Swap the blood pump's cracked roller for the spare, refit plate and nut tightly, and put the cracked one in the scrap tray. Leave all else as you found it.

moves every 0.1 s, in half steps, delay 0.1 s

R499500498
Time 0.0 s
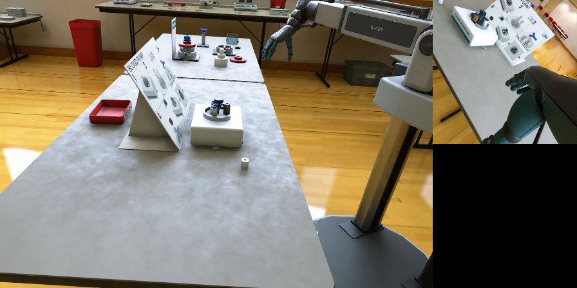C529 R573578591500600500409500459093t515490622i521603619m504605623r487605619l472601598e608528584

hold
Ri501500500r500493502l500498501
Ri502500500m501500500r500464501l501481507
Rm502500500r501441485l504457503
Ri502500500m502500500r503437465l509439482
Rr505459461l509450468
Rr503482470l507472469
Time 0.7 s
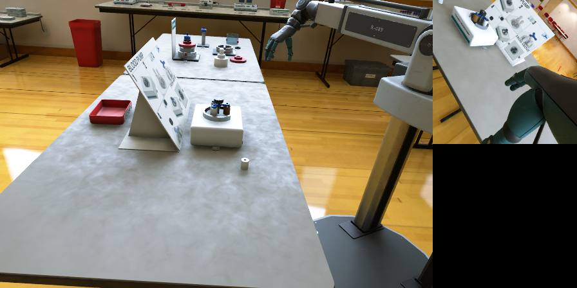C529 R573578591500600500409500459093t515490622i524603619m506605623r490541600l477549597e608528584

Rr501497490
Rr500499493l502498494
R493498488500506500500t500504500i500497501m500496500l501499497
R482498471500514500500t500507500i500494502m500493500
R467498447500526500500t500510500i500491503m500490500
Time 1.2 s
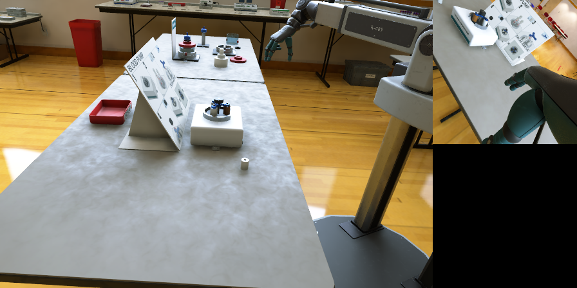C529 R572578589500600500408500462093t515492622i524602620m506603623r491532579l482532571e607528580

R449500425500540500500t500511500i500492502m500489500
R438500404500550500500t500512500i500491502m500489500
R432498393500556500500t500512500i500491501m500488500
R420498395501558502500t500510500i500490501m500488500
R409498403501560502500t500507500i500489500m500488500
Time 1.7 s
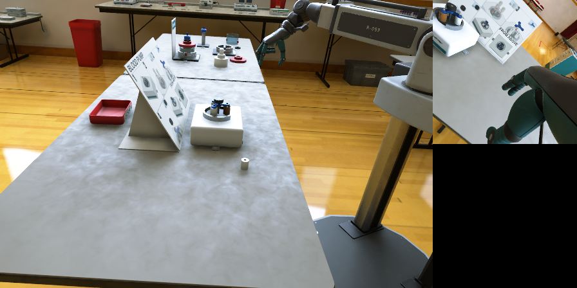C529 R559578570501600500400501497067t515507622i524590623m506588623r491532578l482532570e602528556

R399500406500560500500t500506500i500494500m500495500
R398500402500560500500t500505500i500495500m500495500
R407500390501560502500t500505500i500495500
R424498379501560502500t500498499m500496499
R441498373501560502500t501508498i499491499m500492498r500499496l501500498
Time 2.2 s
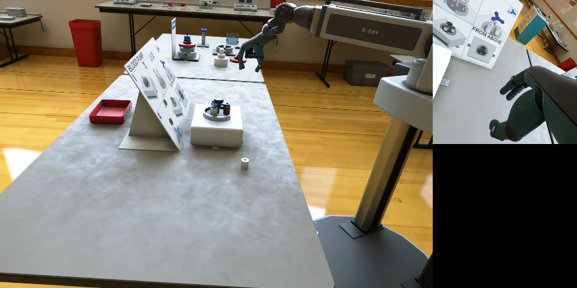C529 R535578545501600500413502549046t515517622i524579623m506577623r491532578l482532570e582528522

R459500372501560502500t500498500i500499500m501500500r500500499l501500501
R455500378500560500500t500500501
R440500384500560500500t499499501m500504501r500500501
R430500395500556500500t500506499i500497500m500497500r500499499l501500500
R434502402500552500500t500502500i500501500m500501500r500499500l500501500
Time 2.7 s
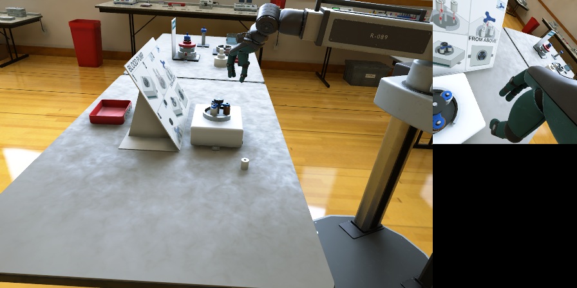C529 R520577510500600501456499590043t515518622i524575623m507576623r491532578l482532570e557528481

R447500422499542498500m500501500
R461500447499530498500
R478500472497516500500
R491502489
hold
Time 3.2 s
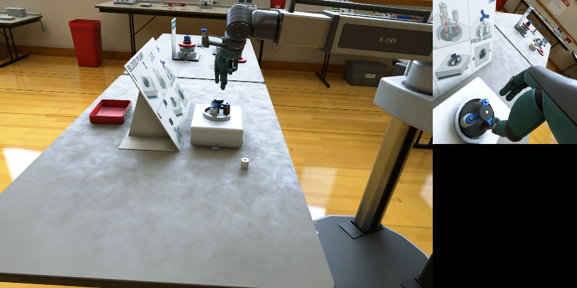C529 R510577495500600501482499598041t515520622i524576623m507576623r491531578l482533570e543528469

hold
hold
hold
Re498498501
R497502500e498498501
R497502500e497496500
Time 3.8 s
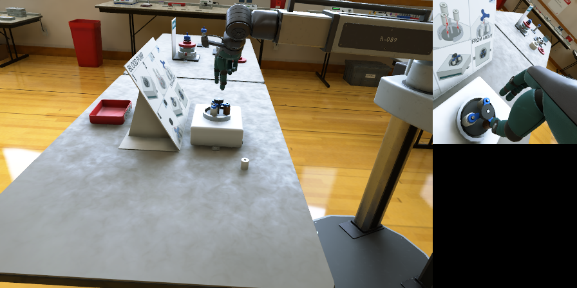C529 R510577494500600500482500598042t515519622i524576623m506576623r491531578l482533570e543527469

Re500496500
R500498500
Re500498500
hold
hold
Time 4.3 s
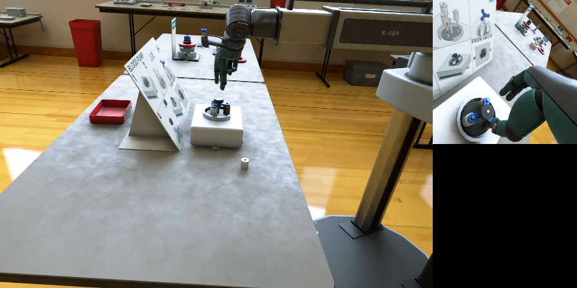C529 R510577494500600500482500598042t515519622i524576623m506576623r491531578l482533570e543526469

hold
R497504500500514500500
R497508500500528500500
R497512500500548500500
R496516501502564499500
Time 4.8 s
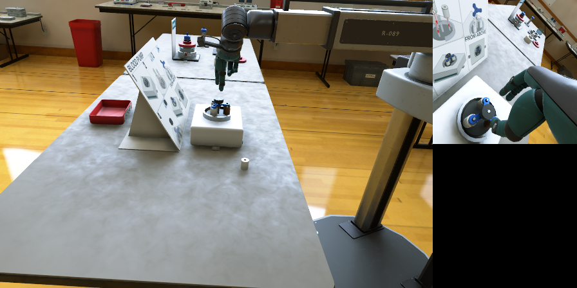C529 R510578494500600500496500600042t515519622i524576623m506576623r491531578l482533570e540527468

R496522501500578497500
R496524501499586498500
R496524501499584498500
R496526501500572497500
R497530502500550497500
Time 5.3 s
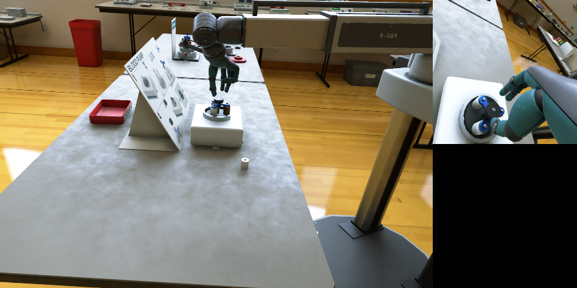C529 R509585495500600500567500575042t515519622i524576623m506576623r491531578l482533570e518533472

R498532501499528498500
R500522500
hold
R497500500500500500500
hold
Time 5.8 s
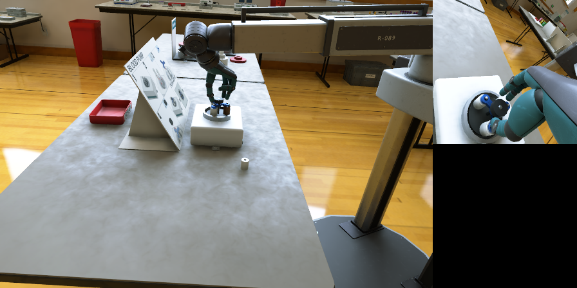C529 R509589495501600500575499566042t515519622i524576623m506576623r491531578l482533570e515537474

Rt500502500i500499500m500498500
R499502498t500505500i500495500m500495500
R497504500t500505500
R497506500t500505500i500495500m500495500
Rt500504500i500495500m500495500
Rt500504500i500496500m500495500
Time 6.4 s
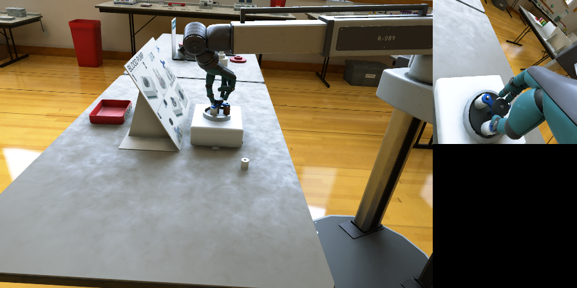C529 R509590495501600500575499566031t515525622i524571623m506570623r491531578l482533570e514538474

R499500498t500504500i500495500m500495500
Rt500505500i500495500m500501500
Rt500502499i500499500m500498499r500500499
Rt500509497i499496499m500494498r500500498l501499499
Rt501516494i498492498m499489496r500499496l501499496
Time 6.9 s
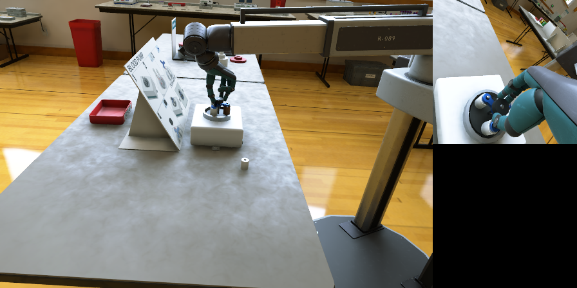C529 R509590495501600500575499566025t516528622i524568623m507568623r491531578l482532569e514538474

Rm499490497r500499496l502499496
R499500498500496500500i499491498m499490497r500499496l502499496
R499500498500478500500r500499496l502500496
R499500498500452500500t501516495m500489497r500499496l501499496
R502500499500422500500t500518494i499490498m500489496r500499496l501499496
R500500500498398501500t498520493i498488498m500488496r500499496l500499496
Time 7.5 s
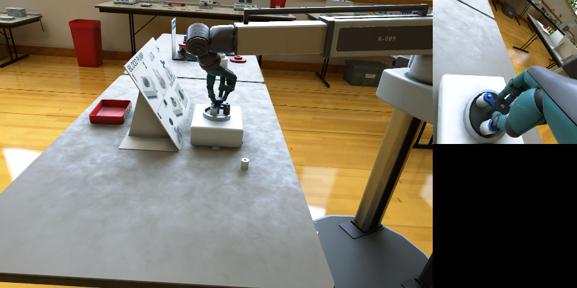C529 R509590495501600500558500582023t519529622i524568623m505567623r492529572l484531562e522538470

R498500501500386503500t495521492i498486497r500499496
R496500501500384503500m501492497r500499496l500500498
R496500501501382502500t493520492r500499496l500501498
R497500500501382502500
R500502500500384503500t497519493i498489497r500500497l500501499
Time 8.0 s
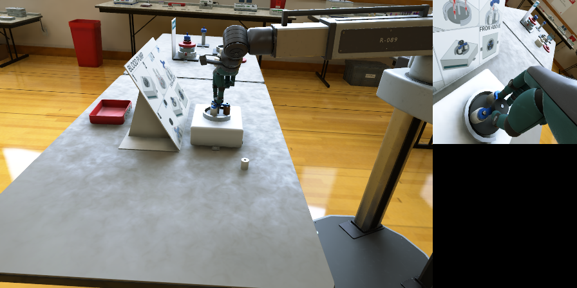C529 R509590495502600500470501595022t517529622i524567623m504565623r492528568l483530558e545537471

R501502502498386504500t500521492i498488497m501490496
R500500503498390501500m501489496r500501498
R500500503498394501500t502521492r500501498
R500500503498396501500r500501498
R498500504497396502500
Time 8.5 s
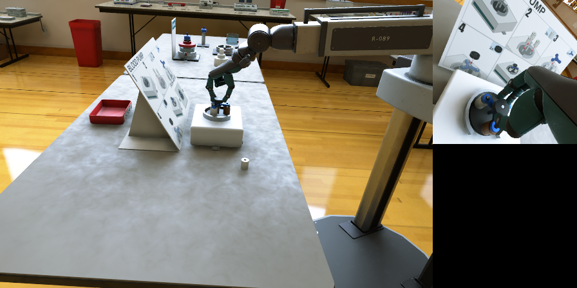C529 R509590495501600501401501515022t514529622i525567623m506566623r492528565l483531557e561537492

R498500504497392500500
R497500502497388500500
R497498502497386500500
R497498502497384500500
R497498502496384498500
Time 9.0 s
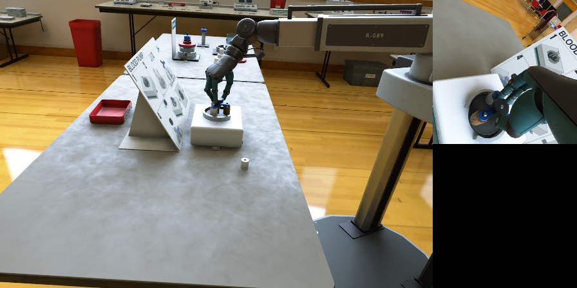C529 R509590495500600502434501425022t515529622i525567623m506566623r492529565l483531557e546537512

R497498502498384497500
R496498501498384497500
R496498501499384496500t501521493i497486497r500500498
R496498501499400496500
R496498501499422496500
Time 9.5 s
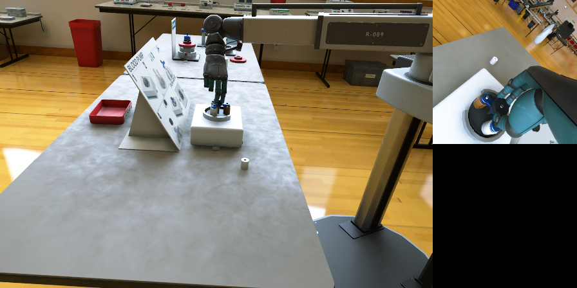C529 R509590495499600501522501402022t515530622i525567623m506566623r492529565l483531557e523537515

R497498500500452497500
R497498500500478497500
hold
hold
R498498501500506497500t501514495i497489497m500492497
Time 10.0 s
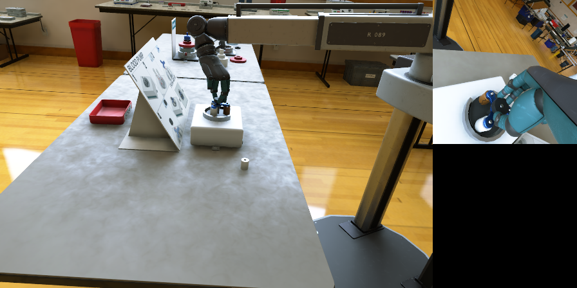C529 R509590495500600500558500418022t515530622i525568623m506567623r492529564l483531557e514538510

R498498501502510499500t500504499i499497499m500498499r500500499
R498496501502518499500t500499500i500501500m500501500r500500501
R500496500499528498500r499500500
R500496500499548498500t500499500i500501500r500500499
R500498500500568500500m500501500r500500499
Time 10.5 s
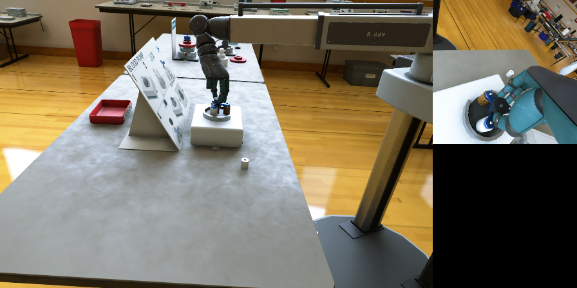C529 R509590495500600500543500410026t515528622i525570623m506569623r492528565l483531557e518537514

R503498500500590500500t501497500i500503500m500503500
R503500500500606500500t501492500i499506500m500507500r500500503l500500502
R502500499500614500500t501490499i499507499m500508499r499501506l500500508
R502500496500616500500t500493500i499504500m500505500l500499508
R503500498500616500500m500501500r499503507l500500506
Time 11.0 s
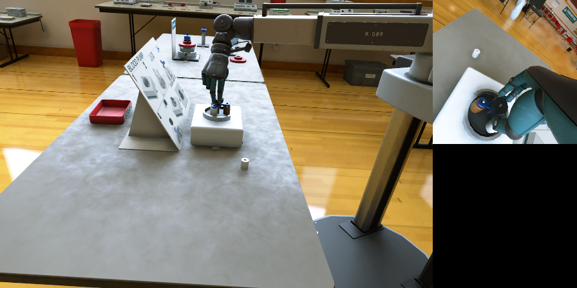C529 R509590496501600501467501406039t515522622i525575623m506575623r492529567l483531559e537537515

R503500498501616502500i500499500r500502505
R502500496501616502500r500501503l500501502
R502500496501616502500t500501500r500501503l500501502
R499502496501612502500r500500503l500501506
R498502494501608502500
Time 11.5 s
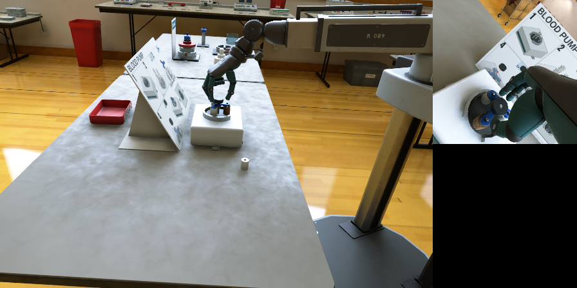C529 R510590495502600499400502492042t515519622i524576623m506576623r492531576l482532566e561536495

R498500494503606500500
R498500497503608500500
R496500498504612499500i499500500
R496500498504616499500
R496500498503616498500
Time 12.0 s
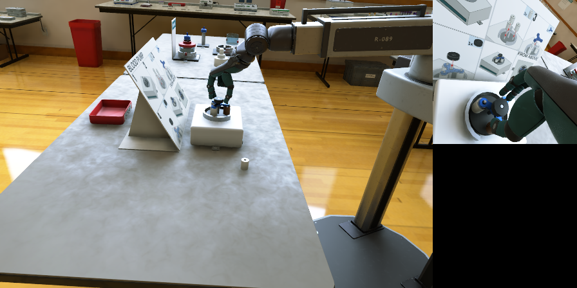C529 R509590495500600499438501578042t515519622i524576623m506576623r492531578l482532570e552536474

R497502500503616498500
R497502500503616498500
R497502500502616496500
R497502500500618497500
R496502501500616497500
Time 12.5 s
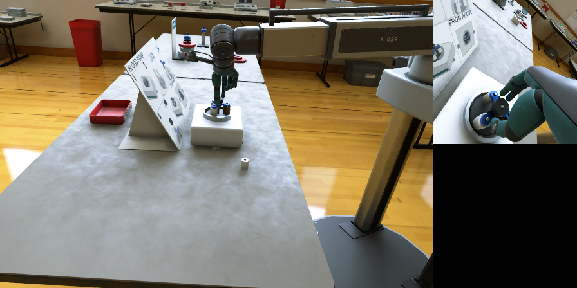C529 R509590495499600500526501596042t515519622i523576623m506576623r492531578l482532570e530537468

R497500500502582496500
R498498501501538494500
hold
hold
R499500498t500501500m501498500
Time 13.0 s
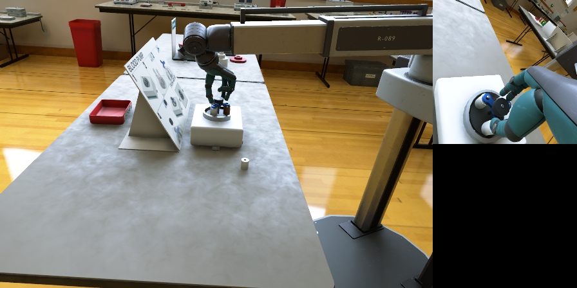C529 R509590495501600500576499565042t515519622i523576623m506576623r492531578l482532570e514538474

Rt500504500i500497500m501495500
Rt500508500i500493500m500492500
Rt500510500i500490500m500490500
Rt500511500i500489500m500494500
Rt500501499i500501500m500498499
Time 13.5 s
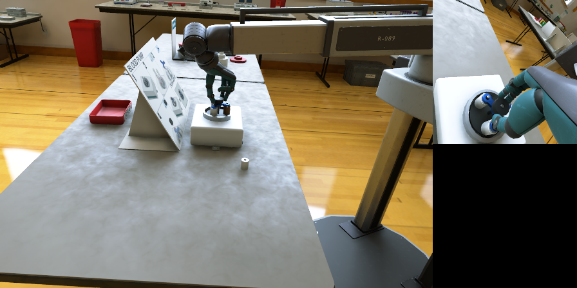C529 R509590495501600500576499566027t515527622i523569623m506569624r492531578l482532570e514538474

Rt501505497i500499499m500495497r500499497l500500498
Rt501512495i499496498m499492496r500499496l501499496
Rt501511496i499494498
R499500498500484500500t501511496r500499496l502500496
R499500498498460501500i499494499r500499496l502500496
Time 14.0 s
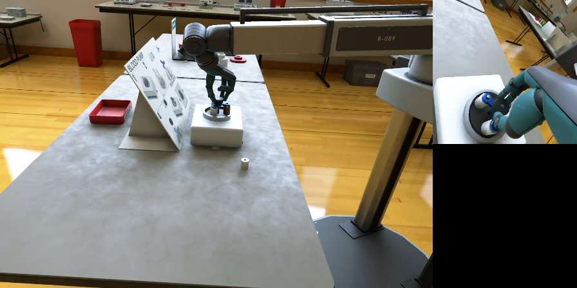C529 R509590495501600500573499569024t516529621i523569623m506569623r492530575l483531566e515538473

R500500500498430501500t501513496i499491498m500489497r500499496
R500500500501404502500r500499496l501499496
R500500500501388502500t500513496r500499496l500499496
R502500499501384502500t500514496i499493499r500499496
R502500499501384502500m501491497r500499496l500500498
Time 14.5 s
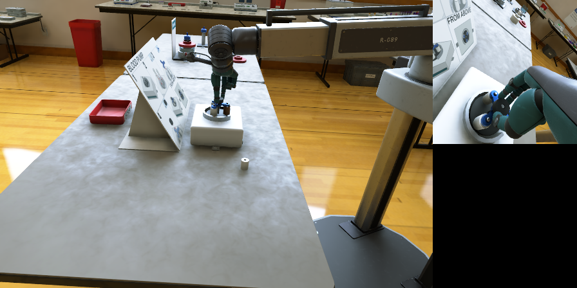C529 R509590495501600500507500600023t516529621i523567622m505567623r492529570l484530560e532537468

R500500500500386503500r500499496l500501498
R500500500498384501500
R500500500498384501500
R501500502500388503500t499515495r500500497
R501500502500392503500
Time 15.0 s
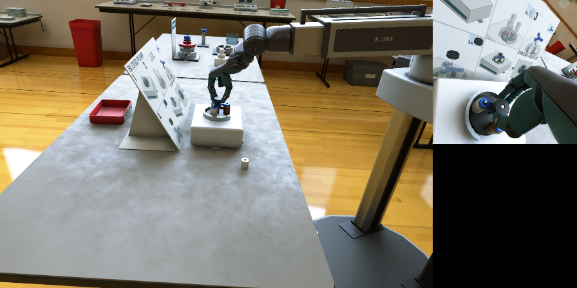C529 R509590495502600500412501548024t516529621i523567623m506568623r492528566l483531557e559537483

R500500503498394501500
R500500503497396502500
R500500503497394502500
R497500502498390501500
R497500502497386500500
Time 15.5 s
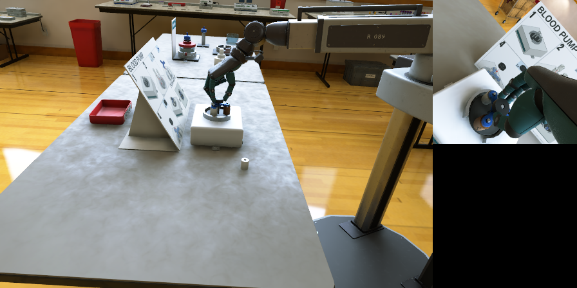C529 R510590495501600501407501464024t516529621i523568623m506568623r492528565l483531557e559537500

R497498502497384500500
R497498502497384500500
R496498501496384498500t498514495r500501498
R496498501498384497500
R496498501499384498500
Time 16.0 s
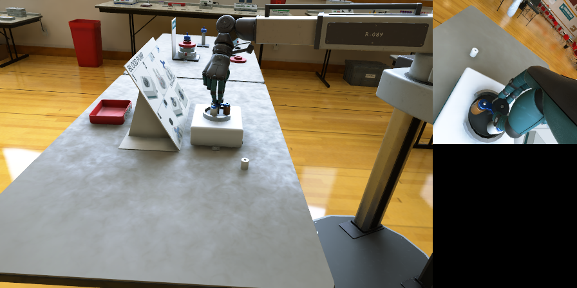C529 R509590495500600501494501400024t516529621i524568623m506568623r492528565l483531557e531537516

R496498501499392498500
R496498501500414497500
R496498501500442497500
R497498500500472497500
Rt497513496
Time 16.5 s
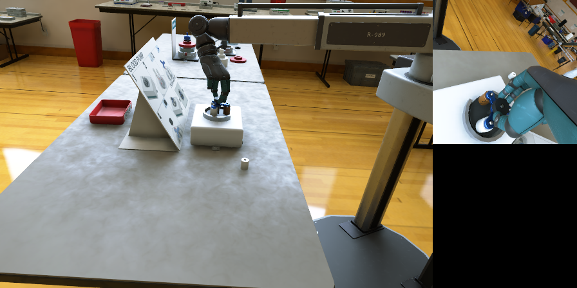C529 R509590495500600500556500417024t516530621i524568623m506569623r492528564l483531557e515537511

hold
hold
R497498500499504498500t498508497i499495499m500494498
R497498500500508500500t500501500i500499500m500499500r500500499
R497498500500516500500t500499500i500501500m500501500r500499500
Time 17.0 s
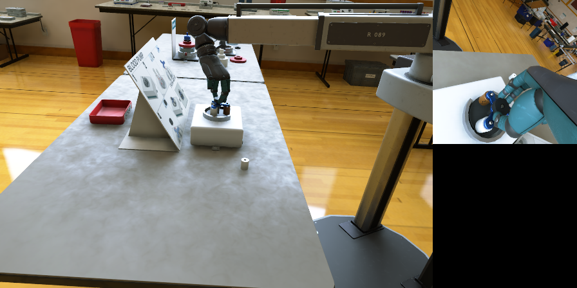C529 R509590495500600500555500416025t516529621i524569623m506569623r492528564l483531557e514538511

R497496500500528500500r499500500
R498496501500548500500t500499500i500501500m500501500r500500499
R500498500500568500500r500501500
R501500502500590500500t500496500i500504500m500504500
R502500499500606500500t500492500i499507500m500506500r499501505l500500502
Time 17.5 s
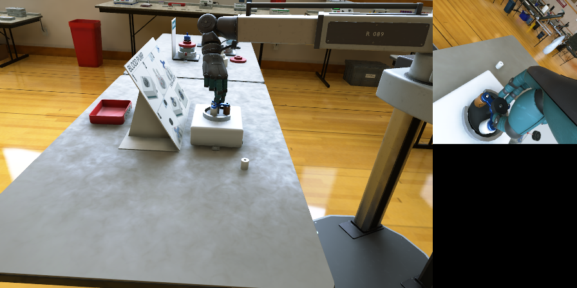C529 R509590495500600501517500401028t516527622i524571623m506571623r493528565l483531557e522537515

R503500498500614500500t500492500r499501506l499500509
R503500498498616501500i500503500l499500506
R502500499498616501500i500499500l499501509
R502500499501616502500i500499500r500501503l500501506
R502502496503616500500t499500500i500499500r500501503l500501506
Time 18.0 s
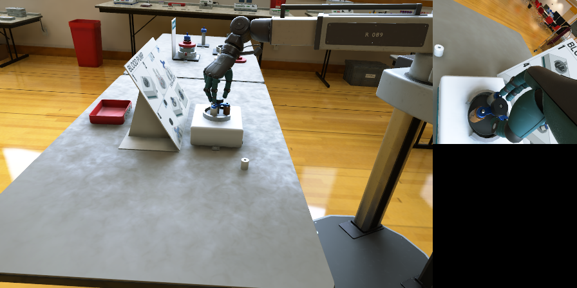C529 R509590495502600500418501443042t516519622i523576623m506576623r492530573l482531566e553537508

R502502496501616502500r500501503
R499500496501612502500r499501503
R499500496503608500500l501501502
R498500497503606500500r500500502
R498502497504608502500r500500501
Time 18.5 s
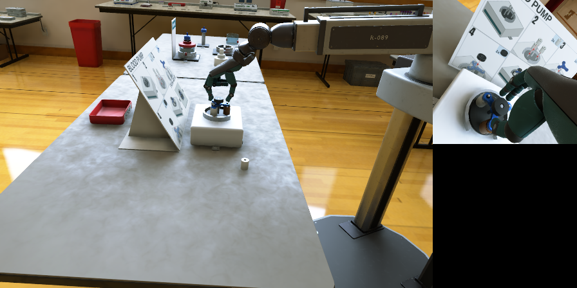C529 R510590495501600499408502539042t515519622i524576623m506576623r491531577l482532570e560536486

R498502497504612499500
R496500498504614499500
R494500499503616498500
R497502500503616498500
R497502500503616498500
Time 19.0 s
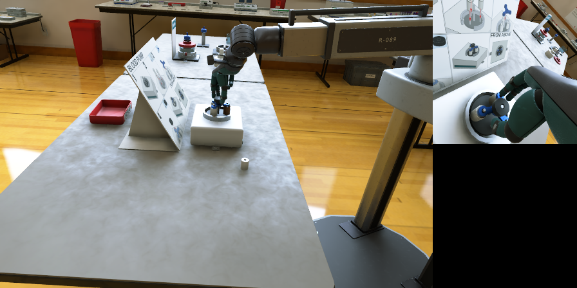C529 R509590495500600499485501599042t515519622i524576623m506576623r491531578l482532570e542537469

R496500498502616496500
R496500498500616497500
R496500501500616497500
R498500501502584496500
R498500501501538494500
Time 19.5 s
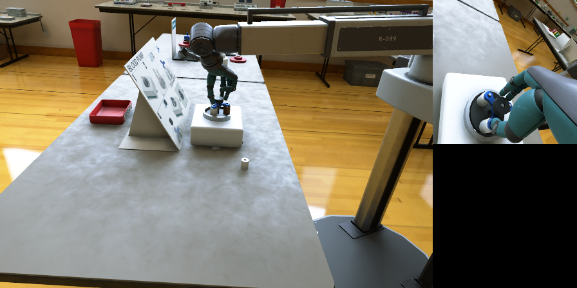C529 R509590495499600501573500568042t515519622i524576623m506576623r491531578l482532570e516537473

R500500500
R500500500499500498500
Ri500499500m500498500
Rt500503501i500495500m500494500
Rt500507501i500492500m500491500
Rt500510500i500490500m500489499
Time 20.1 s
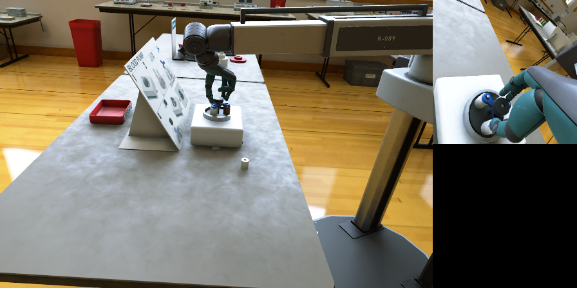C529 R509590495500600500575499566040t515520622i524575623m506574623r491531578l482532570e515538474

Rt500512500i500494500m500493500
Rt500505500i500498500m500499499
Rt500501499i500496499m500497498
Rt501507497i499493499m500493497r500499498l501500499
Rt502514495i499489498m499488497r500499496l501499496
Rt502517494i498488498m499488496l502499496
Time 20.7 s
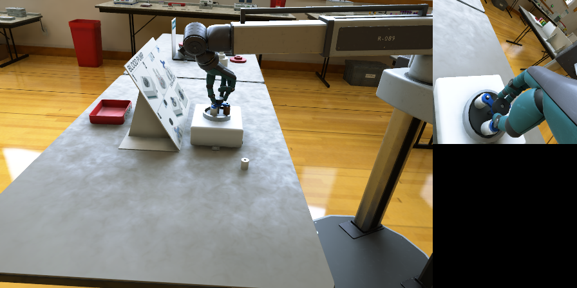C529 R509590495501600500575499566025t515528622i524567623m507568623r491531578l482532570e515538474

Rt502517494m499488496r500499496l502499496
R498500497500484500500r500499496l502500496
R498500497500460500500r500499496l501499496
R499500498498430501500i499488497r500499496l501499496
R499500498498404501500t500516495r500499496l501499496
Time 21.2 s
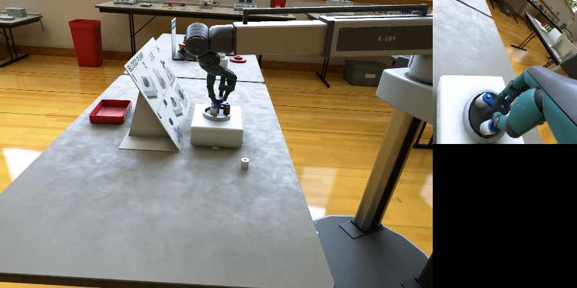C529 R509590495501600500566499575023t516529621i524567623m506567623r492530573l483531563e517538472

R500500497501388502500
R500500497501384502500r500499496l501500498
R500500497501384502500
R500500500500384503500t500517494i498490498r500500496l500501499
R500500500500382503500
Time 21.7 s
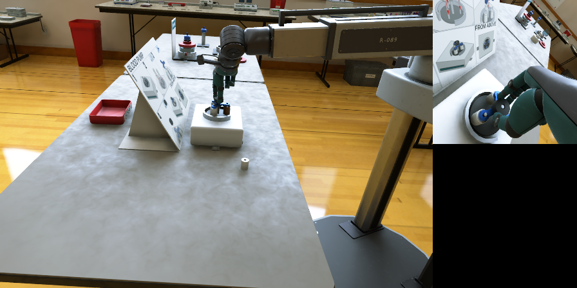C529 R509590495501600500467500594022t515529622i525565623m505567623r492528568l484530559e548537472

R500500500500384503500
R501500502500386503500r500500497l500501499
R501500502498390501500
R501500502498394501500
R500500503500396503500
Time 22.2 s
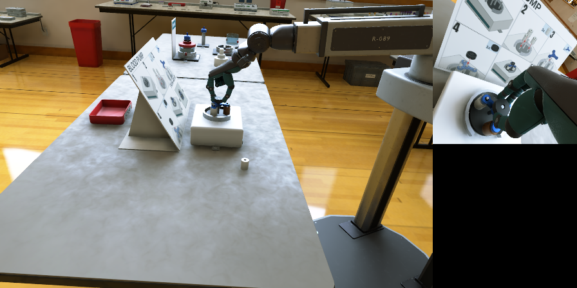C529 R509590495502600500402502521023t515528622i524565623m505567623r492528565l483531556e561537491

R500500503500394503500
R498500504498388501500
R497498502497384500500
R497498502497384500500
R497498502497384500500
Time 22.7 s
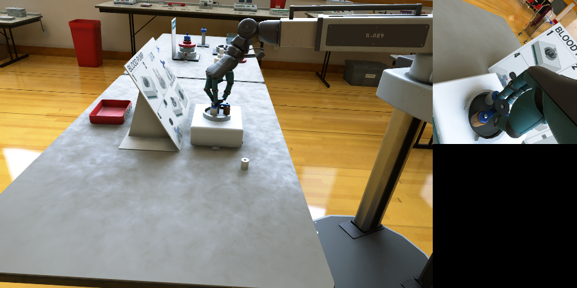C529 R509590495501600501422501437023t516528622i524565623m505566623r492528565l483531556e552537508

R497498502497384500500
R495498504499384498500
R494498502499384498500
R496498501499392498500
R496498501499414498500t498517494i498489497m501490496r500500498
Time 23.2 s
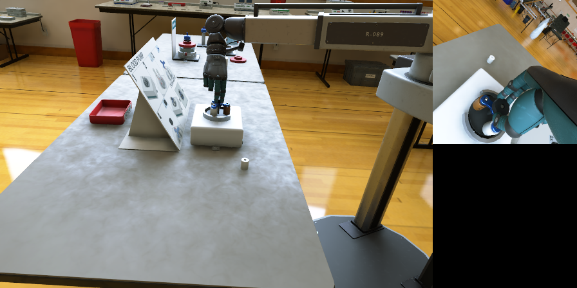C529 R509590495500600500525500403023t516529622i524566623m506567623r492528565l483531556e520537514

R496498501500442497500
R496498501500470497500
hold
hold
R497498500501504502500t499513496i498490498m499490497
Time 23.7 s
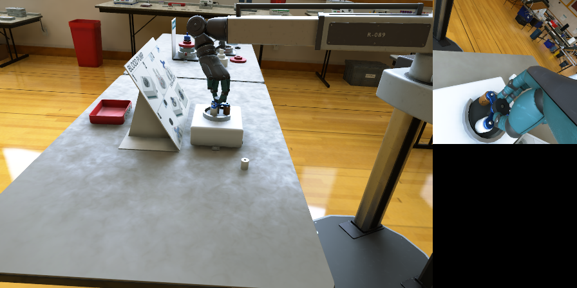C529 R509590495501600500557499418023t515529621i525566623m507568623r492528564l483531556e513538511

R497498500501510502500t499506498i499496499m500496499r500500499
R497496500500518500500t500499500i500501500m500501500r500500501
R496496501500528500500r499500500
R497498500500546500500i500501500r500500499
R500498500500568500500t500499500m500500499r500500499
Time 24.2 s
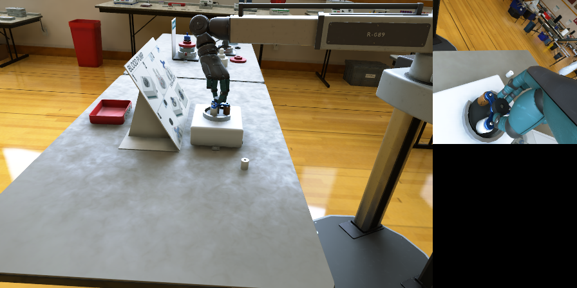C529 R509590495500600500543500410027t515528622i525569623m507570624r492528565l483531556e518537513

R501500502500590500500t500497500i499501500m500501500
R500500500500606500500t500494500i499505499m500505499r500500503l500500502
R502500499500614500500t500492500i499508499m500507499l500500504
R502500499501616502500i499506499m499505499r499502509l499500507
R502500499501616502500i499503500m499502500l499500510
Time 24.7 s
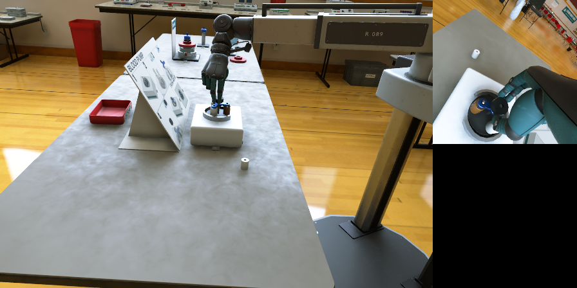C529 R509590495502600500457501410039t515521622i524575622m507575623r492528567l483531559e543537514

R502500496501616502500r500501505l500500506
R502502496501614502500r500501503l500501504
R500502497501614502500r500501503l500501502
R499502496504610502500l500501502
R499500496504606502500r500501503l500501502
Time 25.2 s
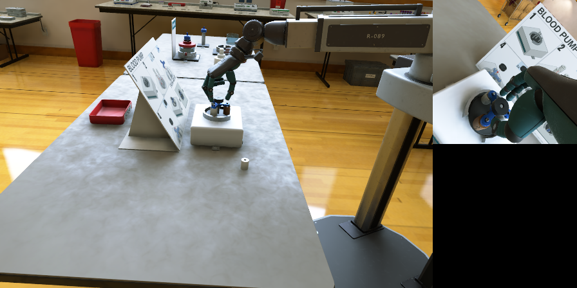C529 R510590495502600499402502482042t515519622i523576623m506576623r492530575l482532567e559537499

R499500496503606500500l500500503
R498500497503610500500l500500503
R498500497504612499500
R496500498504614499500
R496502498503616498500
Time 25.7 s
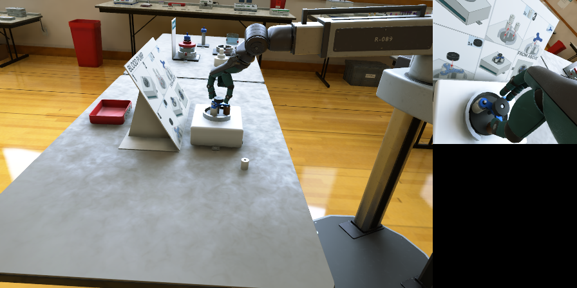C529 R510590495500600498438501578042t515519622i523576623m506576623r492531578l482532570e552537474

R496502498503616498500
R497500500502616496500
R497500500502614496500
R496500501502614496500
R496500501501614494500
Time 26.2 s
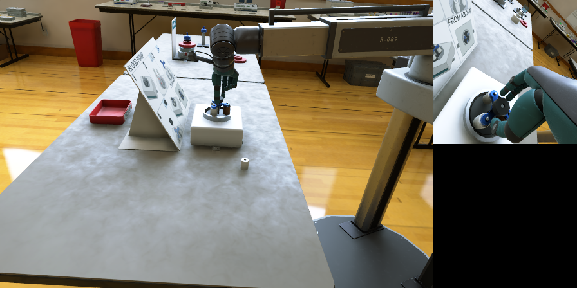C529 R509590495499600499527501596042t515519622i523576623m506576623r492532578l482532570e530537469

R497500500501582494500
R497498500499538496500
hold
R500500500
hold
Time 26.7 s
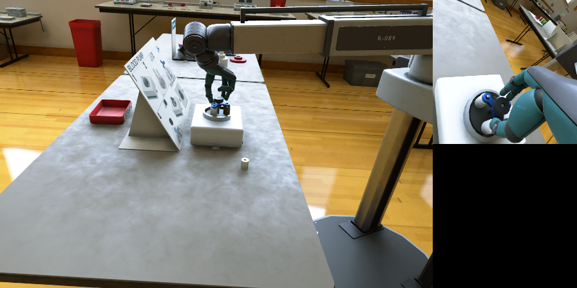C529 R509590495500600500576500565042t515519622i523576623m506576623r492532578l482532570e514537474

hold
Rt500502500i500498500m500498500
Rt500505500i500495500m500494500
Rt500509500i500492500m500491500
Rt500511500i500490500m500489500
Rt500510500i500490500m500495500
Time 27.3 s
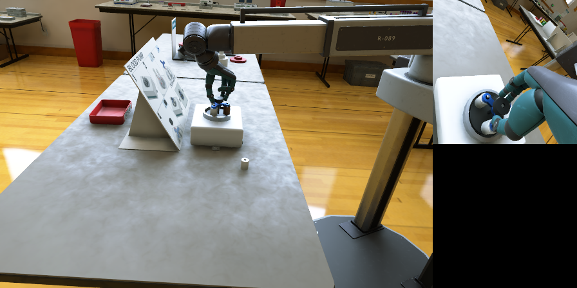C529 R509590495501600500576500566030t515525622i523570623m506570623r492532578l482532570e514537474

Rt500499500i500499500m500499499
Rt501505498m500496498r500499497l501500498
Rt502512495i499496498m500492497r500499496l501499496
R499500498500492500500t501510497i499496499m500494498l502499496
R499500498501472502500t501511497i499493499m500491498r500499496l502499496
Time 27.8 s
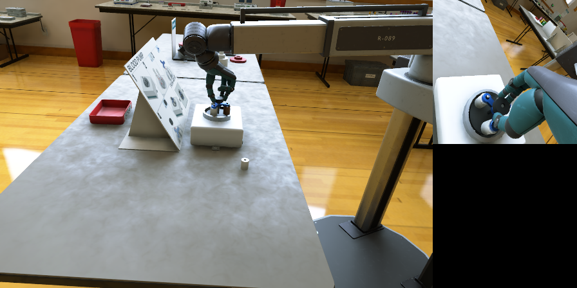C529 R509590495501600500575500566025t515529621i524569623m506568623r492531576l482532568e514537474

R499500498501446502500r500499496l502500496
R500500500500416500500r500499496l501499496
R500500500500396500500t501513496i499492498m500490497r500499496l501499496
R500500500501386502500t501515495i499492498r500499496l500499496
R499502498501384502500t501517494m500490496r500499496
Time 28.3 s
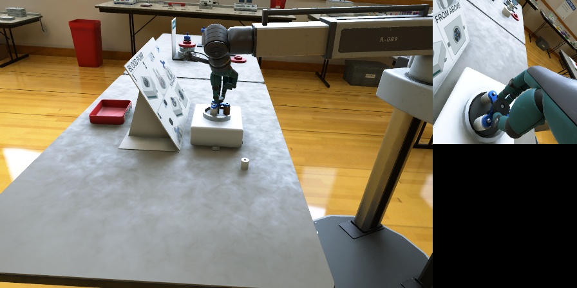C529 R509590495501600500507500600024t515528622i523567623m506567623r492529571l484530561e535537468

R499502498500386503500r500499496
R500500500498386501500r500499496l500501498
R500500500498386501500
R500502500500386503500r500500496
R498500501500390503500
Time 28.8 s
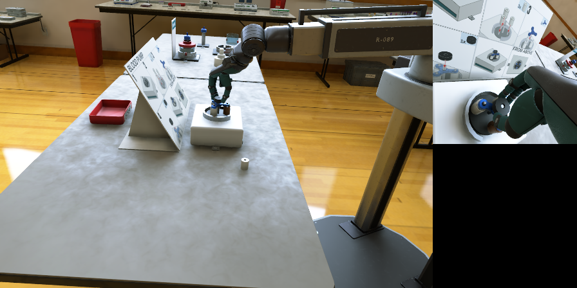C529 R509590495502600500424501565024t515528621i523567623m506567623r492528566l483531557e555537477

R498500501498394501500
R498500501497396502500
R498500501497396502500
R497500500497392500500
R497500500497386500500
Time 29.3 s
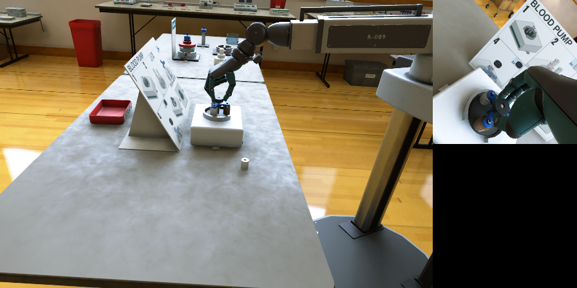C529 R510590495501600502406501465024t516528621i523568623m506567623r492528565l483531557e558537502

R496498501497384500500
R497498500496384498500
R497498500498384497500t499516495m500491497r499501498
R497498500498384497500
R497498500498384497500
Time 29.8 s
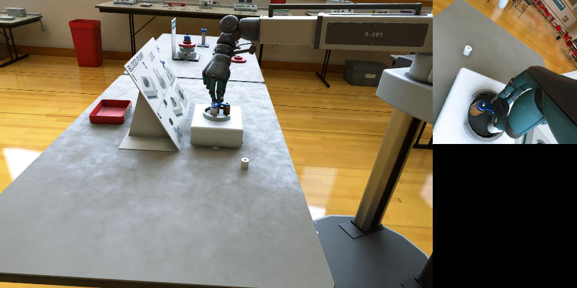C529 R509590495499600501484501401024t516529621i523568623m506567623r492529565l483531557e534537516

R497498500499386496500
R497498500499402496500
R497498500499426496500
R497498500500458497500
R497498500500484497500
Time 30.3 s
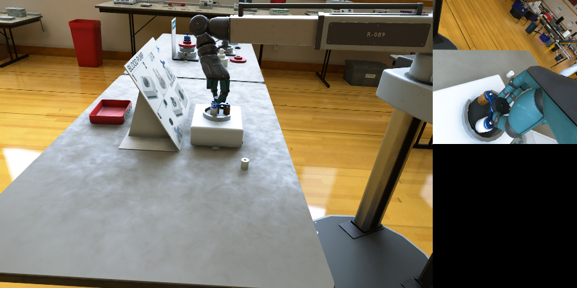C529 R509590495499600500556500417023t516529621i523568623m507567623r492529565l483531557e514537511

R500498500500496497500
hold
Rt499512496m499492497r500500498
R498498501500504497500t500505499i500497500m500496499r500500499l501500500
R500498500502508499500t501500500i500501500m500501500r499500500l499500500
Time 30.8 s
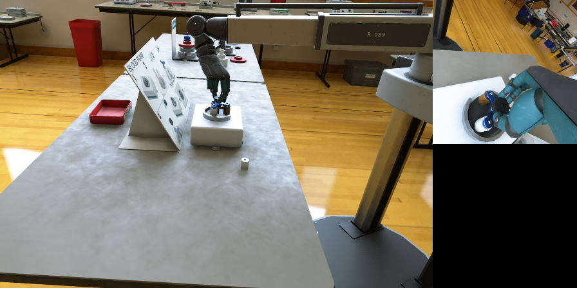C529 R509590495500600500557500418023t516529621i523568623m506567623r492529565l483531557e514537510

R500498500500516500500t500499500r499500500l500500501
R500498500500524500500i500501500r500501500l500500501
R500498500500542500500t501499500i500501500m500500499r501500500l501500500
R500498500500564500500t501498500i500502500m500502500
R500500500500586500500t501493500i500506500m500507500r500500502l500500502
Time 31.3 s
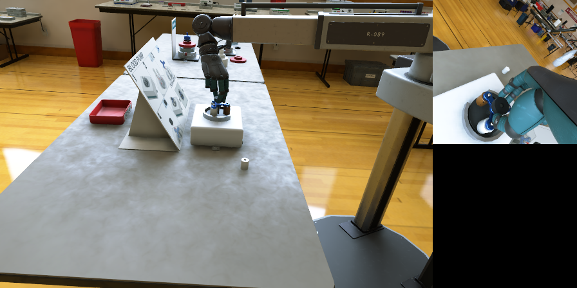C529 R509590495500600500528500404029t516527622i524571623m506570623r492529565l483531557e521537514

R502500499500604500500t500492500i500507500m500509499r499500503l500499506
R502500499500614500500t499494500i500506500m500506499r499502510l500501507
R502500499498616501500i500502500m500502500l500501510
R503500498500616503500m500499500
R503500498501616502500i500498500r500501504l500501506
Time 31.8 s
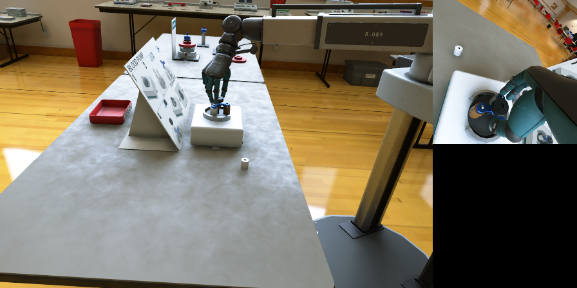C529 R509590495501600500434501425043t515519622i524578623m506577623r491531575l482531567e547537512

R502502496501614502500m500499500
R499502496503614500500
R499500496503612500500l500501502
R499500496502608503500
R499500496504606502500
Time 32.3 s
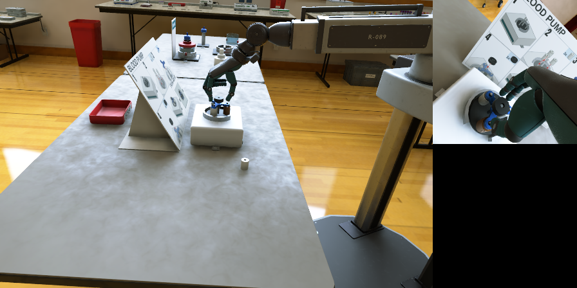C529 R510590495501600499401502517042t515519622i524576623m506576623r491531578l482532570e561537491

R496500495503608500500
R495500497503612500500
R496500498504614499500
R496500498503616498500
R496500498503616498500
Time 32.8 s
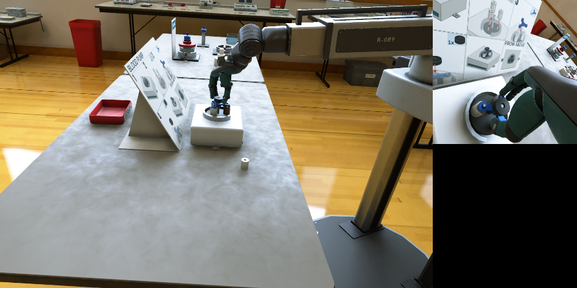C529 R509590495500600499461501592042t515519622i524576623m506576623r491531578l482532570e548537472

R496500498503616498500
R496500498502616496500
R496500498502616496500
R496500501500616497500
R496500501500590497500
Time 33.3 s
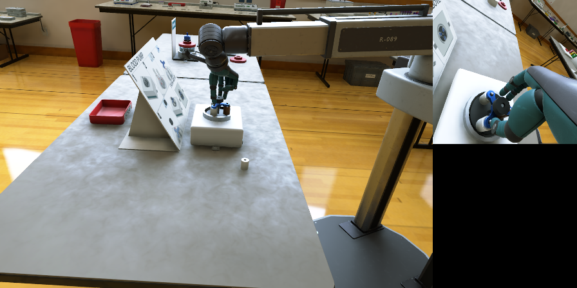C529 R509590494499600500561501579042t515519622i524576623m506576623r491531578l482532570e520537471

R498500501499546496500
hold
hold
hold
R497500500t500503500i500497500m500497500
Rt500506500i500493500m500493500
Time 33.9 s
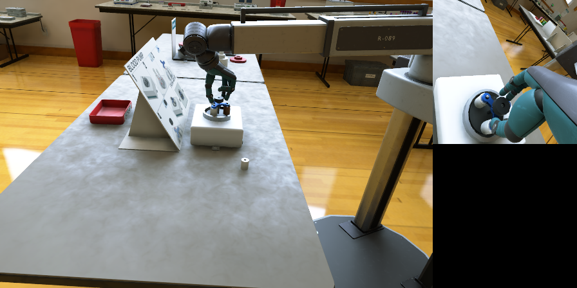C529 R509590495500600500576500565042t515519622i524576623m506576623r491531578l482532570e515537474

Rt500509500i500490500m500490500
Rt500511500i500489500m500489500
Rt500504500i500499500m500499500
Rt500501499i499498499m500499498r500500499l501500500
Rt501507497i499495498m499496497r500499496l501499497
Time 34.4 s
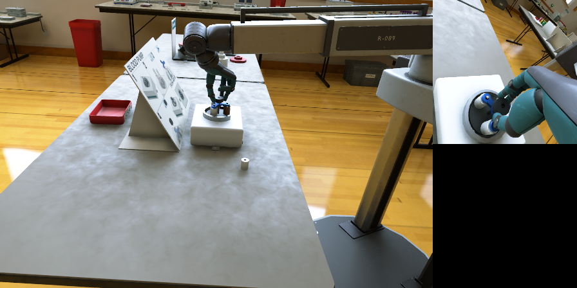C529 R509590495501600500576500565026t515528622i524569624m507569624r491531578l482532570e514537474

Rt501513495i499491498m499491497l501499496
R499500498500488500500i499491498r500499496l502499496
R499498498500466500500t501514496i498489498m500490498r500499496l502500496
R499500498500436500500r500499496l502500496
R500500497501408502500r500499496l501499496
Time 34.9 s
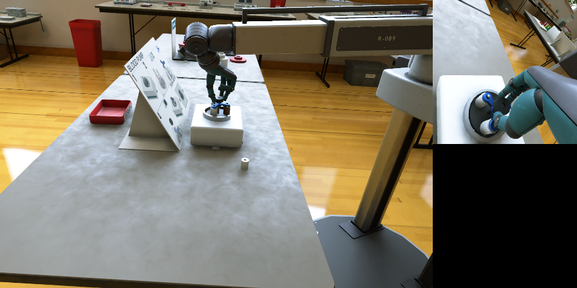C529 R509590495501600500568500573024t515529621i524569623m506568623r492530574l483531565e517537473

R500500497501390502500i499489498m500491497r500499496l500499496
R499500498501384502500r500499496l500499496
R500500500501384502500
R500502500498384501500i499490498r500499496
R500502500498384501500
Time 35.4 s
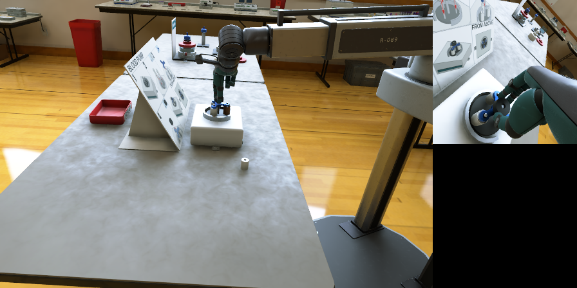C529 R509590495501600500471500596023t515529621i524568623m506567623r492529568l484530559e547537472

R500500500500384503500t502515495r500500496l500501499
R500500500500386503500
R500500500500390503500
R500500500500392503500
R498500501497394502500r500500497
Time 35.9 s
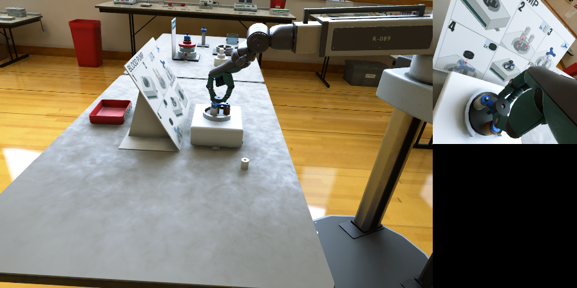C529 R509590495502600501406502534023t515529621i524567623m506567623r492528565l483531557e560536486

R498500501497394502500
R498500501498390501500
R498500501498386501500
R497500502497384500500
R496498501497384500500
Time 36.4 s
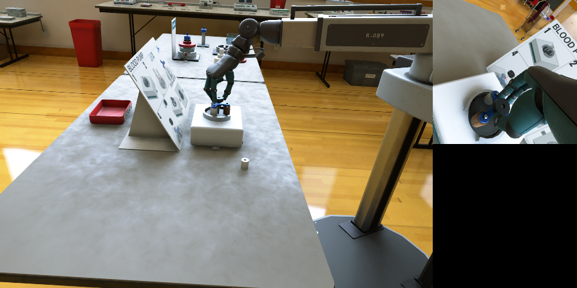C529 R509590495501600501419501441023t516529621i524567623m506567623r492528564l483531556e553537507

R496498501497382500500
R496498501499382498500
R496498501499384498500
R497498500499390498500t499515495
R497498500499410498500
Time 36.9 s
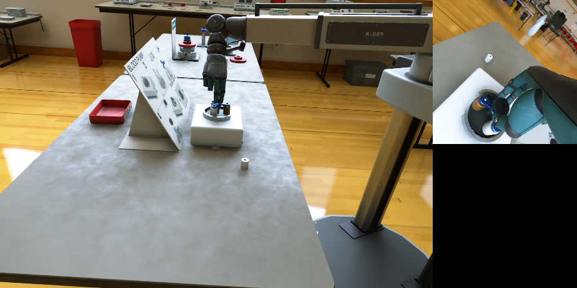C529 R509590495499600500521501402023t517529621i524568623m506566623r492528564l483531556e521537514

R497498500500436497500
R497498500500466497500
hold
hold
R498498501500502500500t499510497i499493499m500495498r500500499
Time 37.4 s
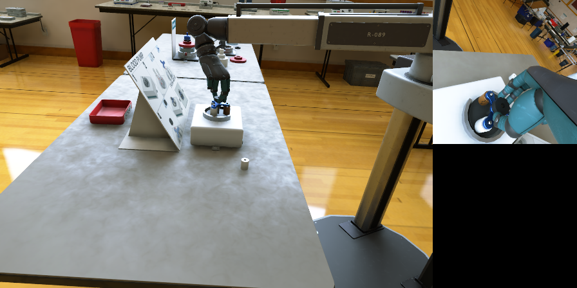C529 R509590495500600500557500418023t516529621i524568623m506567623r492528564l483531556e514537510

R498498501500508500500t500503499i500498499m500498499l501500500
R497498500500516500500t500499500i500501500m500501500r499500500l499500500
R497498500500528500500r499500500l499500500
R500498500500548500500t500499500i500501500r500500499l500500501
R501500502500568500500t500499500m500501500r501500500l501500500
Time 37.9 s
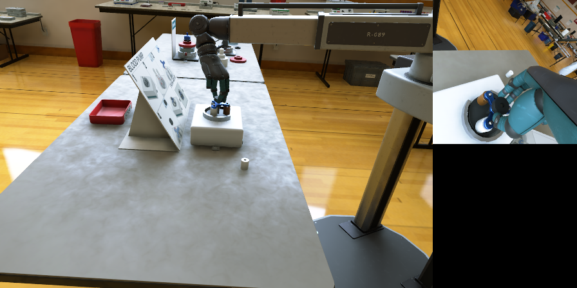C529 R509590495500600500547500412026t516528621i524570623m506568623r492528564l482531556e516537512

R503502500500590500500t500496500i500503500m500503500
R502500499500606500500t500492500i500506500m500508500r500500503l501499504
R502500499500614500500i499506500m500508500r499501506l500499507
R502500499500616500500i499504500m500505500l500500507
R503500498501616502500r499502509l500501505
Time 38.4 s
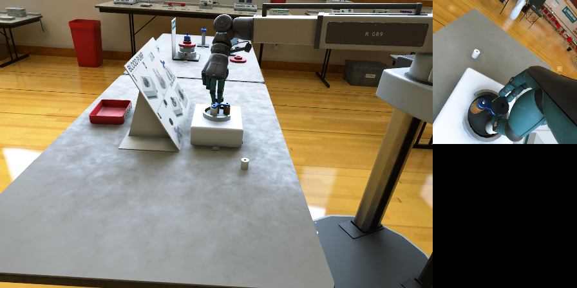C529 R509590495501600500467501406039t515521621i524575623m506575623r492528567l483530559e537537515

R502500496501616502500l500502508
R502502496501616502500i500499500r500502506
R500502497501614502500r500501503l499502506
R499500496504610502500l500501502
R499500496504608502500l500501502
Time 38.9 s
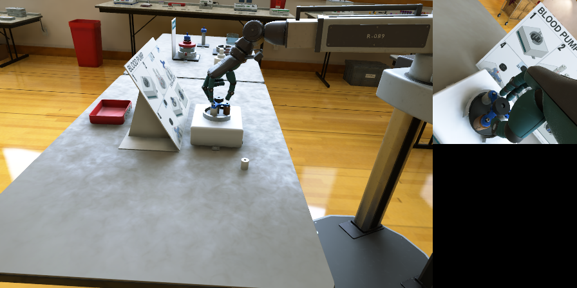C529 R510590495502600499400502491042t515519621i523576623m506577623r492531578l482532569e560536494

R499500496504608502500
R498500497503608500500l500500501
R496500498503610500500
R496500498504614499500m501499500
R496500498503616498500
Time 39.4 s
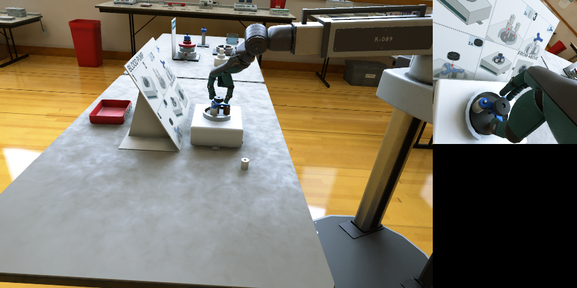C529 R510590495500600498438501578042t515519621i523576623m506577623r492531578l482532570e552537474

R496500498503616498500
R497502500503616498500
R497500500502616496500
R496500501502616496500
R496500501500614497500
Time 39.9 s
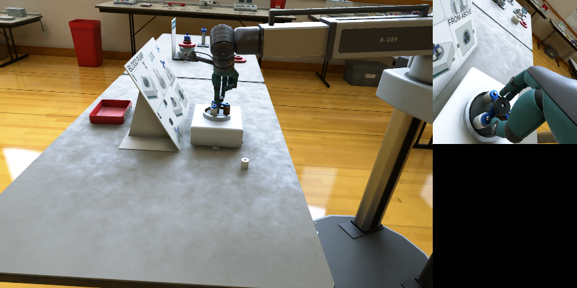C529 R509590494499600500537501593042t515519621i523576623m507576623r492531578l482532570e524537469

R497498500499582496500
R498498501499538496500
hold
hold
Ri500498500m500499500
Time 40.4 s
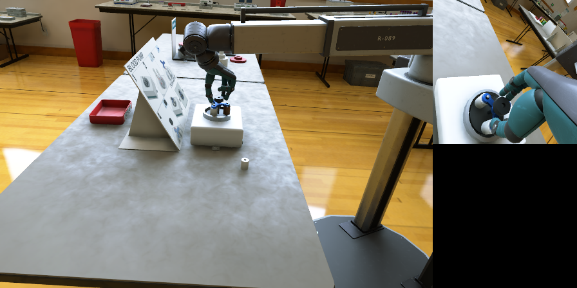C529 R509590495500600500576500565042t515519621i523576623m507576623r492531578l482532570e515537474

Rt500503501i500494500m500495500
Rt500507501i500491500m500492500
Rt500510501i500491500m500490500
Rt500511500i500497500m500494500
Rt500501499i500496499m499498499
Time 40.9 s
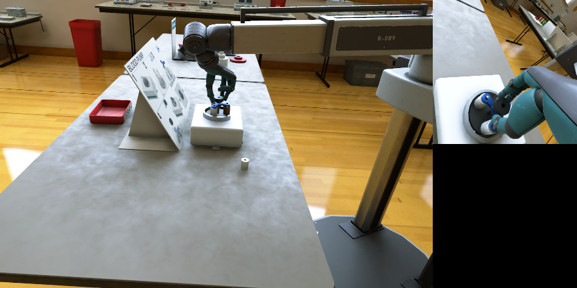C529 R509590495500600500576500565027t515527623i524569624m507569624r492531578l482532570e515537474

Rt500505497i499494498m499496497r500499497l501500498
Rt501511495i499490498m499492496r500499496l501499496
Rt501514495i499489498m500491497r500499496l502499496
R498498497500482500500t501514496i499488498m500490498r500499496l502499496
R498498497500460500500i498488498r500499496l502500496
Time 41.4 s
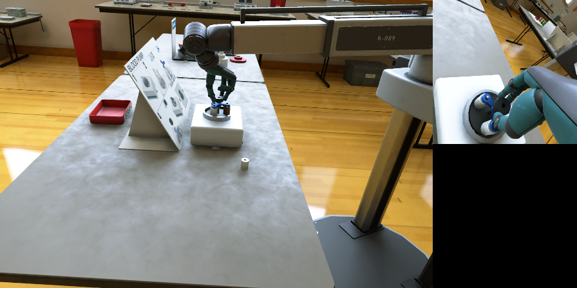C529 R509590495500600500575500566024t515529621i524567623m506568622r492530575l483531566e515537474

R499500498500430500500m500490497r500499496l501499496
R500500497500404500500r500499496l501499496
R500500497500388503500r500499496l500499496
R500500497500384503500
R500500497501384502500t501514495r500499496
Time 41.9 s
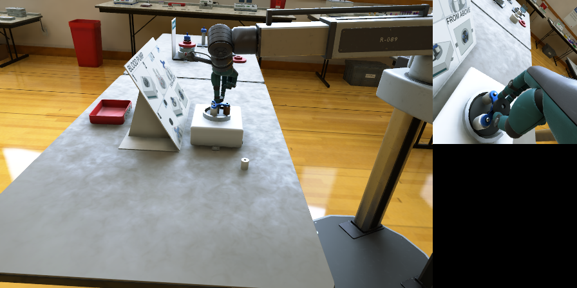C529 R509590495501600499497501600023t516529621i524567623m506568623r492528569l484530559e537537469

R500502497501384502500r500499496l500501498
R502502499500382503500
R500500500498384501500
R500500500498388501500r500501498
R500500500500390503500
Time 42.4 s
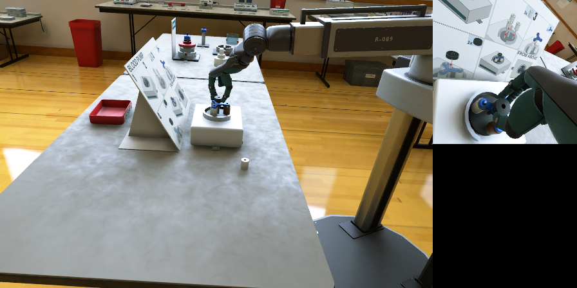C529 R509590495502600500413502548023t516529621i524566623m506568623r492528566l483531557e559536483

R500500500498392504500
R500500500498394501500t500514495r500501498
R498500501498394501500
R498498501498390501500
R500496503498386501500
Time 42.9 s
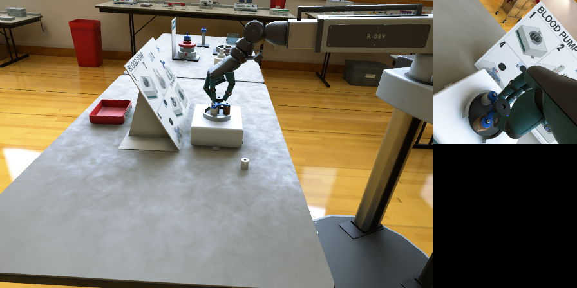C529 R509590495501600501406501465023t516528621i524566623m506567623r492529565l483531557e558537500

R497494502497384500500
R497494502497384500500
R497496502497384500500
R496496501499390498500
R496496501499410498500
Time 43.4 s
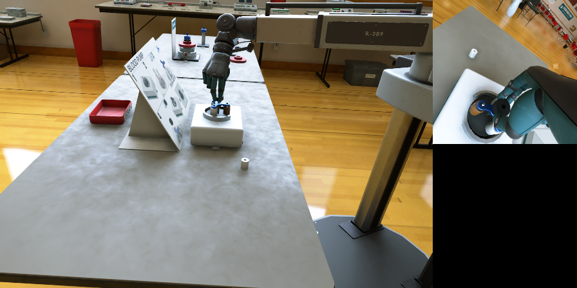C529 R509589495499600501483501401023t515528621i524566623m506567623r492529564l483531557e537536515

R496496501498438497500
R496498501500470497500
hold
R498498501500498500500
hold
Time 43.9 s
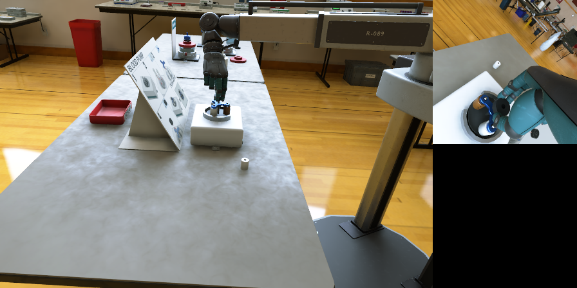C529 R509588495500600500521500402023t516528621i524566623m506567623r492529564l483531557e523536515

hold
R497486500
R498472504502502499500
R502464522502510499500
R509470544500522500500t499509498i499494499m500495499r499500498l501500500
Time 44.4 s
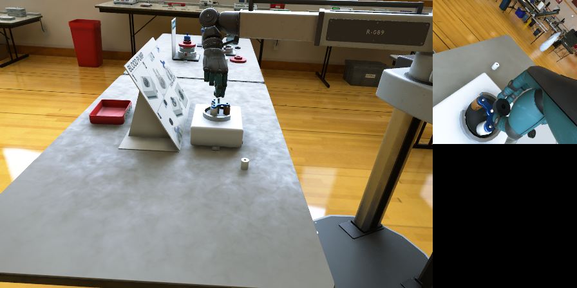C529 R509585496500600500520500402023t515528621i524566623m506567623r492529564l483531557e523533515

R516494576500540500500
R522522602500552500500m500495498
R524536616500558500500t501512496i499493498m500494497
R524540618500560500500t502514496i499492498m500493497l500500501
R524538618500562500500t502516495m500492497
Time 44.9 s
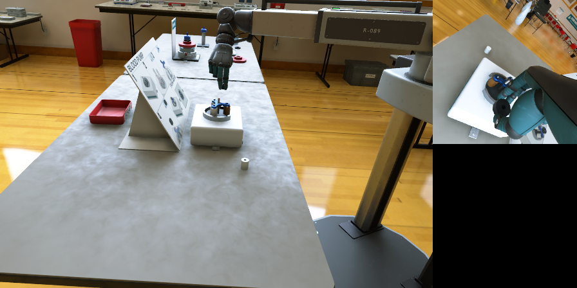C529 R514588523500600499473500404024t514527621i524565623m506567622r492529564l483531556e540536540

R525540620503562500500i498492498
R526544617503560500500
R523554607503556500500
R514578573503538500500
R507600538503520500500
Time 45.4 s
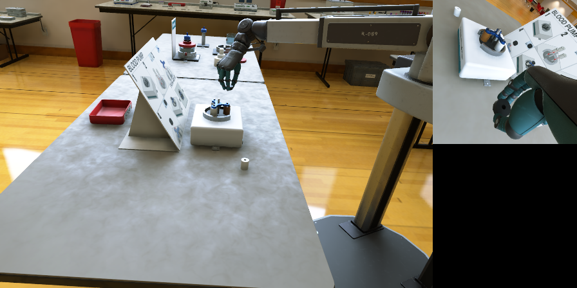C529 R521602551500600499430500428023t514528621i524565623m506567622r492529564l482531556e556548559

R501594512
R500574503
R499548498
R499530498
R499514498t503513496i499493498m500494498
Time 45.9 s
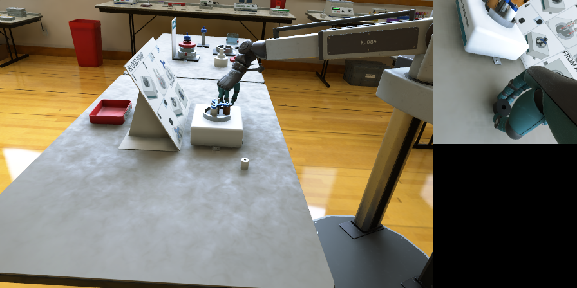C529 R521620552500600500428500430023t514528621i524565623m506567622r492529564l482531556e557562560

Rt502510497i499494499m500495499
Rt502510497
hold
hold
hold
R498500497
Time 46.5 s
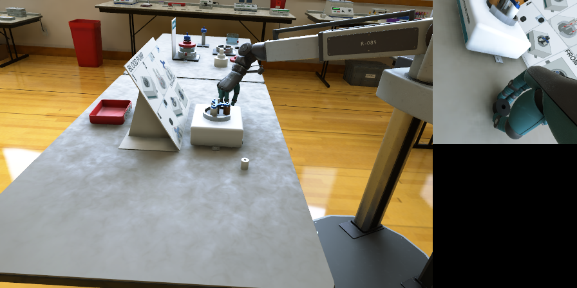C529 R521620552500600500428500430024t515527621i524566623m506567623r492529564l482531556e557563560

hold
R498500497
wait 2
R499498498t500505499i499497499m500498499r500500499
Rt499500500i500499500m500501500r500500499l501500500
Rt500499500i500501500r499500500l499500500
Ri500501500r499500500l499500500
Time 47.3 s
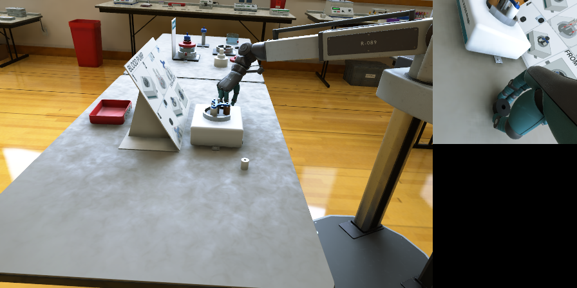C529 R521620552500600500428500430026t515526622i524566623m506569623r492529564l482531556e557563560

Rt501499500i500501500m500501500r499500500l500500501
R499496498i500502500r501500500l501500500
R499480498t500496500i500504500m500504500r501500500l501500500
R499460498t500497500l501500501
R498436497i500504500r500501505l501500505
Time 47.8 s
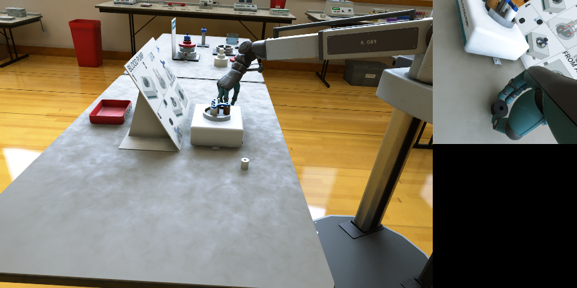C529 R521617552500600500428500430031t515524622i524570623m506571623r492529564l482531556e557561560

R498416494500502500500r499501506l500501509
R495408484l500500506
R491410466499504498500r499502508l500501508
R483426432499510498500r500501507
R472444400500514500500r500500505l500502504
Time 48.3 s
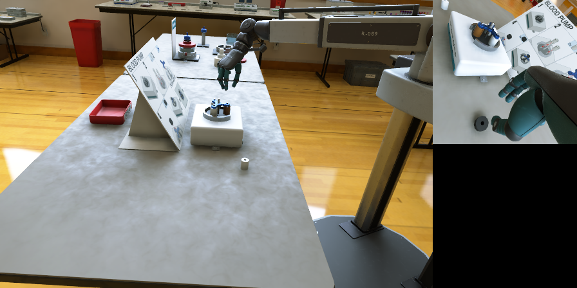C529 R519595548500600500426500432035t515522622i524573623m506573623r491530574l482531565e557543556

R468456381500516500500r500501503l500501502
R467462376500516500500l500501503
R467464376498516501500
R467466376498516501500
R468472381498516501500
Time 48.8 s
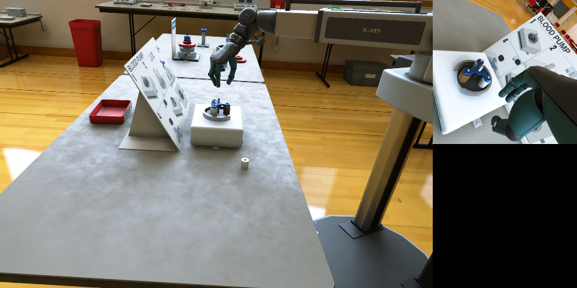C529 R511583514501600501417501445035t515522622i524573623m506573623r491532579l482532570e554531522

R471486391498514501500
R480520429500510500500
R490550467
R497558492
R499546498498500501500
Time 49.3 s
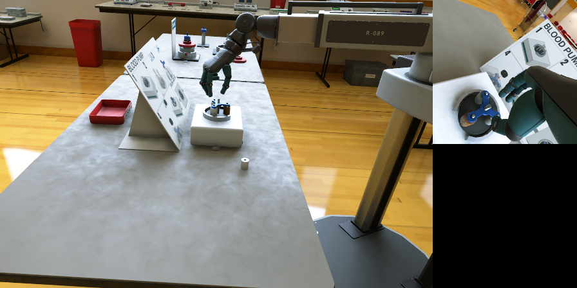C529 R507588498501600501413501451035t515522622i524573623m506573623r491532579l482532570e552534508

R500524500
R500510500
hold
hold
R500506500t500501501i500496500m500498500
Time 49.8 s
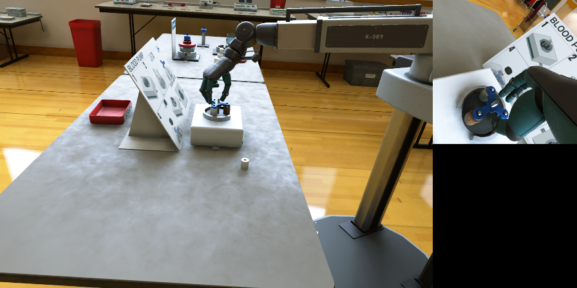C529 R507593498500600500413500451035t515522622i524573623m506573623r491532579l482532570e552539508

R501510502500498500500t500504501i500493500m500495500
R501510502i500493500m500495500
R500508500t499505500i500493500m500495500
Rt499506500i500493499m500495500
Rt500506500i500494499m500495500
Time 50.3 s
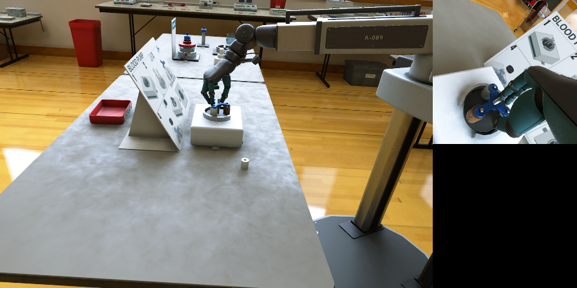C529 R507595498500600500413500451022t515528622i524563623m506566623r491532579l482532570e553541508

Rt500506500i500495499m500495500
Rt500506499i499501500m500495500
Rt500506499m500495500
Rt500500499
Rt501503499i500497500m500498499r500499499
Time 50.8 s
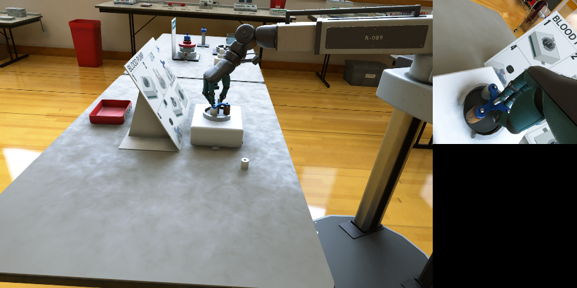C529 R507595498500600500413500451013t515534622i524564623m506561624r491532579l482532570e553541508

Rt501507497i499493499m500496497r500499496l501499497
Rt501508497i500495499l501499496
Rt501506498i500497499r500499496l502499496
Rt501507498m500497499r500499496l501499496
Ri499497499r500499496l501499496
R499490498r500499496l501499496
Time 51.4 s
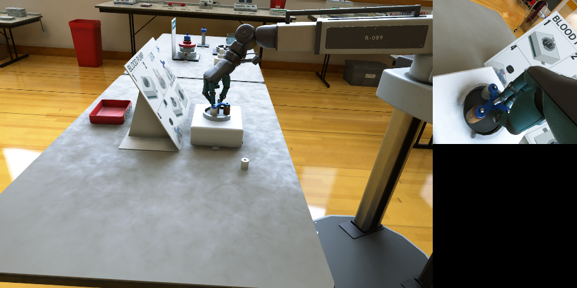C529 R507595498500600500413500451011t515535621i524562623m506560622r491530575l483531565e553541508

R499478498t501508498i499496499r500499496l501500496
R497472500m499496499r500499496l501500497
R497470500t500508497i500495499r500499496l501500497
R500470500r500499496l500500498
R501468504500504500500t501509497r500500496l500500498
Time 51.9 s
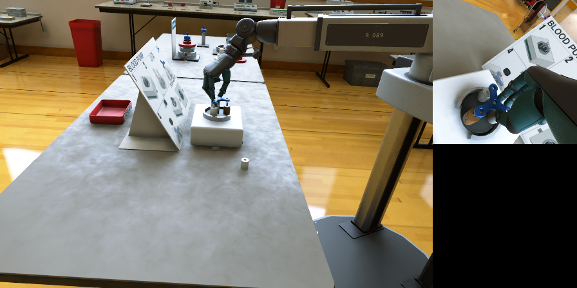C529 R507589498500600500413500451011t515535622i524563623m506560623r492529569l484530560e553536508

R506468521500516500500m500495498r500500496
R514474545500532500500i499495499r500500496l500501499
R525496574500554500500i499494499
R534518598500570500500t501510496r500500497
R539528612502580499500t501511496
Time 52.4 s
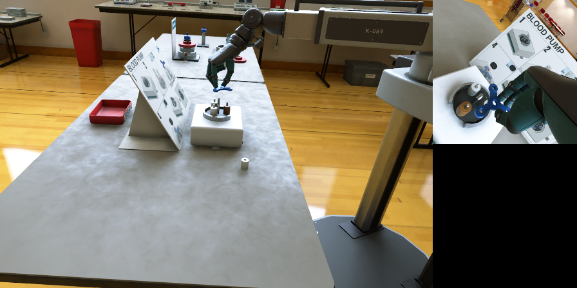C529 R510583507500600500404500472011t515535622i524562623m506560623r492528565l483531556e559531511

R541530615502584499500
R541532615502584499500
R540530616502584499500
R540530616503584498500
R539532612504580499500
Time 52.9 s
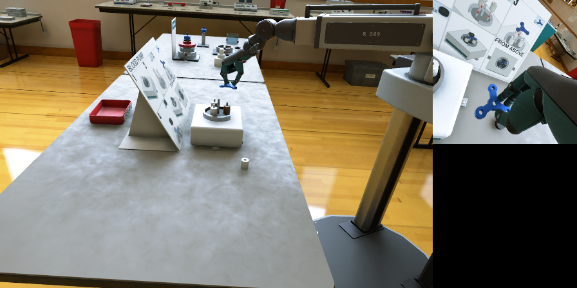C529 R521591537500600498410501544011t515535621i524562623m506560623r492528564l483531556e570537519

R531544592504566499500
R522556567503548498500
R510556535503528498500
R503546510
R499526498
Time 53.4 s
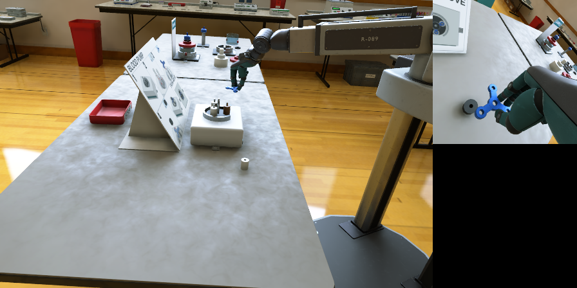C529 R528603559500600499444501583011t515535621i524562623m506560623r492528564l483531556e568549527

hold
hold
hold
R491514495
R483530491
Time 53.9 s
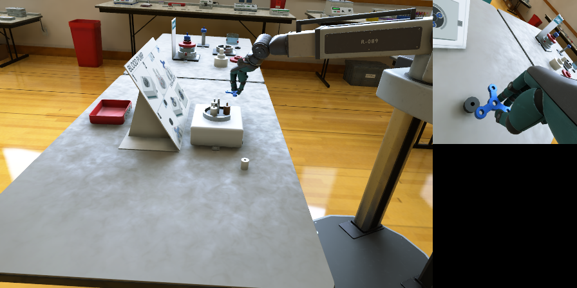C529 R528606558500600500444500583011t515535621i524562623m506560623r492528564l483531556e567550526

R480546490
R483552491
R491544495
R498528497
R499512498
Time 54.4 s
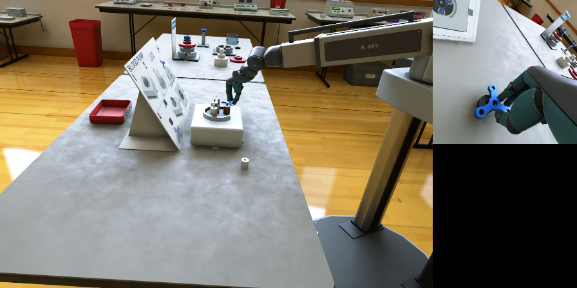C529 R525617557501600500444500583011t515535621i524562623m506560623r492528564l483531556e564559525

hold
Rt503511496i499494499
hold
Rt502509497i499496499m500497499
Rt500503499i500499500m500499500r500500499
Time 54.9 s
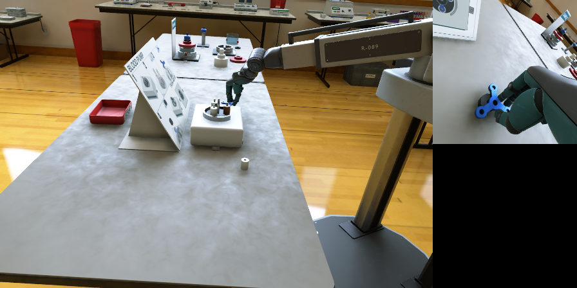C529 R525618557500600500444500583011t515535622i523561623m506560623r492528564l483531556e564560525

R499500498t499500500i500501500m500501500r500500499l500500499
Rt500499500r499500500l500500499
Rt500499500i500501500m500501500r499500500l500500501
Rt500499500i500501500m500501500r500500501l500500501
R499498498t500497500i500503500m500503500r501500500
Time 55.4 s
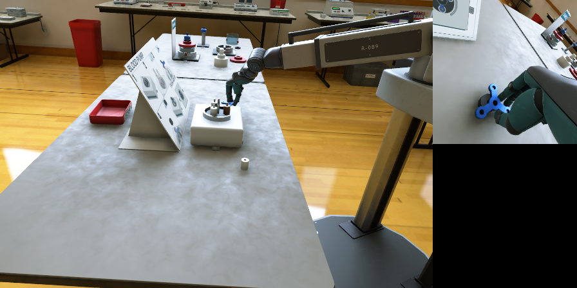C529 R525618557501600500444500583014t515533622i524563623m506562623r491528564l483531556e564560525

Rt500493500i500507500m500507500r500500503l500500502
R499496498t500490500i500509500m500510500r500501506l500500508
R497482500t500489500i500510500m500511500l500500510
R497462500i500506500l500499508
R499438498r499502505l500501506
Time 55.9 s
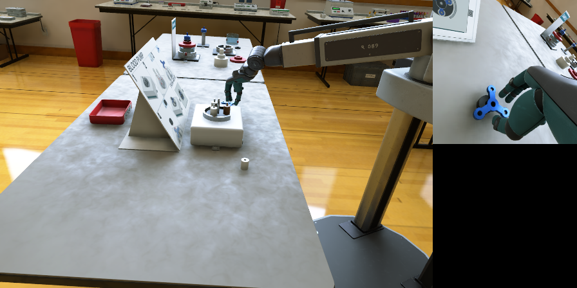C529 R525615557501600500444500583035t514523622i524573623m506573623r492529571l482531564e564558525

R499420496r499502505l500502506
R496412482500502500500l500502504
R493414462500506500500t501500500r500501503
R487432429500512500500l501500502
R484452398500518500500
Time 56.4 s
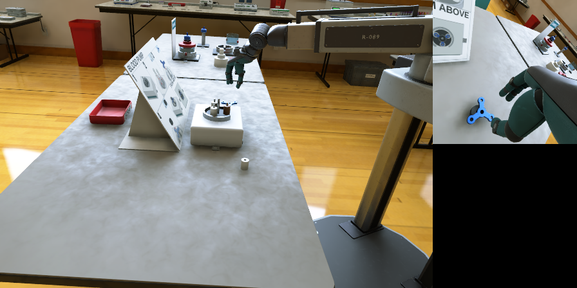C529 R524594552500600500447500585040t515520622i524575623m506575623r491532577l482532569e564542522

R482466380500520500500
R480468374499520498500
R480470374499520498500
R480470374499520498500
R481470375499520498500
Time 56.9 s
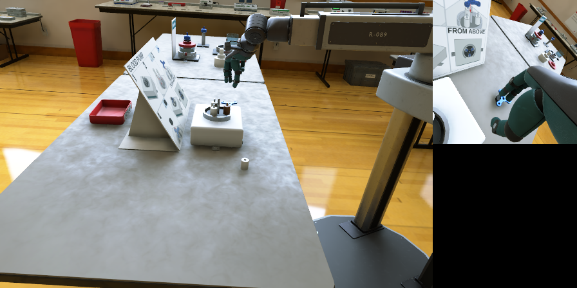C529 R519584517500600500464500593040t515520622i524575623m506575623r491532578l482532571e557532489

R481474378499520498500
R482498400499518498500
R488528426499512498500
R492550461499506498500
R496560485
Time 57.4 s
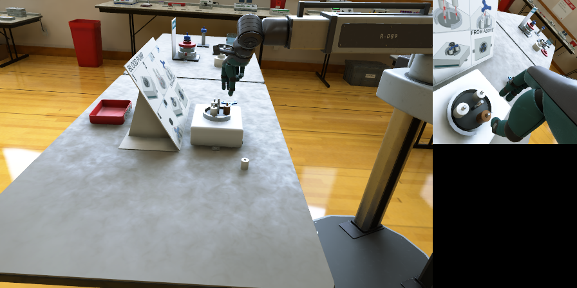C529 R517584495500600501477499597040t515520622i524575623m506575623r491532578l482532571e551531471

R498554497
R497542500
R498524501
hold
hold
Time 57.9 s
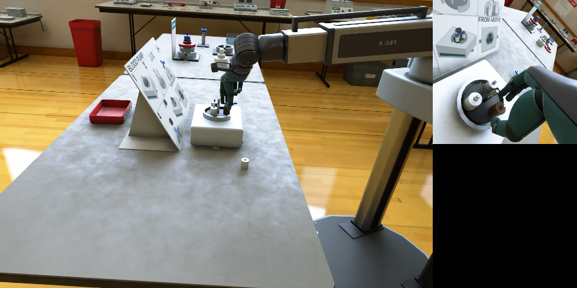C529 R516595495501600500477500597040t515520622i524575623m506575623r491532578l482532571e550541470

R499500498
R499502498t500502500i500496500m500498500
R500508500t500505500i500493500m500494500
R500514503i500493500
R498512501t500504500i500493500m500494500
R497508500t500504500i500493500m500494500
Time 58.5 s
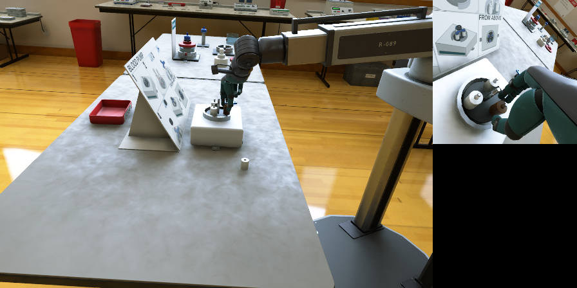C529 R516597495501600500477500597029t515525622i524567623m506569623r491532578l482532571e550542470

Ri500493499m500494500
R500502500t500504500i500493499m500494500
Rt500504500m500494500
Rt500504500i500501500m500494500
Rt500505500m500496500
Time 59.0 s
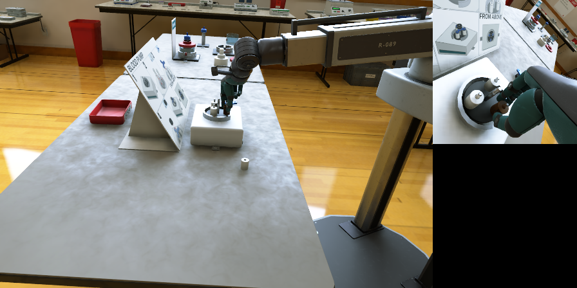C529 R516597495501600500477500597017t515529622i524561623m506562624r491532578l482532571e550543470

Rt500504499i499497500m500498499
Rt500508497i499493498m500496497r500499496l501500497
Rt500504498i499495499m500497498l501499496
Rt500505498i499495499m500496498r500499496
R499498498t500506498r500499496l502499496
R499484498t500507498i499495499m499496498r500499496l502500496
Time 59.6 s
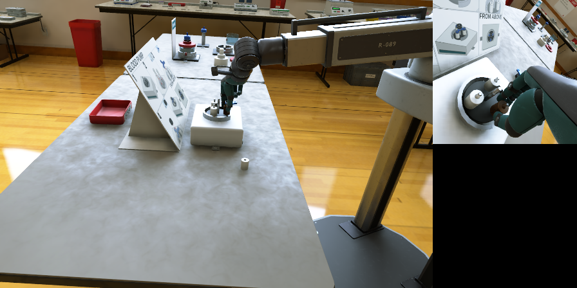C529 R516597495501600500477500597016t515530622i524561623m507561623r492531574l483531566e550543470

R499468498t501508498m499495498r500499496l502500496
R499454498t501507498r500499496l501500496
R499448498r500499496l500500497
R499442498t500507498m500496499r500499496l500500497
R497444492t500508498i499494499r500499496l500500497
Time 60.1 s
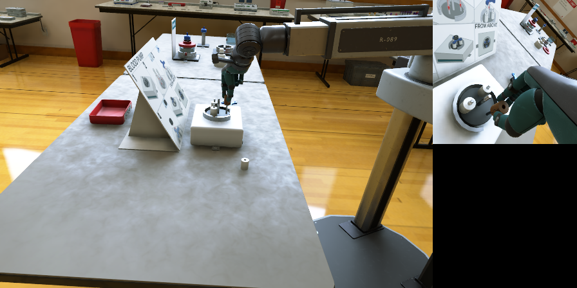C529 R516585495501600500477500597016t515530622i523561622m506560623r492529569l483531560e550533470

R494460467
R488480436t501510497m500496498r500500496
R481508411t501509497i500496499l501500499
R479530395t501508497i500497499m500497498r500500497
R478542388t501509497i499496499r500500497
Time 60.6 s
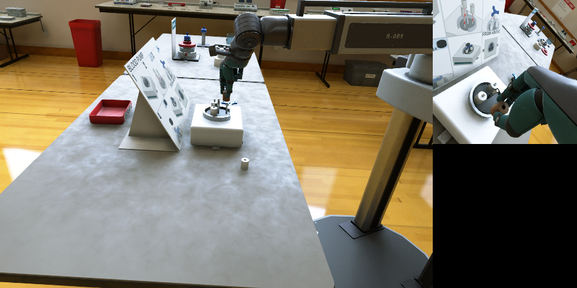C529 R513583477501600501477500597015t515530622i524560622m506560623r492529565l483530557e547531455

R478544388t501510497i499495499m500496499
R478542388t501511497
R478542388m500495498
R478542388498498501500
R478544388
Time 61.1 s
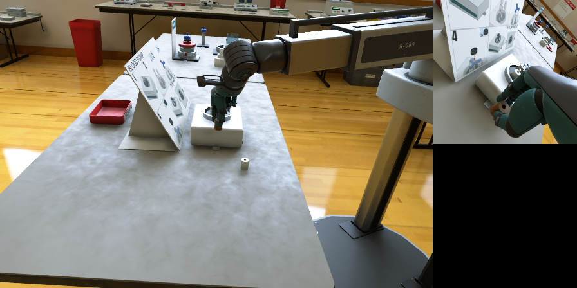C529 R509593450500600501477499597015t515530621i524560622m506560623r492528564l483530556e542539434

R479544392
R481548401
R487556431
R493562465
R497562490
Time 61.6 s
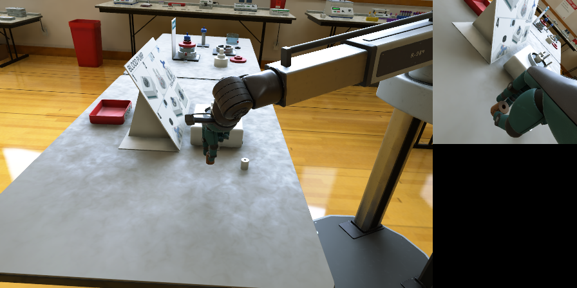C529 R504608426500600501476499597015t515530621i524560622m506560622r492528564l483530556e536553411

R499554498
R498540501
R498526501
R498512501t500507498i499496499m500497499
hold
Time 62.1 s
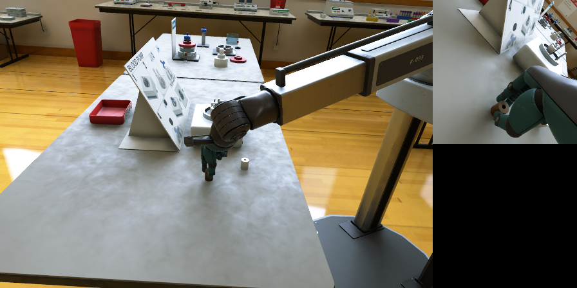C529 R504617426500600500476500597015t515530621i524560622m506560622r492528564l483530556e536561410

Rt500508498
Rt501510497i499495499m500496498
Rt501508498i499496499m500496499
Rt500503500i500499500m500499500r500500499
Rt500499500i500501500m500501500r500500501l500500501
R498500501r499500500l499500500
Rt500499499i500501500m500501499r500500499l500500499
Rt500499500i500501500m500501500r500500499l501500500
R500496500t500497500i500503501m500504500l501500500
R500480500t500494500i500509500m500509500r500500503l500500502
R501460502t500491500i500513500m500511500r500499505l499500509
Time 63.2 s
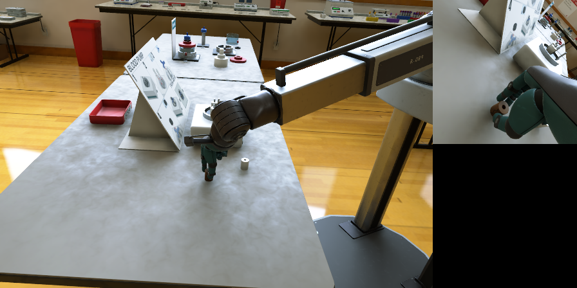C529 R504615426500600500476500597024t515526622i524564623m506565623r493528565l483530556e536559410

R508438507t500491500i500512500m500511500r499502509l500500507
R522428516t500495500r499501506l500501510
R557456534t500499500r499501504
R589496552r500501503l500501505
R601520558r500501503l500502504
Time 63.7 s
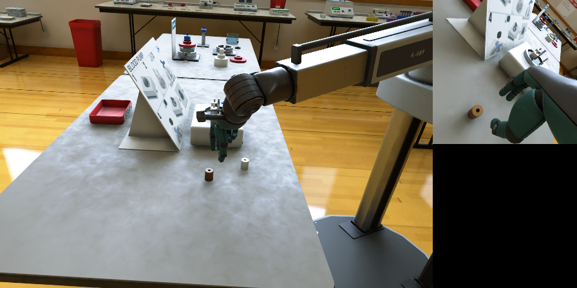C529 R516604432500600500476500597043t515519622i524576623m506576623r492530575l482531567e547549417

R590524554
R561530536500500497500r499501502l500501502
R530530519l500501502
R508522507
R501508502l500500501
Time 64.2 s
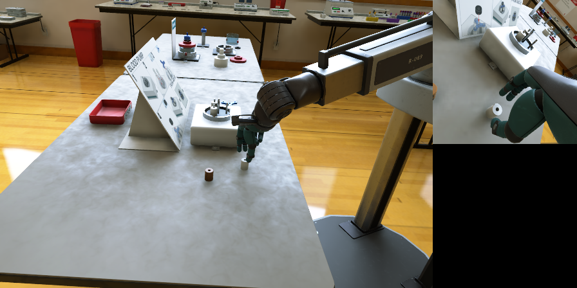C529 R530611440500600500476500597042t515519622i524576623m506576623r491531578l482532570e561554425

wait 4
R497500502
hold
hold
hold
R500510503t500503500i500495500m500497500
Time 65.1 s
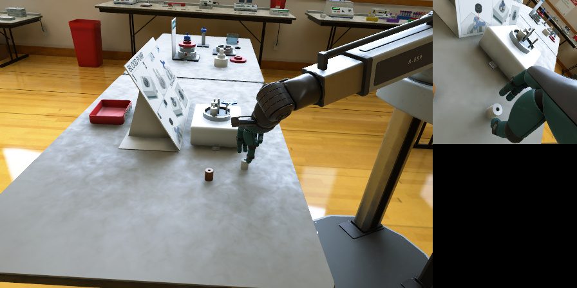C529 R530611441501600500476500597042t515519622i524576623m506576623r491531578l481532570e561554425

R500520503t500504500i500494500m500496500
R500524503t500504500i500494500
R498522501t500504500i500493500m500496500
R498516501i500494500m500496500
R498508501t500503500i500493499m500496500
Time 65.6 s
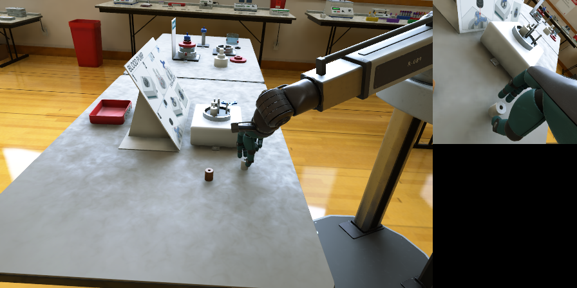C529 R530615441501600500476500597033t515523622i524569623m506572623r491531578l481532570e561558425

R500504500t500503500i500493499m500496500
Rt500504500m501496500
Rt500504500m501496500
Rt500504500m500496500
Rt500501500i500499500m500496500
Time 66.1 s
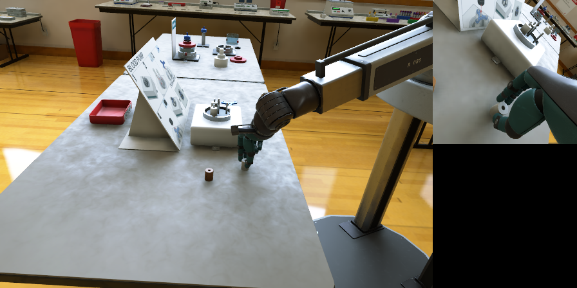C529 R530616441501600500476500597020t515528622i524561622m507565623r491531578l481532570e561559425

Rt500499500m500496500
Ri500499500m500501500
Ri500497499m500501500
Ri500495499
R498498501
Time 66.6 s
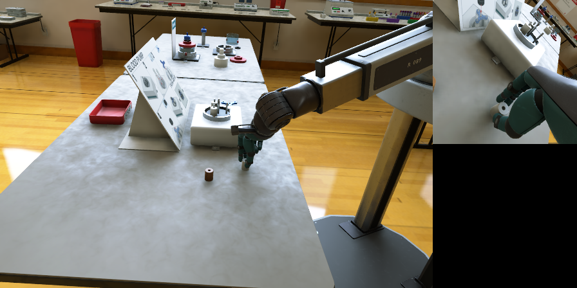C529 R530616441501600500476500597019t515527622i524558622m506564623r491531578l481532570e561559425

R498482501i499501500
R497462500i499500500
R497440500i500497499
R497422502t500504500i500498500m500499500
R495414514t501508498i499497499m500497499r501499497l501500499
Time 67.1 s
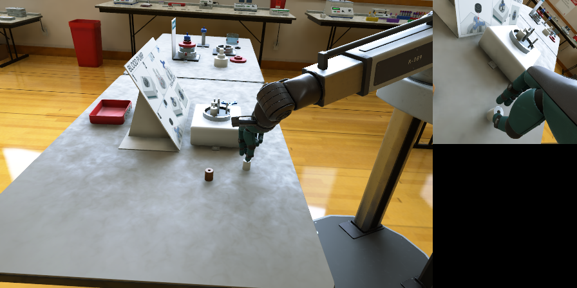C529 R530607441501600500476500597017t515527622i524555621m506564623r491531578l481532570e561549426

R492416532t500504500i500499500m500497500r500500499l501500501
R482434568t500505500i500497499m500496500
R472454598m500496501
R467470617t500504501i500499500m500496501
R465474621t500504500m500495500
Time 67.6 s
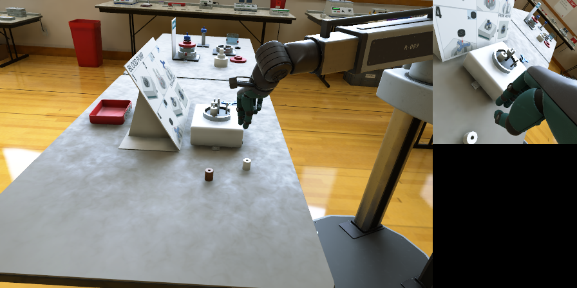C529 R526589457501600500476501597006t515534622i524552620m506559623r491531578l482532570e558536441

R466474623501502502500t500505500m500494500
R467476620t500505500m500494500
R471480612t500505500m500496500
R472486598t500504500
R481502566t500502499i500499500m500498499l500501500
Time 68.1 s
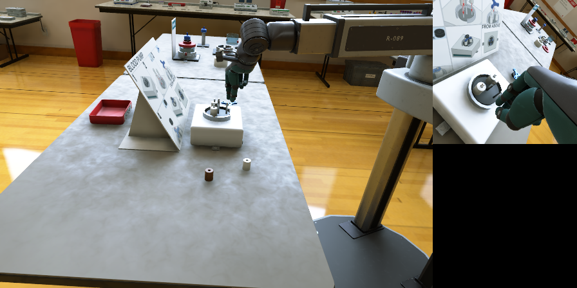C529 R518583484501600499477501597000t515540622i524552620m506552623r491531578l482532571e552531462

R488516537t501507497i499496499m499496498r500499497l501500498
R494516515t501511495i499494498m499494497r500499496l502499496
Rt501508497i499496499m499496498l502499496
Rt500503499i500499500m500498499r500499496l502499496
R500500500r500499496l501500497
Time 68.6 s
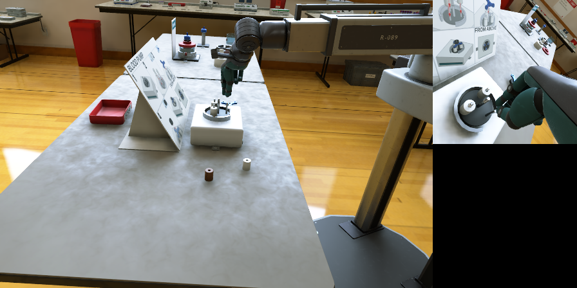C529 R516585494500600500477500597000t515543621i524550620m506550622r491531576l483531567e550533469

Rr500499496
Rr500499496l500500499
R501498492t500501499i500501500m500501500r500500498
R504494479t500491500i501510502m501511501r500501501l500500502
R510498454t500481501i501519503m500521501r500501503l500501506
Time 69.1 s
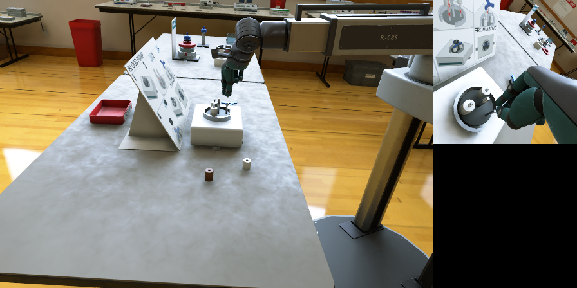C529 R516585493500600500477500597000t515542621i524552620m506551623r491529572l483531563e551532468

R519512427t500478501i501522502m500523500r500502506
R526526403i499517500r500501503l500501505
R531534390i499509500r500501502
R531538384l500501502
R533538383499498498500m500501500
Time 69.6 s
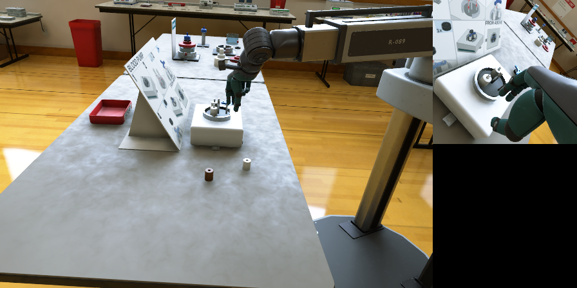C529 R522589474500600501477499597040t515520622i524575623m506575623r491531577l482531569e555536452

R533538383
R531538384
R525546405
R515560438
R507562469
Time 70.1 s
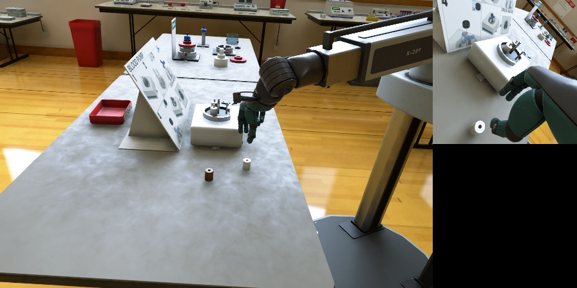C529 R531601443500600501476499597042t515519622i524576623m506576623r491532578l482532570e563548426

R501552489
R499534498
hold
hold
R500500500
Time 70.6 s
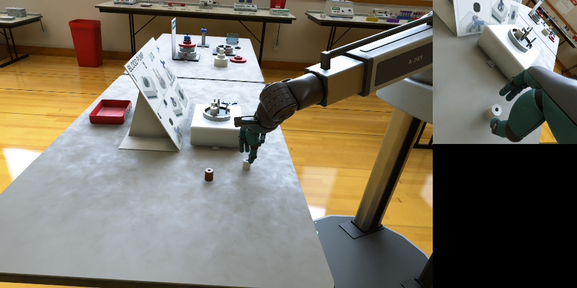C529 R531610441500600500476500597042t515519622i524576623m506576623r491532578l482532570e563554425

hold
hold
R498512501t500503500i500498500m500498500
R497524502t500506500i500494500m500495500
R497528502m500495500
R498526501t500505500i500494500m500495500
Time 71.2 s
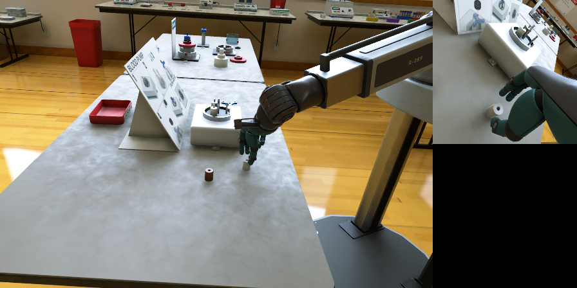C529 R531614441500600500476500597036t515522622i524573623m506573623r491532578l482532570e562557425

R498520501t500505500i500494500m500495500
R498512501i500494500m500495500
Rt500505500i500494500m500495500
Rt500505500i500494499m500495500
Rt500505500i500494499m500495500
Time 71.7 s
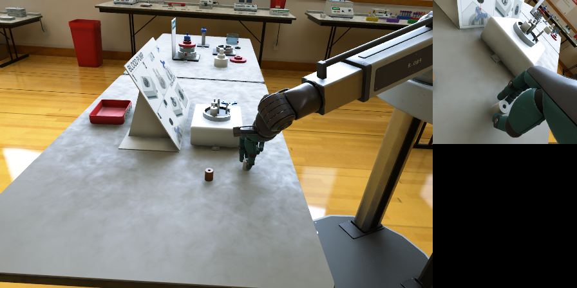C529 R531617441500600500476500597021t515529622i524564623m506566623r491532578l482532570e562559425

Rt500505500m500495500
Rt500502499i499502500m500499499
Rt500507497i499500500m500497498r500499498l501500500
Rt501512495i499497499m500495497r500499496l501499497
Rt501514495i499494498m500493497l502499496
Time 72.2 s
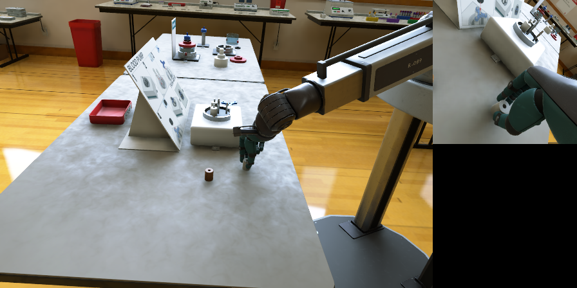C529 R531617441500600500476500597017t515531622i524562623m506564623r491532578l482532570e562559425

Rt501512496i499493498m500492497r500499496
Rr500499496l502500496
Ri499494499r500499496l501499496
Rr500499496l501499496
R500490500r500499496l501499496
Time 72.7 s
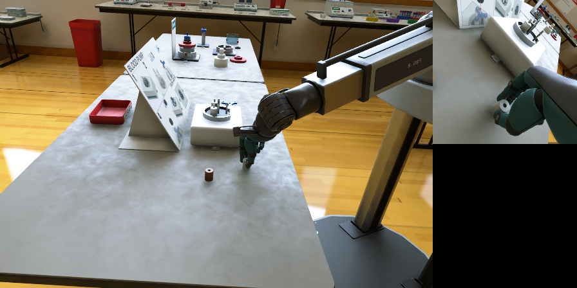C529 R531617441500600500476500597015t516533621i524561622m507563623r492530572l483530563e562559425

R500478500
R498466501r500499496l500500498
R497460500
R497464500t500512496r500499496l500501499
R498476501
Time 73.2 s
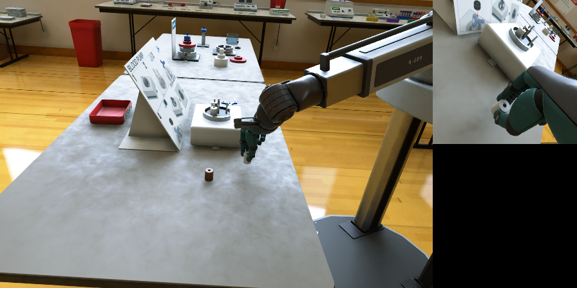C529 R531611441500600500476500597015t516533622i524561623m507563623r492529568l483530559e563554425

R498488501r500500496l500501499
hold
hold
hold
R498484501
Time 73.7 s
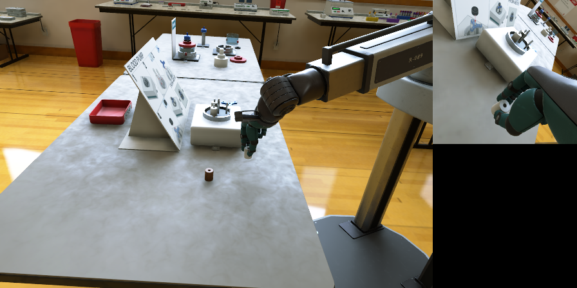C529 R531607441500600500476500597015t515533622i524561623m507563623r492529565l483531557e563551425

R498466501
R498444501
R497432505
R489432529
R482442558
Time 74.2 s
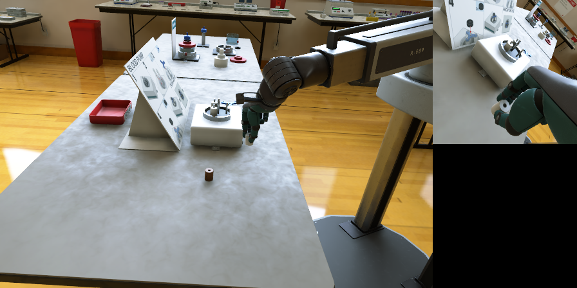C529 R531595442500600500476500597015t515533622i524561623m507563623r492529565l483531557e563542426

R474460587
R469474603
R465482611
R465484611
R465484611501502502500
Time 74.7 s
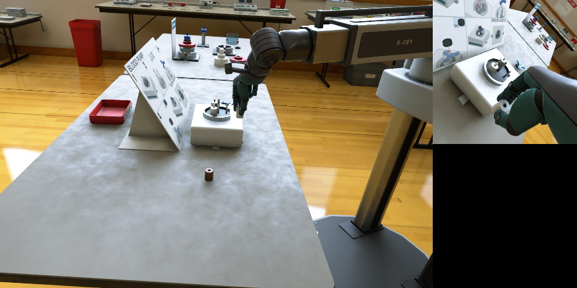C529 R523585469501600499476501597015t515533622i524561623m507563623r492529565l483531557e556533449

R467486610
R471490599
R474494584
R482508555
R488518527
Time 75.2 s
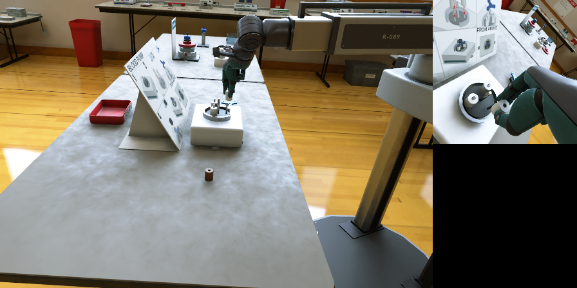C529 R516584492501600499477501597015t515533622i524561623m507563623r492529565l483531557e550532468

R495516509
hold
hold
hold
Rt501511496m499492497r500500498l501500500
hold
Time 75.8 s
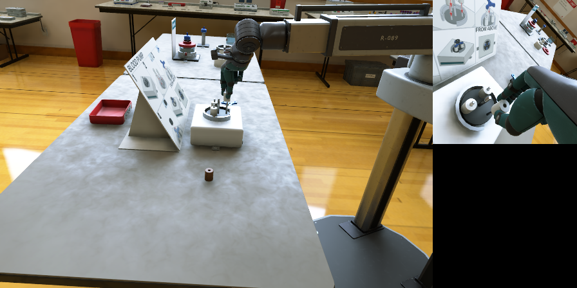C529 R516586493500600500477500597015t515533622i524561623m507563623r492529565l483531557e550533469

R500504503
R502506506
R502506506
R501506504
R501506504
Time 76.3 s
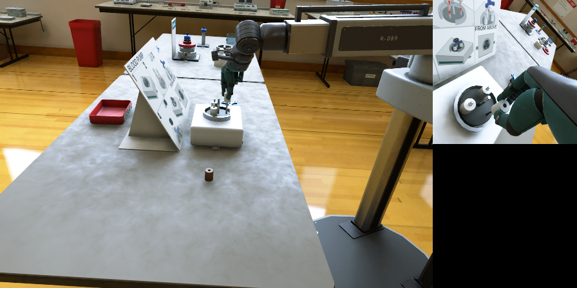C529 R516587494500600500477500597014t515532621i524561623m506563623r492528564l483531557e550534470

R500506503
R498506501
R497506500
R499506498
R499506498
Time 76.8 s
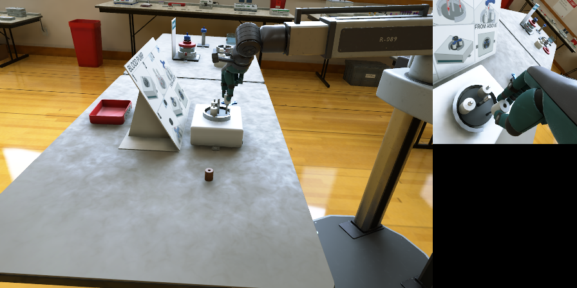C529 R516588495500600500477500597014t515532621i524561623m506563623r492528564l483531557e550535470

hold
hold
hold
R500508500
R500516500
R499524498
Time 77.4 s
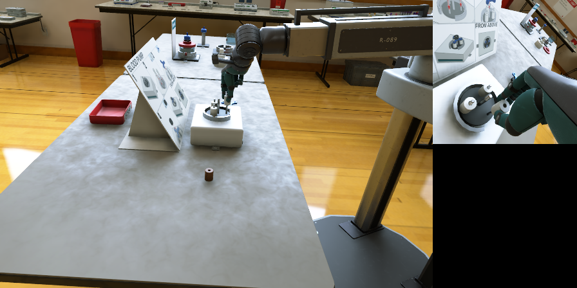C529 R516590495500600500477500597014t515532621i524561623m506563623r492528564l483531557e551537470

R499528498
R499528498
R500526500
R500522500
R498514501
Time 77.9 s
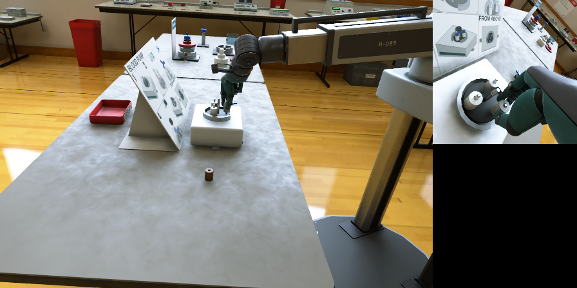C529 R516597495500600500477500597014t515532622i524561623m506563622r492528564l483531557e551543470

R497508500
hold
R499502498
hold
Rt500508498i499496499m500495499
Rt500503500i500499500m500498500r500500499
R500500500t500499500i500501500m500501500r500501500
Rr499500500
Ri500501500r499500500
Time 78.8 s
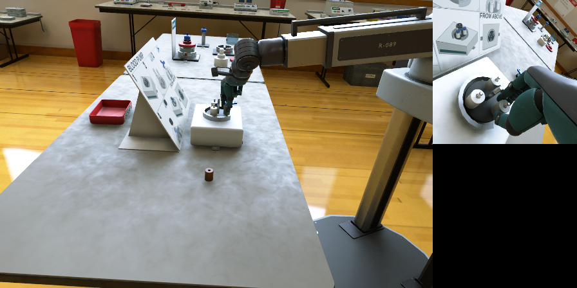C529 R516598495500600500477500597017t515530622i524562623m506564623r492529565l483531557e551543470

Rt500499500i500501500m500501500r500500499
R497498500t500497500i500503500m500503500
R497484500t500493500i500508500m500508500r500500503l500500503
R499464498t500491500i500510500m500509500r500499505l500500505
R500442500t500494500r499501509l499501510
R498426501l499501506
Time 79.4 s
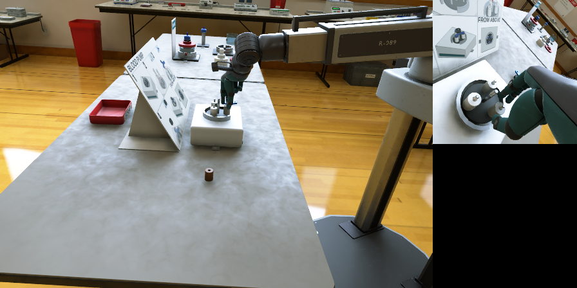C529 R516593495500600500477500597033t515523622i524571623m506572623r492528569l483531560e550540470

R500418510
R501426524500496500500r500501503l500501502
R506466559500488500500r500502504l500501505
R511510593500482500500l500501505
R514538609500480500500
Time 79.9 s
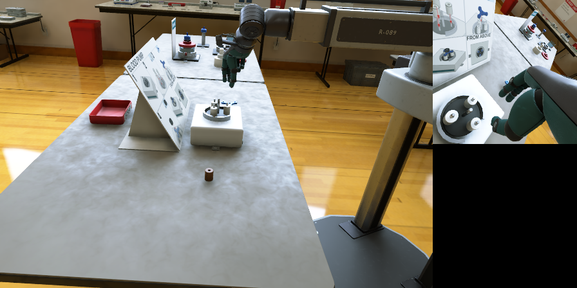C529 R518579506500600499470501595037t515522622i524573623m506574623r492531577l482532569e554528480

R513544611503480500500
R513548611503480500500l500500501
R515548613501480502500
R515550613500478500500
R513550611501478502500
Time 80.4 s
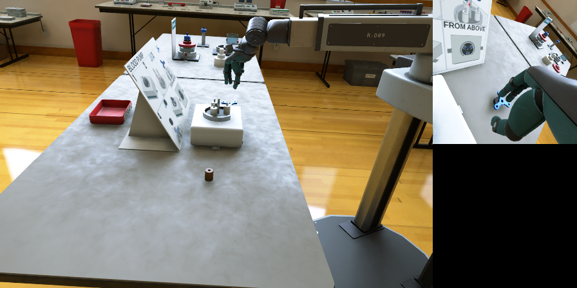C529 R521589533501600499454501589037t515522622i524573623m506574623r492532578l482532570e560535501

R514552609501480502500
R514554599501484502500
R510560568503488500500
R504564535
R500556513
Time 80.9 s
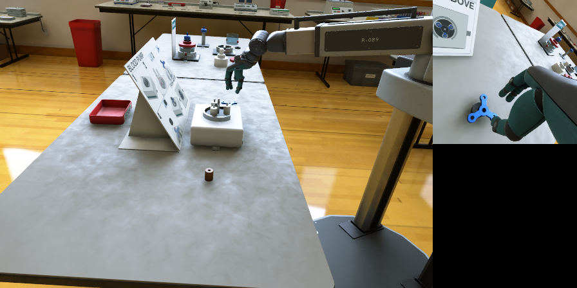C529 R525606556501600500441500581037t515522622i524573623m506574623r492532578l482532570e565550525

R500542503
R499524498500500500500
hold
hold
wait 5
R500510497t500503500i500496500m501497500
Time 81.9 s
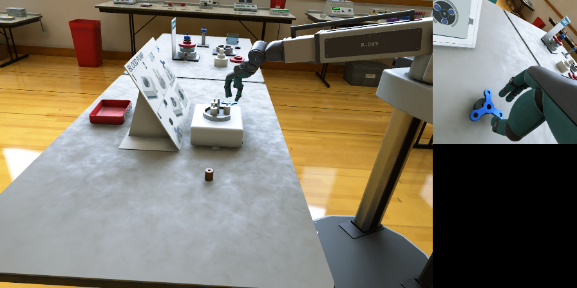C529 R525611557500600500441500581037t515522622i524573623m506574623r492532578l482532570e565555526

R500522497500498500500t500505500i500495500m501495500
R499526498i500495500
R498524501t500504500i500495500m500495500
R500516500t500504500i500495500m500495500
R499510498t500504500i500495500m500495500
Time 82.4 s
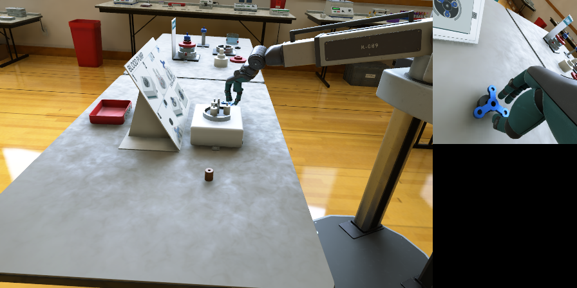C529 R525616557500600500440500580027t515526622i524568623m507569623r492532578l482532570e565558526

R499506498t500504500i500494499m500495500
Rt500504500i500495499m500495500
R499500498t500504500i500496499m500495500
Rt500504500m500495500
Rt499500500i500499500m500495500
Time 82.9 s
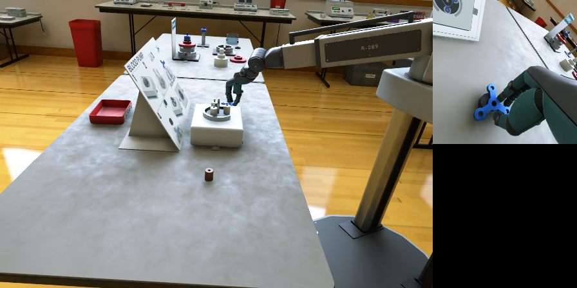C529 R525618557500600500440500580013t515532622i524560622m507561623r492532578l482532570e565560526

Rt500503499i500503501m500499500
Rt500508497i499500500m499498498r500499497l501500499
Rt501513495i499497499m499497497r500499496l501499496
Rt501512496m499495497l502499496
R499496498i499494499m500494498r500499496l502499496
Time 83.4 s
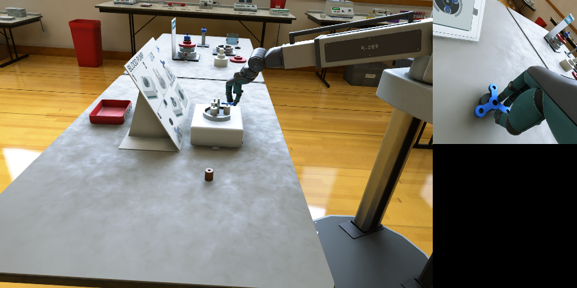C529 R525618557500600500440500580012t515534621i524562623m506559623r492531577l482532569e565560526

R499480498r500499496l502500496
R499462498r500499496l501499496
R499442498r500499496l501499496
R499430498r500499496l500499496
R498424497
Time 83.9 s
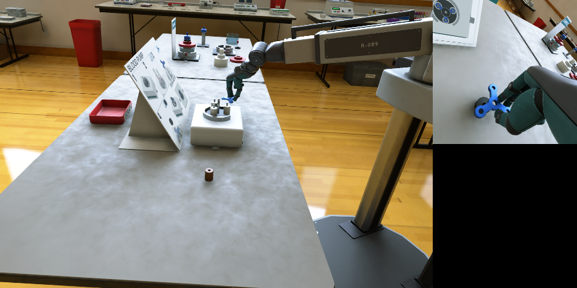C529 R525608557500600500440500580010t515534621i523561623m507559623r492529571l484530561e566550526

R495424491500494500500i500496499r500499496l500500498
R490426467500478500500r500499496l500501498
R480434439500458500500
R471454408500436500500r500500496
R467474389500420500500
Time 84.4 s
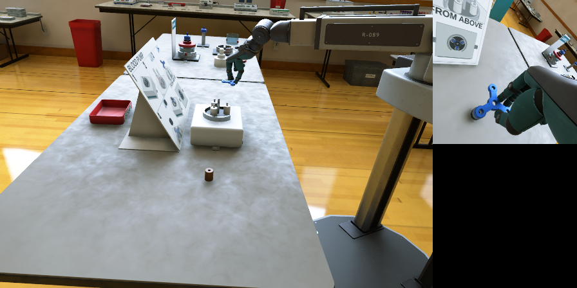C529 R522589548500600500425500566010t515534621i524561623m507559623r492528566l483531557e568536521

R465484380500414500500
R462484377498414501500
R461484378497414500500
R462486380497414500500
R465490387496418501500
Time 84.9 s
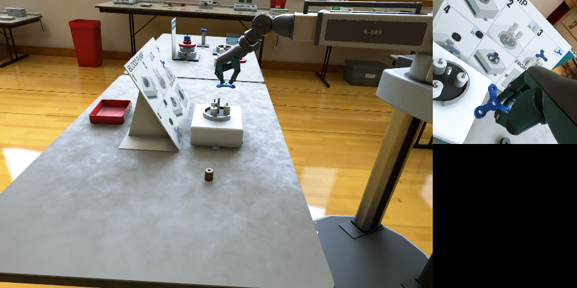C529 R514585520501600502400501503010t515534621i524561623m507559623r492528565l483531557e565533513

R470496399496428501500
R479510430497450500500
R486524463497474500500
R493520485497490500500
hold
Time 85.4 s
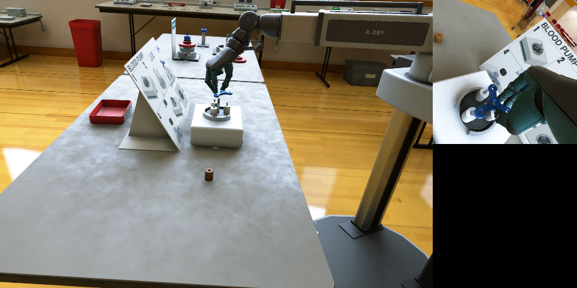C529 R508586499501600501412501452010t515534621i524561623m507559623r492528565l483531557e554533508

hold
hold
R496506498497500502500
R494510499494502502500
R493510501494502502500
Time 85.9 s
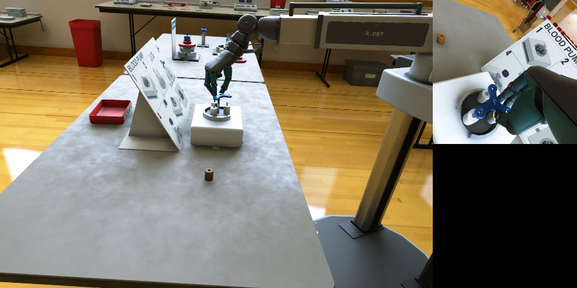C529 R508588498500600498412499452010t515534621i524561623m507559623r492528565l483531557e554535509

R492508499
R493508498
R496510498
R499512498
R499514498
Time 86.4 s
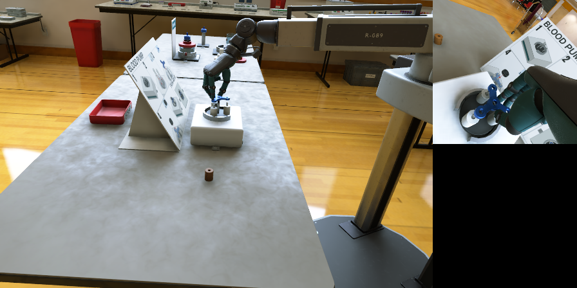C529 R507590498499600497412498452011t515534621i524561623m507559623r492528565l483531557e553537509

R499514498
R499514498
R499512498
R497510500
R497508500
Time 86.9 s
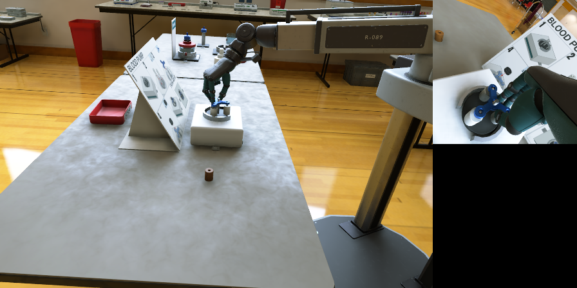C529 R507594498499600497412498452011t515534621i524561623m507558623r492528565l483531557e553541509

R499508498
hold
hold
hold
Rt501505499i500498500m500497499
R497498500t500499500i500499500m500499500r500500501
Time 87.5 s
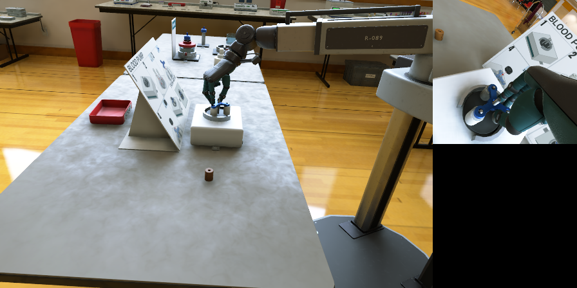C529 R507594498499600497412498452011t515534622i524561623m507558623r492528565l483531557e553541509

Ri500501500m500501500r500500501
Rr500500499
R500500500t500500499i500502501m500502500r500500499
R500498500m500502500
R499482498t500495500i500505500m500505500r500500501
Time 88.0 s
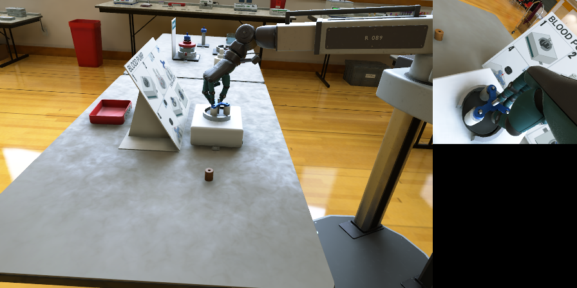C529 R507594498499600497412498452014t515532622i524562623m507560623r492528566l483531557e553541509

R499462498t500492500i500508500m500510500r500500503l499501504
R500440500t500489501i500511500m500512500r499502506l499500508
R502428509t500489501i500511500m500513500r499502506l500499508
R509452544502498499500t500488500i500511499m500512500r499502506l500501508
R517490580502496499500i500509500m499509500l500502504
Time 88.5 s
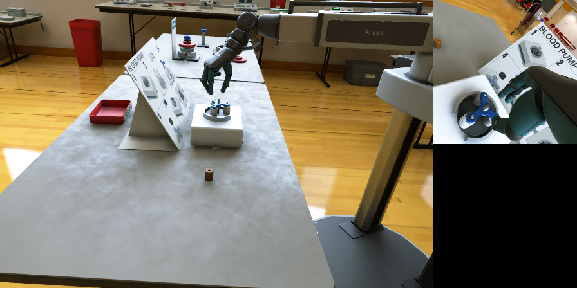C529 R507581500499600497412498452040t515520622i524575623m507575623r492530572l482531564e554530512

R524524606502494499500t500495500i500505500r500501503l500502504
R526540612502494499500r500501503
R527544613502494499500
R529544612503496498500
R527546613504496499500l500500501
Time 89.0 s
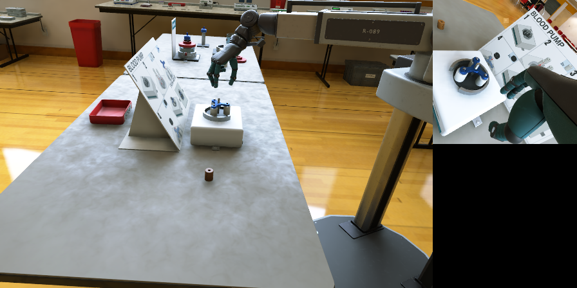C529 R514588528500600498415499447053t515514622i524581623m506582623r491532578l482532569e558537537

R527548609504494499500l500500501
R521554592
R517560570502496499500l500500501
R510564538502498499500
R501562512
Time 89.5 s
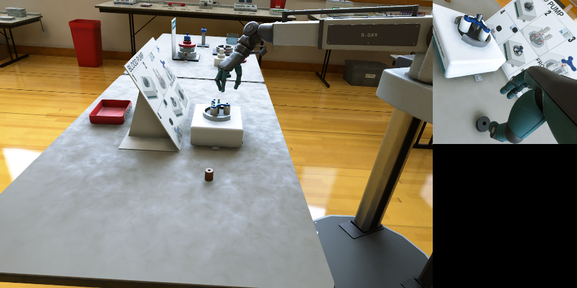C529 R520603552500600499417499444053t515513622i524581623m506582623r491532578l482532570e560550557

R499554498
R499542498
R499522498
hold
hold
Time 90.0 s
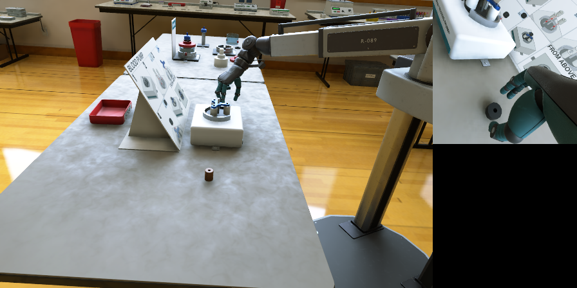C529 R520614553500600500417500444053t515513622i524581623m506582623r491532578l481532570e560557557

hold
R499510498t500503500m500496500
R499522498t500505500i500498500m500495500
R497526500m500495500
R497524500m500495500
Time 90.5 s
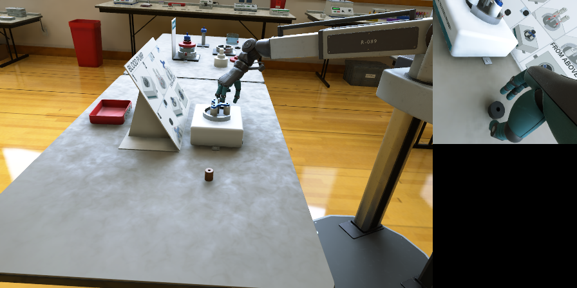C529 R520617553500600500417500444047t515517622i524580623m506577623r491532578l481532570e560560557

R499518498m500495500
R499510498i500499500m500495500
R499504498t500501500m500495500
Rt500502500m500495500
Rt500504500i500499500m500495500
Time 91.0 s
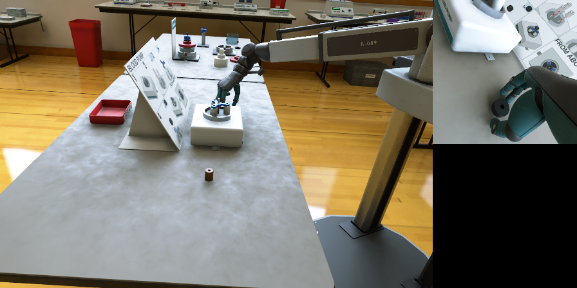C529 R520620553500600500417500444040t515519622i524579623m506570623r491532578l481532570e560563557

Rt500505500m500495500
Rt500505500i500499500m501495500
Rt500505500i500499500m501495500
Rt500505500i500497500m500495500
Rt500500499i500494500m500499500
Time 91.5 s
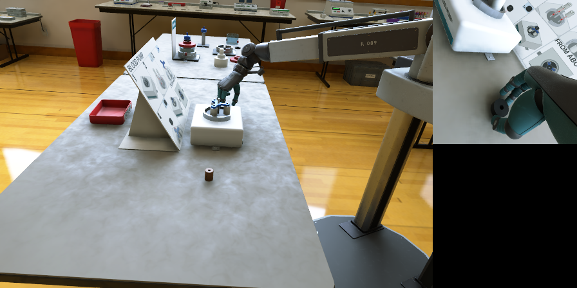C529 R520620553500600500417500444032t516524623i524578623m507564623r491532578l481532570e560562557

Ri500492499
Ri500491499m500500499
Ri500493500
Ri500497500
Ri500497500
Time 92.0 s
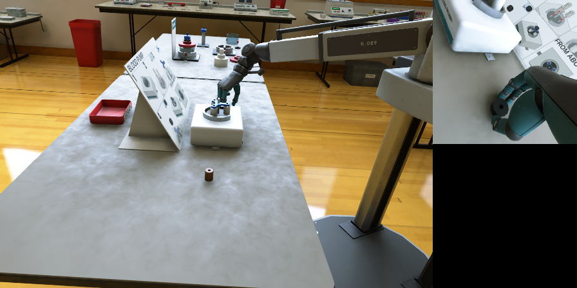C529 R520620553500600500417500444027t516523622i524567623m506564623r491532578l481532570e560562557

R499496498i500495500
R499482498i500496500
R498460497t500501500i499500500
R498436494500498500500t500508499i499499500m500497499r500499499l501500500
R497420487500492500500t501515497i499496499m500493498r500499496l502499496
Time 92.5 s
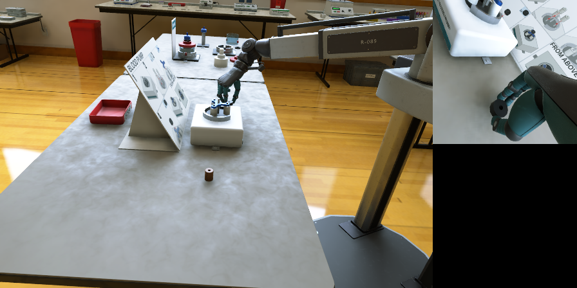C529 R520612552500600500417500444026t515523622i523565623m506564623r491532578l482532570e560556557

R490422455500468500500t501518495i499492498m499492497
R483434420500442500500t501515496r500499496
R478446398500424500500t501517495i499489497m499490496r500499496l502499496
R478454390499416498500m500491497r500499496
R475458387499414498500i499490498r500499496l501500496
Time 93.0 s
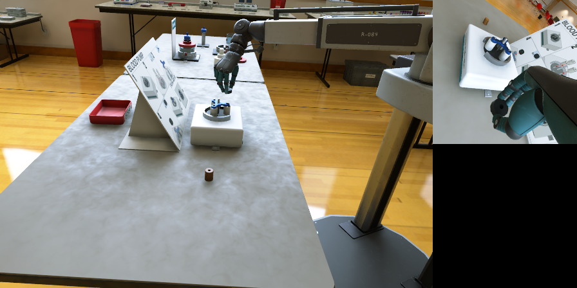C529 R517595533500600501456501410022t515526622i524564623m506561622r492530573l484530564e546541546

R475458387499414498500t502517495r500499496l501499496
R476460384499414498500
R475460387499416498500r500499496l500500497
R477466396499422498500
R481474411499430498500r500499496
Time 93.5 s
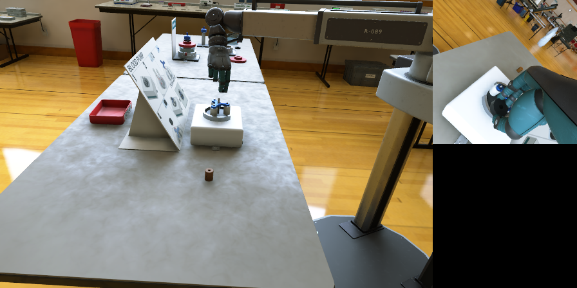C529 R511585505500600501529501404022t515526622i524564623m506562623r492529568l483530559e523532522

R486494437499448498500r500500496l500501499
R491512466499466498500
R497514487499484498500
Rt503517495r500500497
R499500498
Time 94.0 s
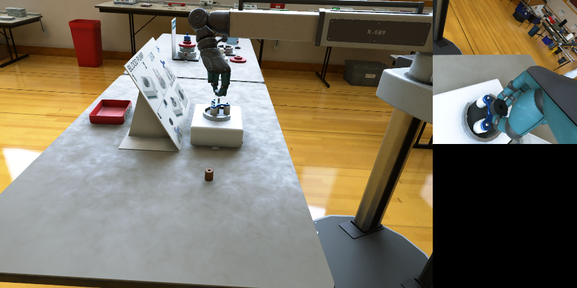C529 R509585496500600501554500416022t515526622i524564623m506561623r492529565l483531557e515533511

hold
hold
R497504492
R495508487
R496508488
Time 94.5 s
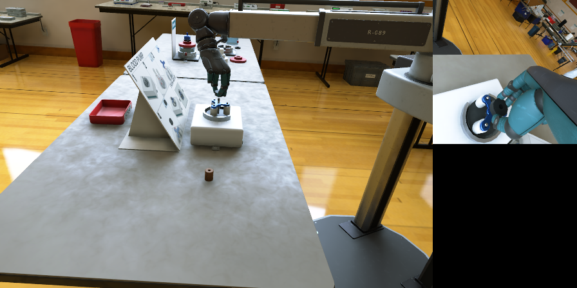C529 R509586495500600501554500416022t516526622i524564623m506561622r492528564l483531557e514534510

R497506492
R499506496
R499506496
R500506497
R499508498
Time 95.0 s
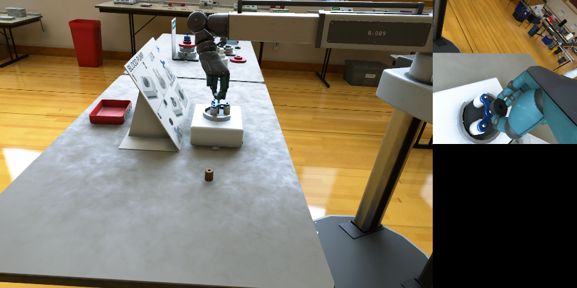C529 R509587493500600501554500416022t516526622i524564623m506561622r492528564l483531557e514535509

R500508500
R500506500
Rt501517495m500494498l501500500
hold
hold
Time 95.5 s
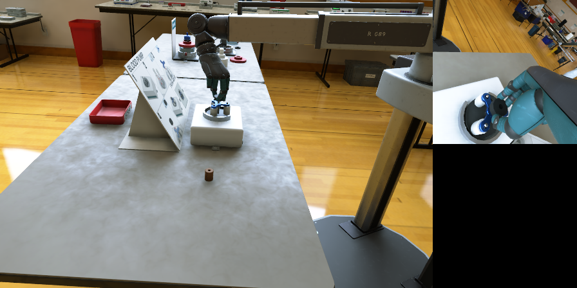C529 R509589494500600501554500416022t516526622i524564623m506561623r492528564l483531556e514536509

R499506498t501518494i498489497m500492497
R499512498500502500500
R497510500500522500500
R497504500500548500500
R496504501500580500500
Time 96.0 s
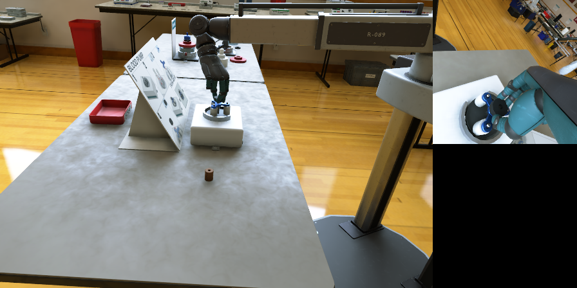C529 R509590494501600500545500411022t515525622i524564623m507561623r492528564l483531556e515537510

R494502502500602500500
R494502502500614500500t502520494i498491498m499494498
R496502501501616502500
R497502502501616502500
R497504502501616502500
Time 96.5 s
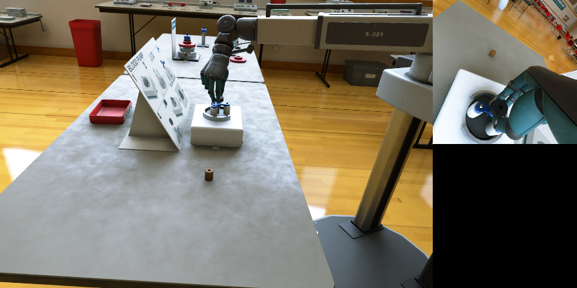C529 R508590495502600500445501416022t515525622i524564623m506561623r492528564l483531556e543537513

R497504502501616502500
R498504501501616502500
R498504501501612502500
R500504500501608502500
R500504500503606500500
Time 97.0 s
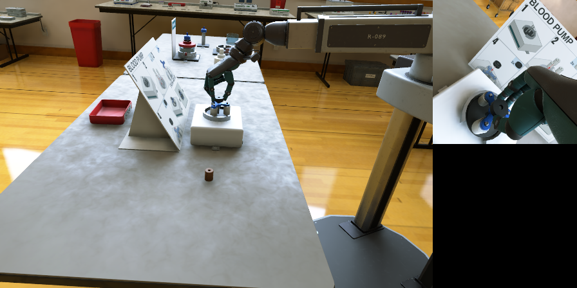C529 R508590496502600499400502503022t514525622i524563623m506560623r492528564l483531556e559537495

R500504500503606500500t505520494m500494497
R500504500503610500500
R500504500503614500500
R500504497504616499500
R500504497504616499500
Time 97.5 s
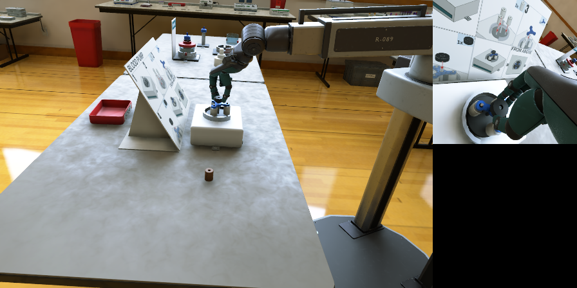C529 R509590496500600499439501579022t514525622i524563623m506561622r492528564l483531556e555537478

R500502497502616499500
R500502497500616497500
R498504497500616497500
R498502497502616496500
R498502497502600496500
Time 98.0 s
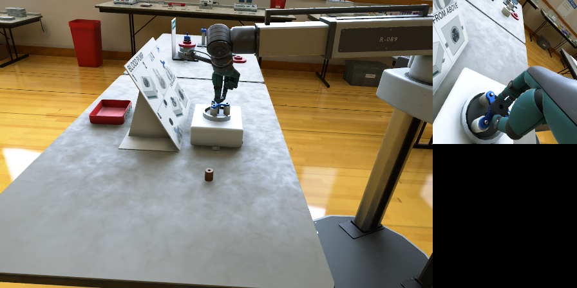C529 R510590495499600500548500588022t514526622i524564623m506561622r492528564l483531556e525537470

R498502497500572497500
R499502498499542498500
R499502498499518498500
hold
hold
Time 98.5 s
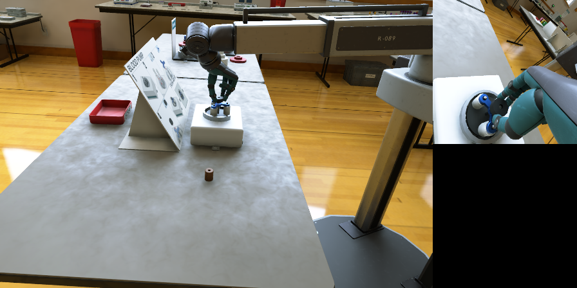C529 R510590495500600500575500566022t515526622i524564623m506561622r492528564l483531556e516537474

R493502498t503514496i499492498m500495498
R488502497500498500500t501504499i500498499m500499499r500500499
R488502497500494500500t500499500i500499500m500500499r500499500
R492502499500490500500i500499500m500499500r499500500
R492502499500484500500t500497500i499499499m500499499r499500500
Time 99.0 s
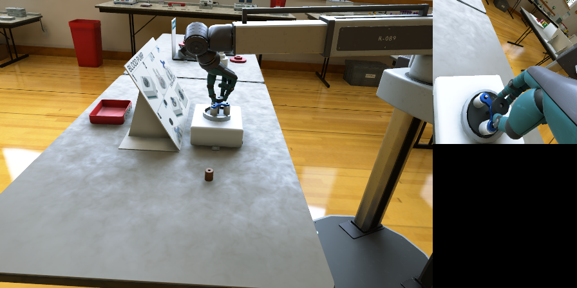C529 R510590494501600500573499568025t515526622i524568623m506565623r492528564l483531556e515538473

R494502499500474500500t500497500r500501500
R496502498501454502500t500495500i499501499m500500499r500500499
R496500498500434503500t500493500i500507499m500507499r500500503l499500504
R496500498498414501500t500493500i500510498m500511499r499501506l499500505
R499500498500400500500t500496500i500509498m500512499l499501510
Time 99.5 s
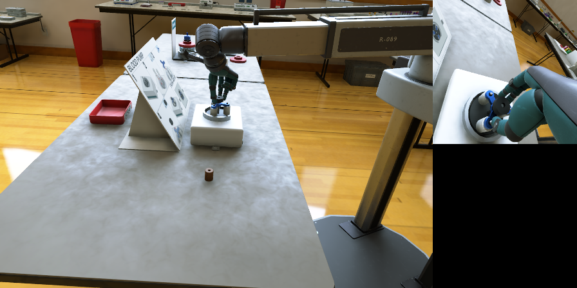C529 R509590494501600500541500591036t515520622i524572623m506570623r492528566l483531558e523537470

R502500499501396502500t501500500i500503500m500507500r499503507l500500505
R502498499500396503500m500501501r500502505l501500506
R503498500500394503500i500498501m500498501r500502504l500500505
R501500502500394503500t500501500r500501503l500501506
R501500502500396503500m500498500r500500502l500502504
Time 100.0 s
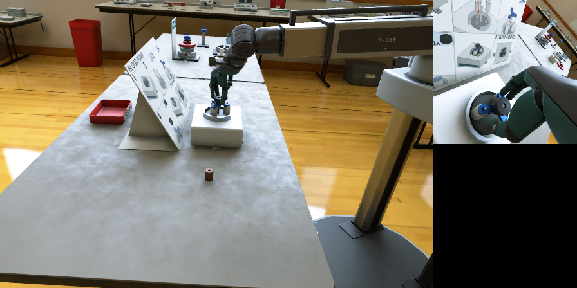C529 R509590494502600500442501582043t515519622i524576623m506577623r491531576l482531568e552537474

R500500500500396503500m500499500r500500502l500501502
R501498502500394503500l500501501
R500498503498394501500
R498498504497396502500
R497498502497396502500
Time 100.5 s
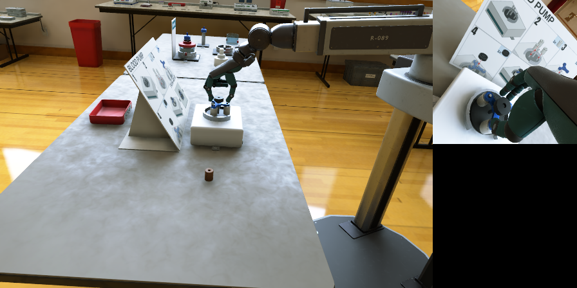C529 R510590495502600501400502500042t515519622i524576623m506576623r491532578l482532570e561537494

R497498502497394502500
R497498502497394502500
R497500502497394500500
R496500501497394500500
R496500501497394500500
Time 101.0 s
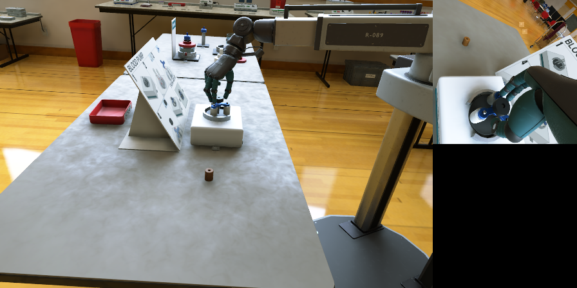C529 R509590495500600501442501419042t515519622i524576623m506576623r491532578l482532570e546537512

R497498500499396498500
R497498500499396498500
R496500498498394497500
R496500498499394496500
R494498499500402497500
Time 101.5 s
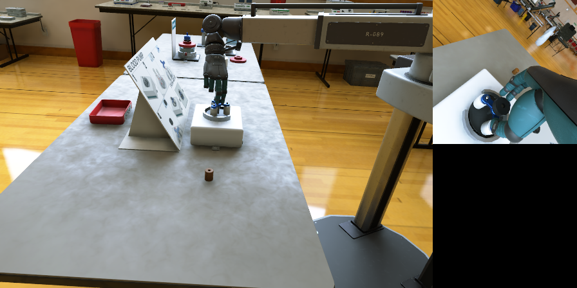C529 R509590495499600500523500403042t515519622i524576623m506576623r491532578l482532570e526537515

R496498498500438497500
R499498498500476497500
hold
hold
Rt500501500i500499500m500498500
Rt500504500i500496500m500495500
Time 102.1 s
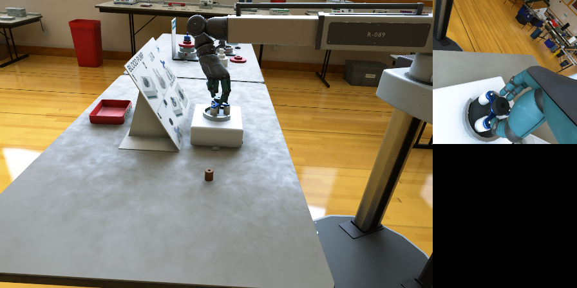C529 R509590495500600500557500418042t515519622i524576623m506576623r491532578l482532570e514537510

Rt500508500i500492500m500492500
Rt500510500i500490500m500490500
Rt500510500i500490500m500495500
Rt500499500i500499500m500499499
Rt500503498i499499499m500497498r500499498l501500499
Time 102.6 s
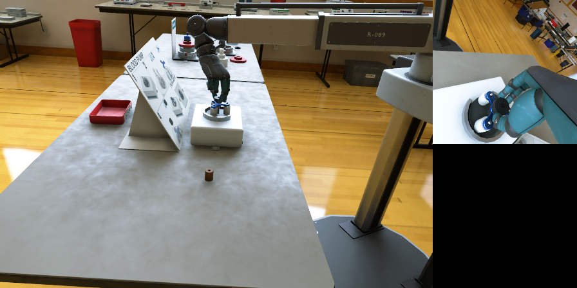C529 R509590495500600500557500418026t515528622i524568623m506569623r491532578l482532570e514537510

Rt501510496i499496499m500493497r500499496l501499496
R497500500500504500500t501515495i499493498m500491497l502499496
R497500500500522500500t501512496r500499496l502499496
R500500500500548500500t501514496i499491498m499489497r500499496l502500496
R500500500500578500500r500499496l501499496
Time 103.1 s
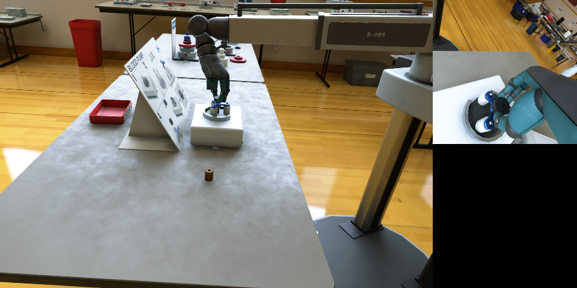C529 R509590495501600500543500410024t516530621i524568622m506569623r492530574l483531565e517537513

R500500500500602500500r500499496l501499496
R500500500500614500500r500499496l500499496
R502500499501616502500r500499496
R502500499501616502500r500499496l500500498
R500500497500616503500r500499496l501501498
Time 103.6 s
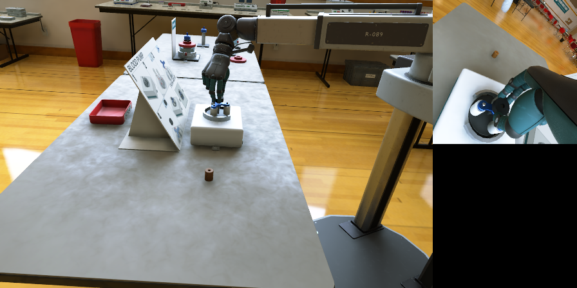C529 R509590495501600501457501410024t515529621i524568622m506568623r492529569l483530559e537537515

R500502497500616503500
R500502497501616502500t501515495r500500496l500501499
R500502497501612502500
R500502497501608502500
R499502496503606500500
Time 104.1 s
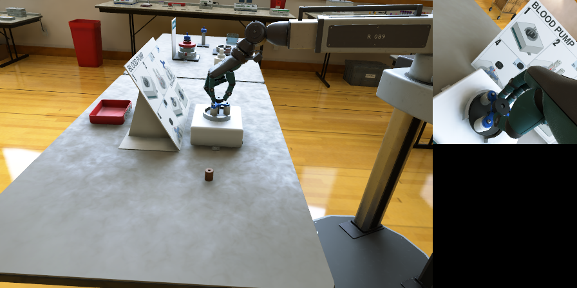C529 R510590495501600499400501500023t515529621i524567622m506568623r492528565l483531557e561537495

R499502496503604500500
R499502496503608500500
R498502497502612499500
R498502497502616499500
R498502497503616498500
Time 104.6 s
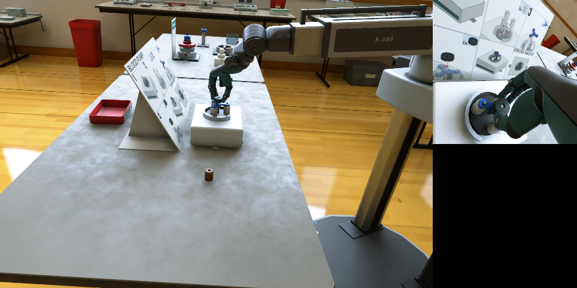C529 R509590495500600499436501577023t515529621i524567622m506568623r492528565l483531557e556537478

R498502497503616498500
R495502497503616498500
R495502497500616497500
R496502498500616497500
R496500498500600497500
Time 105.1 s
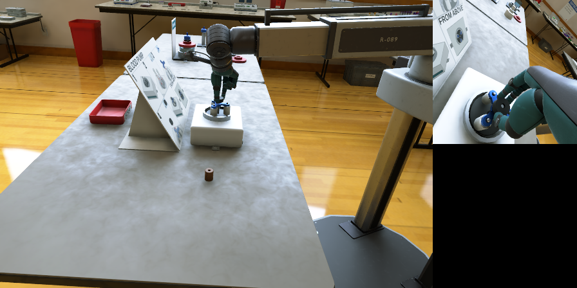C529 R509590495499600500545500589023t514529621i524567622m506568623r492528565l483531557e525537469

R496500498500578497500
R496500498500550497500
hold
Rt503514496m500489496r500501498
hold
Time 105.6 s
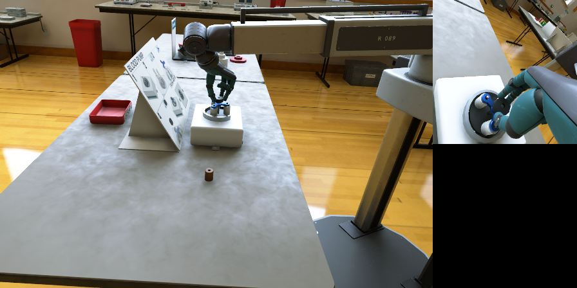C529 R509590495500600501575499566023t514529621i524568622m506568623r492528565l483531557e514538474

Rt503513496
Rt501506498i499496499m500495498r500500499
R498500497498498501500t499500500i500500499m500501500r500499501
R498500497498494501500t499499500i500501500
R499500498500492500500
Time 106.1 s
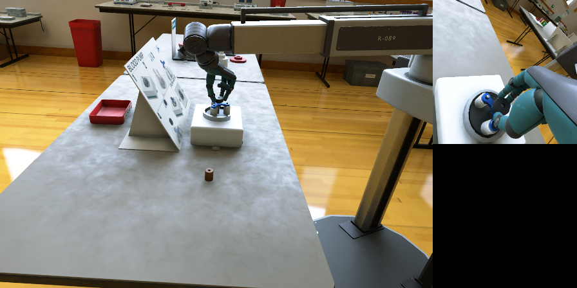C529 R509590495500600500575500566026t515529621i524569622m506570623r492528565l483531557e515537474

R499500498500488500500t500499500i500500501m500501500
R499500498500480500500t500498500i500501500
R499498498500464500500t500493500i500505500m500506500r500500501l500500501
R500500497500442500500t500492501i500507500m500506500r500500503l500499505
R502500499500422500500r499502507l500499507
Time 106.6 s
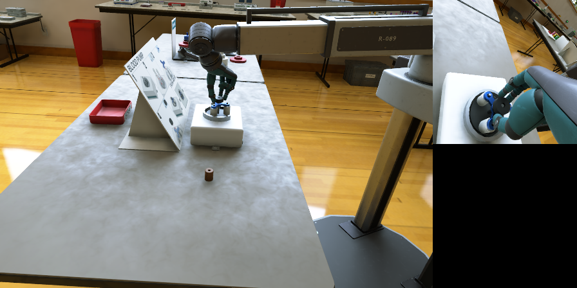C529 R509590494500600500558500581033t515525621i524573623m506573623r492528566l483531558e518537471

R502500499500406500500i499503500m501501499r499502507l500500506
R502500499501398502500i499500500r499501505l500501504
R503500500501396502500r500501503l500501503
R501500502500394503500i500499500r500501503
R501500502500394503500r500501503l500501502
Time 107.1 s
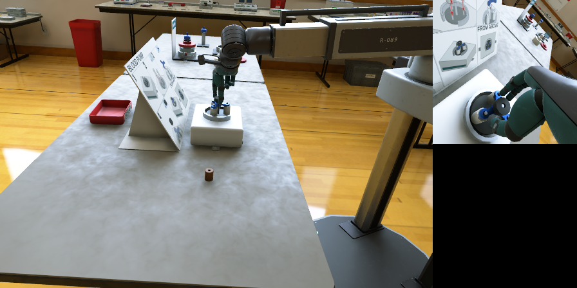C529 R509590494501600500466501594041t515520622i523576623m507576622r492530575l483531565e546537471

R503500500500396503500r500501503l500501502
R501500502498396501500l500501505
R500500503498396501500
R500500503498396501500
R500500503498396504500
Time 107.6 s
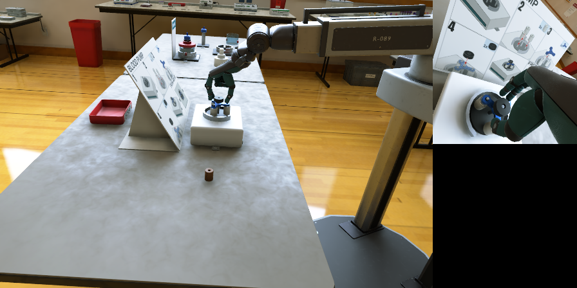C529 R510590494502600501404502527041t515520622i524576623m507576622r492531578l482532570e560536487

R498498504497394502500
R498498504497394502500
R497500502496394501500
R497500502497396500500
R497500502497396500500
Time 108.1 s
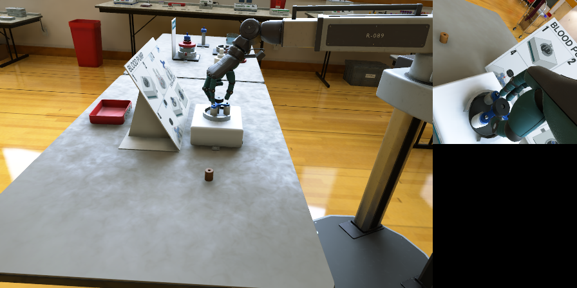C529 R510590495501600502422501437041t515520622i524576623m507576622r492531578l482532570e552537508

R496500501497394500500
R496500501497394500500
R496500501498394497500
R497500500498396497500
R496500498499396498500
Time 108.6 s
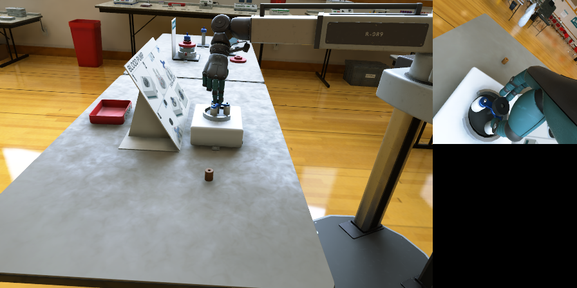C529 R509590495499600501497501400041t515520622i524576623m507576622r492531578l482532570e533537516

R496500498500396497500
R496500498500420497500
R497498500499462496500
hold
hold
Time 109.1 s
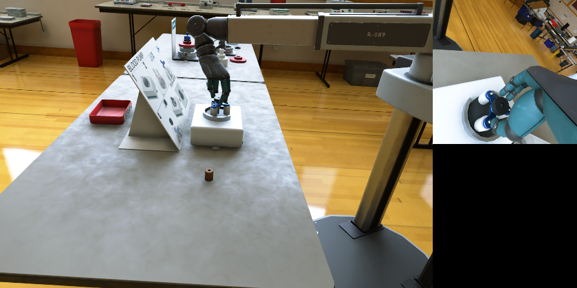C529 R509590495500600500557500418041t515520622i524576623m507576622r492531578l482532570e513537511

Rt500501500m500501501
Rt500504500i500496500m500497501
Rt500508500i500493500m500494500
Rt500511500i500490500m500490500
Rt500510500i500489500m500489500
Rt501501499i500499500m500499500
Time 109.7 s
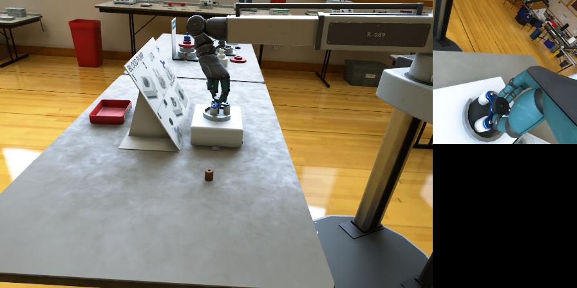C529 R509590495501600500557499418026t515528623i524569623m507569624r492531578l482532570e513537510

Rt501506497i499497499m499498498r500499497l500500498
Rt502513494i498495498m499495496r500499496l501499496
Rt502515495i499492498m499493497
R499500498500514500500t502516495i499489498m500490497r500499496l502499496
R499500498501536502500i499488498r500499496l501500496
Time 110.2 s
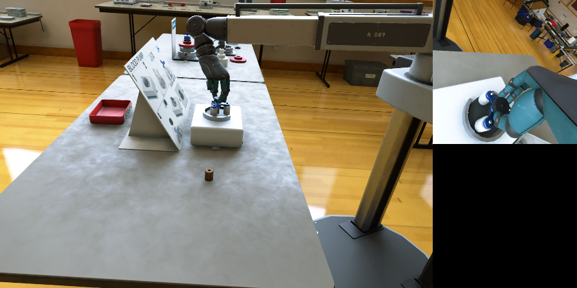C529 R509590495501600500554499416024t515530621i524570623m506568622r492530575l483531566e514538511

R500500500501566502500r500499496l501500496
R501500502500594500500t501515495m500492498r500499496l501499496
R503500500500610500500r500499496l501500496
R502500499500614500500
R502500499501616502500t503516495r500499496l500500498
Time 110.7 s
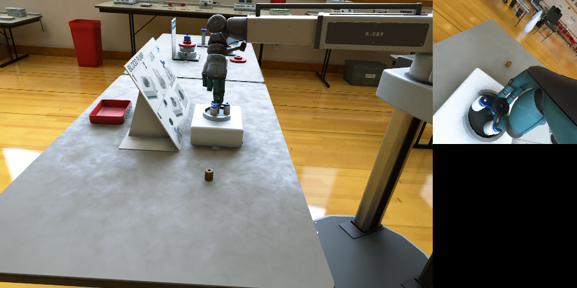C529 R509590495501600501485501401023t513530621i525568623m506567622r492529570l484531560e529537516

R500500497501616502500t504516495i498490498r500499496l500500498
R500502497501616502500
R500502497501616502500
R500502497501612502500m500493498r500500497
R501502494501608502500
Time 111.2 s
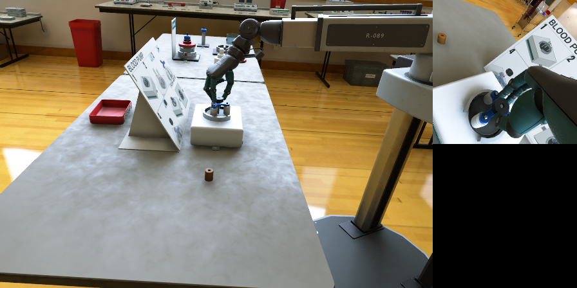C529 R509590495502600499404501473023t513529621i524568623m506567622r492528566l484531557e558537501

R499502496503606500500
R499502496503604500500
R498502494503606500500
R498502494504610499500
R496502495503614498500t506516495r500501498
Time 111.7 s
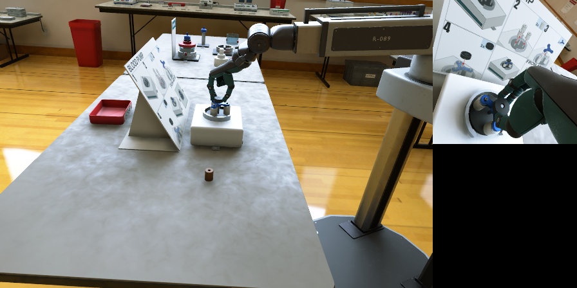C529 R510590495500600499423501564023t513530621i524568623m506567623r492528565l484531557e557537479

R496502495503616498500
R495502497503616498500
R495502497503614498500
R495502497500614497500
R493502498500616497500
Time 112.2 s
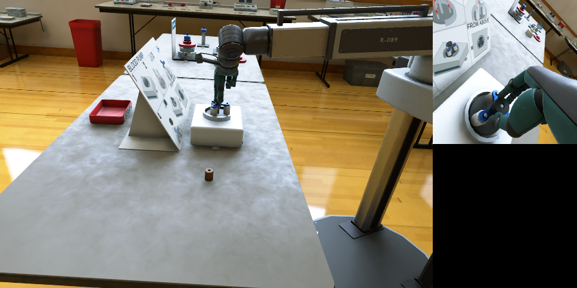C529 R509590494499600500517501599023t514530621i524568623m506567623r492529565l484531557e533537468

R493502498500610497500
R494502499501588494500
R494500499499560496500i498488497m500492497r499500498
R496500498499530498500
R497502500499510498500
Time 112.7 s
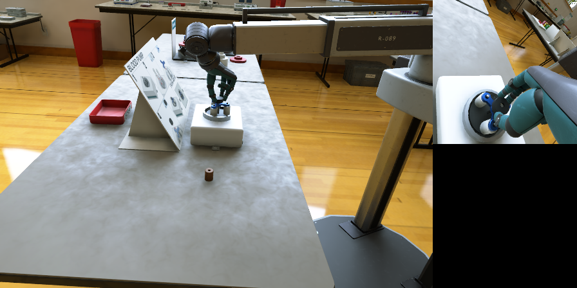C529 R509590494500600500575500566023t514530621i524569623m506567623r492528565l483531557e515537474

hold
R496500498
Rt503510497i498493499m500495499r500500499
R496500498500498500500t501502500i500498500m500499500l500500501
R497500500500494500500t500499500i500501500m500501500r500500499l501500500
R497500500500492500500r499500500l501500500
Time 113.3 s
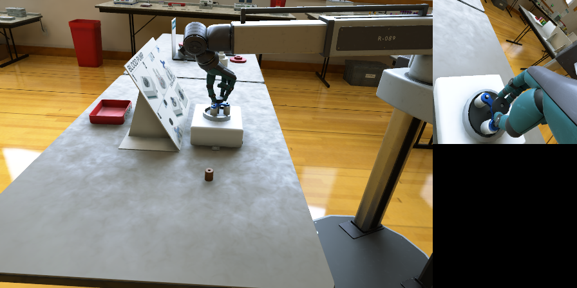C529 R509590494500600500575500566024t514530622i524570623m506568623r492528565l483531557e515537474

R497500500500488500500t500499500r499500500l501500500
R497498500500482500500t500499500i500501500m500501500r500500499l500500501
R499498498500472500500t500496500i500503500m500503500r500500499l500500501
R499500498500452500500t501491500i500508500m500508500r500500503l500499504
R499500498500430500500i499506500m501508499l500500508
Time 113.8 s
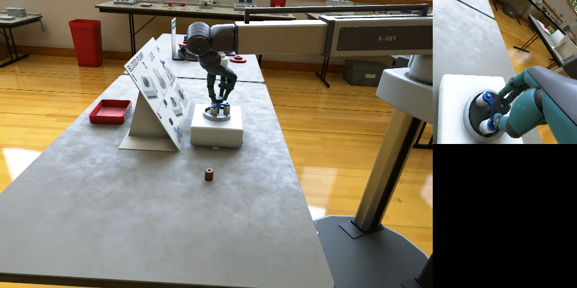C529 R509590494500600500562500579031t514526622i525573623m506572623r492528565l483531557e520537471

R502500499500412500500i499503500r500502509l500500506
R502500499501400502500i499499500m500501500r500501506l500502509
R503500500501396502500m500498500r500501505l500502507
R503500500501394502500r500501503
R503500500501394502500r499501502
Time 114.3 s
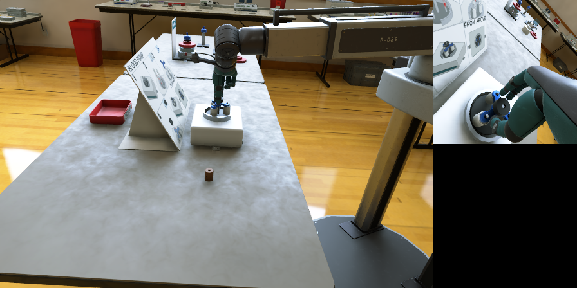C529 R509590494501600500492500600043t515519622i524576623m506577623r492529574l483531566e539537469

R503500500498396501500r499501502l500501502
R501500502498396501500l500501502
R501500502500394503500r500501501
R500500503500394503500
R500500503497396502500l500500501
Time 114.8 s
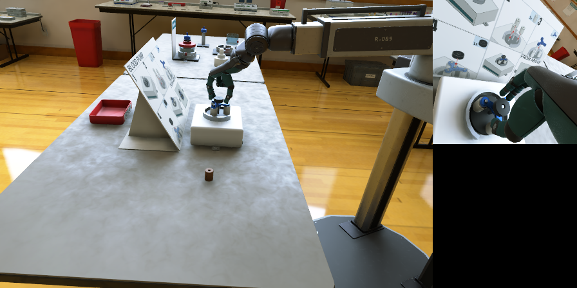C529 R509590494502600501414501551042t515519622i523576623m506576623r491531578l482532569e559536482

R498500504497396502500l500500501
R498500504497396502500
R497500502498394501500
R496500501497394500500
R496498501497394500500
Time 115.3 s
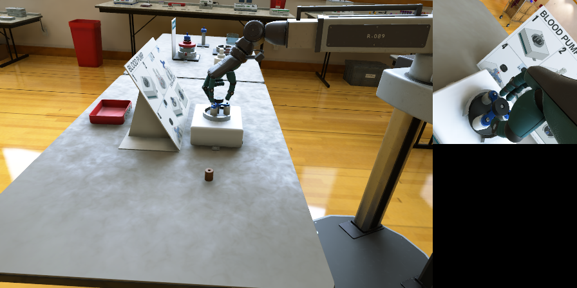C529 R510590495501600502408501460042t515519622i523576623m506576623r491532578l482532570e557537503

R498500501497394500500
R498500501496394498500
R497500500498396497500
R494500499499396498500
R496502498499394498500
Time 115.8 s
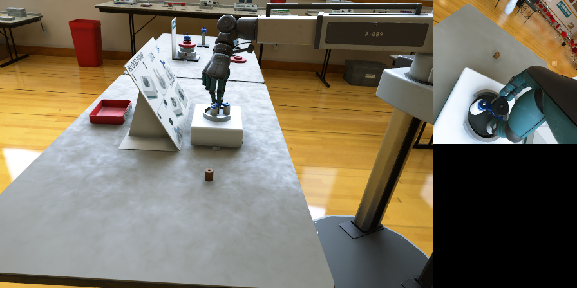C529 R509590495500600501480501402042t515519622i523576623m506576623r491532578l482532570e535537516

R496500498499394496500
R497500500499408496500
R496500498499446496500
R499500498500480497500
hold
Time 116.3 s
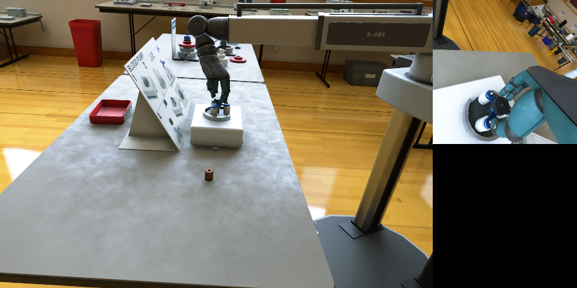C529 R509590495500600500557500418042t515519622i523576623m506576623r491532578l482532570e513538510

hold
Rt500502500i500496500m500498500
Rt500505500i500492500m500495500
Rt500509500i500490500m500492500
Rt500511500m500490500
Rt500505500i500497499m500495500
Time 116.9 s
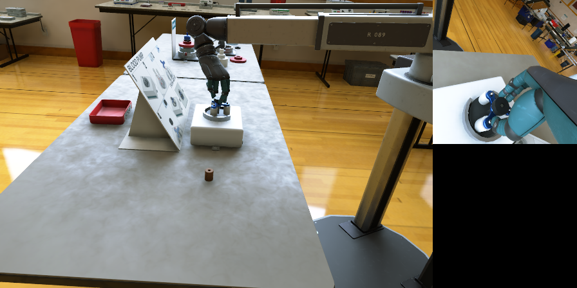C529 R509590495501600500558500418030t515525622i524569623m506570623r491532578l482532570e513538510

Rt501501499i500495499m500501500r500499499l501500500
Rt501507497i499492498m500499498r500499496l501499496
Rt501508497m500498498l502499496
R498500501500508500500t501510497i499489498m500494498r500499496
R498498501500528500500r500499496l502500496
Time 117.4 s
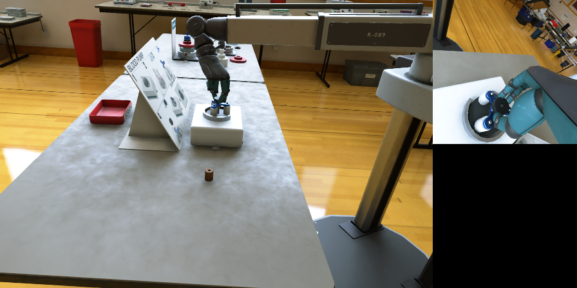C529 R509590495501600500557500418024t515529621i524568623m506568622r491531575l483531567e513538510

R500498500500554500500t501511497i499488498r500499496l501499496
R500500500500584500500t503513496i498488498m499494498r500499496
R501500502500604500500t503515495i497488497m499493498r500499496l501499496
R500500500501614502500r500499496
R502500499501616502500t504515495r500499496l501500497
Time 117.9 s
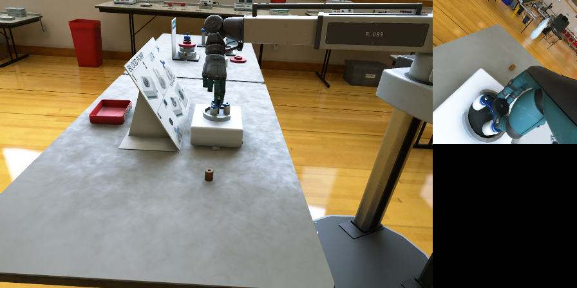C529 R509590495501600500494501400023t514529621i524567623m506567622r492529571l484530561e527537516

R502500499500616503500m500495498r500499496
R502500499500616503500
R500500497501618502500r500500496l500501499
R502500496501616502500
R502500496501610502500
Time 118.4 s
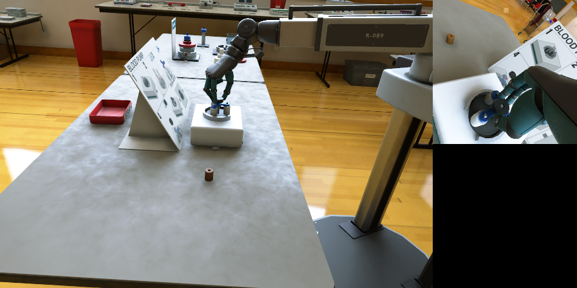C529 R509590495502600500406501465023t514529621i524567623m506566621r492528566l484531557e557537502

R499500496501606502500
R499500496503606500500i498487498r500500497
R498500494503606500500
R498502494503608500500
R498502494503612500500
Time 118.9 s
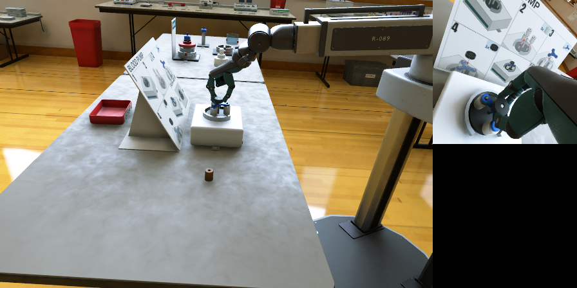C529 R510590495501600499418501557023t514529621i524567623m506567621r492528565l483531557e558537481

R496502495502616499500
R496502495502618499500
R496500495503616498500
R495500497502616496500
R495502497500616497500
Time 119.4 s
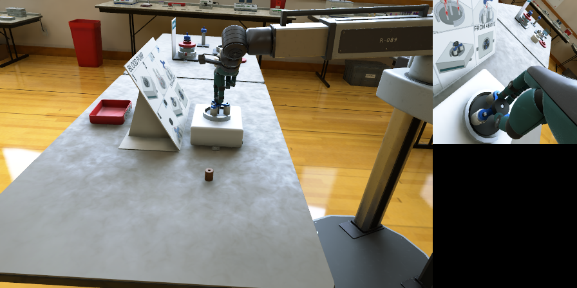C529 R509590495499600500508500600023t513529621i524567623m506567621r492528565l483531557e535537468

R495500497500614497500
R495500497500596497500
R495500497500574497500
R496500498499544498500t506515495
hold
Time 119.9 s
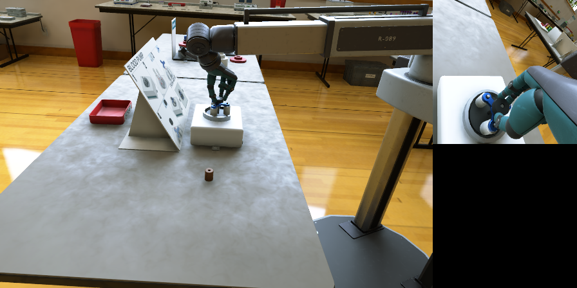C529 R509590495500600501575500567023t513529621i524567623m506567622r492528565l483531557e515538473

hold
R496500498499498498500t505513496i499489498m500495499
R496500498499496498500t502505499i499495500m500498500r500500499l501500500
R496498498500494500500t499500500i500501500m500501500r500499500l501500500
R496498498500490500500t499499500r499500500l500500501
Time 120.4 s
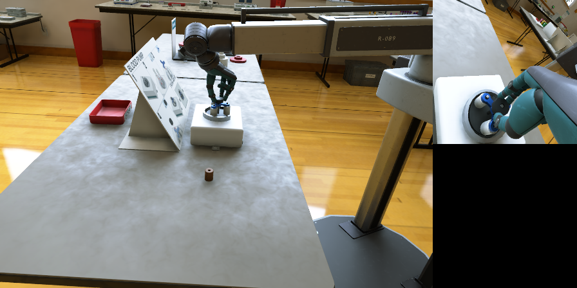C529 R509590495500600500574499567024t514528621i524568624m506567622r492528565l484531556e515538473

R498498497500484500500i500501500m500501500r499500500l500500501
R498498497500476500500t500499500m500501500r500501500
R498498497500454500500t500498500i500501500m500502500
R499500498500434500500t501494500i499505499m500507500r500501502l500500502
R500500500498414501500t501493500i499509498m501510500r500501506l500500506
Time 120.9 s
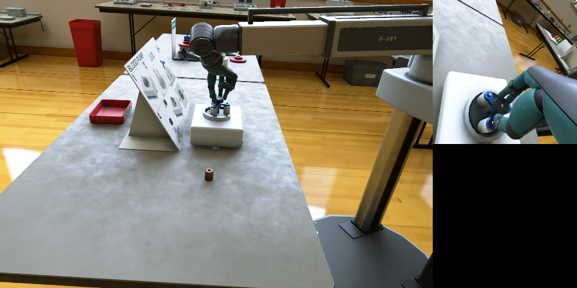C529 R509590494501600500554499584029t513526621i524571624m505571622r492528566l483531557e519537471

R502500499498402501500m501510500l500499507
R502500499501396502500t501496501i500503499m501504501r500500506l499501507
R502500499501394502500i501499500m500499500r499500505l500500504
R503500500500394503500m500496501r499501503
R503500500500396503500m500497500r499501503l500501502
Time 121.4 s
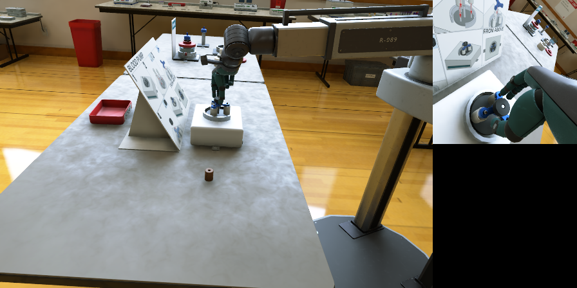C529 R509590494502600500467501594044t515519622i523577623m506579623r492529574l482531565e543537469

R501500502500396503500i500499500m500498500r500501502l500501502
R501500502500394503500r500501502l500501502
R501500502498394501500r500501502l500501502
R500500503498396501500l500501504
R498500504497396502500
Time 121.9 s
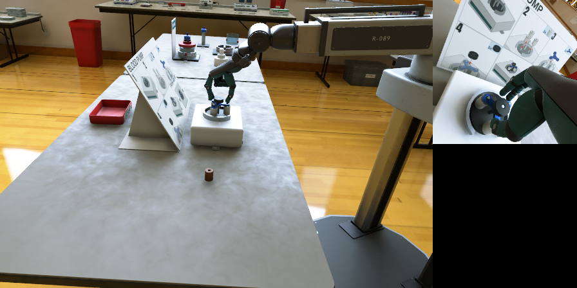C529 R510590494502600501402502519042t515519622i524576623m506576623r491531578l482532568e561536489

R498500504497396502500l500500502
R497498502497394502500l500500501
R497498502497394502500
R497500502497394500500
R497500500497394500500
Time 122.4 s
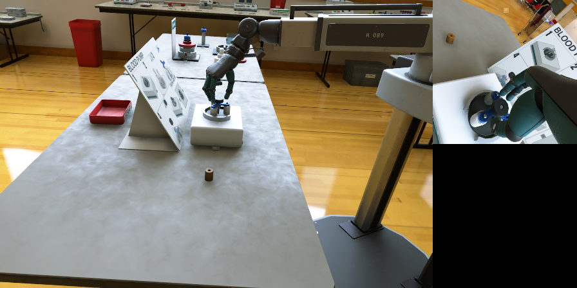C529 R509590495500600502427501431042t515519622i524576623m506576623r491531579l482532570e550537509

R496500501497396500500
R496502501498396497500
R497502500498394497500
R497500500499394498500
R496500498499394498500
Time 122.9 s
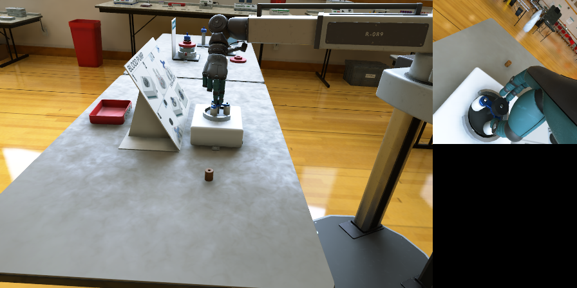C529 R509590495499600501514501401042t515519622i524576623m506576623r491531579l482532570e525537515

R496502498500402497500
R496500498499438496500
R499498498499476496500
hold
hold
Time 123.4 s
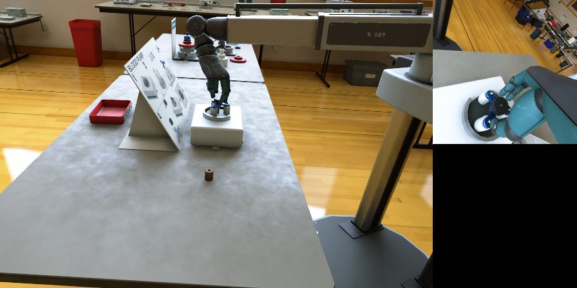C529 R509590495500600500557499418042t515519622i524576623m506576623r491531579l482532570e513538511

Rt500502500i500499500m500498500
Rt500506500i500496500m500495500
Rt500509500i500492500m500492500
Rt500511500i500490500m500490500
Rt500507500i500490500
Rt500504498i500500499m500498499r500500498
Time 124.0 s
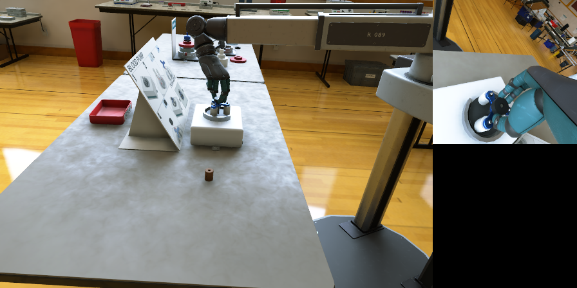C529 R509590495501600500557499418026t515527623i524568623m506568623r491531579l482532570e513538510

Rt501510496i499497499m500496498r500499496l501499497
Rt502517493i498494498m500493496l501499496
R499500498500504500500r500499496l502499496
R500500500501524502500t502516495i499491499m499491497r500499496l502500496
R500500500501548502500i499491498r500499496l502500496
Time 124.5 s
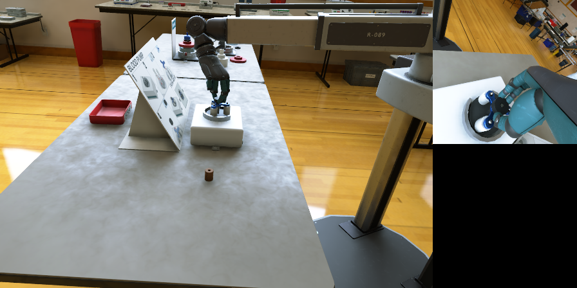C529 R509590495501600500555499416024t515529621i523569623m507568622r491530575l483531566e513538511

R500500500500578500500r500499496l501499496
R502500499500602500500m500491497r500499496l500499496
R502500499500612500500r500499496l500499496
R502500499500614500500
R500500497501616502500r500499496l500500498
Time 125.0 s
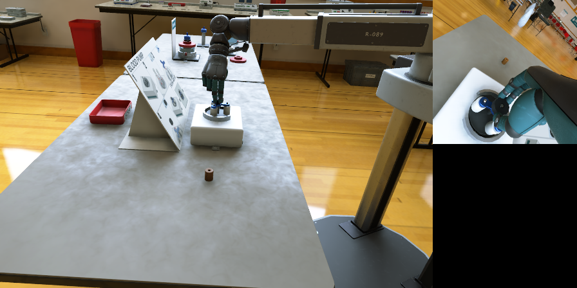C529 R509590495502600500467501406024t515529622i524568622m506567622r492529569l484530559e537537515

R500500497501616502500
R500500497501616502500i499493499r500500496l500501499
R500502497501614502500
R499502496501610502500
R499502496503606500500t501517494r500500497
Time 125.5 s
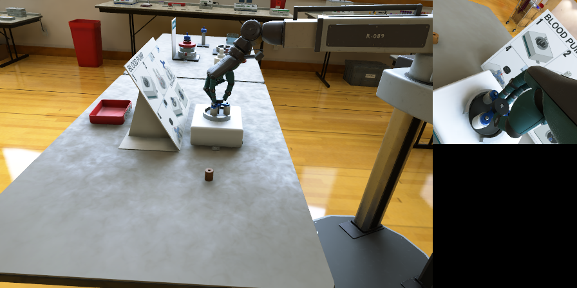C529 R510590495502600499402501480024t515528622i524568623m506567622r492528566l483531557e559537499

R499502496503606500500
R498502494503606500500
R498502494503608500500
R496502495504610499500
R496502495504614499500
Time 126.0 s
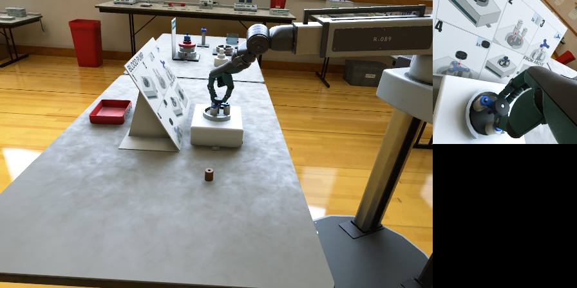C529 R510590495500600498422501563024t513529621i524568623m506568622r492528565l483531557e559537482

R496502498503616498500t504516495r500501498
R496502498502616496500
R496500498502616496500
R495500497502616496500
R496502498500616497500
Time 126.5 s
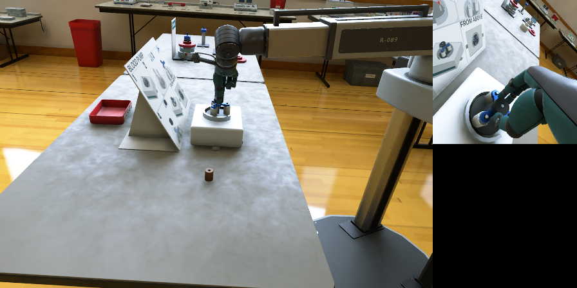C529 R509590494499600500515500599024t514529621i524568623m506568622r492529564l483531557e536537468

R496500498500600497500
R496500498499578496500
R496500498499548496500
R497500500500520497500
hold
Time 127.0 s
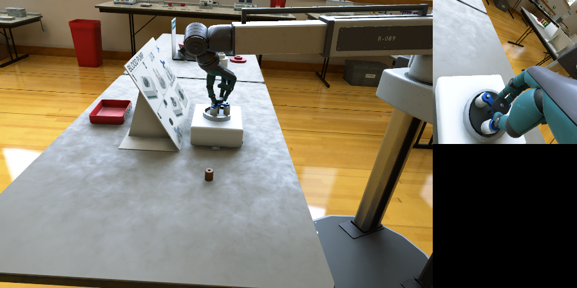C529 R509590495500600501575500566024t514529621i524568623m506568623r492529564l483531557e515538474

hold
Rt502511497i499494499m500493498
R499498498499496498500t501503499i500498499m500498499r500500499l501500500
R499498498500492500500t500499500i500501500m500501500r500500501l500500501
R499498498500490500500r499500500l500500501
R499496498500486500500t500499500i500501500m500501500r500500499l500500501
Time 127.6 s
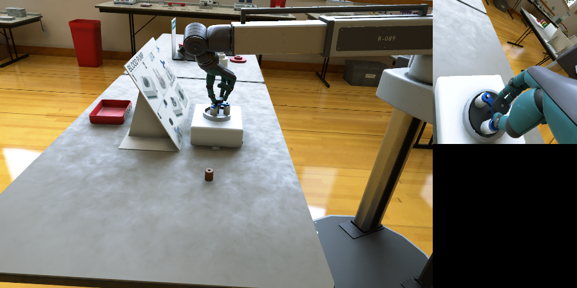C529 R509590494501600500573499568026t515528622i524569623m506569623r492529565l483531556e515538473

R499496498500476500500t500499500m500501500r500500499l500500499
R499498498498456501500t500497500i500503500m500503500
R500500500500434500500t500492500i500507500m500507500r500500503l500500502
R502500499500414500500l500500508
R502500499501402502500i500504500m500504500r499502509l500501511
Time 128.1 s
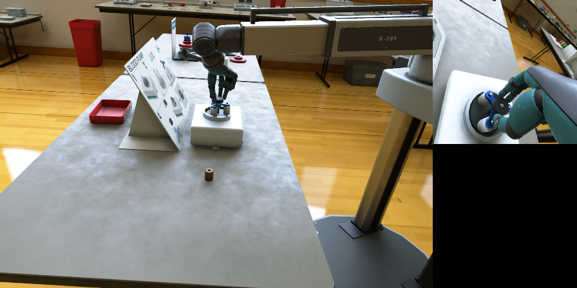C529 R509590494501600500548500588033t514525622i524573623m506573623r492529565l483531556e523537469

R502500499500396503500i499500500m500499500l500500506
R503500500500396503500i500499500m500499500r499501505
R501500502501396502500r500501503l500501502
R501500502501396502500r500501503l500502504
R501502502498394501500r500501503
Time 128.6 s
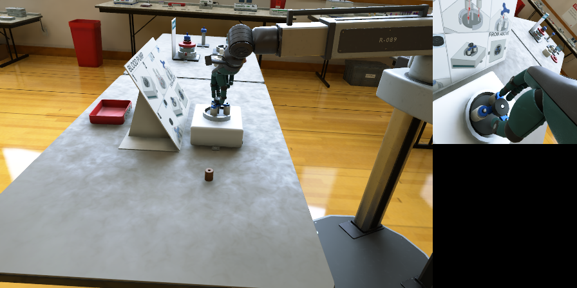C529 R509590494501600500450500587042t514520622i524576623m506576623r491531575l482531566e552536474

R501500502497394502500l500501504
R501500502497396502500r500500501l500500503
R500500503500396503500
R498500504500396503500
R498500504497396502500
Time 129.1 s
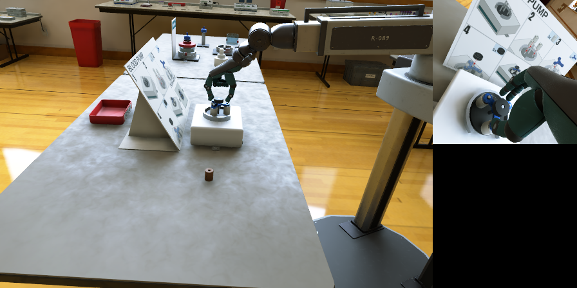C529 R510590494502600501402502519042t514520622i524576623m506576623r491531578l482532570e561536489

R497500502496396501500
R497500502496394501500
R497500502497394500500
R496500501497394500500
R496502501497396500500
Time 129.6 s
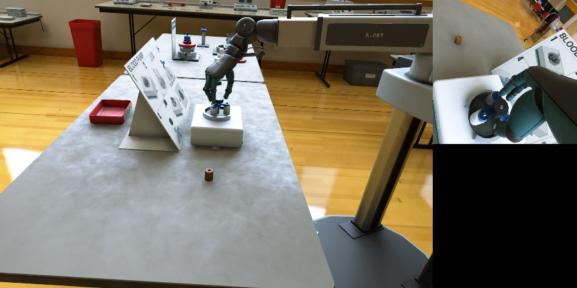C529 R510590495500600502427501431042t514520622i524576623m506576623r491531578l482532570e550537509

R496502501498396497500
R497502500498394497500
R497502500498402497500
R497500500499438498500
R497498500499476498500
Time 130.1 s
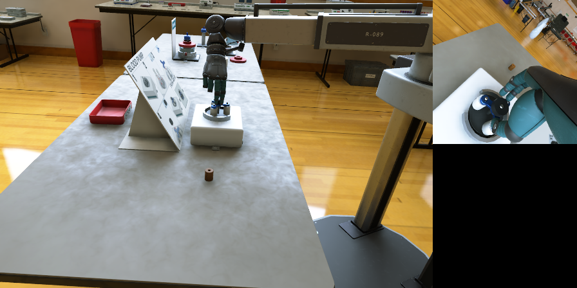C529 R509591495499600500518500402042t514520622i524576623m506576623r491531578l482532570e523537515

hold
hold
Rt501501500i500499500m500498500
Rt501505500i500495500m500495500
Rt500508500i500492500m500491500
Rt500511500i500490500m500490500
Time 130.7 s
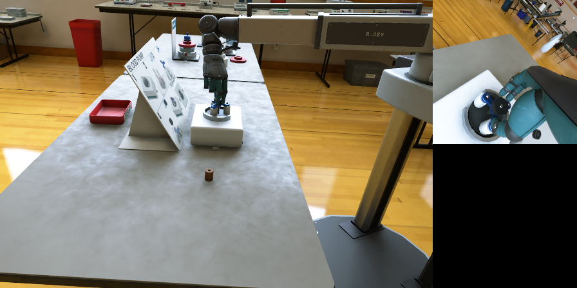C529 R509590495500600500522500403037t515522622i524574623m506573623r491531578l482532570e523538515

Rt500507500i500491500m500495500
Rt501503499i499498500m500498499r500500499l501500500
Rt501510496i499496498m500495497r500499496l501499497
Rt502518493i498492497m500491496l501499496
R499502498502504499500i499491498r500499496l502499496
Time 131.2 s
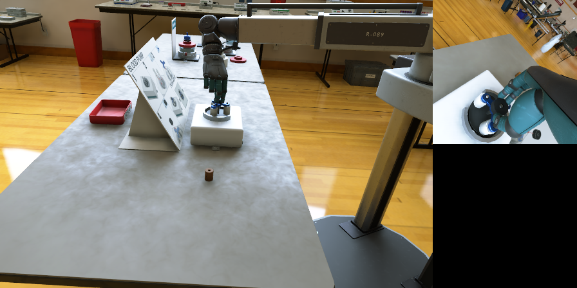C529 R509590495500600500522500403024t515529621i524569623m506567622r492531577l482532569e523538515

R499500498502522499500t502518494i499489498m500490497r500499496l502500496
R500500500500546500500r500499496l502500496
R502500499500572500500m499490497r500499496l501499496
R502500499500592500500i498490498r500499496l500499496
R502500499500600500500t503518494r500499496l500499496
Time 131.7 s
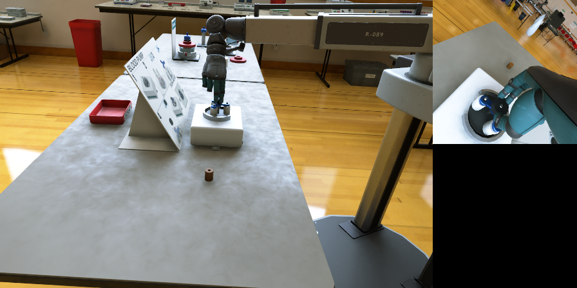C529 R509590495501600500483501401023t514529621i524567623m506566622r492530572l484531562e535537516

R502500499501600502500
R500502497501602502500m500491497r500499496l501500498
R500502497501602502500
R502502496501600502500r500500496l500501499
R502502496501600502500
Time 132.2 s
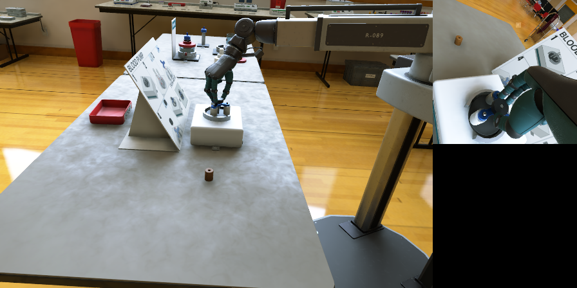C529 R509590495501600500411501454023t514529621i524567623m506566622r492528567l484530558e557537503

R499502496500602500500
R499502496502602499500t504518494r500500497
R498502494503600500500
R498502494503594500500
R498502497503562500500
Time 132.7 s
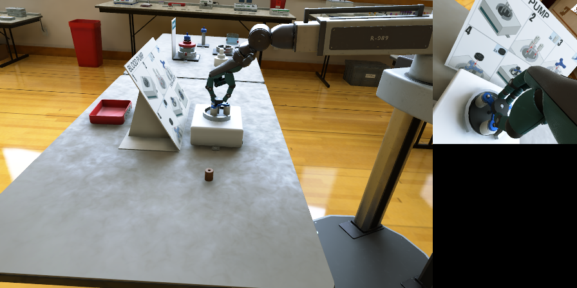C529 R510590495500600499409501541023t514529621i524567623m506566623r492528565l483531557e560537483

R498502497
hold
hold
R498502497502524499500
R498502497502550499500
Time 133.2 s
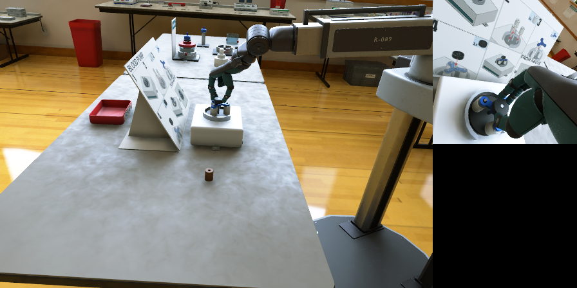C529 R510590495500600500419500559023t514529621i524567623m506566623r492528565l483531557e558537479

R496502495500578497500
R496502495499598498500t506518494l501500500
R496502495502608499500
R498502497502604499500t510518494m499489496
R498502497500568497500t513518494
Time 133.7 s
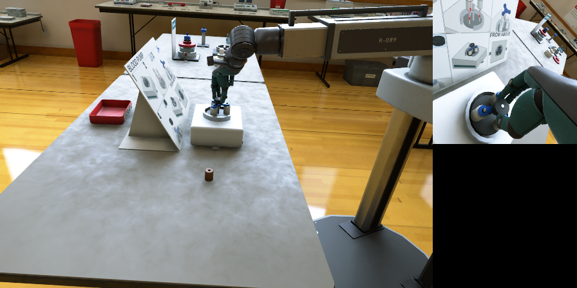C529 R509590494499600500484500599022t508530621i525567623m507568623r492528564l483531556e540537469

R498500497500528497500
Rm499486495
R502502499500502497500
R502502499500506497500
R502500499500524497500
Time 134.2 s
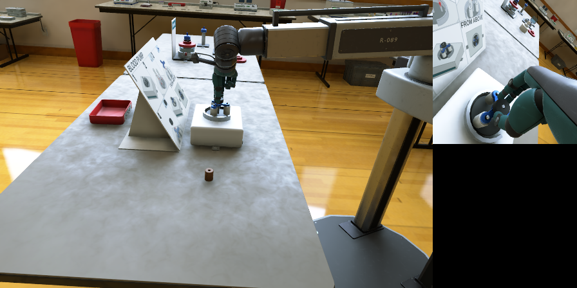C529 R509590494500600500505500600022t515530621i524566623m506569623r492528564l483531556e535537468

R500500497499546498500
R500502497499562498500
R502500499499562498500
R502500499500542497500
hold
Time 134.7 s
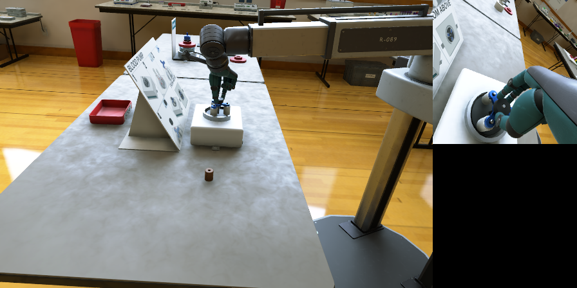C529 R509590494500600500545500589022t512530621i525567623m506568623r492528564l483531556e524538469

hold
Rt511517493i497489497
R499500498t509513495i498492498m500491496
R499500498500500500500t503505499i499497500m500497499r500500499
R499500498500498500500t499500500i501500500m500501500r500499500
R499498498500496500500i500501500r499500500
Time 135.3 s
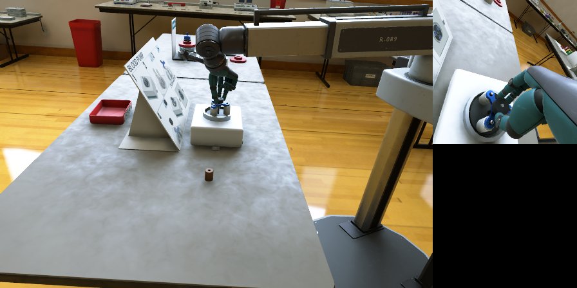C529 R509590494500600500547500588024t512529621i525568623m506568623r492528564l483531556e523538469

R499496498500492500500t500499500m500501500r499500500
R499496498500486500500i500501500m500501500r500501500
R499498498500476500500t501497500i500502500m500503500r500500499
R500500500500456500500t501492500i500507500m500507500r500500503l500499503
R500500500500434500500t502492501i499508500r500501506l499500509
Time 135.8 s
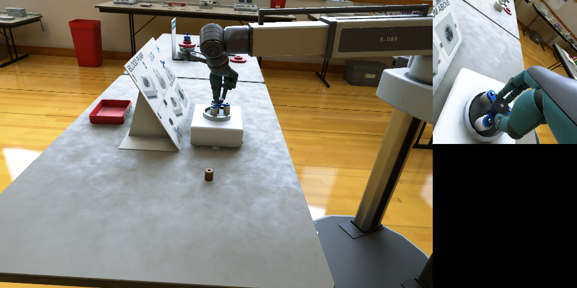C529 R509590494501600500528500596032t512526621i525572623m506573623r492528565l483531557e529537468

R503500500500410500500t502493501i499505500m500504500l499500507
R503502500498394501500i499501500
R501502502500386503500t501498500m500499500r499502505l500502507
R501502502500386503500r499502506
R501502502500396503500t501500500r499502506
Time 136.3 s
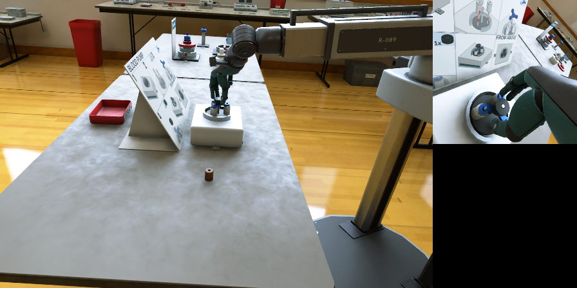C529 R509590494501600500448501585042t514519622i524577623m506576623r492530574l482531566e548537472

R501502502500412503500
R500500503500448503500l500500502
R498500501500480503500
Rl500500501
hold
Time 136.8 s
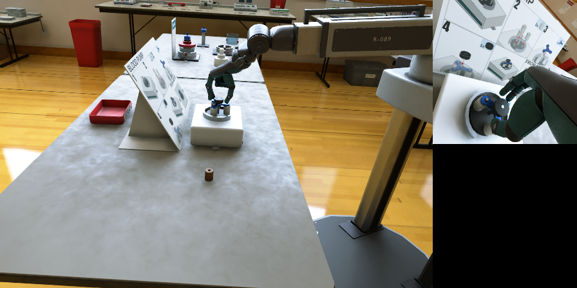C529 R509590494500600501412500548042t515519622i524576623m506576623r491532578l482532570e560537482

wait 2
Rt500504500i500496500m500495500
Rt500507500i500493500m500492500
Rt500510500i500490500m500489500
Rt500511500i500489500m500494500
Rt500504500i500494500m500499500
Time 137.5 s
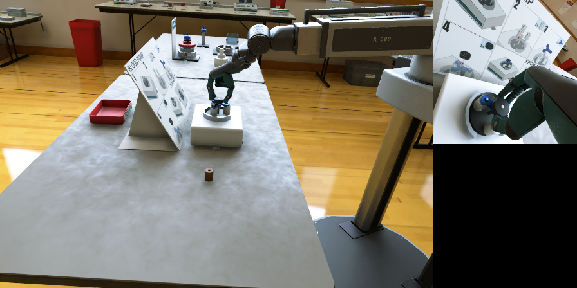C529 R509590495500600500412500548027t515526622i524569623m506568624r491532578l482532570e560537483

Rt500501499i500498500m500497499
Rt501509497i499495499m500492497r500499498l501500499
Rt502517494i498491498m500488496r500499496l501499497
Rt502522492i498489497m500487495l502499496
Rr500499496l502499496
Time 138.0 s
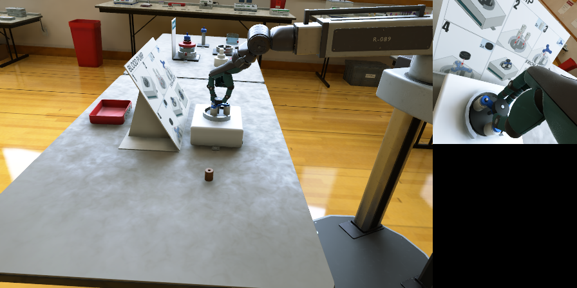C529 R509590495500600500412500548024t515528622i524566623m506567623r491531577l482532569e560537483

R500500500500512500500i498488497m500487495r500499496l502500496
R499500498500534500500r500499496l501500496
R499502498499564498500m499486495r500499496l501499496
R499502498499590498500i498489498r500499496l501499496
R500502500500606497500t506520493i498490498r500499496l501500497
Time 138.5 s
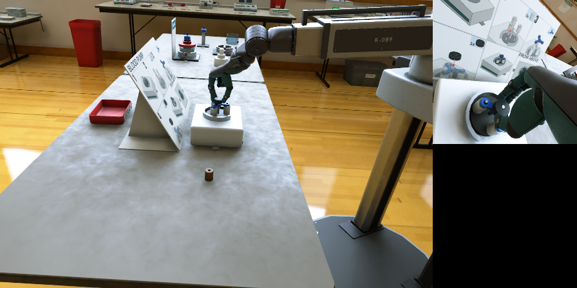C529 R509590494500600499432500574022t511529621i524564623m507568624r492530572l484530562e553537475

R503500500500612497500t509520493i498492498m499483493r500499496
R506500501502588499500t513520494m499481493r500499496l500501498
R506500501502546496500
R503500498500516497500t517520493i497490497r500500496l500501498
R500500497
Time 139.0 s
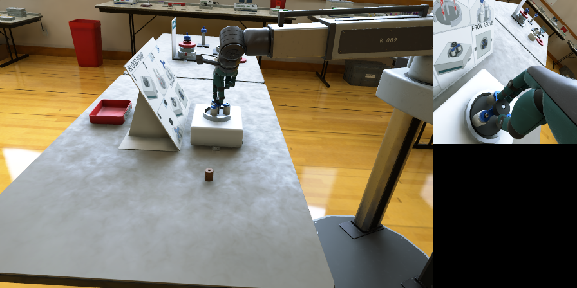C529 R509590495500600500494500600022t507530621i525565623m507568624r492528567l483531558e539537468

Rt517520492i497488497r500500497
R500500497499514498500
R499500498500536500500
R500500497500556497500
R502500496500564497500t507519493m498482493r500501498
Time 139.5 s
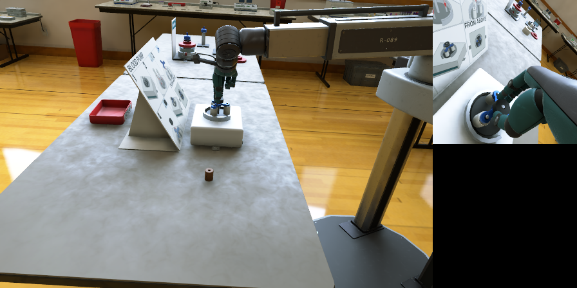C529 R508590495499600500510500600022t517530621i525564623m508569624r492528565l483531556e532537468

R503500498499554498500
R506500495499530498500t499513496i498492498m497480492
hold
Rt497512496i498495498m498481492
Rt495515494i498494498m500484494
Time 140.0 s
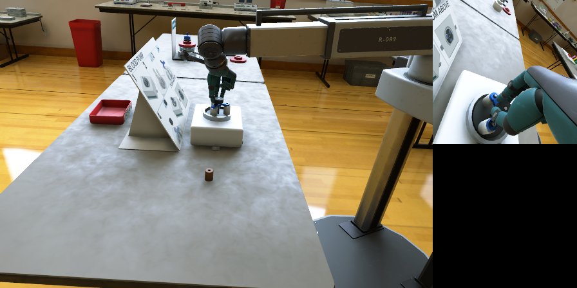C529 R508590495500600501538499592016t523534620i524560622m505569624r492529564l483531556e525538469

R508498491t497508497i499497499m501492497r500500499
Rt501500500i500499500m500500501r500500501
Rt500499500i499500500m499500500r499500500
Rt500498500i499500500m499500500r500500499
Rr500500499
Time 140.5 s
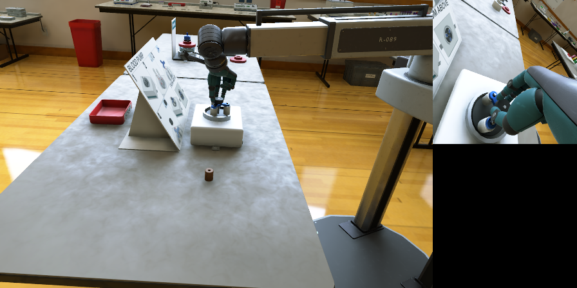C529 R508590495500600501539499592020t524533620i526564623m506572625r492529565l483531556e525538469

R508498497t499498500i498500499m500500499r501500500l500500501
Rt499495501i499504500m500503499r500500501
Rt496490501i498509500m501506498r499501506l500500506
R502488496t493488501i498510500m501505499r499501507l499500509
R499474498t493491501i497510499m500502499r499501504l499501510
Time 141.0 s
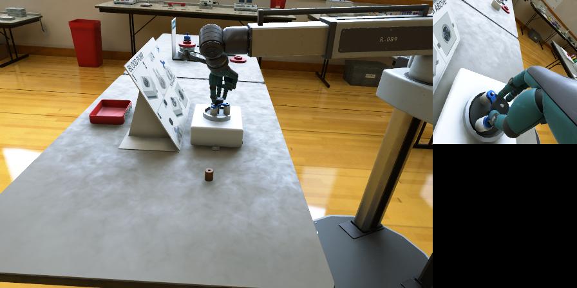C529 R509589494500600500539500592036t520524621i524573623m506577623r492529570l483531561e526537468

R498456491500494500500i499504500r500501503l499501505
R497442477500484500500m500499500r500501503
R495454448500466500500i501498501r500501503l500501502
R493490414500444500500r500501503l500501503
R491518388500428500500r500501503l500500504
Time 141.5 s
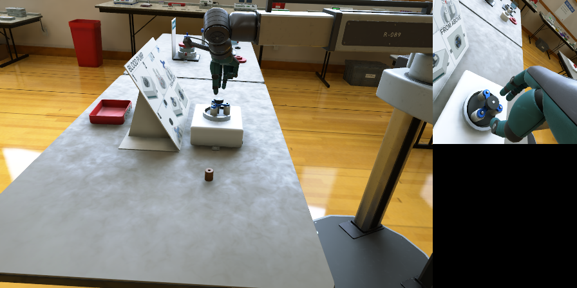C529 R508579487500600500522500598042t516519622i523577623m506576623r492531575l482532566e529528463

R490528381500420500500l500500502
R490530381498420501500r500500502
R490530381498420501500l501500501
R490530381497420500500l501500502
R490530381497420500500
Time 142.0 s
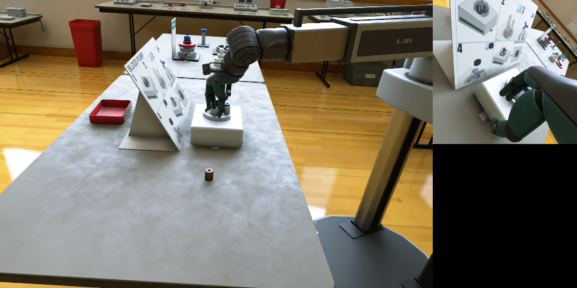C529 R506587453501600501447500585042t516519622i524576623m506576623r492531578l482532570e547534438

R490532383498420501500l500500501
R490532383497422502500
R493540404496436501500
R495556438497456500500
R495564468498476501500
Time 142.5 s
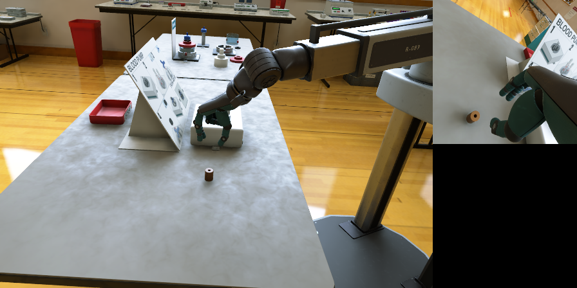C529 R504597427501600501408500539042t516519622i524576623m506576623r492531579l482532570e553543428

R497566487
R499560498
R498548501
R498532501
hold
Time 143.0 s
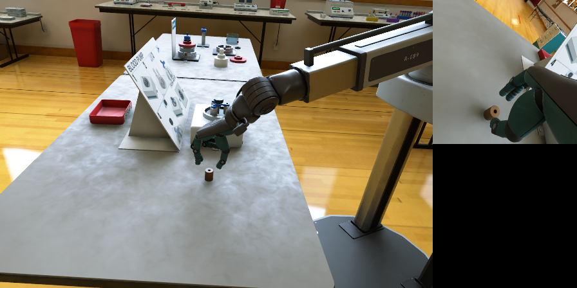C529 R504610425500600501407500536042t516519622i524576623m506576623r492531579l482532570e553553428

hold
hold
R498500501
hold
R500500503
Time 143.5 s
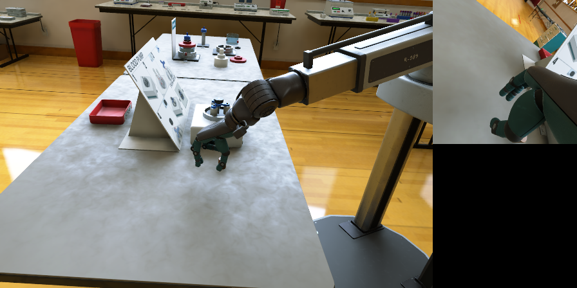C529 R504611425500600500407500536042t516519622i524576623m506576623r492531579l482532570e553554428

hold
hold
hold
R502492509
R509484521
R523484543
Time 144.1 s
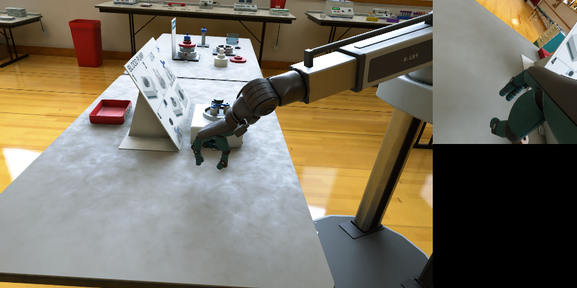C529 R505610427500600500407500536042t516519622i524576623m506576623r492531579l482532570e554554429

R535490561
R540498570
R536504566
R523514546
R511520524
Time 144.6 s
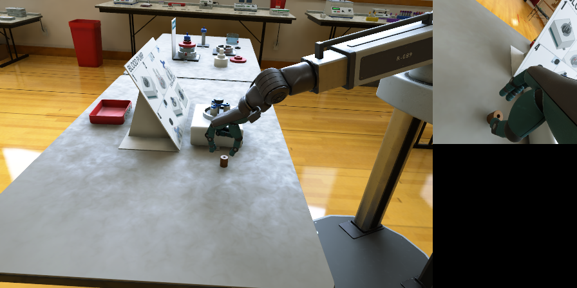C529 R514609443500600500407500536042t516519622i524576623m506576623r492531579l482532570e564552443

R503516508
hold
hold
hold
R500512500t499503500i500493500m500496500
R499522498t499505500i500492500m500495500
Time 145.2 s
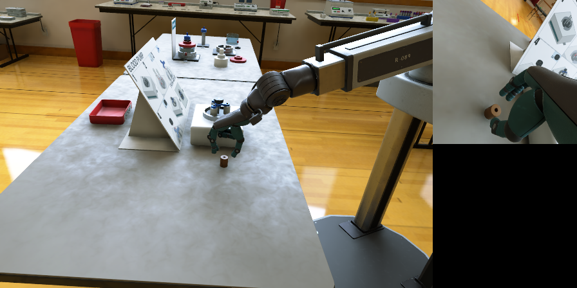C529 R515611444500600500407500536042t516519622i524576623m506576623r492531579l482532570e564555444

R499526498i500492500m500495500
R499524498t500504500i500492500m500495500
R500518500t500504500i500492499m500495500
R500512500t500504500i500493499m500495500
Rt500505500i500495499m500495500
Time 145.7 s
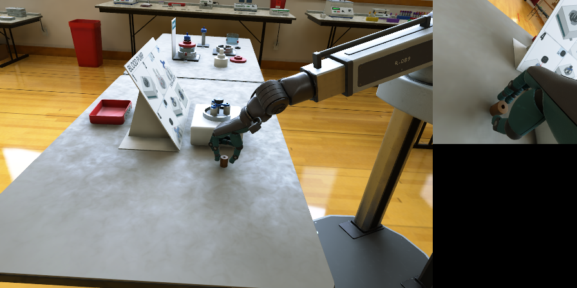C529 R515617443500600500407500536027t515524622i524564623m506569623r492531579l482532570e564559444

Rt500505500m500495500
Rt500505500m500495500
Rt500505500m500495500
Rt500501500i500504501m500499500
Rt501506498i499501500m500497498r500500498l500500499
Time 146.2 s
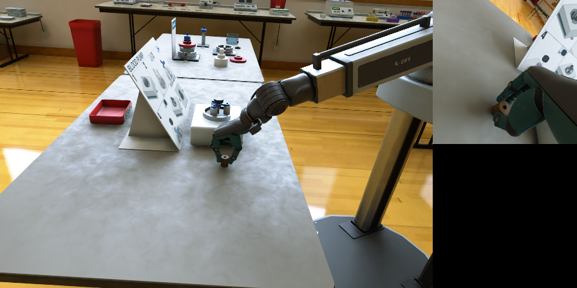C529 R515617443500600500407500536017t515530623i524560622m506562624r492531579l482532570e564559444

Rt501512496i499498499m500495497r500499496l501499497
Rt501510496l502499496
Rt500507498i500498500r500499496
Rt500508498i500497500m499494498r500499496l502500496
Rr500499496l501499496
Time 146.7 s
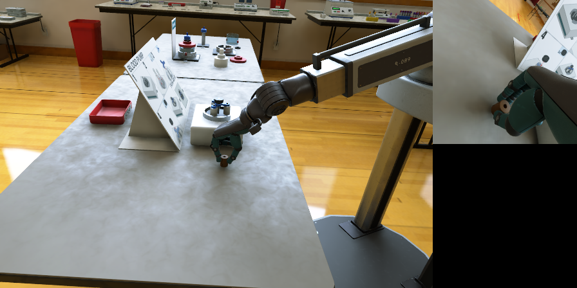C529 R515617443500600500407500536016t516532622i523561623m507563623r492531575l483531566e564559444

R497498500t500509497i499496499m499493497r500499496l501499496
R497486500t500510497i499496499m500492497r500499496l501499496
R498472501r500499496l501500497
R500454500t500511497r500499496l500500497
R500442500r500499496
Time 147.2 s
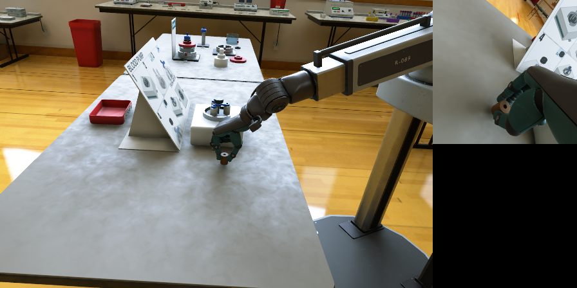C529 R515613443500600500407500536015t516532622i523560622m506562623r492529570l484530560e565554444

R497432500i500496499r500499496l500500498
R497432500t500512496m500492497r500500496l500501499
R498446501t500513495i500495499m500491497l500501499
R500464500i499495499
R497482500r500500497
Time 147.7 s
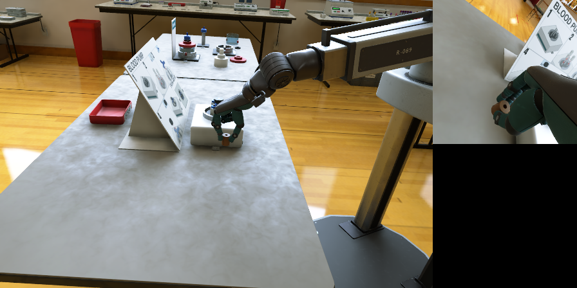C529 R515597443500600500407500536014t516532622i524560622m507563623r492528565l483531557e565542444

hold
Ri499496499
hold
hold
B501503499
B502507496
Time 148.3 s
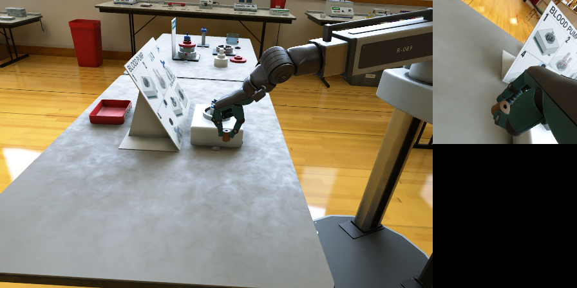C529 R515596443500600500407500536014t515531622i523560622m507562623r492528564l483531557e565542444

B504513493
B506518490
B507524487
B508529484
B510534482
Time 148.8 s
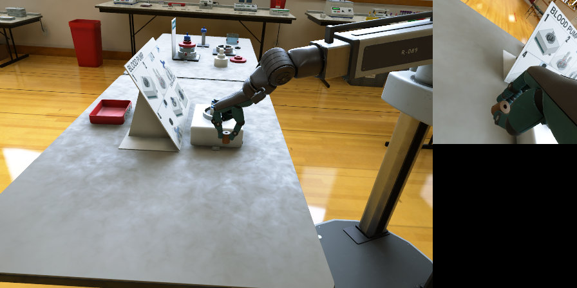C529 R515596439500600500408500540014t515531622i523560622m507562623r492528564l483531557e565542437

B512538479
B514543477
B516548474
B517552472
B518555470
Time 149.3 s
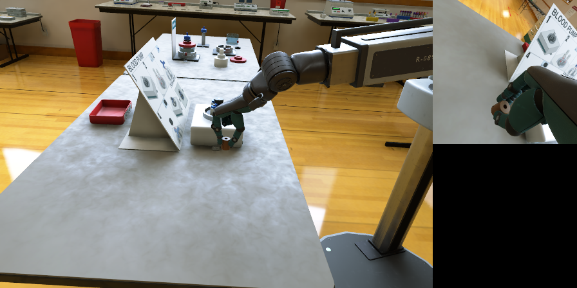C529 R514596429500600500412500548014t515532622i523560622m507562623r492528564l483531557e564542423

B519559468
B520562466
B521565465
B522567464
B523569462
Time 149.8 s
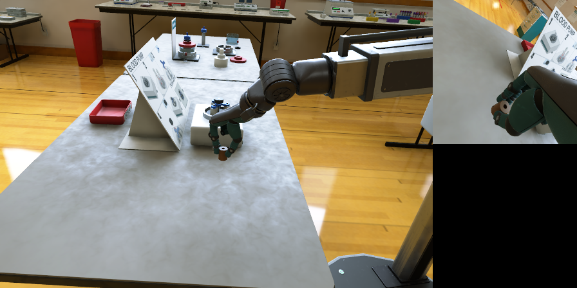C529 R512596415500600500419500558014t515532622i523560622m507562623r492528564l483531557e560542403

B523570461
B523572461
B524572461
B525573460
B524573460
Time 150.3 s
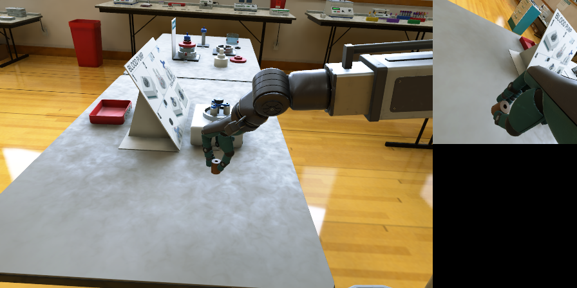C529 R507596401500600500427500568014t515532622i523560622m507562623r492528564l483531557e555542385

B524573461
B524571461
Rt499513496m499490496 B523570461
B522569463
B522567464
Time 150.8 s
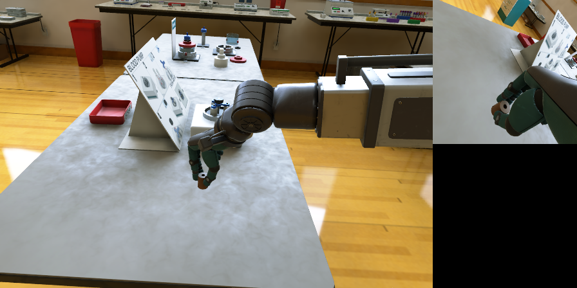C529 R500596385500600500439500579014t515531622i523559622m507562623r492528564l483531557e543542360

B521564465
B520561466
B519558468
B518555470
B516551473
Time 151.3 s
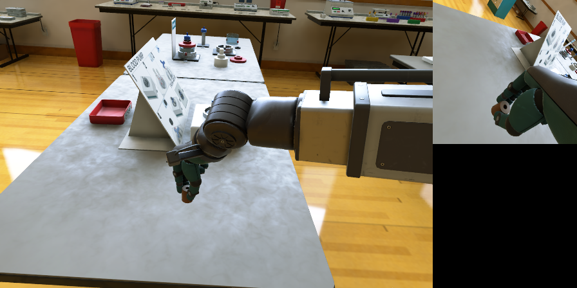C529 R492596374500600500449500586014t514531622i523559622m507562623r492528564l483531557e532542344

B515547475
B514542477
B512538479
B510533482
R501500502 B508528485
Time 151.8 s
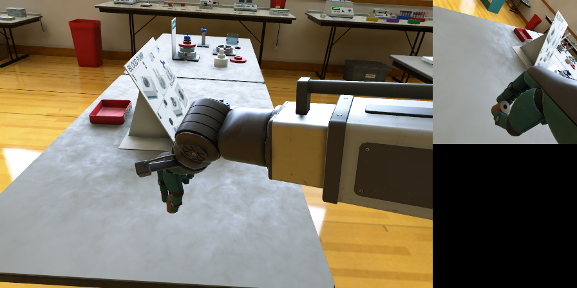C529 R486596367501600500456500590014t514531622i523559622m507562623r492528564l483531557e523542333

B507522488
B506517491
B504512494
B502507496
hold
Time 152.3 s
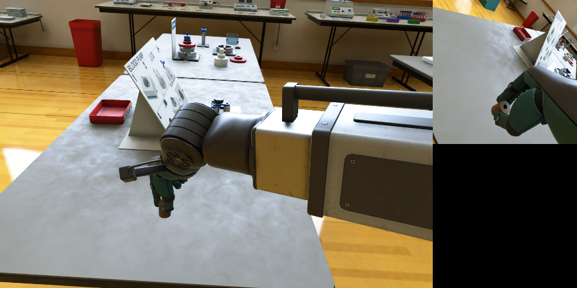C529 R483596364501600500458500591014t514531622i523559622m507562623r492528564l483531557e520542330

B503503497
B507507493
Rt501514496i500497500 B512512490
B516516486
B519520483
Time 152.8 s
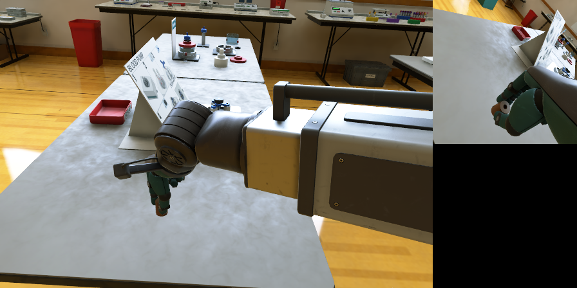C529 R480596366500600500461500592014t515531622i524559622m507562623r492528564l483531557e515542330

B523523479
B527527476
B531530472
B534534469
B538537467
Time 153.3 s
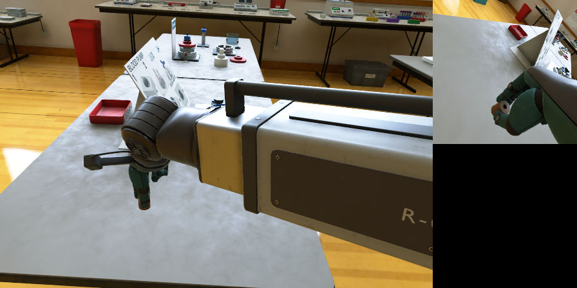C529 R470596371500600500470500595014t515531622i524559622m507562623r492528564l483531557e502542332

B541539464
B543542462
B545545460
B548547457
B551548455
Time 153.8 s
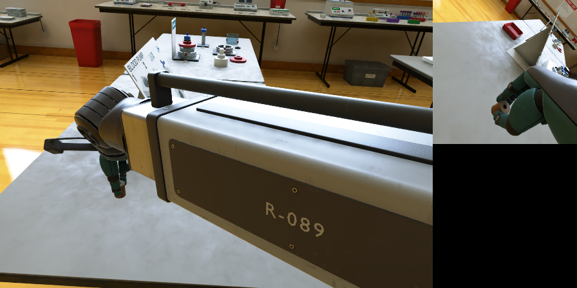C529 R455596379500600500484500599014t515531622i524559622m507562623r492528564l483531557e481542336

B552549454
B553551453
B554552453
B555553452
B556553451
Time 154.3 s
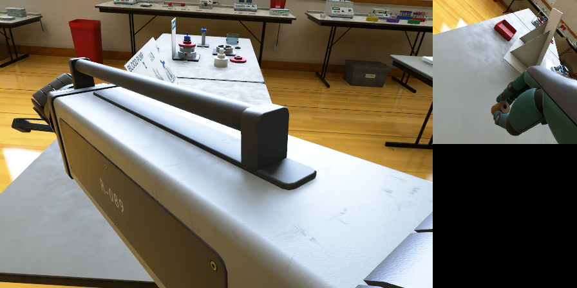C529 R440596392500600500499500600014t515531622i524559622m507562623r492528564l483531557e462542344

B556553451
B555553452
B554552452
B554551452
B553550454
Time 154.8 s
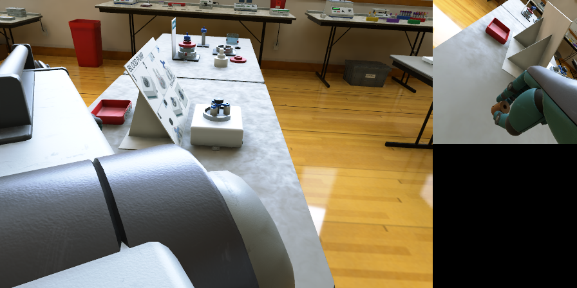C529 R425596410500600500519500598014t515531622i524559622m507562623r492528564l483531557e435542361

B551549455
B549547457
B547545459
B544543461
B541541463
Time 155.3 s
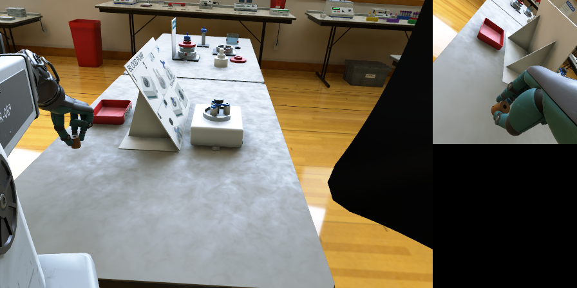C529 R416596425500600500532500595014t515531622i524559622m507562623r492528564l483531557e420542374

B539538465
B536535468
B532532471
B529529474
B525525477
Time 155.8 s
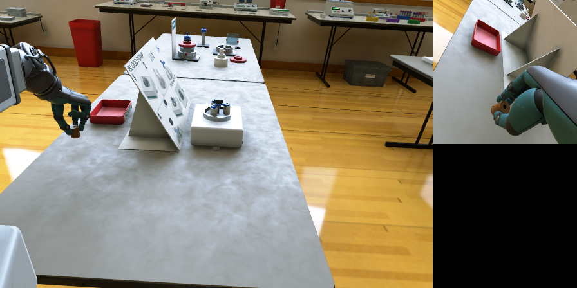C529 R410596440500600500544500590014t515531622i524559622m507562623r492528564l483531557e406542390

B521521481
B517517485
B514514488
B509510491
B505505495
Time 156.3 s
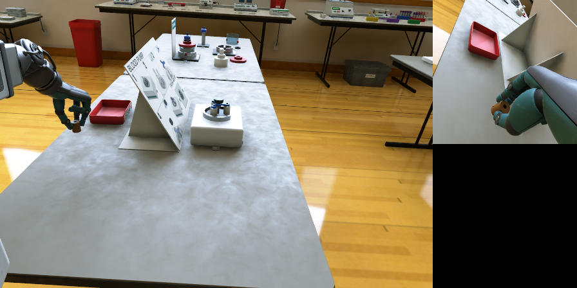C529 R408596446501600500549500587014t515531622i524559622m507562623r492528564l483531557e402542396

hold
hold
hold
Rt502514495
hold
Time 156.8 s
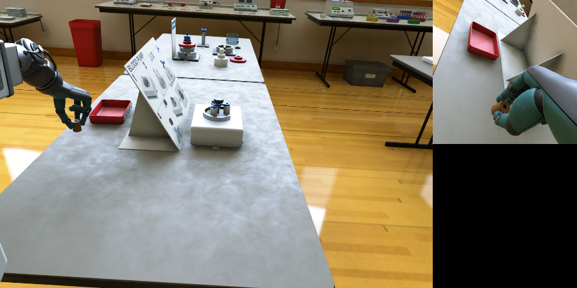C529 R408596446500600500549500587014t515531622i524559622m507562623r492528564l483531557e402542397

hold
R502502519
R502506542500502500500
R504512570500504500500
R505514590500504500500
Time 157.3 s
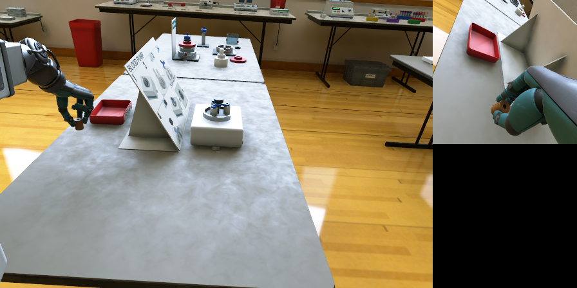C529 R408597452500600500550500587014t516532622i524560622m507562623r492528564l483531557e401542401

R505516608500506500500t499514495
R506518615500506500500
R507518619502506499500
R508518618503506500500
R507516616503506500500
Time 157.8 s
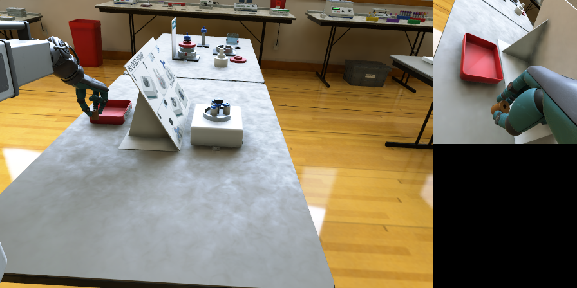C529 R410602484500600499555500584014t516532622i524560622m507562623r492528564l483531557e401547435

R506516615500506500500
R505516610500506500500
R506514599
R505510575503504500500
R504506550
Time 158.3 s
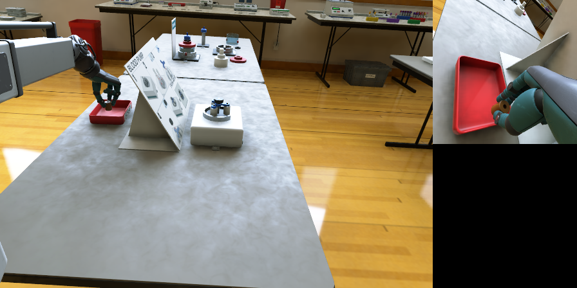C529 R411606510500600499559501581014t516532622i524560622m507562623r492528564l483531557e401551462

R503504523
R501500507502500499500
hold
R500500500
R503504500
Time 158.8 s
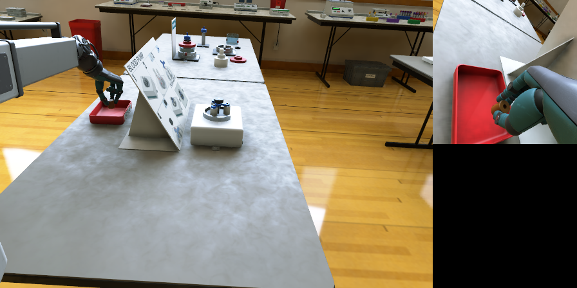C529 R411606513500600500559500581014t516532622i524560622m507562623r492528564l483531557e400552465

R503514498
R502528496
R502540496
R502544499
R501536502
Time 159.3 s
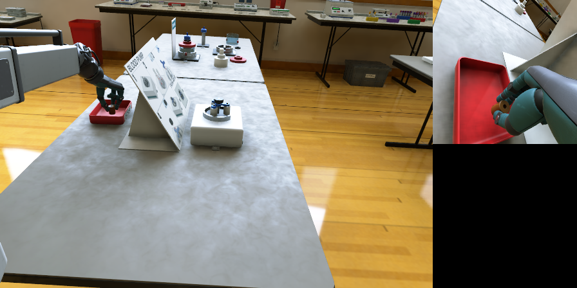C529 R411613512500600500559500581014t516532622i524560622m507562623r492528564l483531557e401556464

R501524502
R500512500
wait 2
Rt499510497i499498500m499492497
R500502500t500503499i500499500m500497499r500500499
Rt500499500i500501500m500501500r500499500
Rr499500500
Ri500501500m500501500r500500499
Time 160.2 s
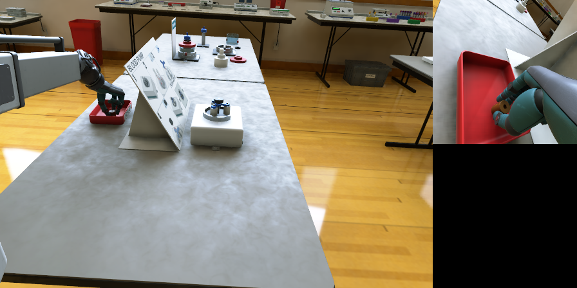C529 R411617512500600500559500581016t516530622i524560622m506562623r492528564l483531557e401561464

Rt500499500i500501500m500501500r500501500
R501498502t500497500i500504501m500503500
R501496502t500493499i500509500m500507499r500500503l500500503
R500482500t500491499i500511500m500509499l500500505
R500464497t500490500i500512500m500510500r499501509l500501510
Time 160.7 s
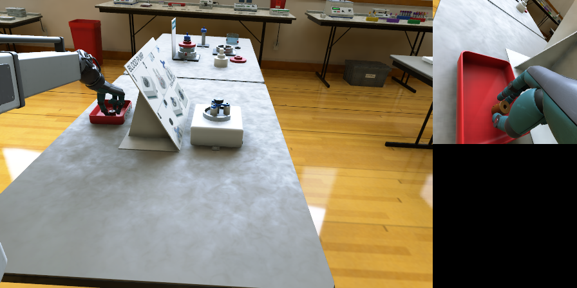C529 R411616513500600500559500581030t516524622i524568624m506570623r493528567l483531559e401560464

R499442493t499490500i500511499m500510500l500500506
R498428484500498500500t499489500i500511499m500511500
R491428449500494500500t500489500i500512499m500511500r500501503l500501502
R485440413500490500500t500489500i500511500m500511500r500501503l500501502
R482448392500488500500t500493500i500508500l500501502
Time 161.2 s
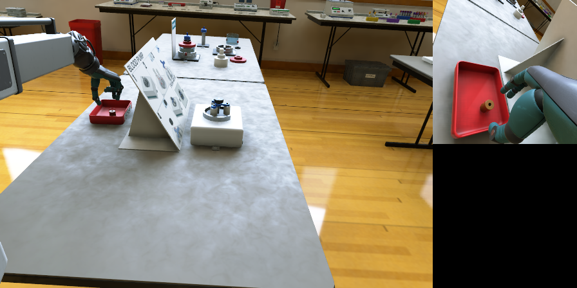C529 R410601505500600500557500582059t515510622i524584623m507584623r492530575l482531566e400548459

R481452391498488501500r499501503l500501505
R481456398498490501500
R484462411497490500500r500501501l500501502
R489474435497492500500l500500501
R492482458
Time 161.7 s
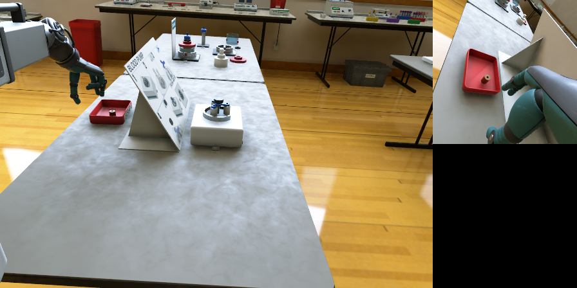C529 R406589479501600500548500588070t515505622i524590623m507590623r491531579l482532570e399537430

R495492481498498501500
hold
R501502502
hold
hold
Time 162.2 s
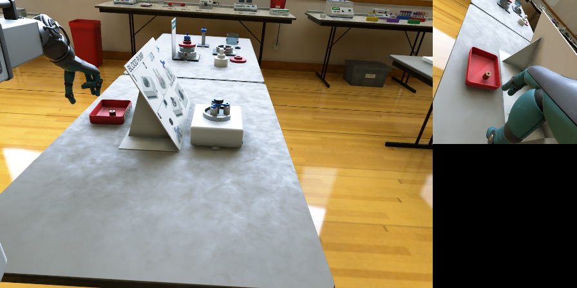C529 R405587475500600499547500588070t515505622i524590623m507590623r492531578l482532570e399535425

hold
hold
hold
hold
hold
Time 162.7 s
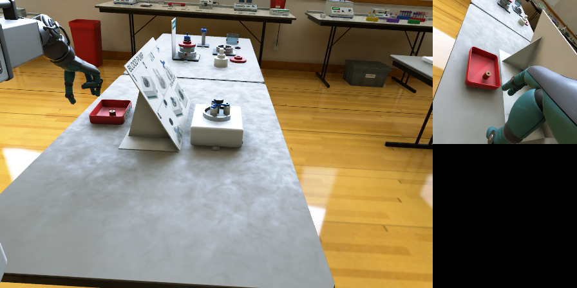C529 R405587475500600499547500588070t515505622i524590623m507590623r492531578l482532570e399535425

done
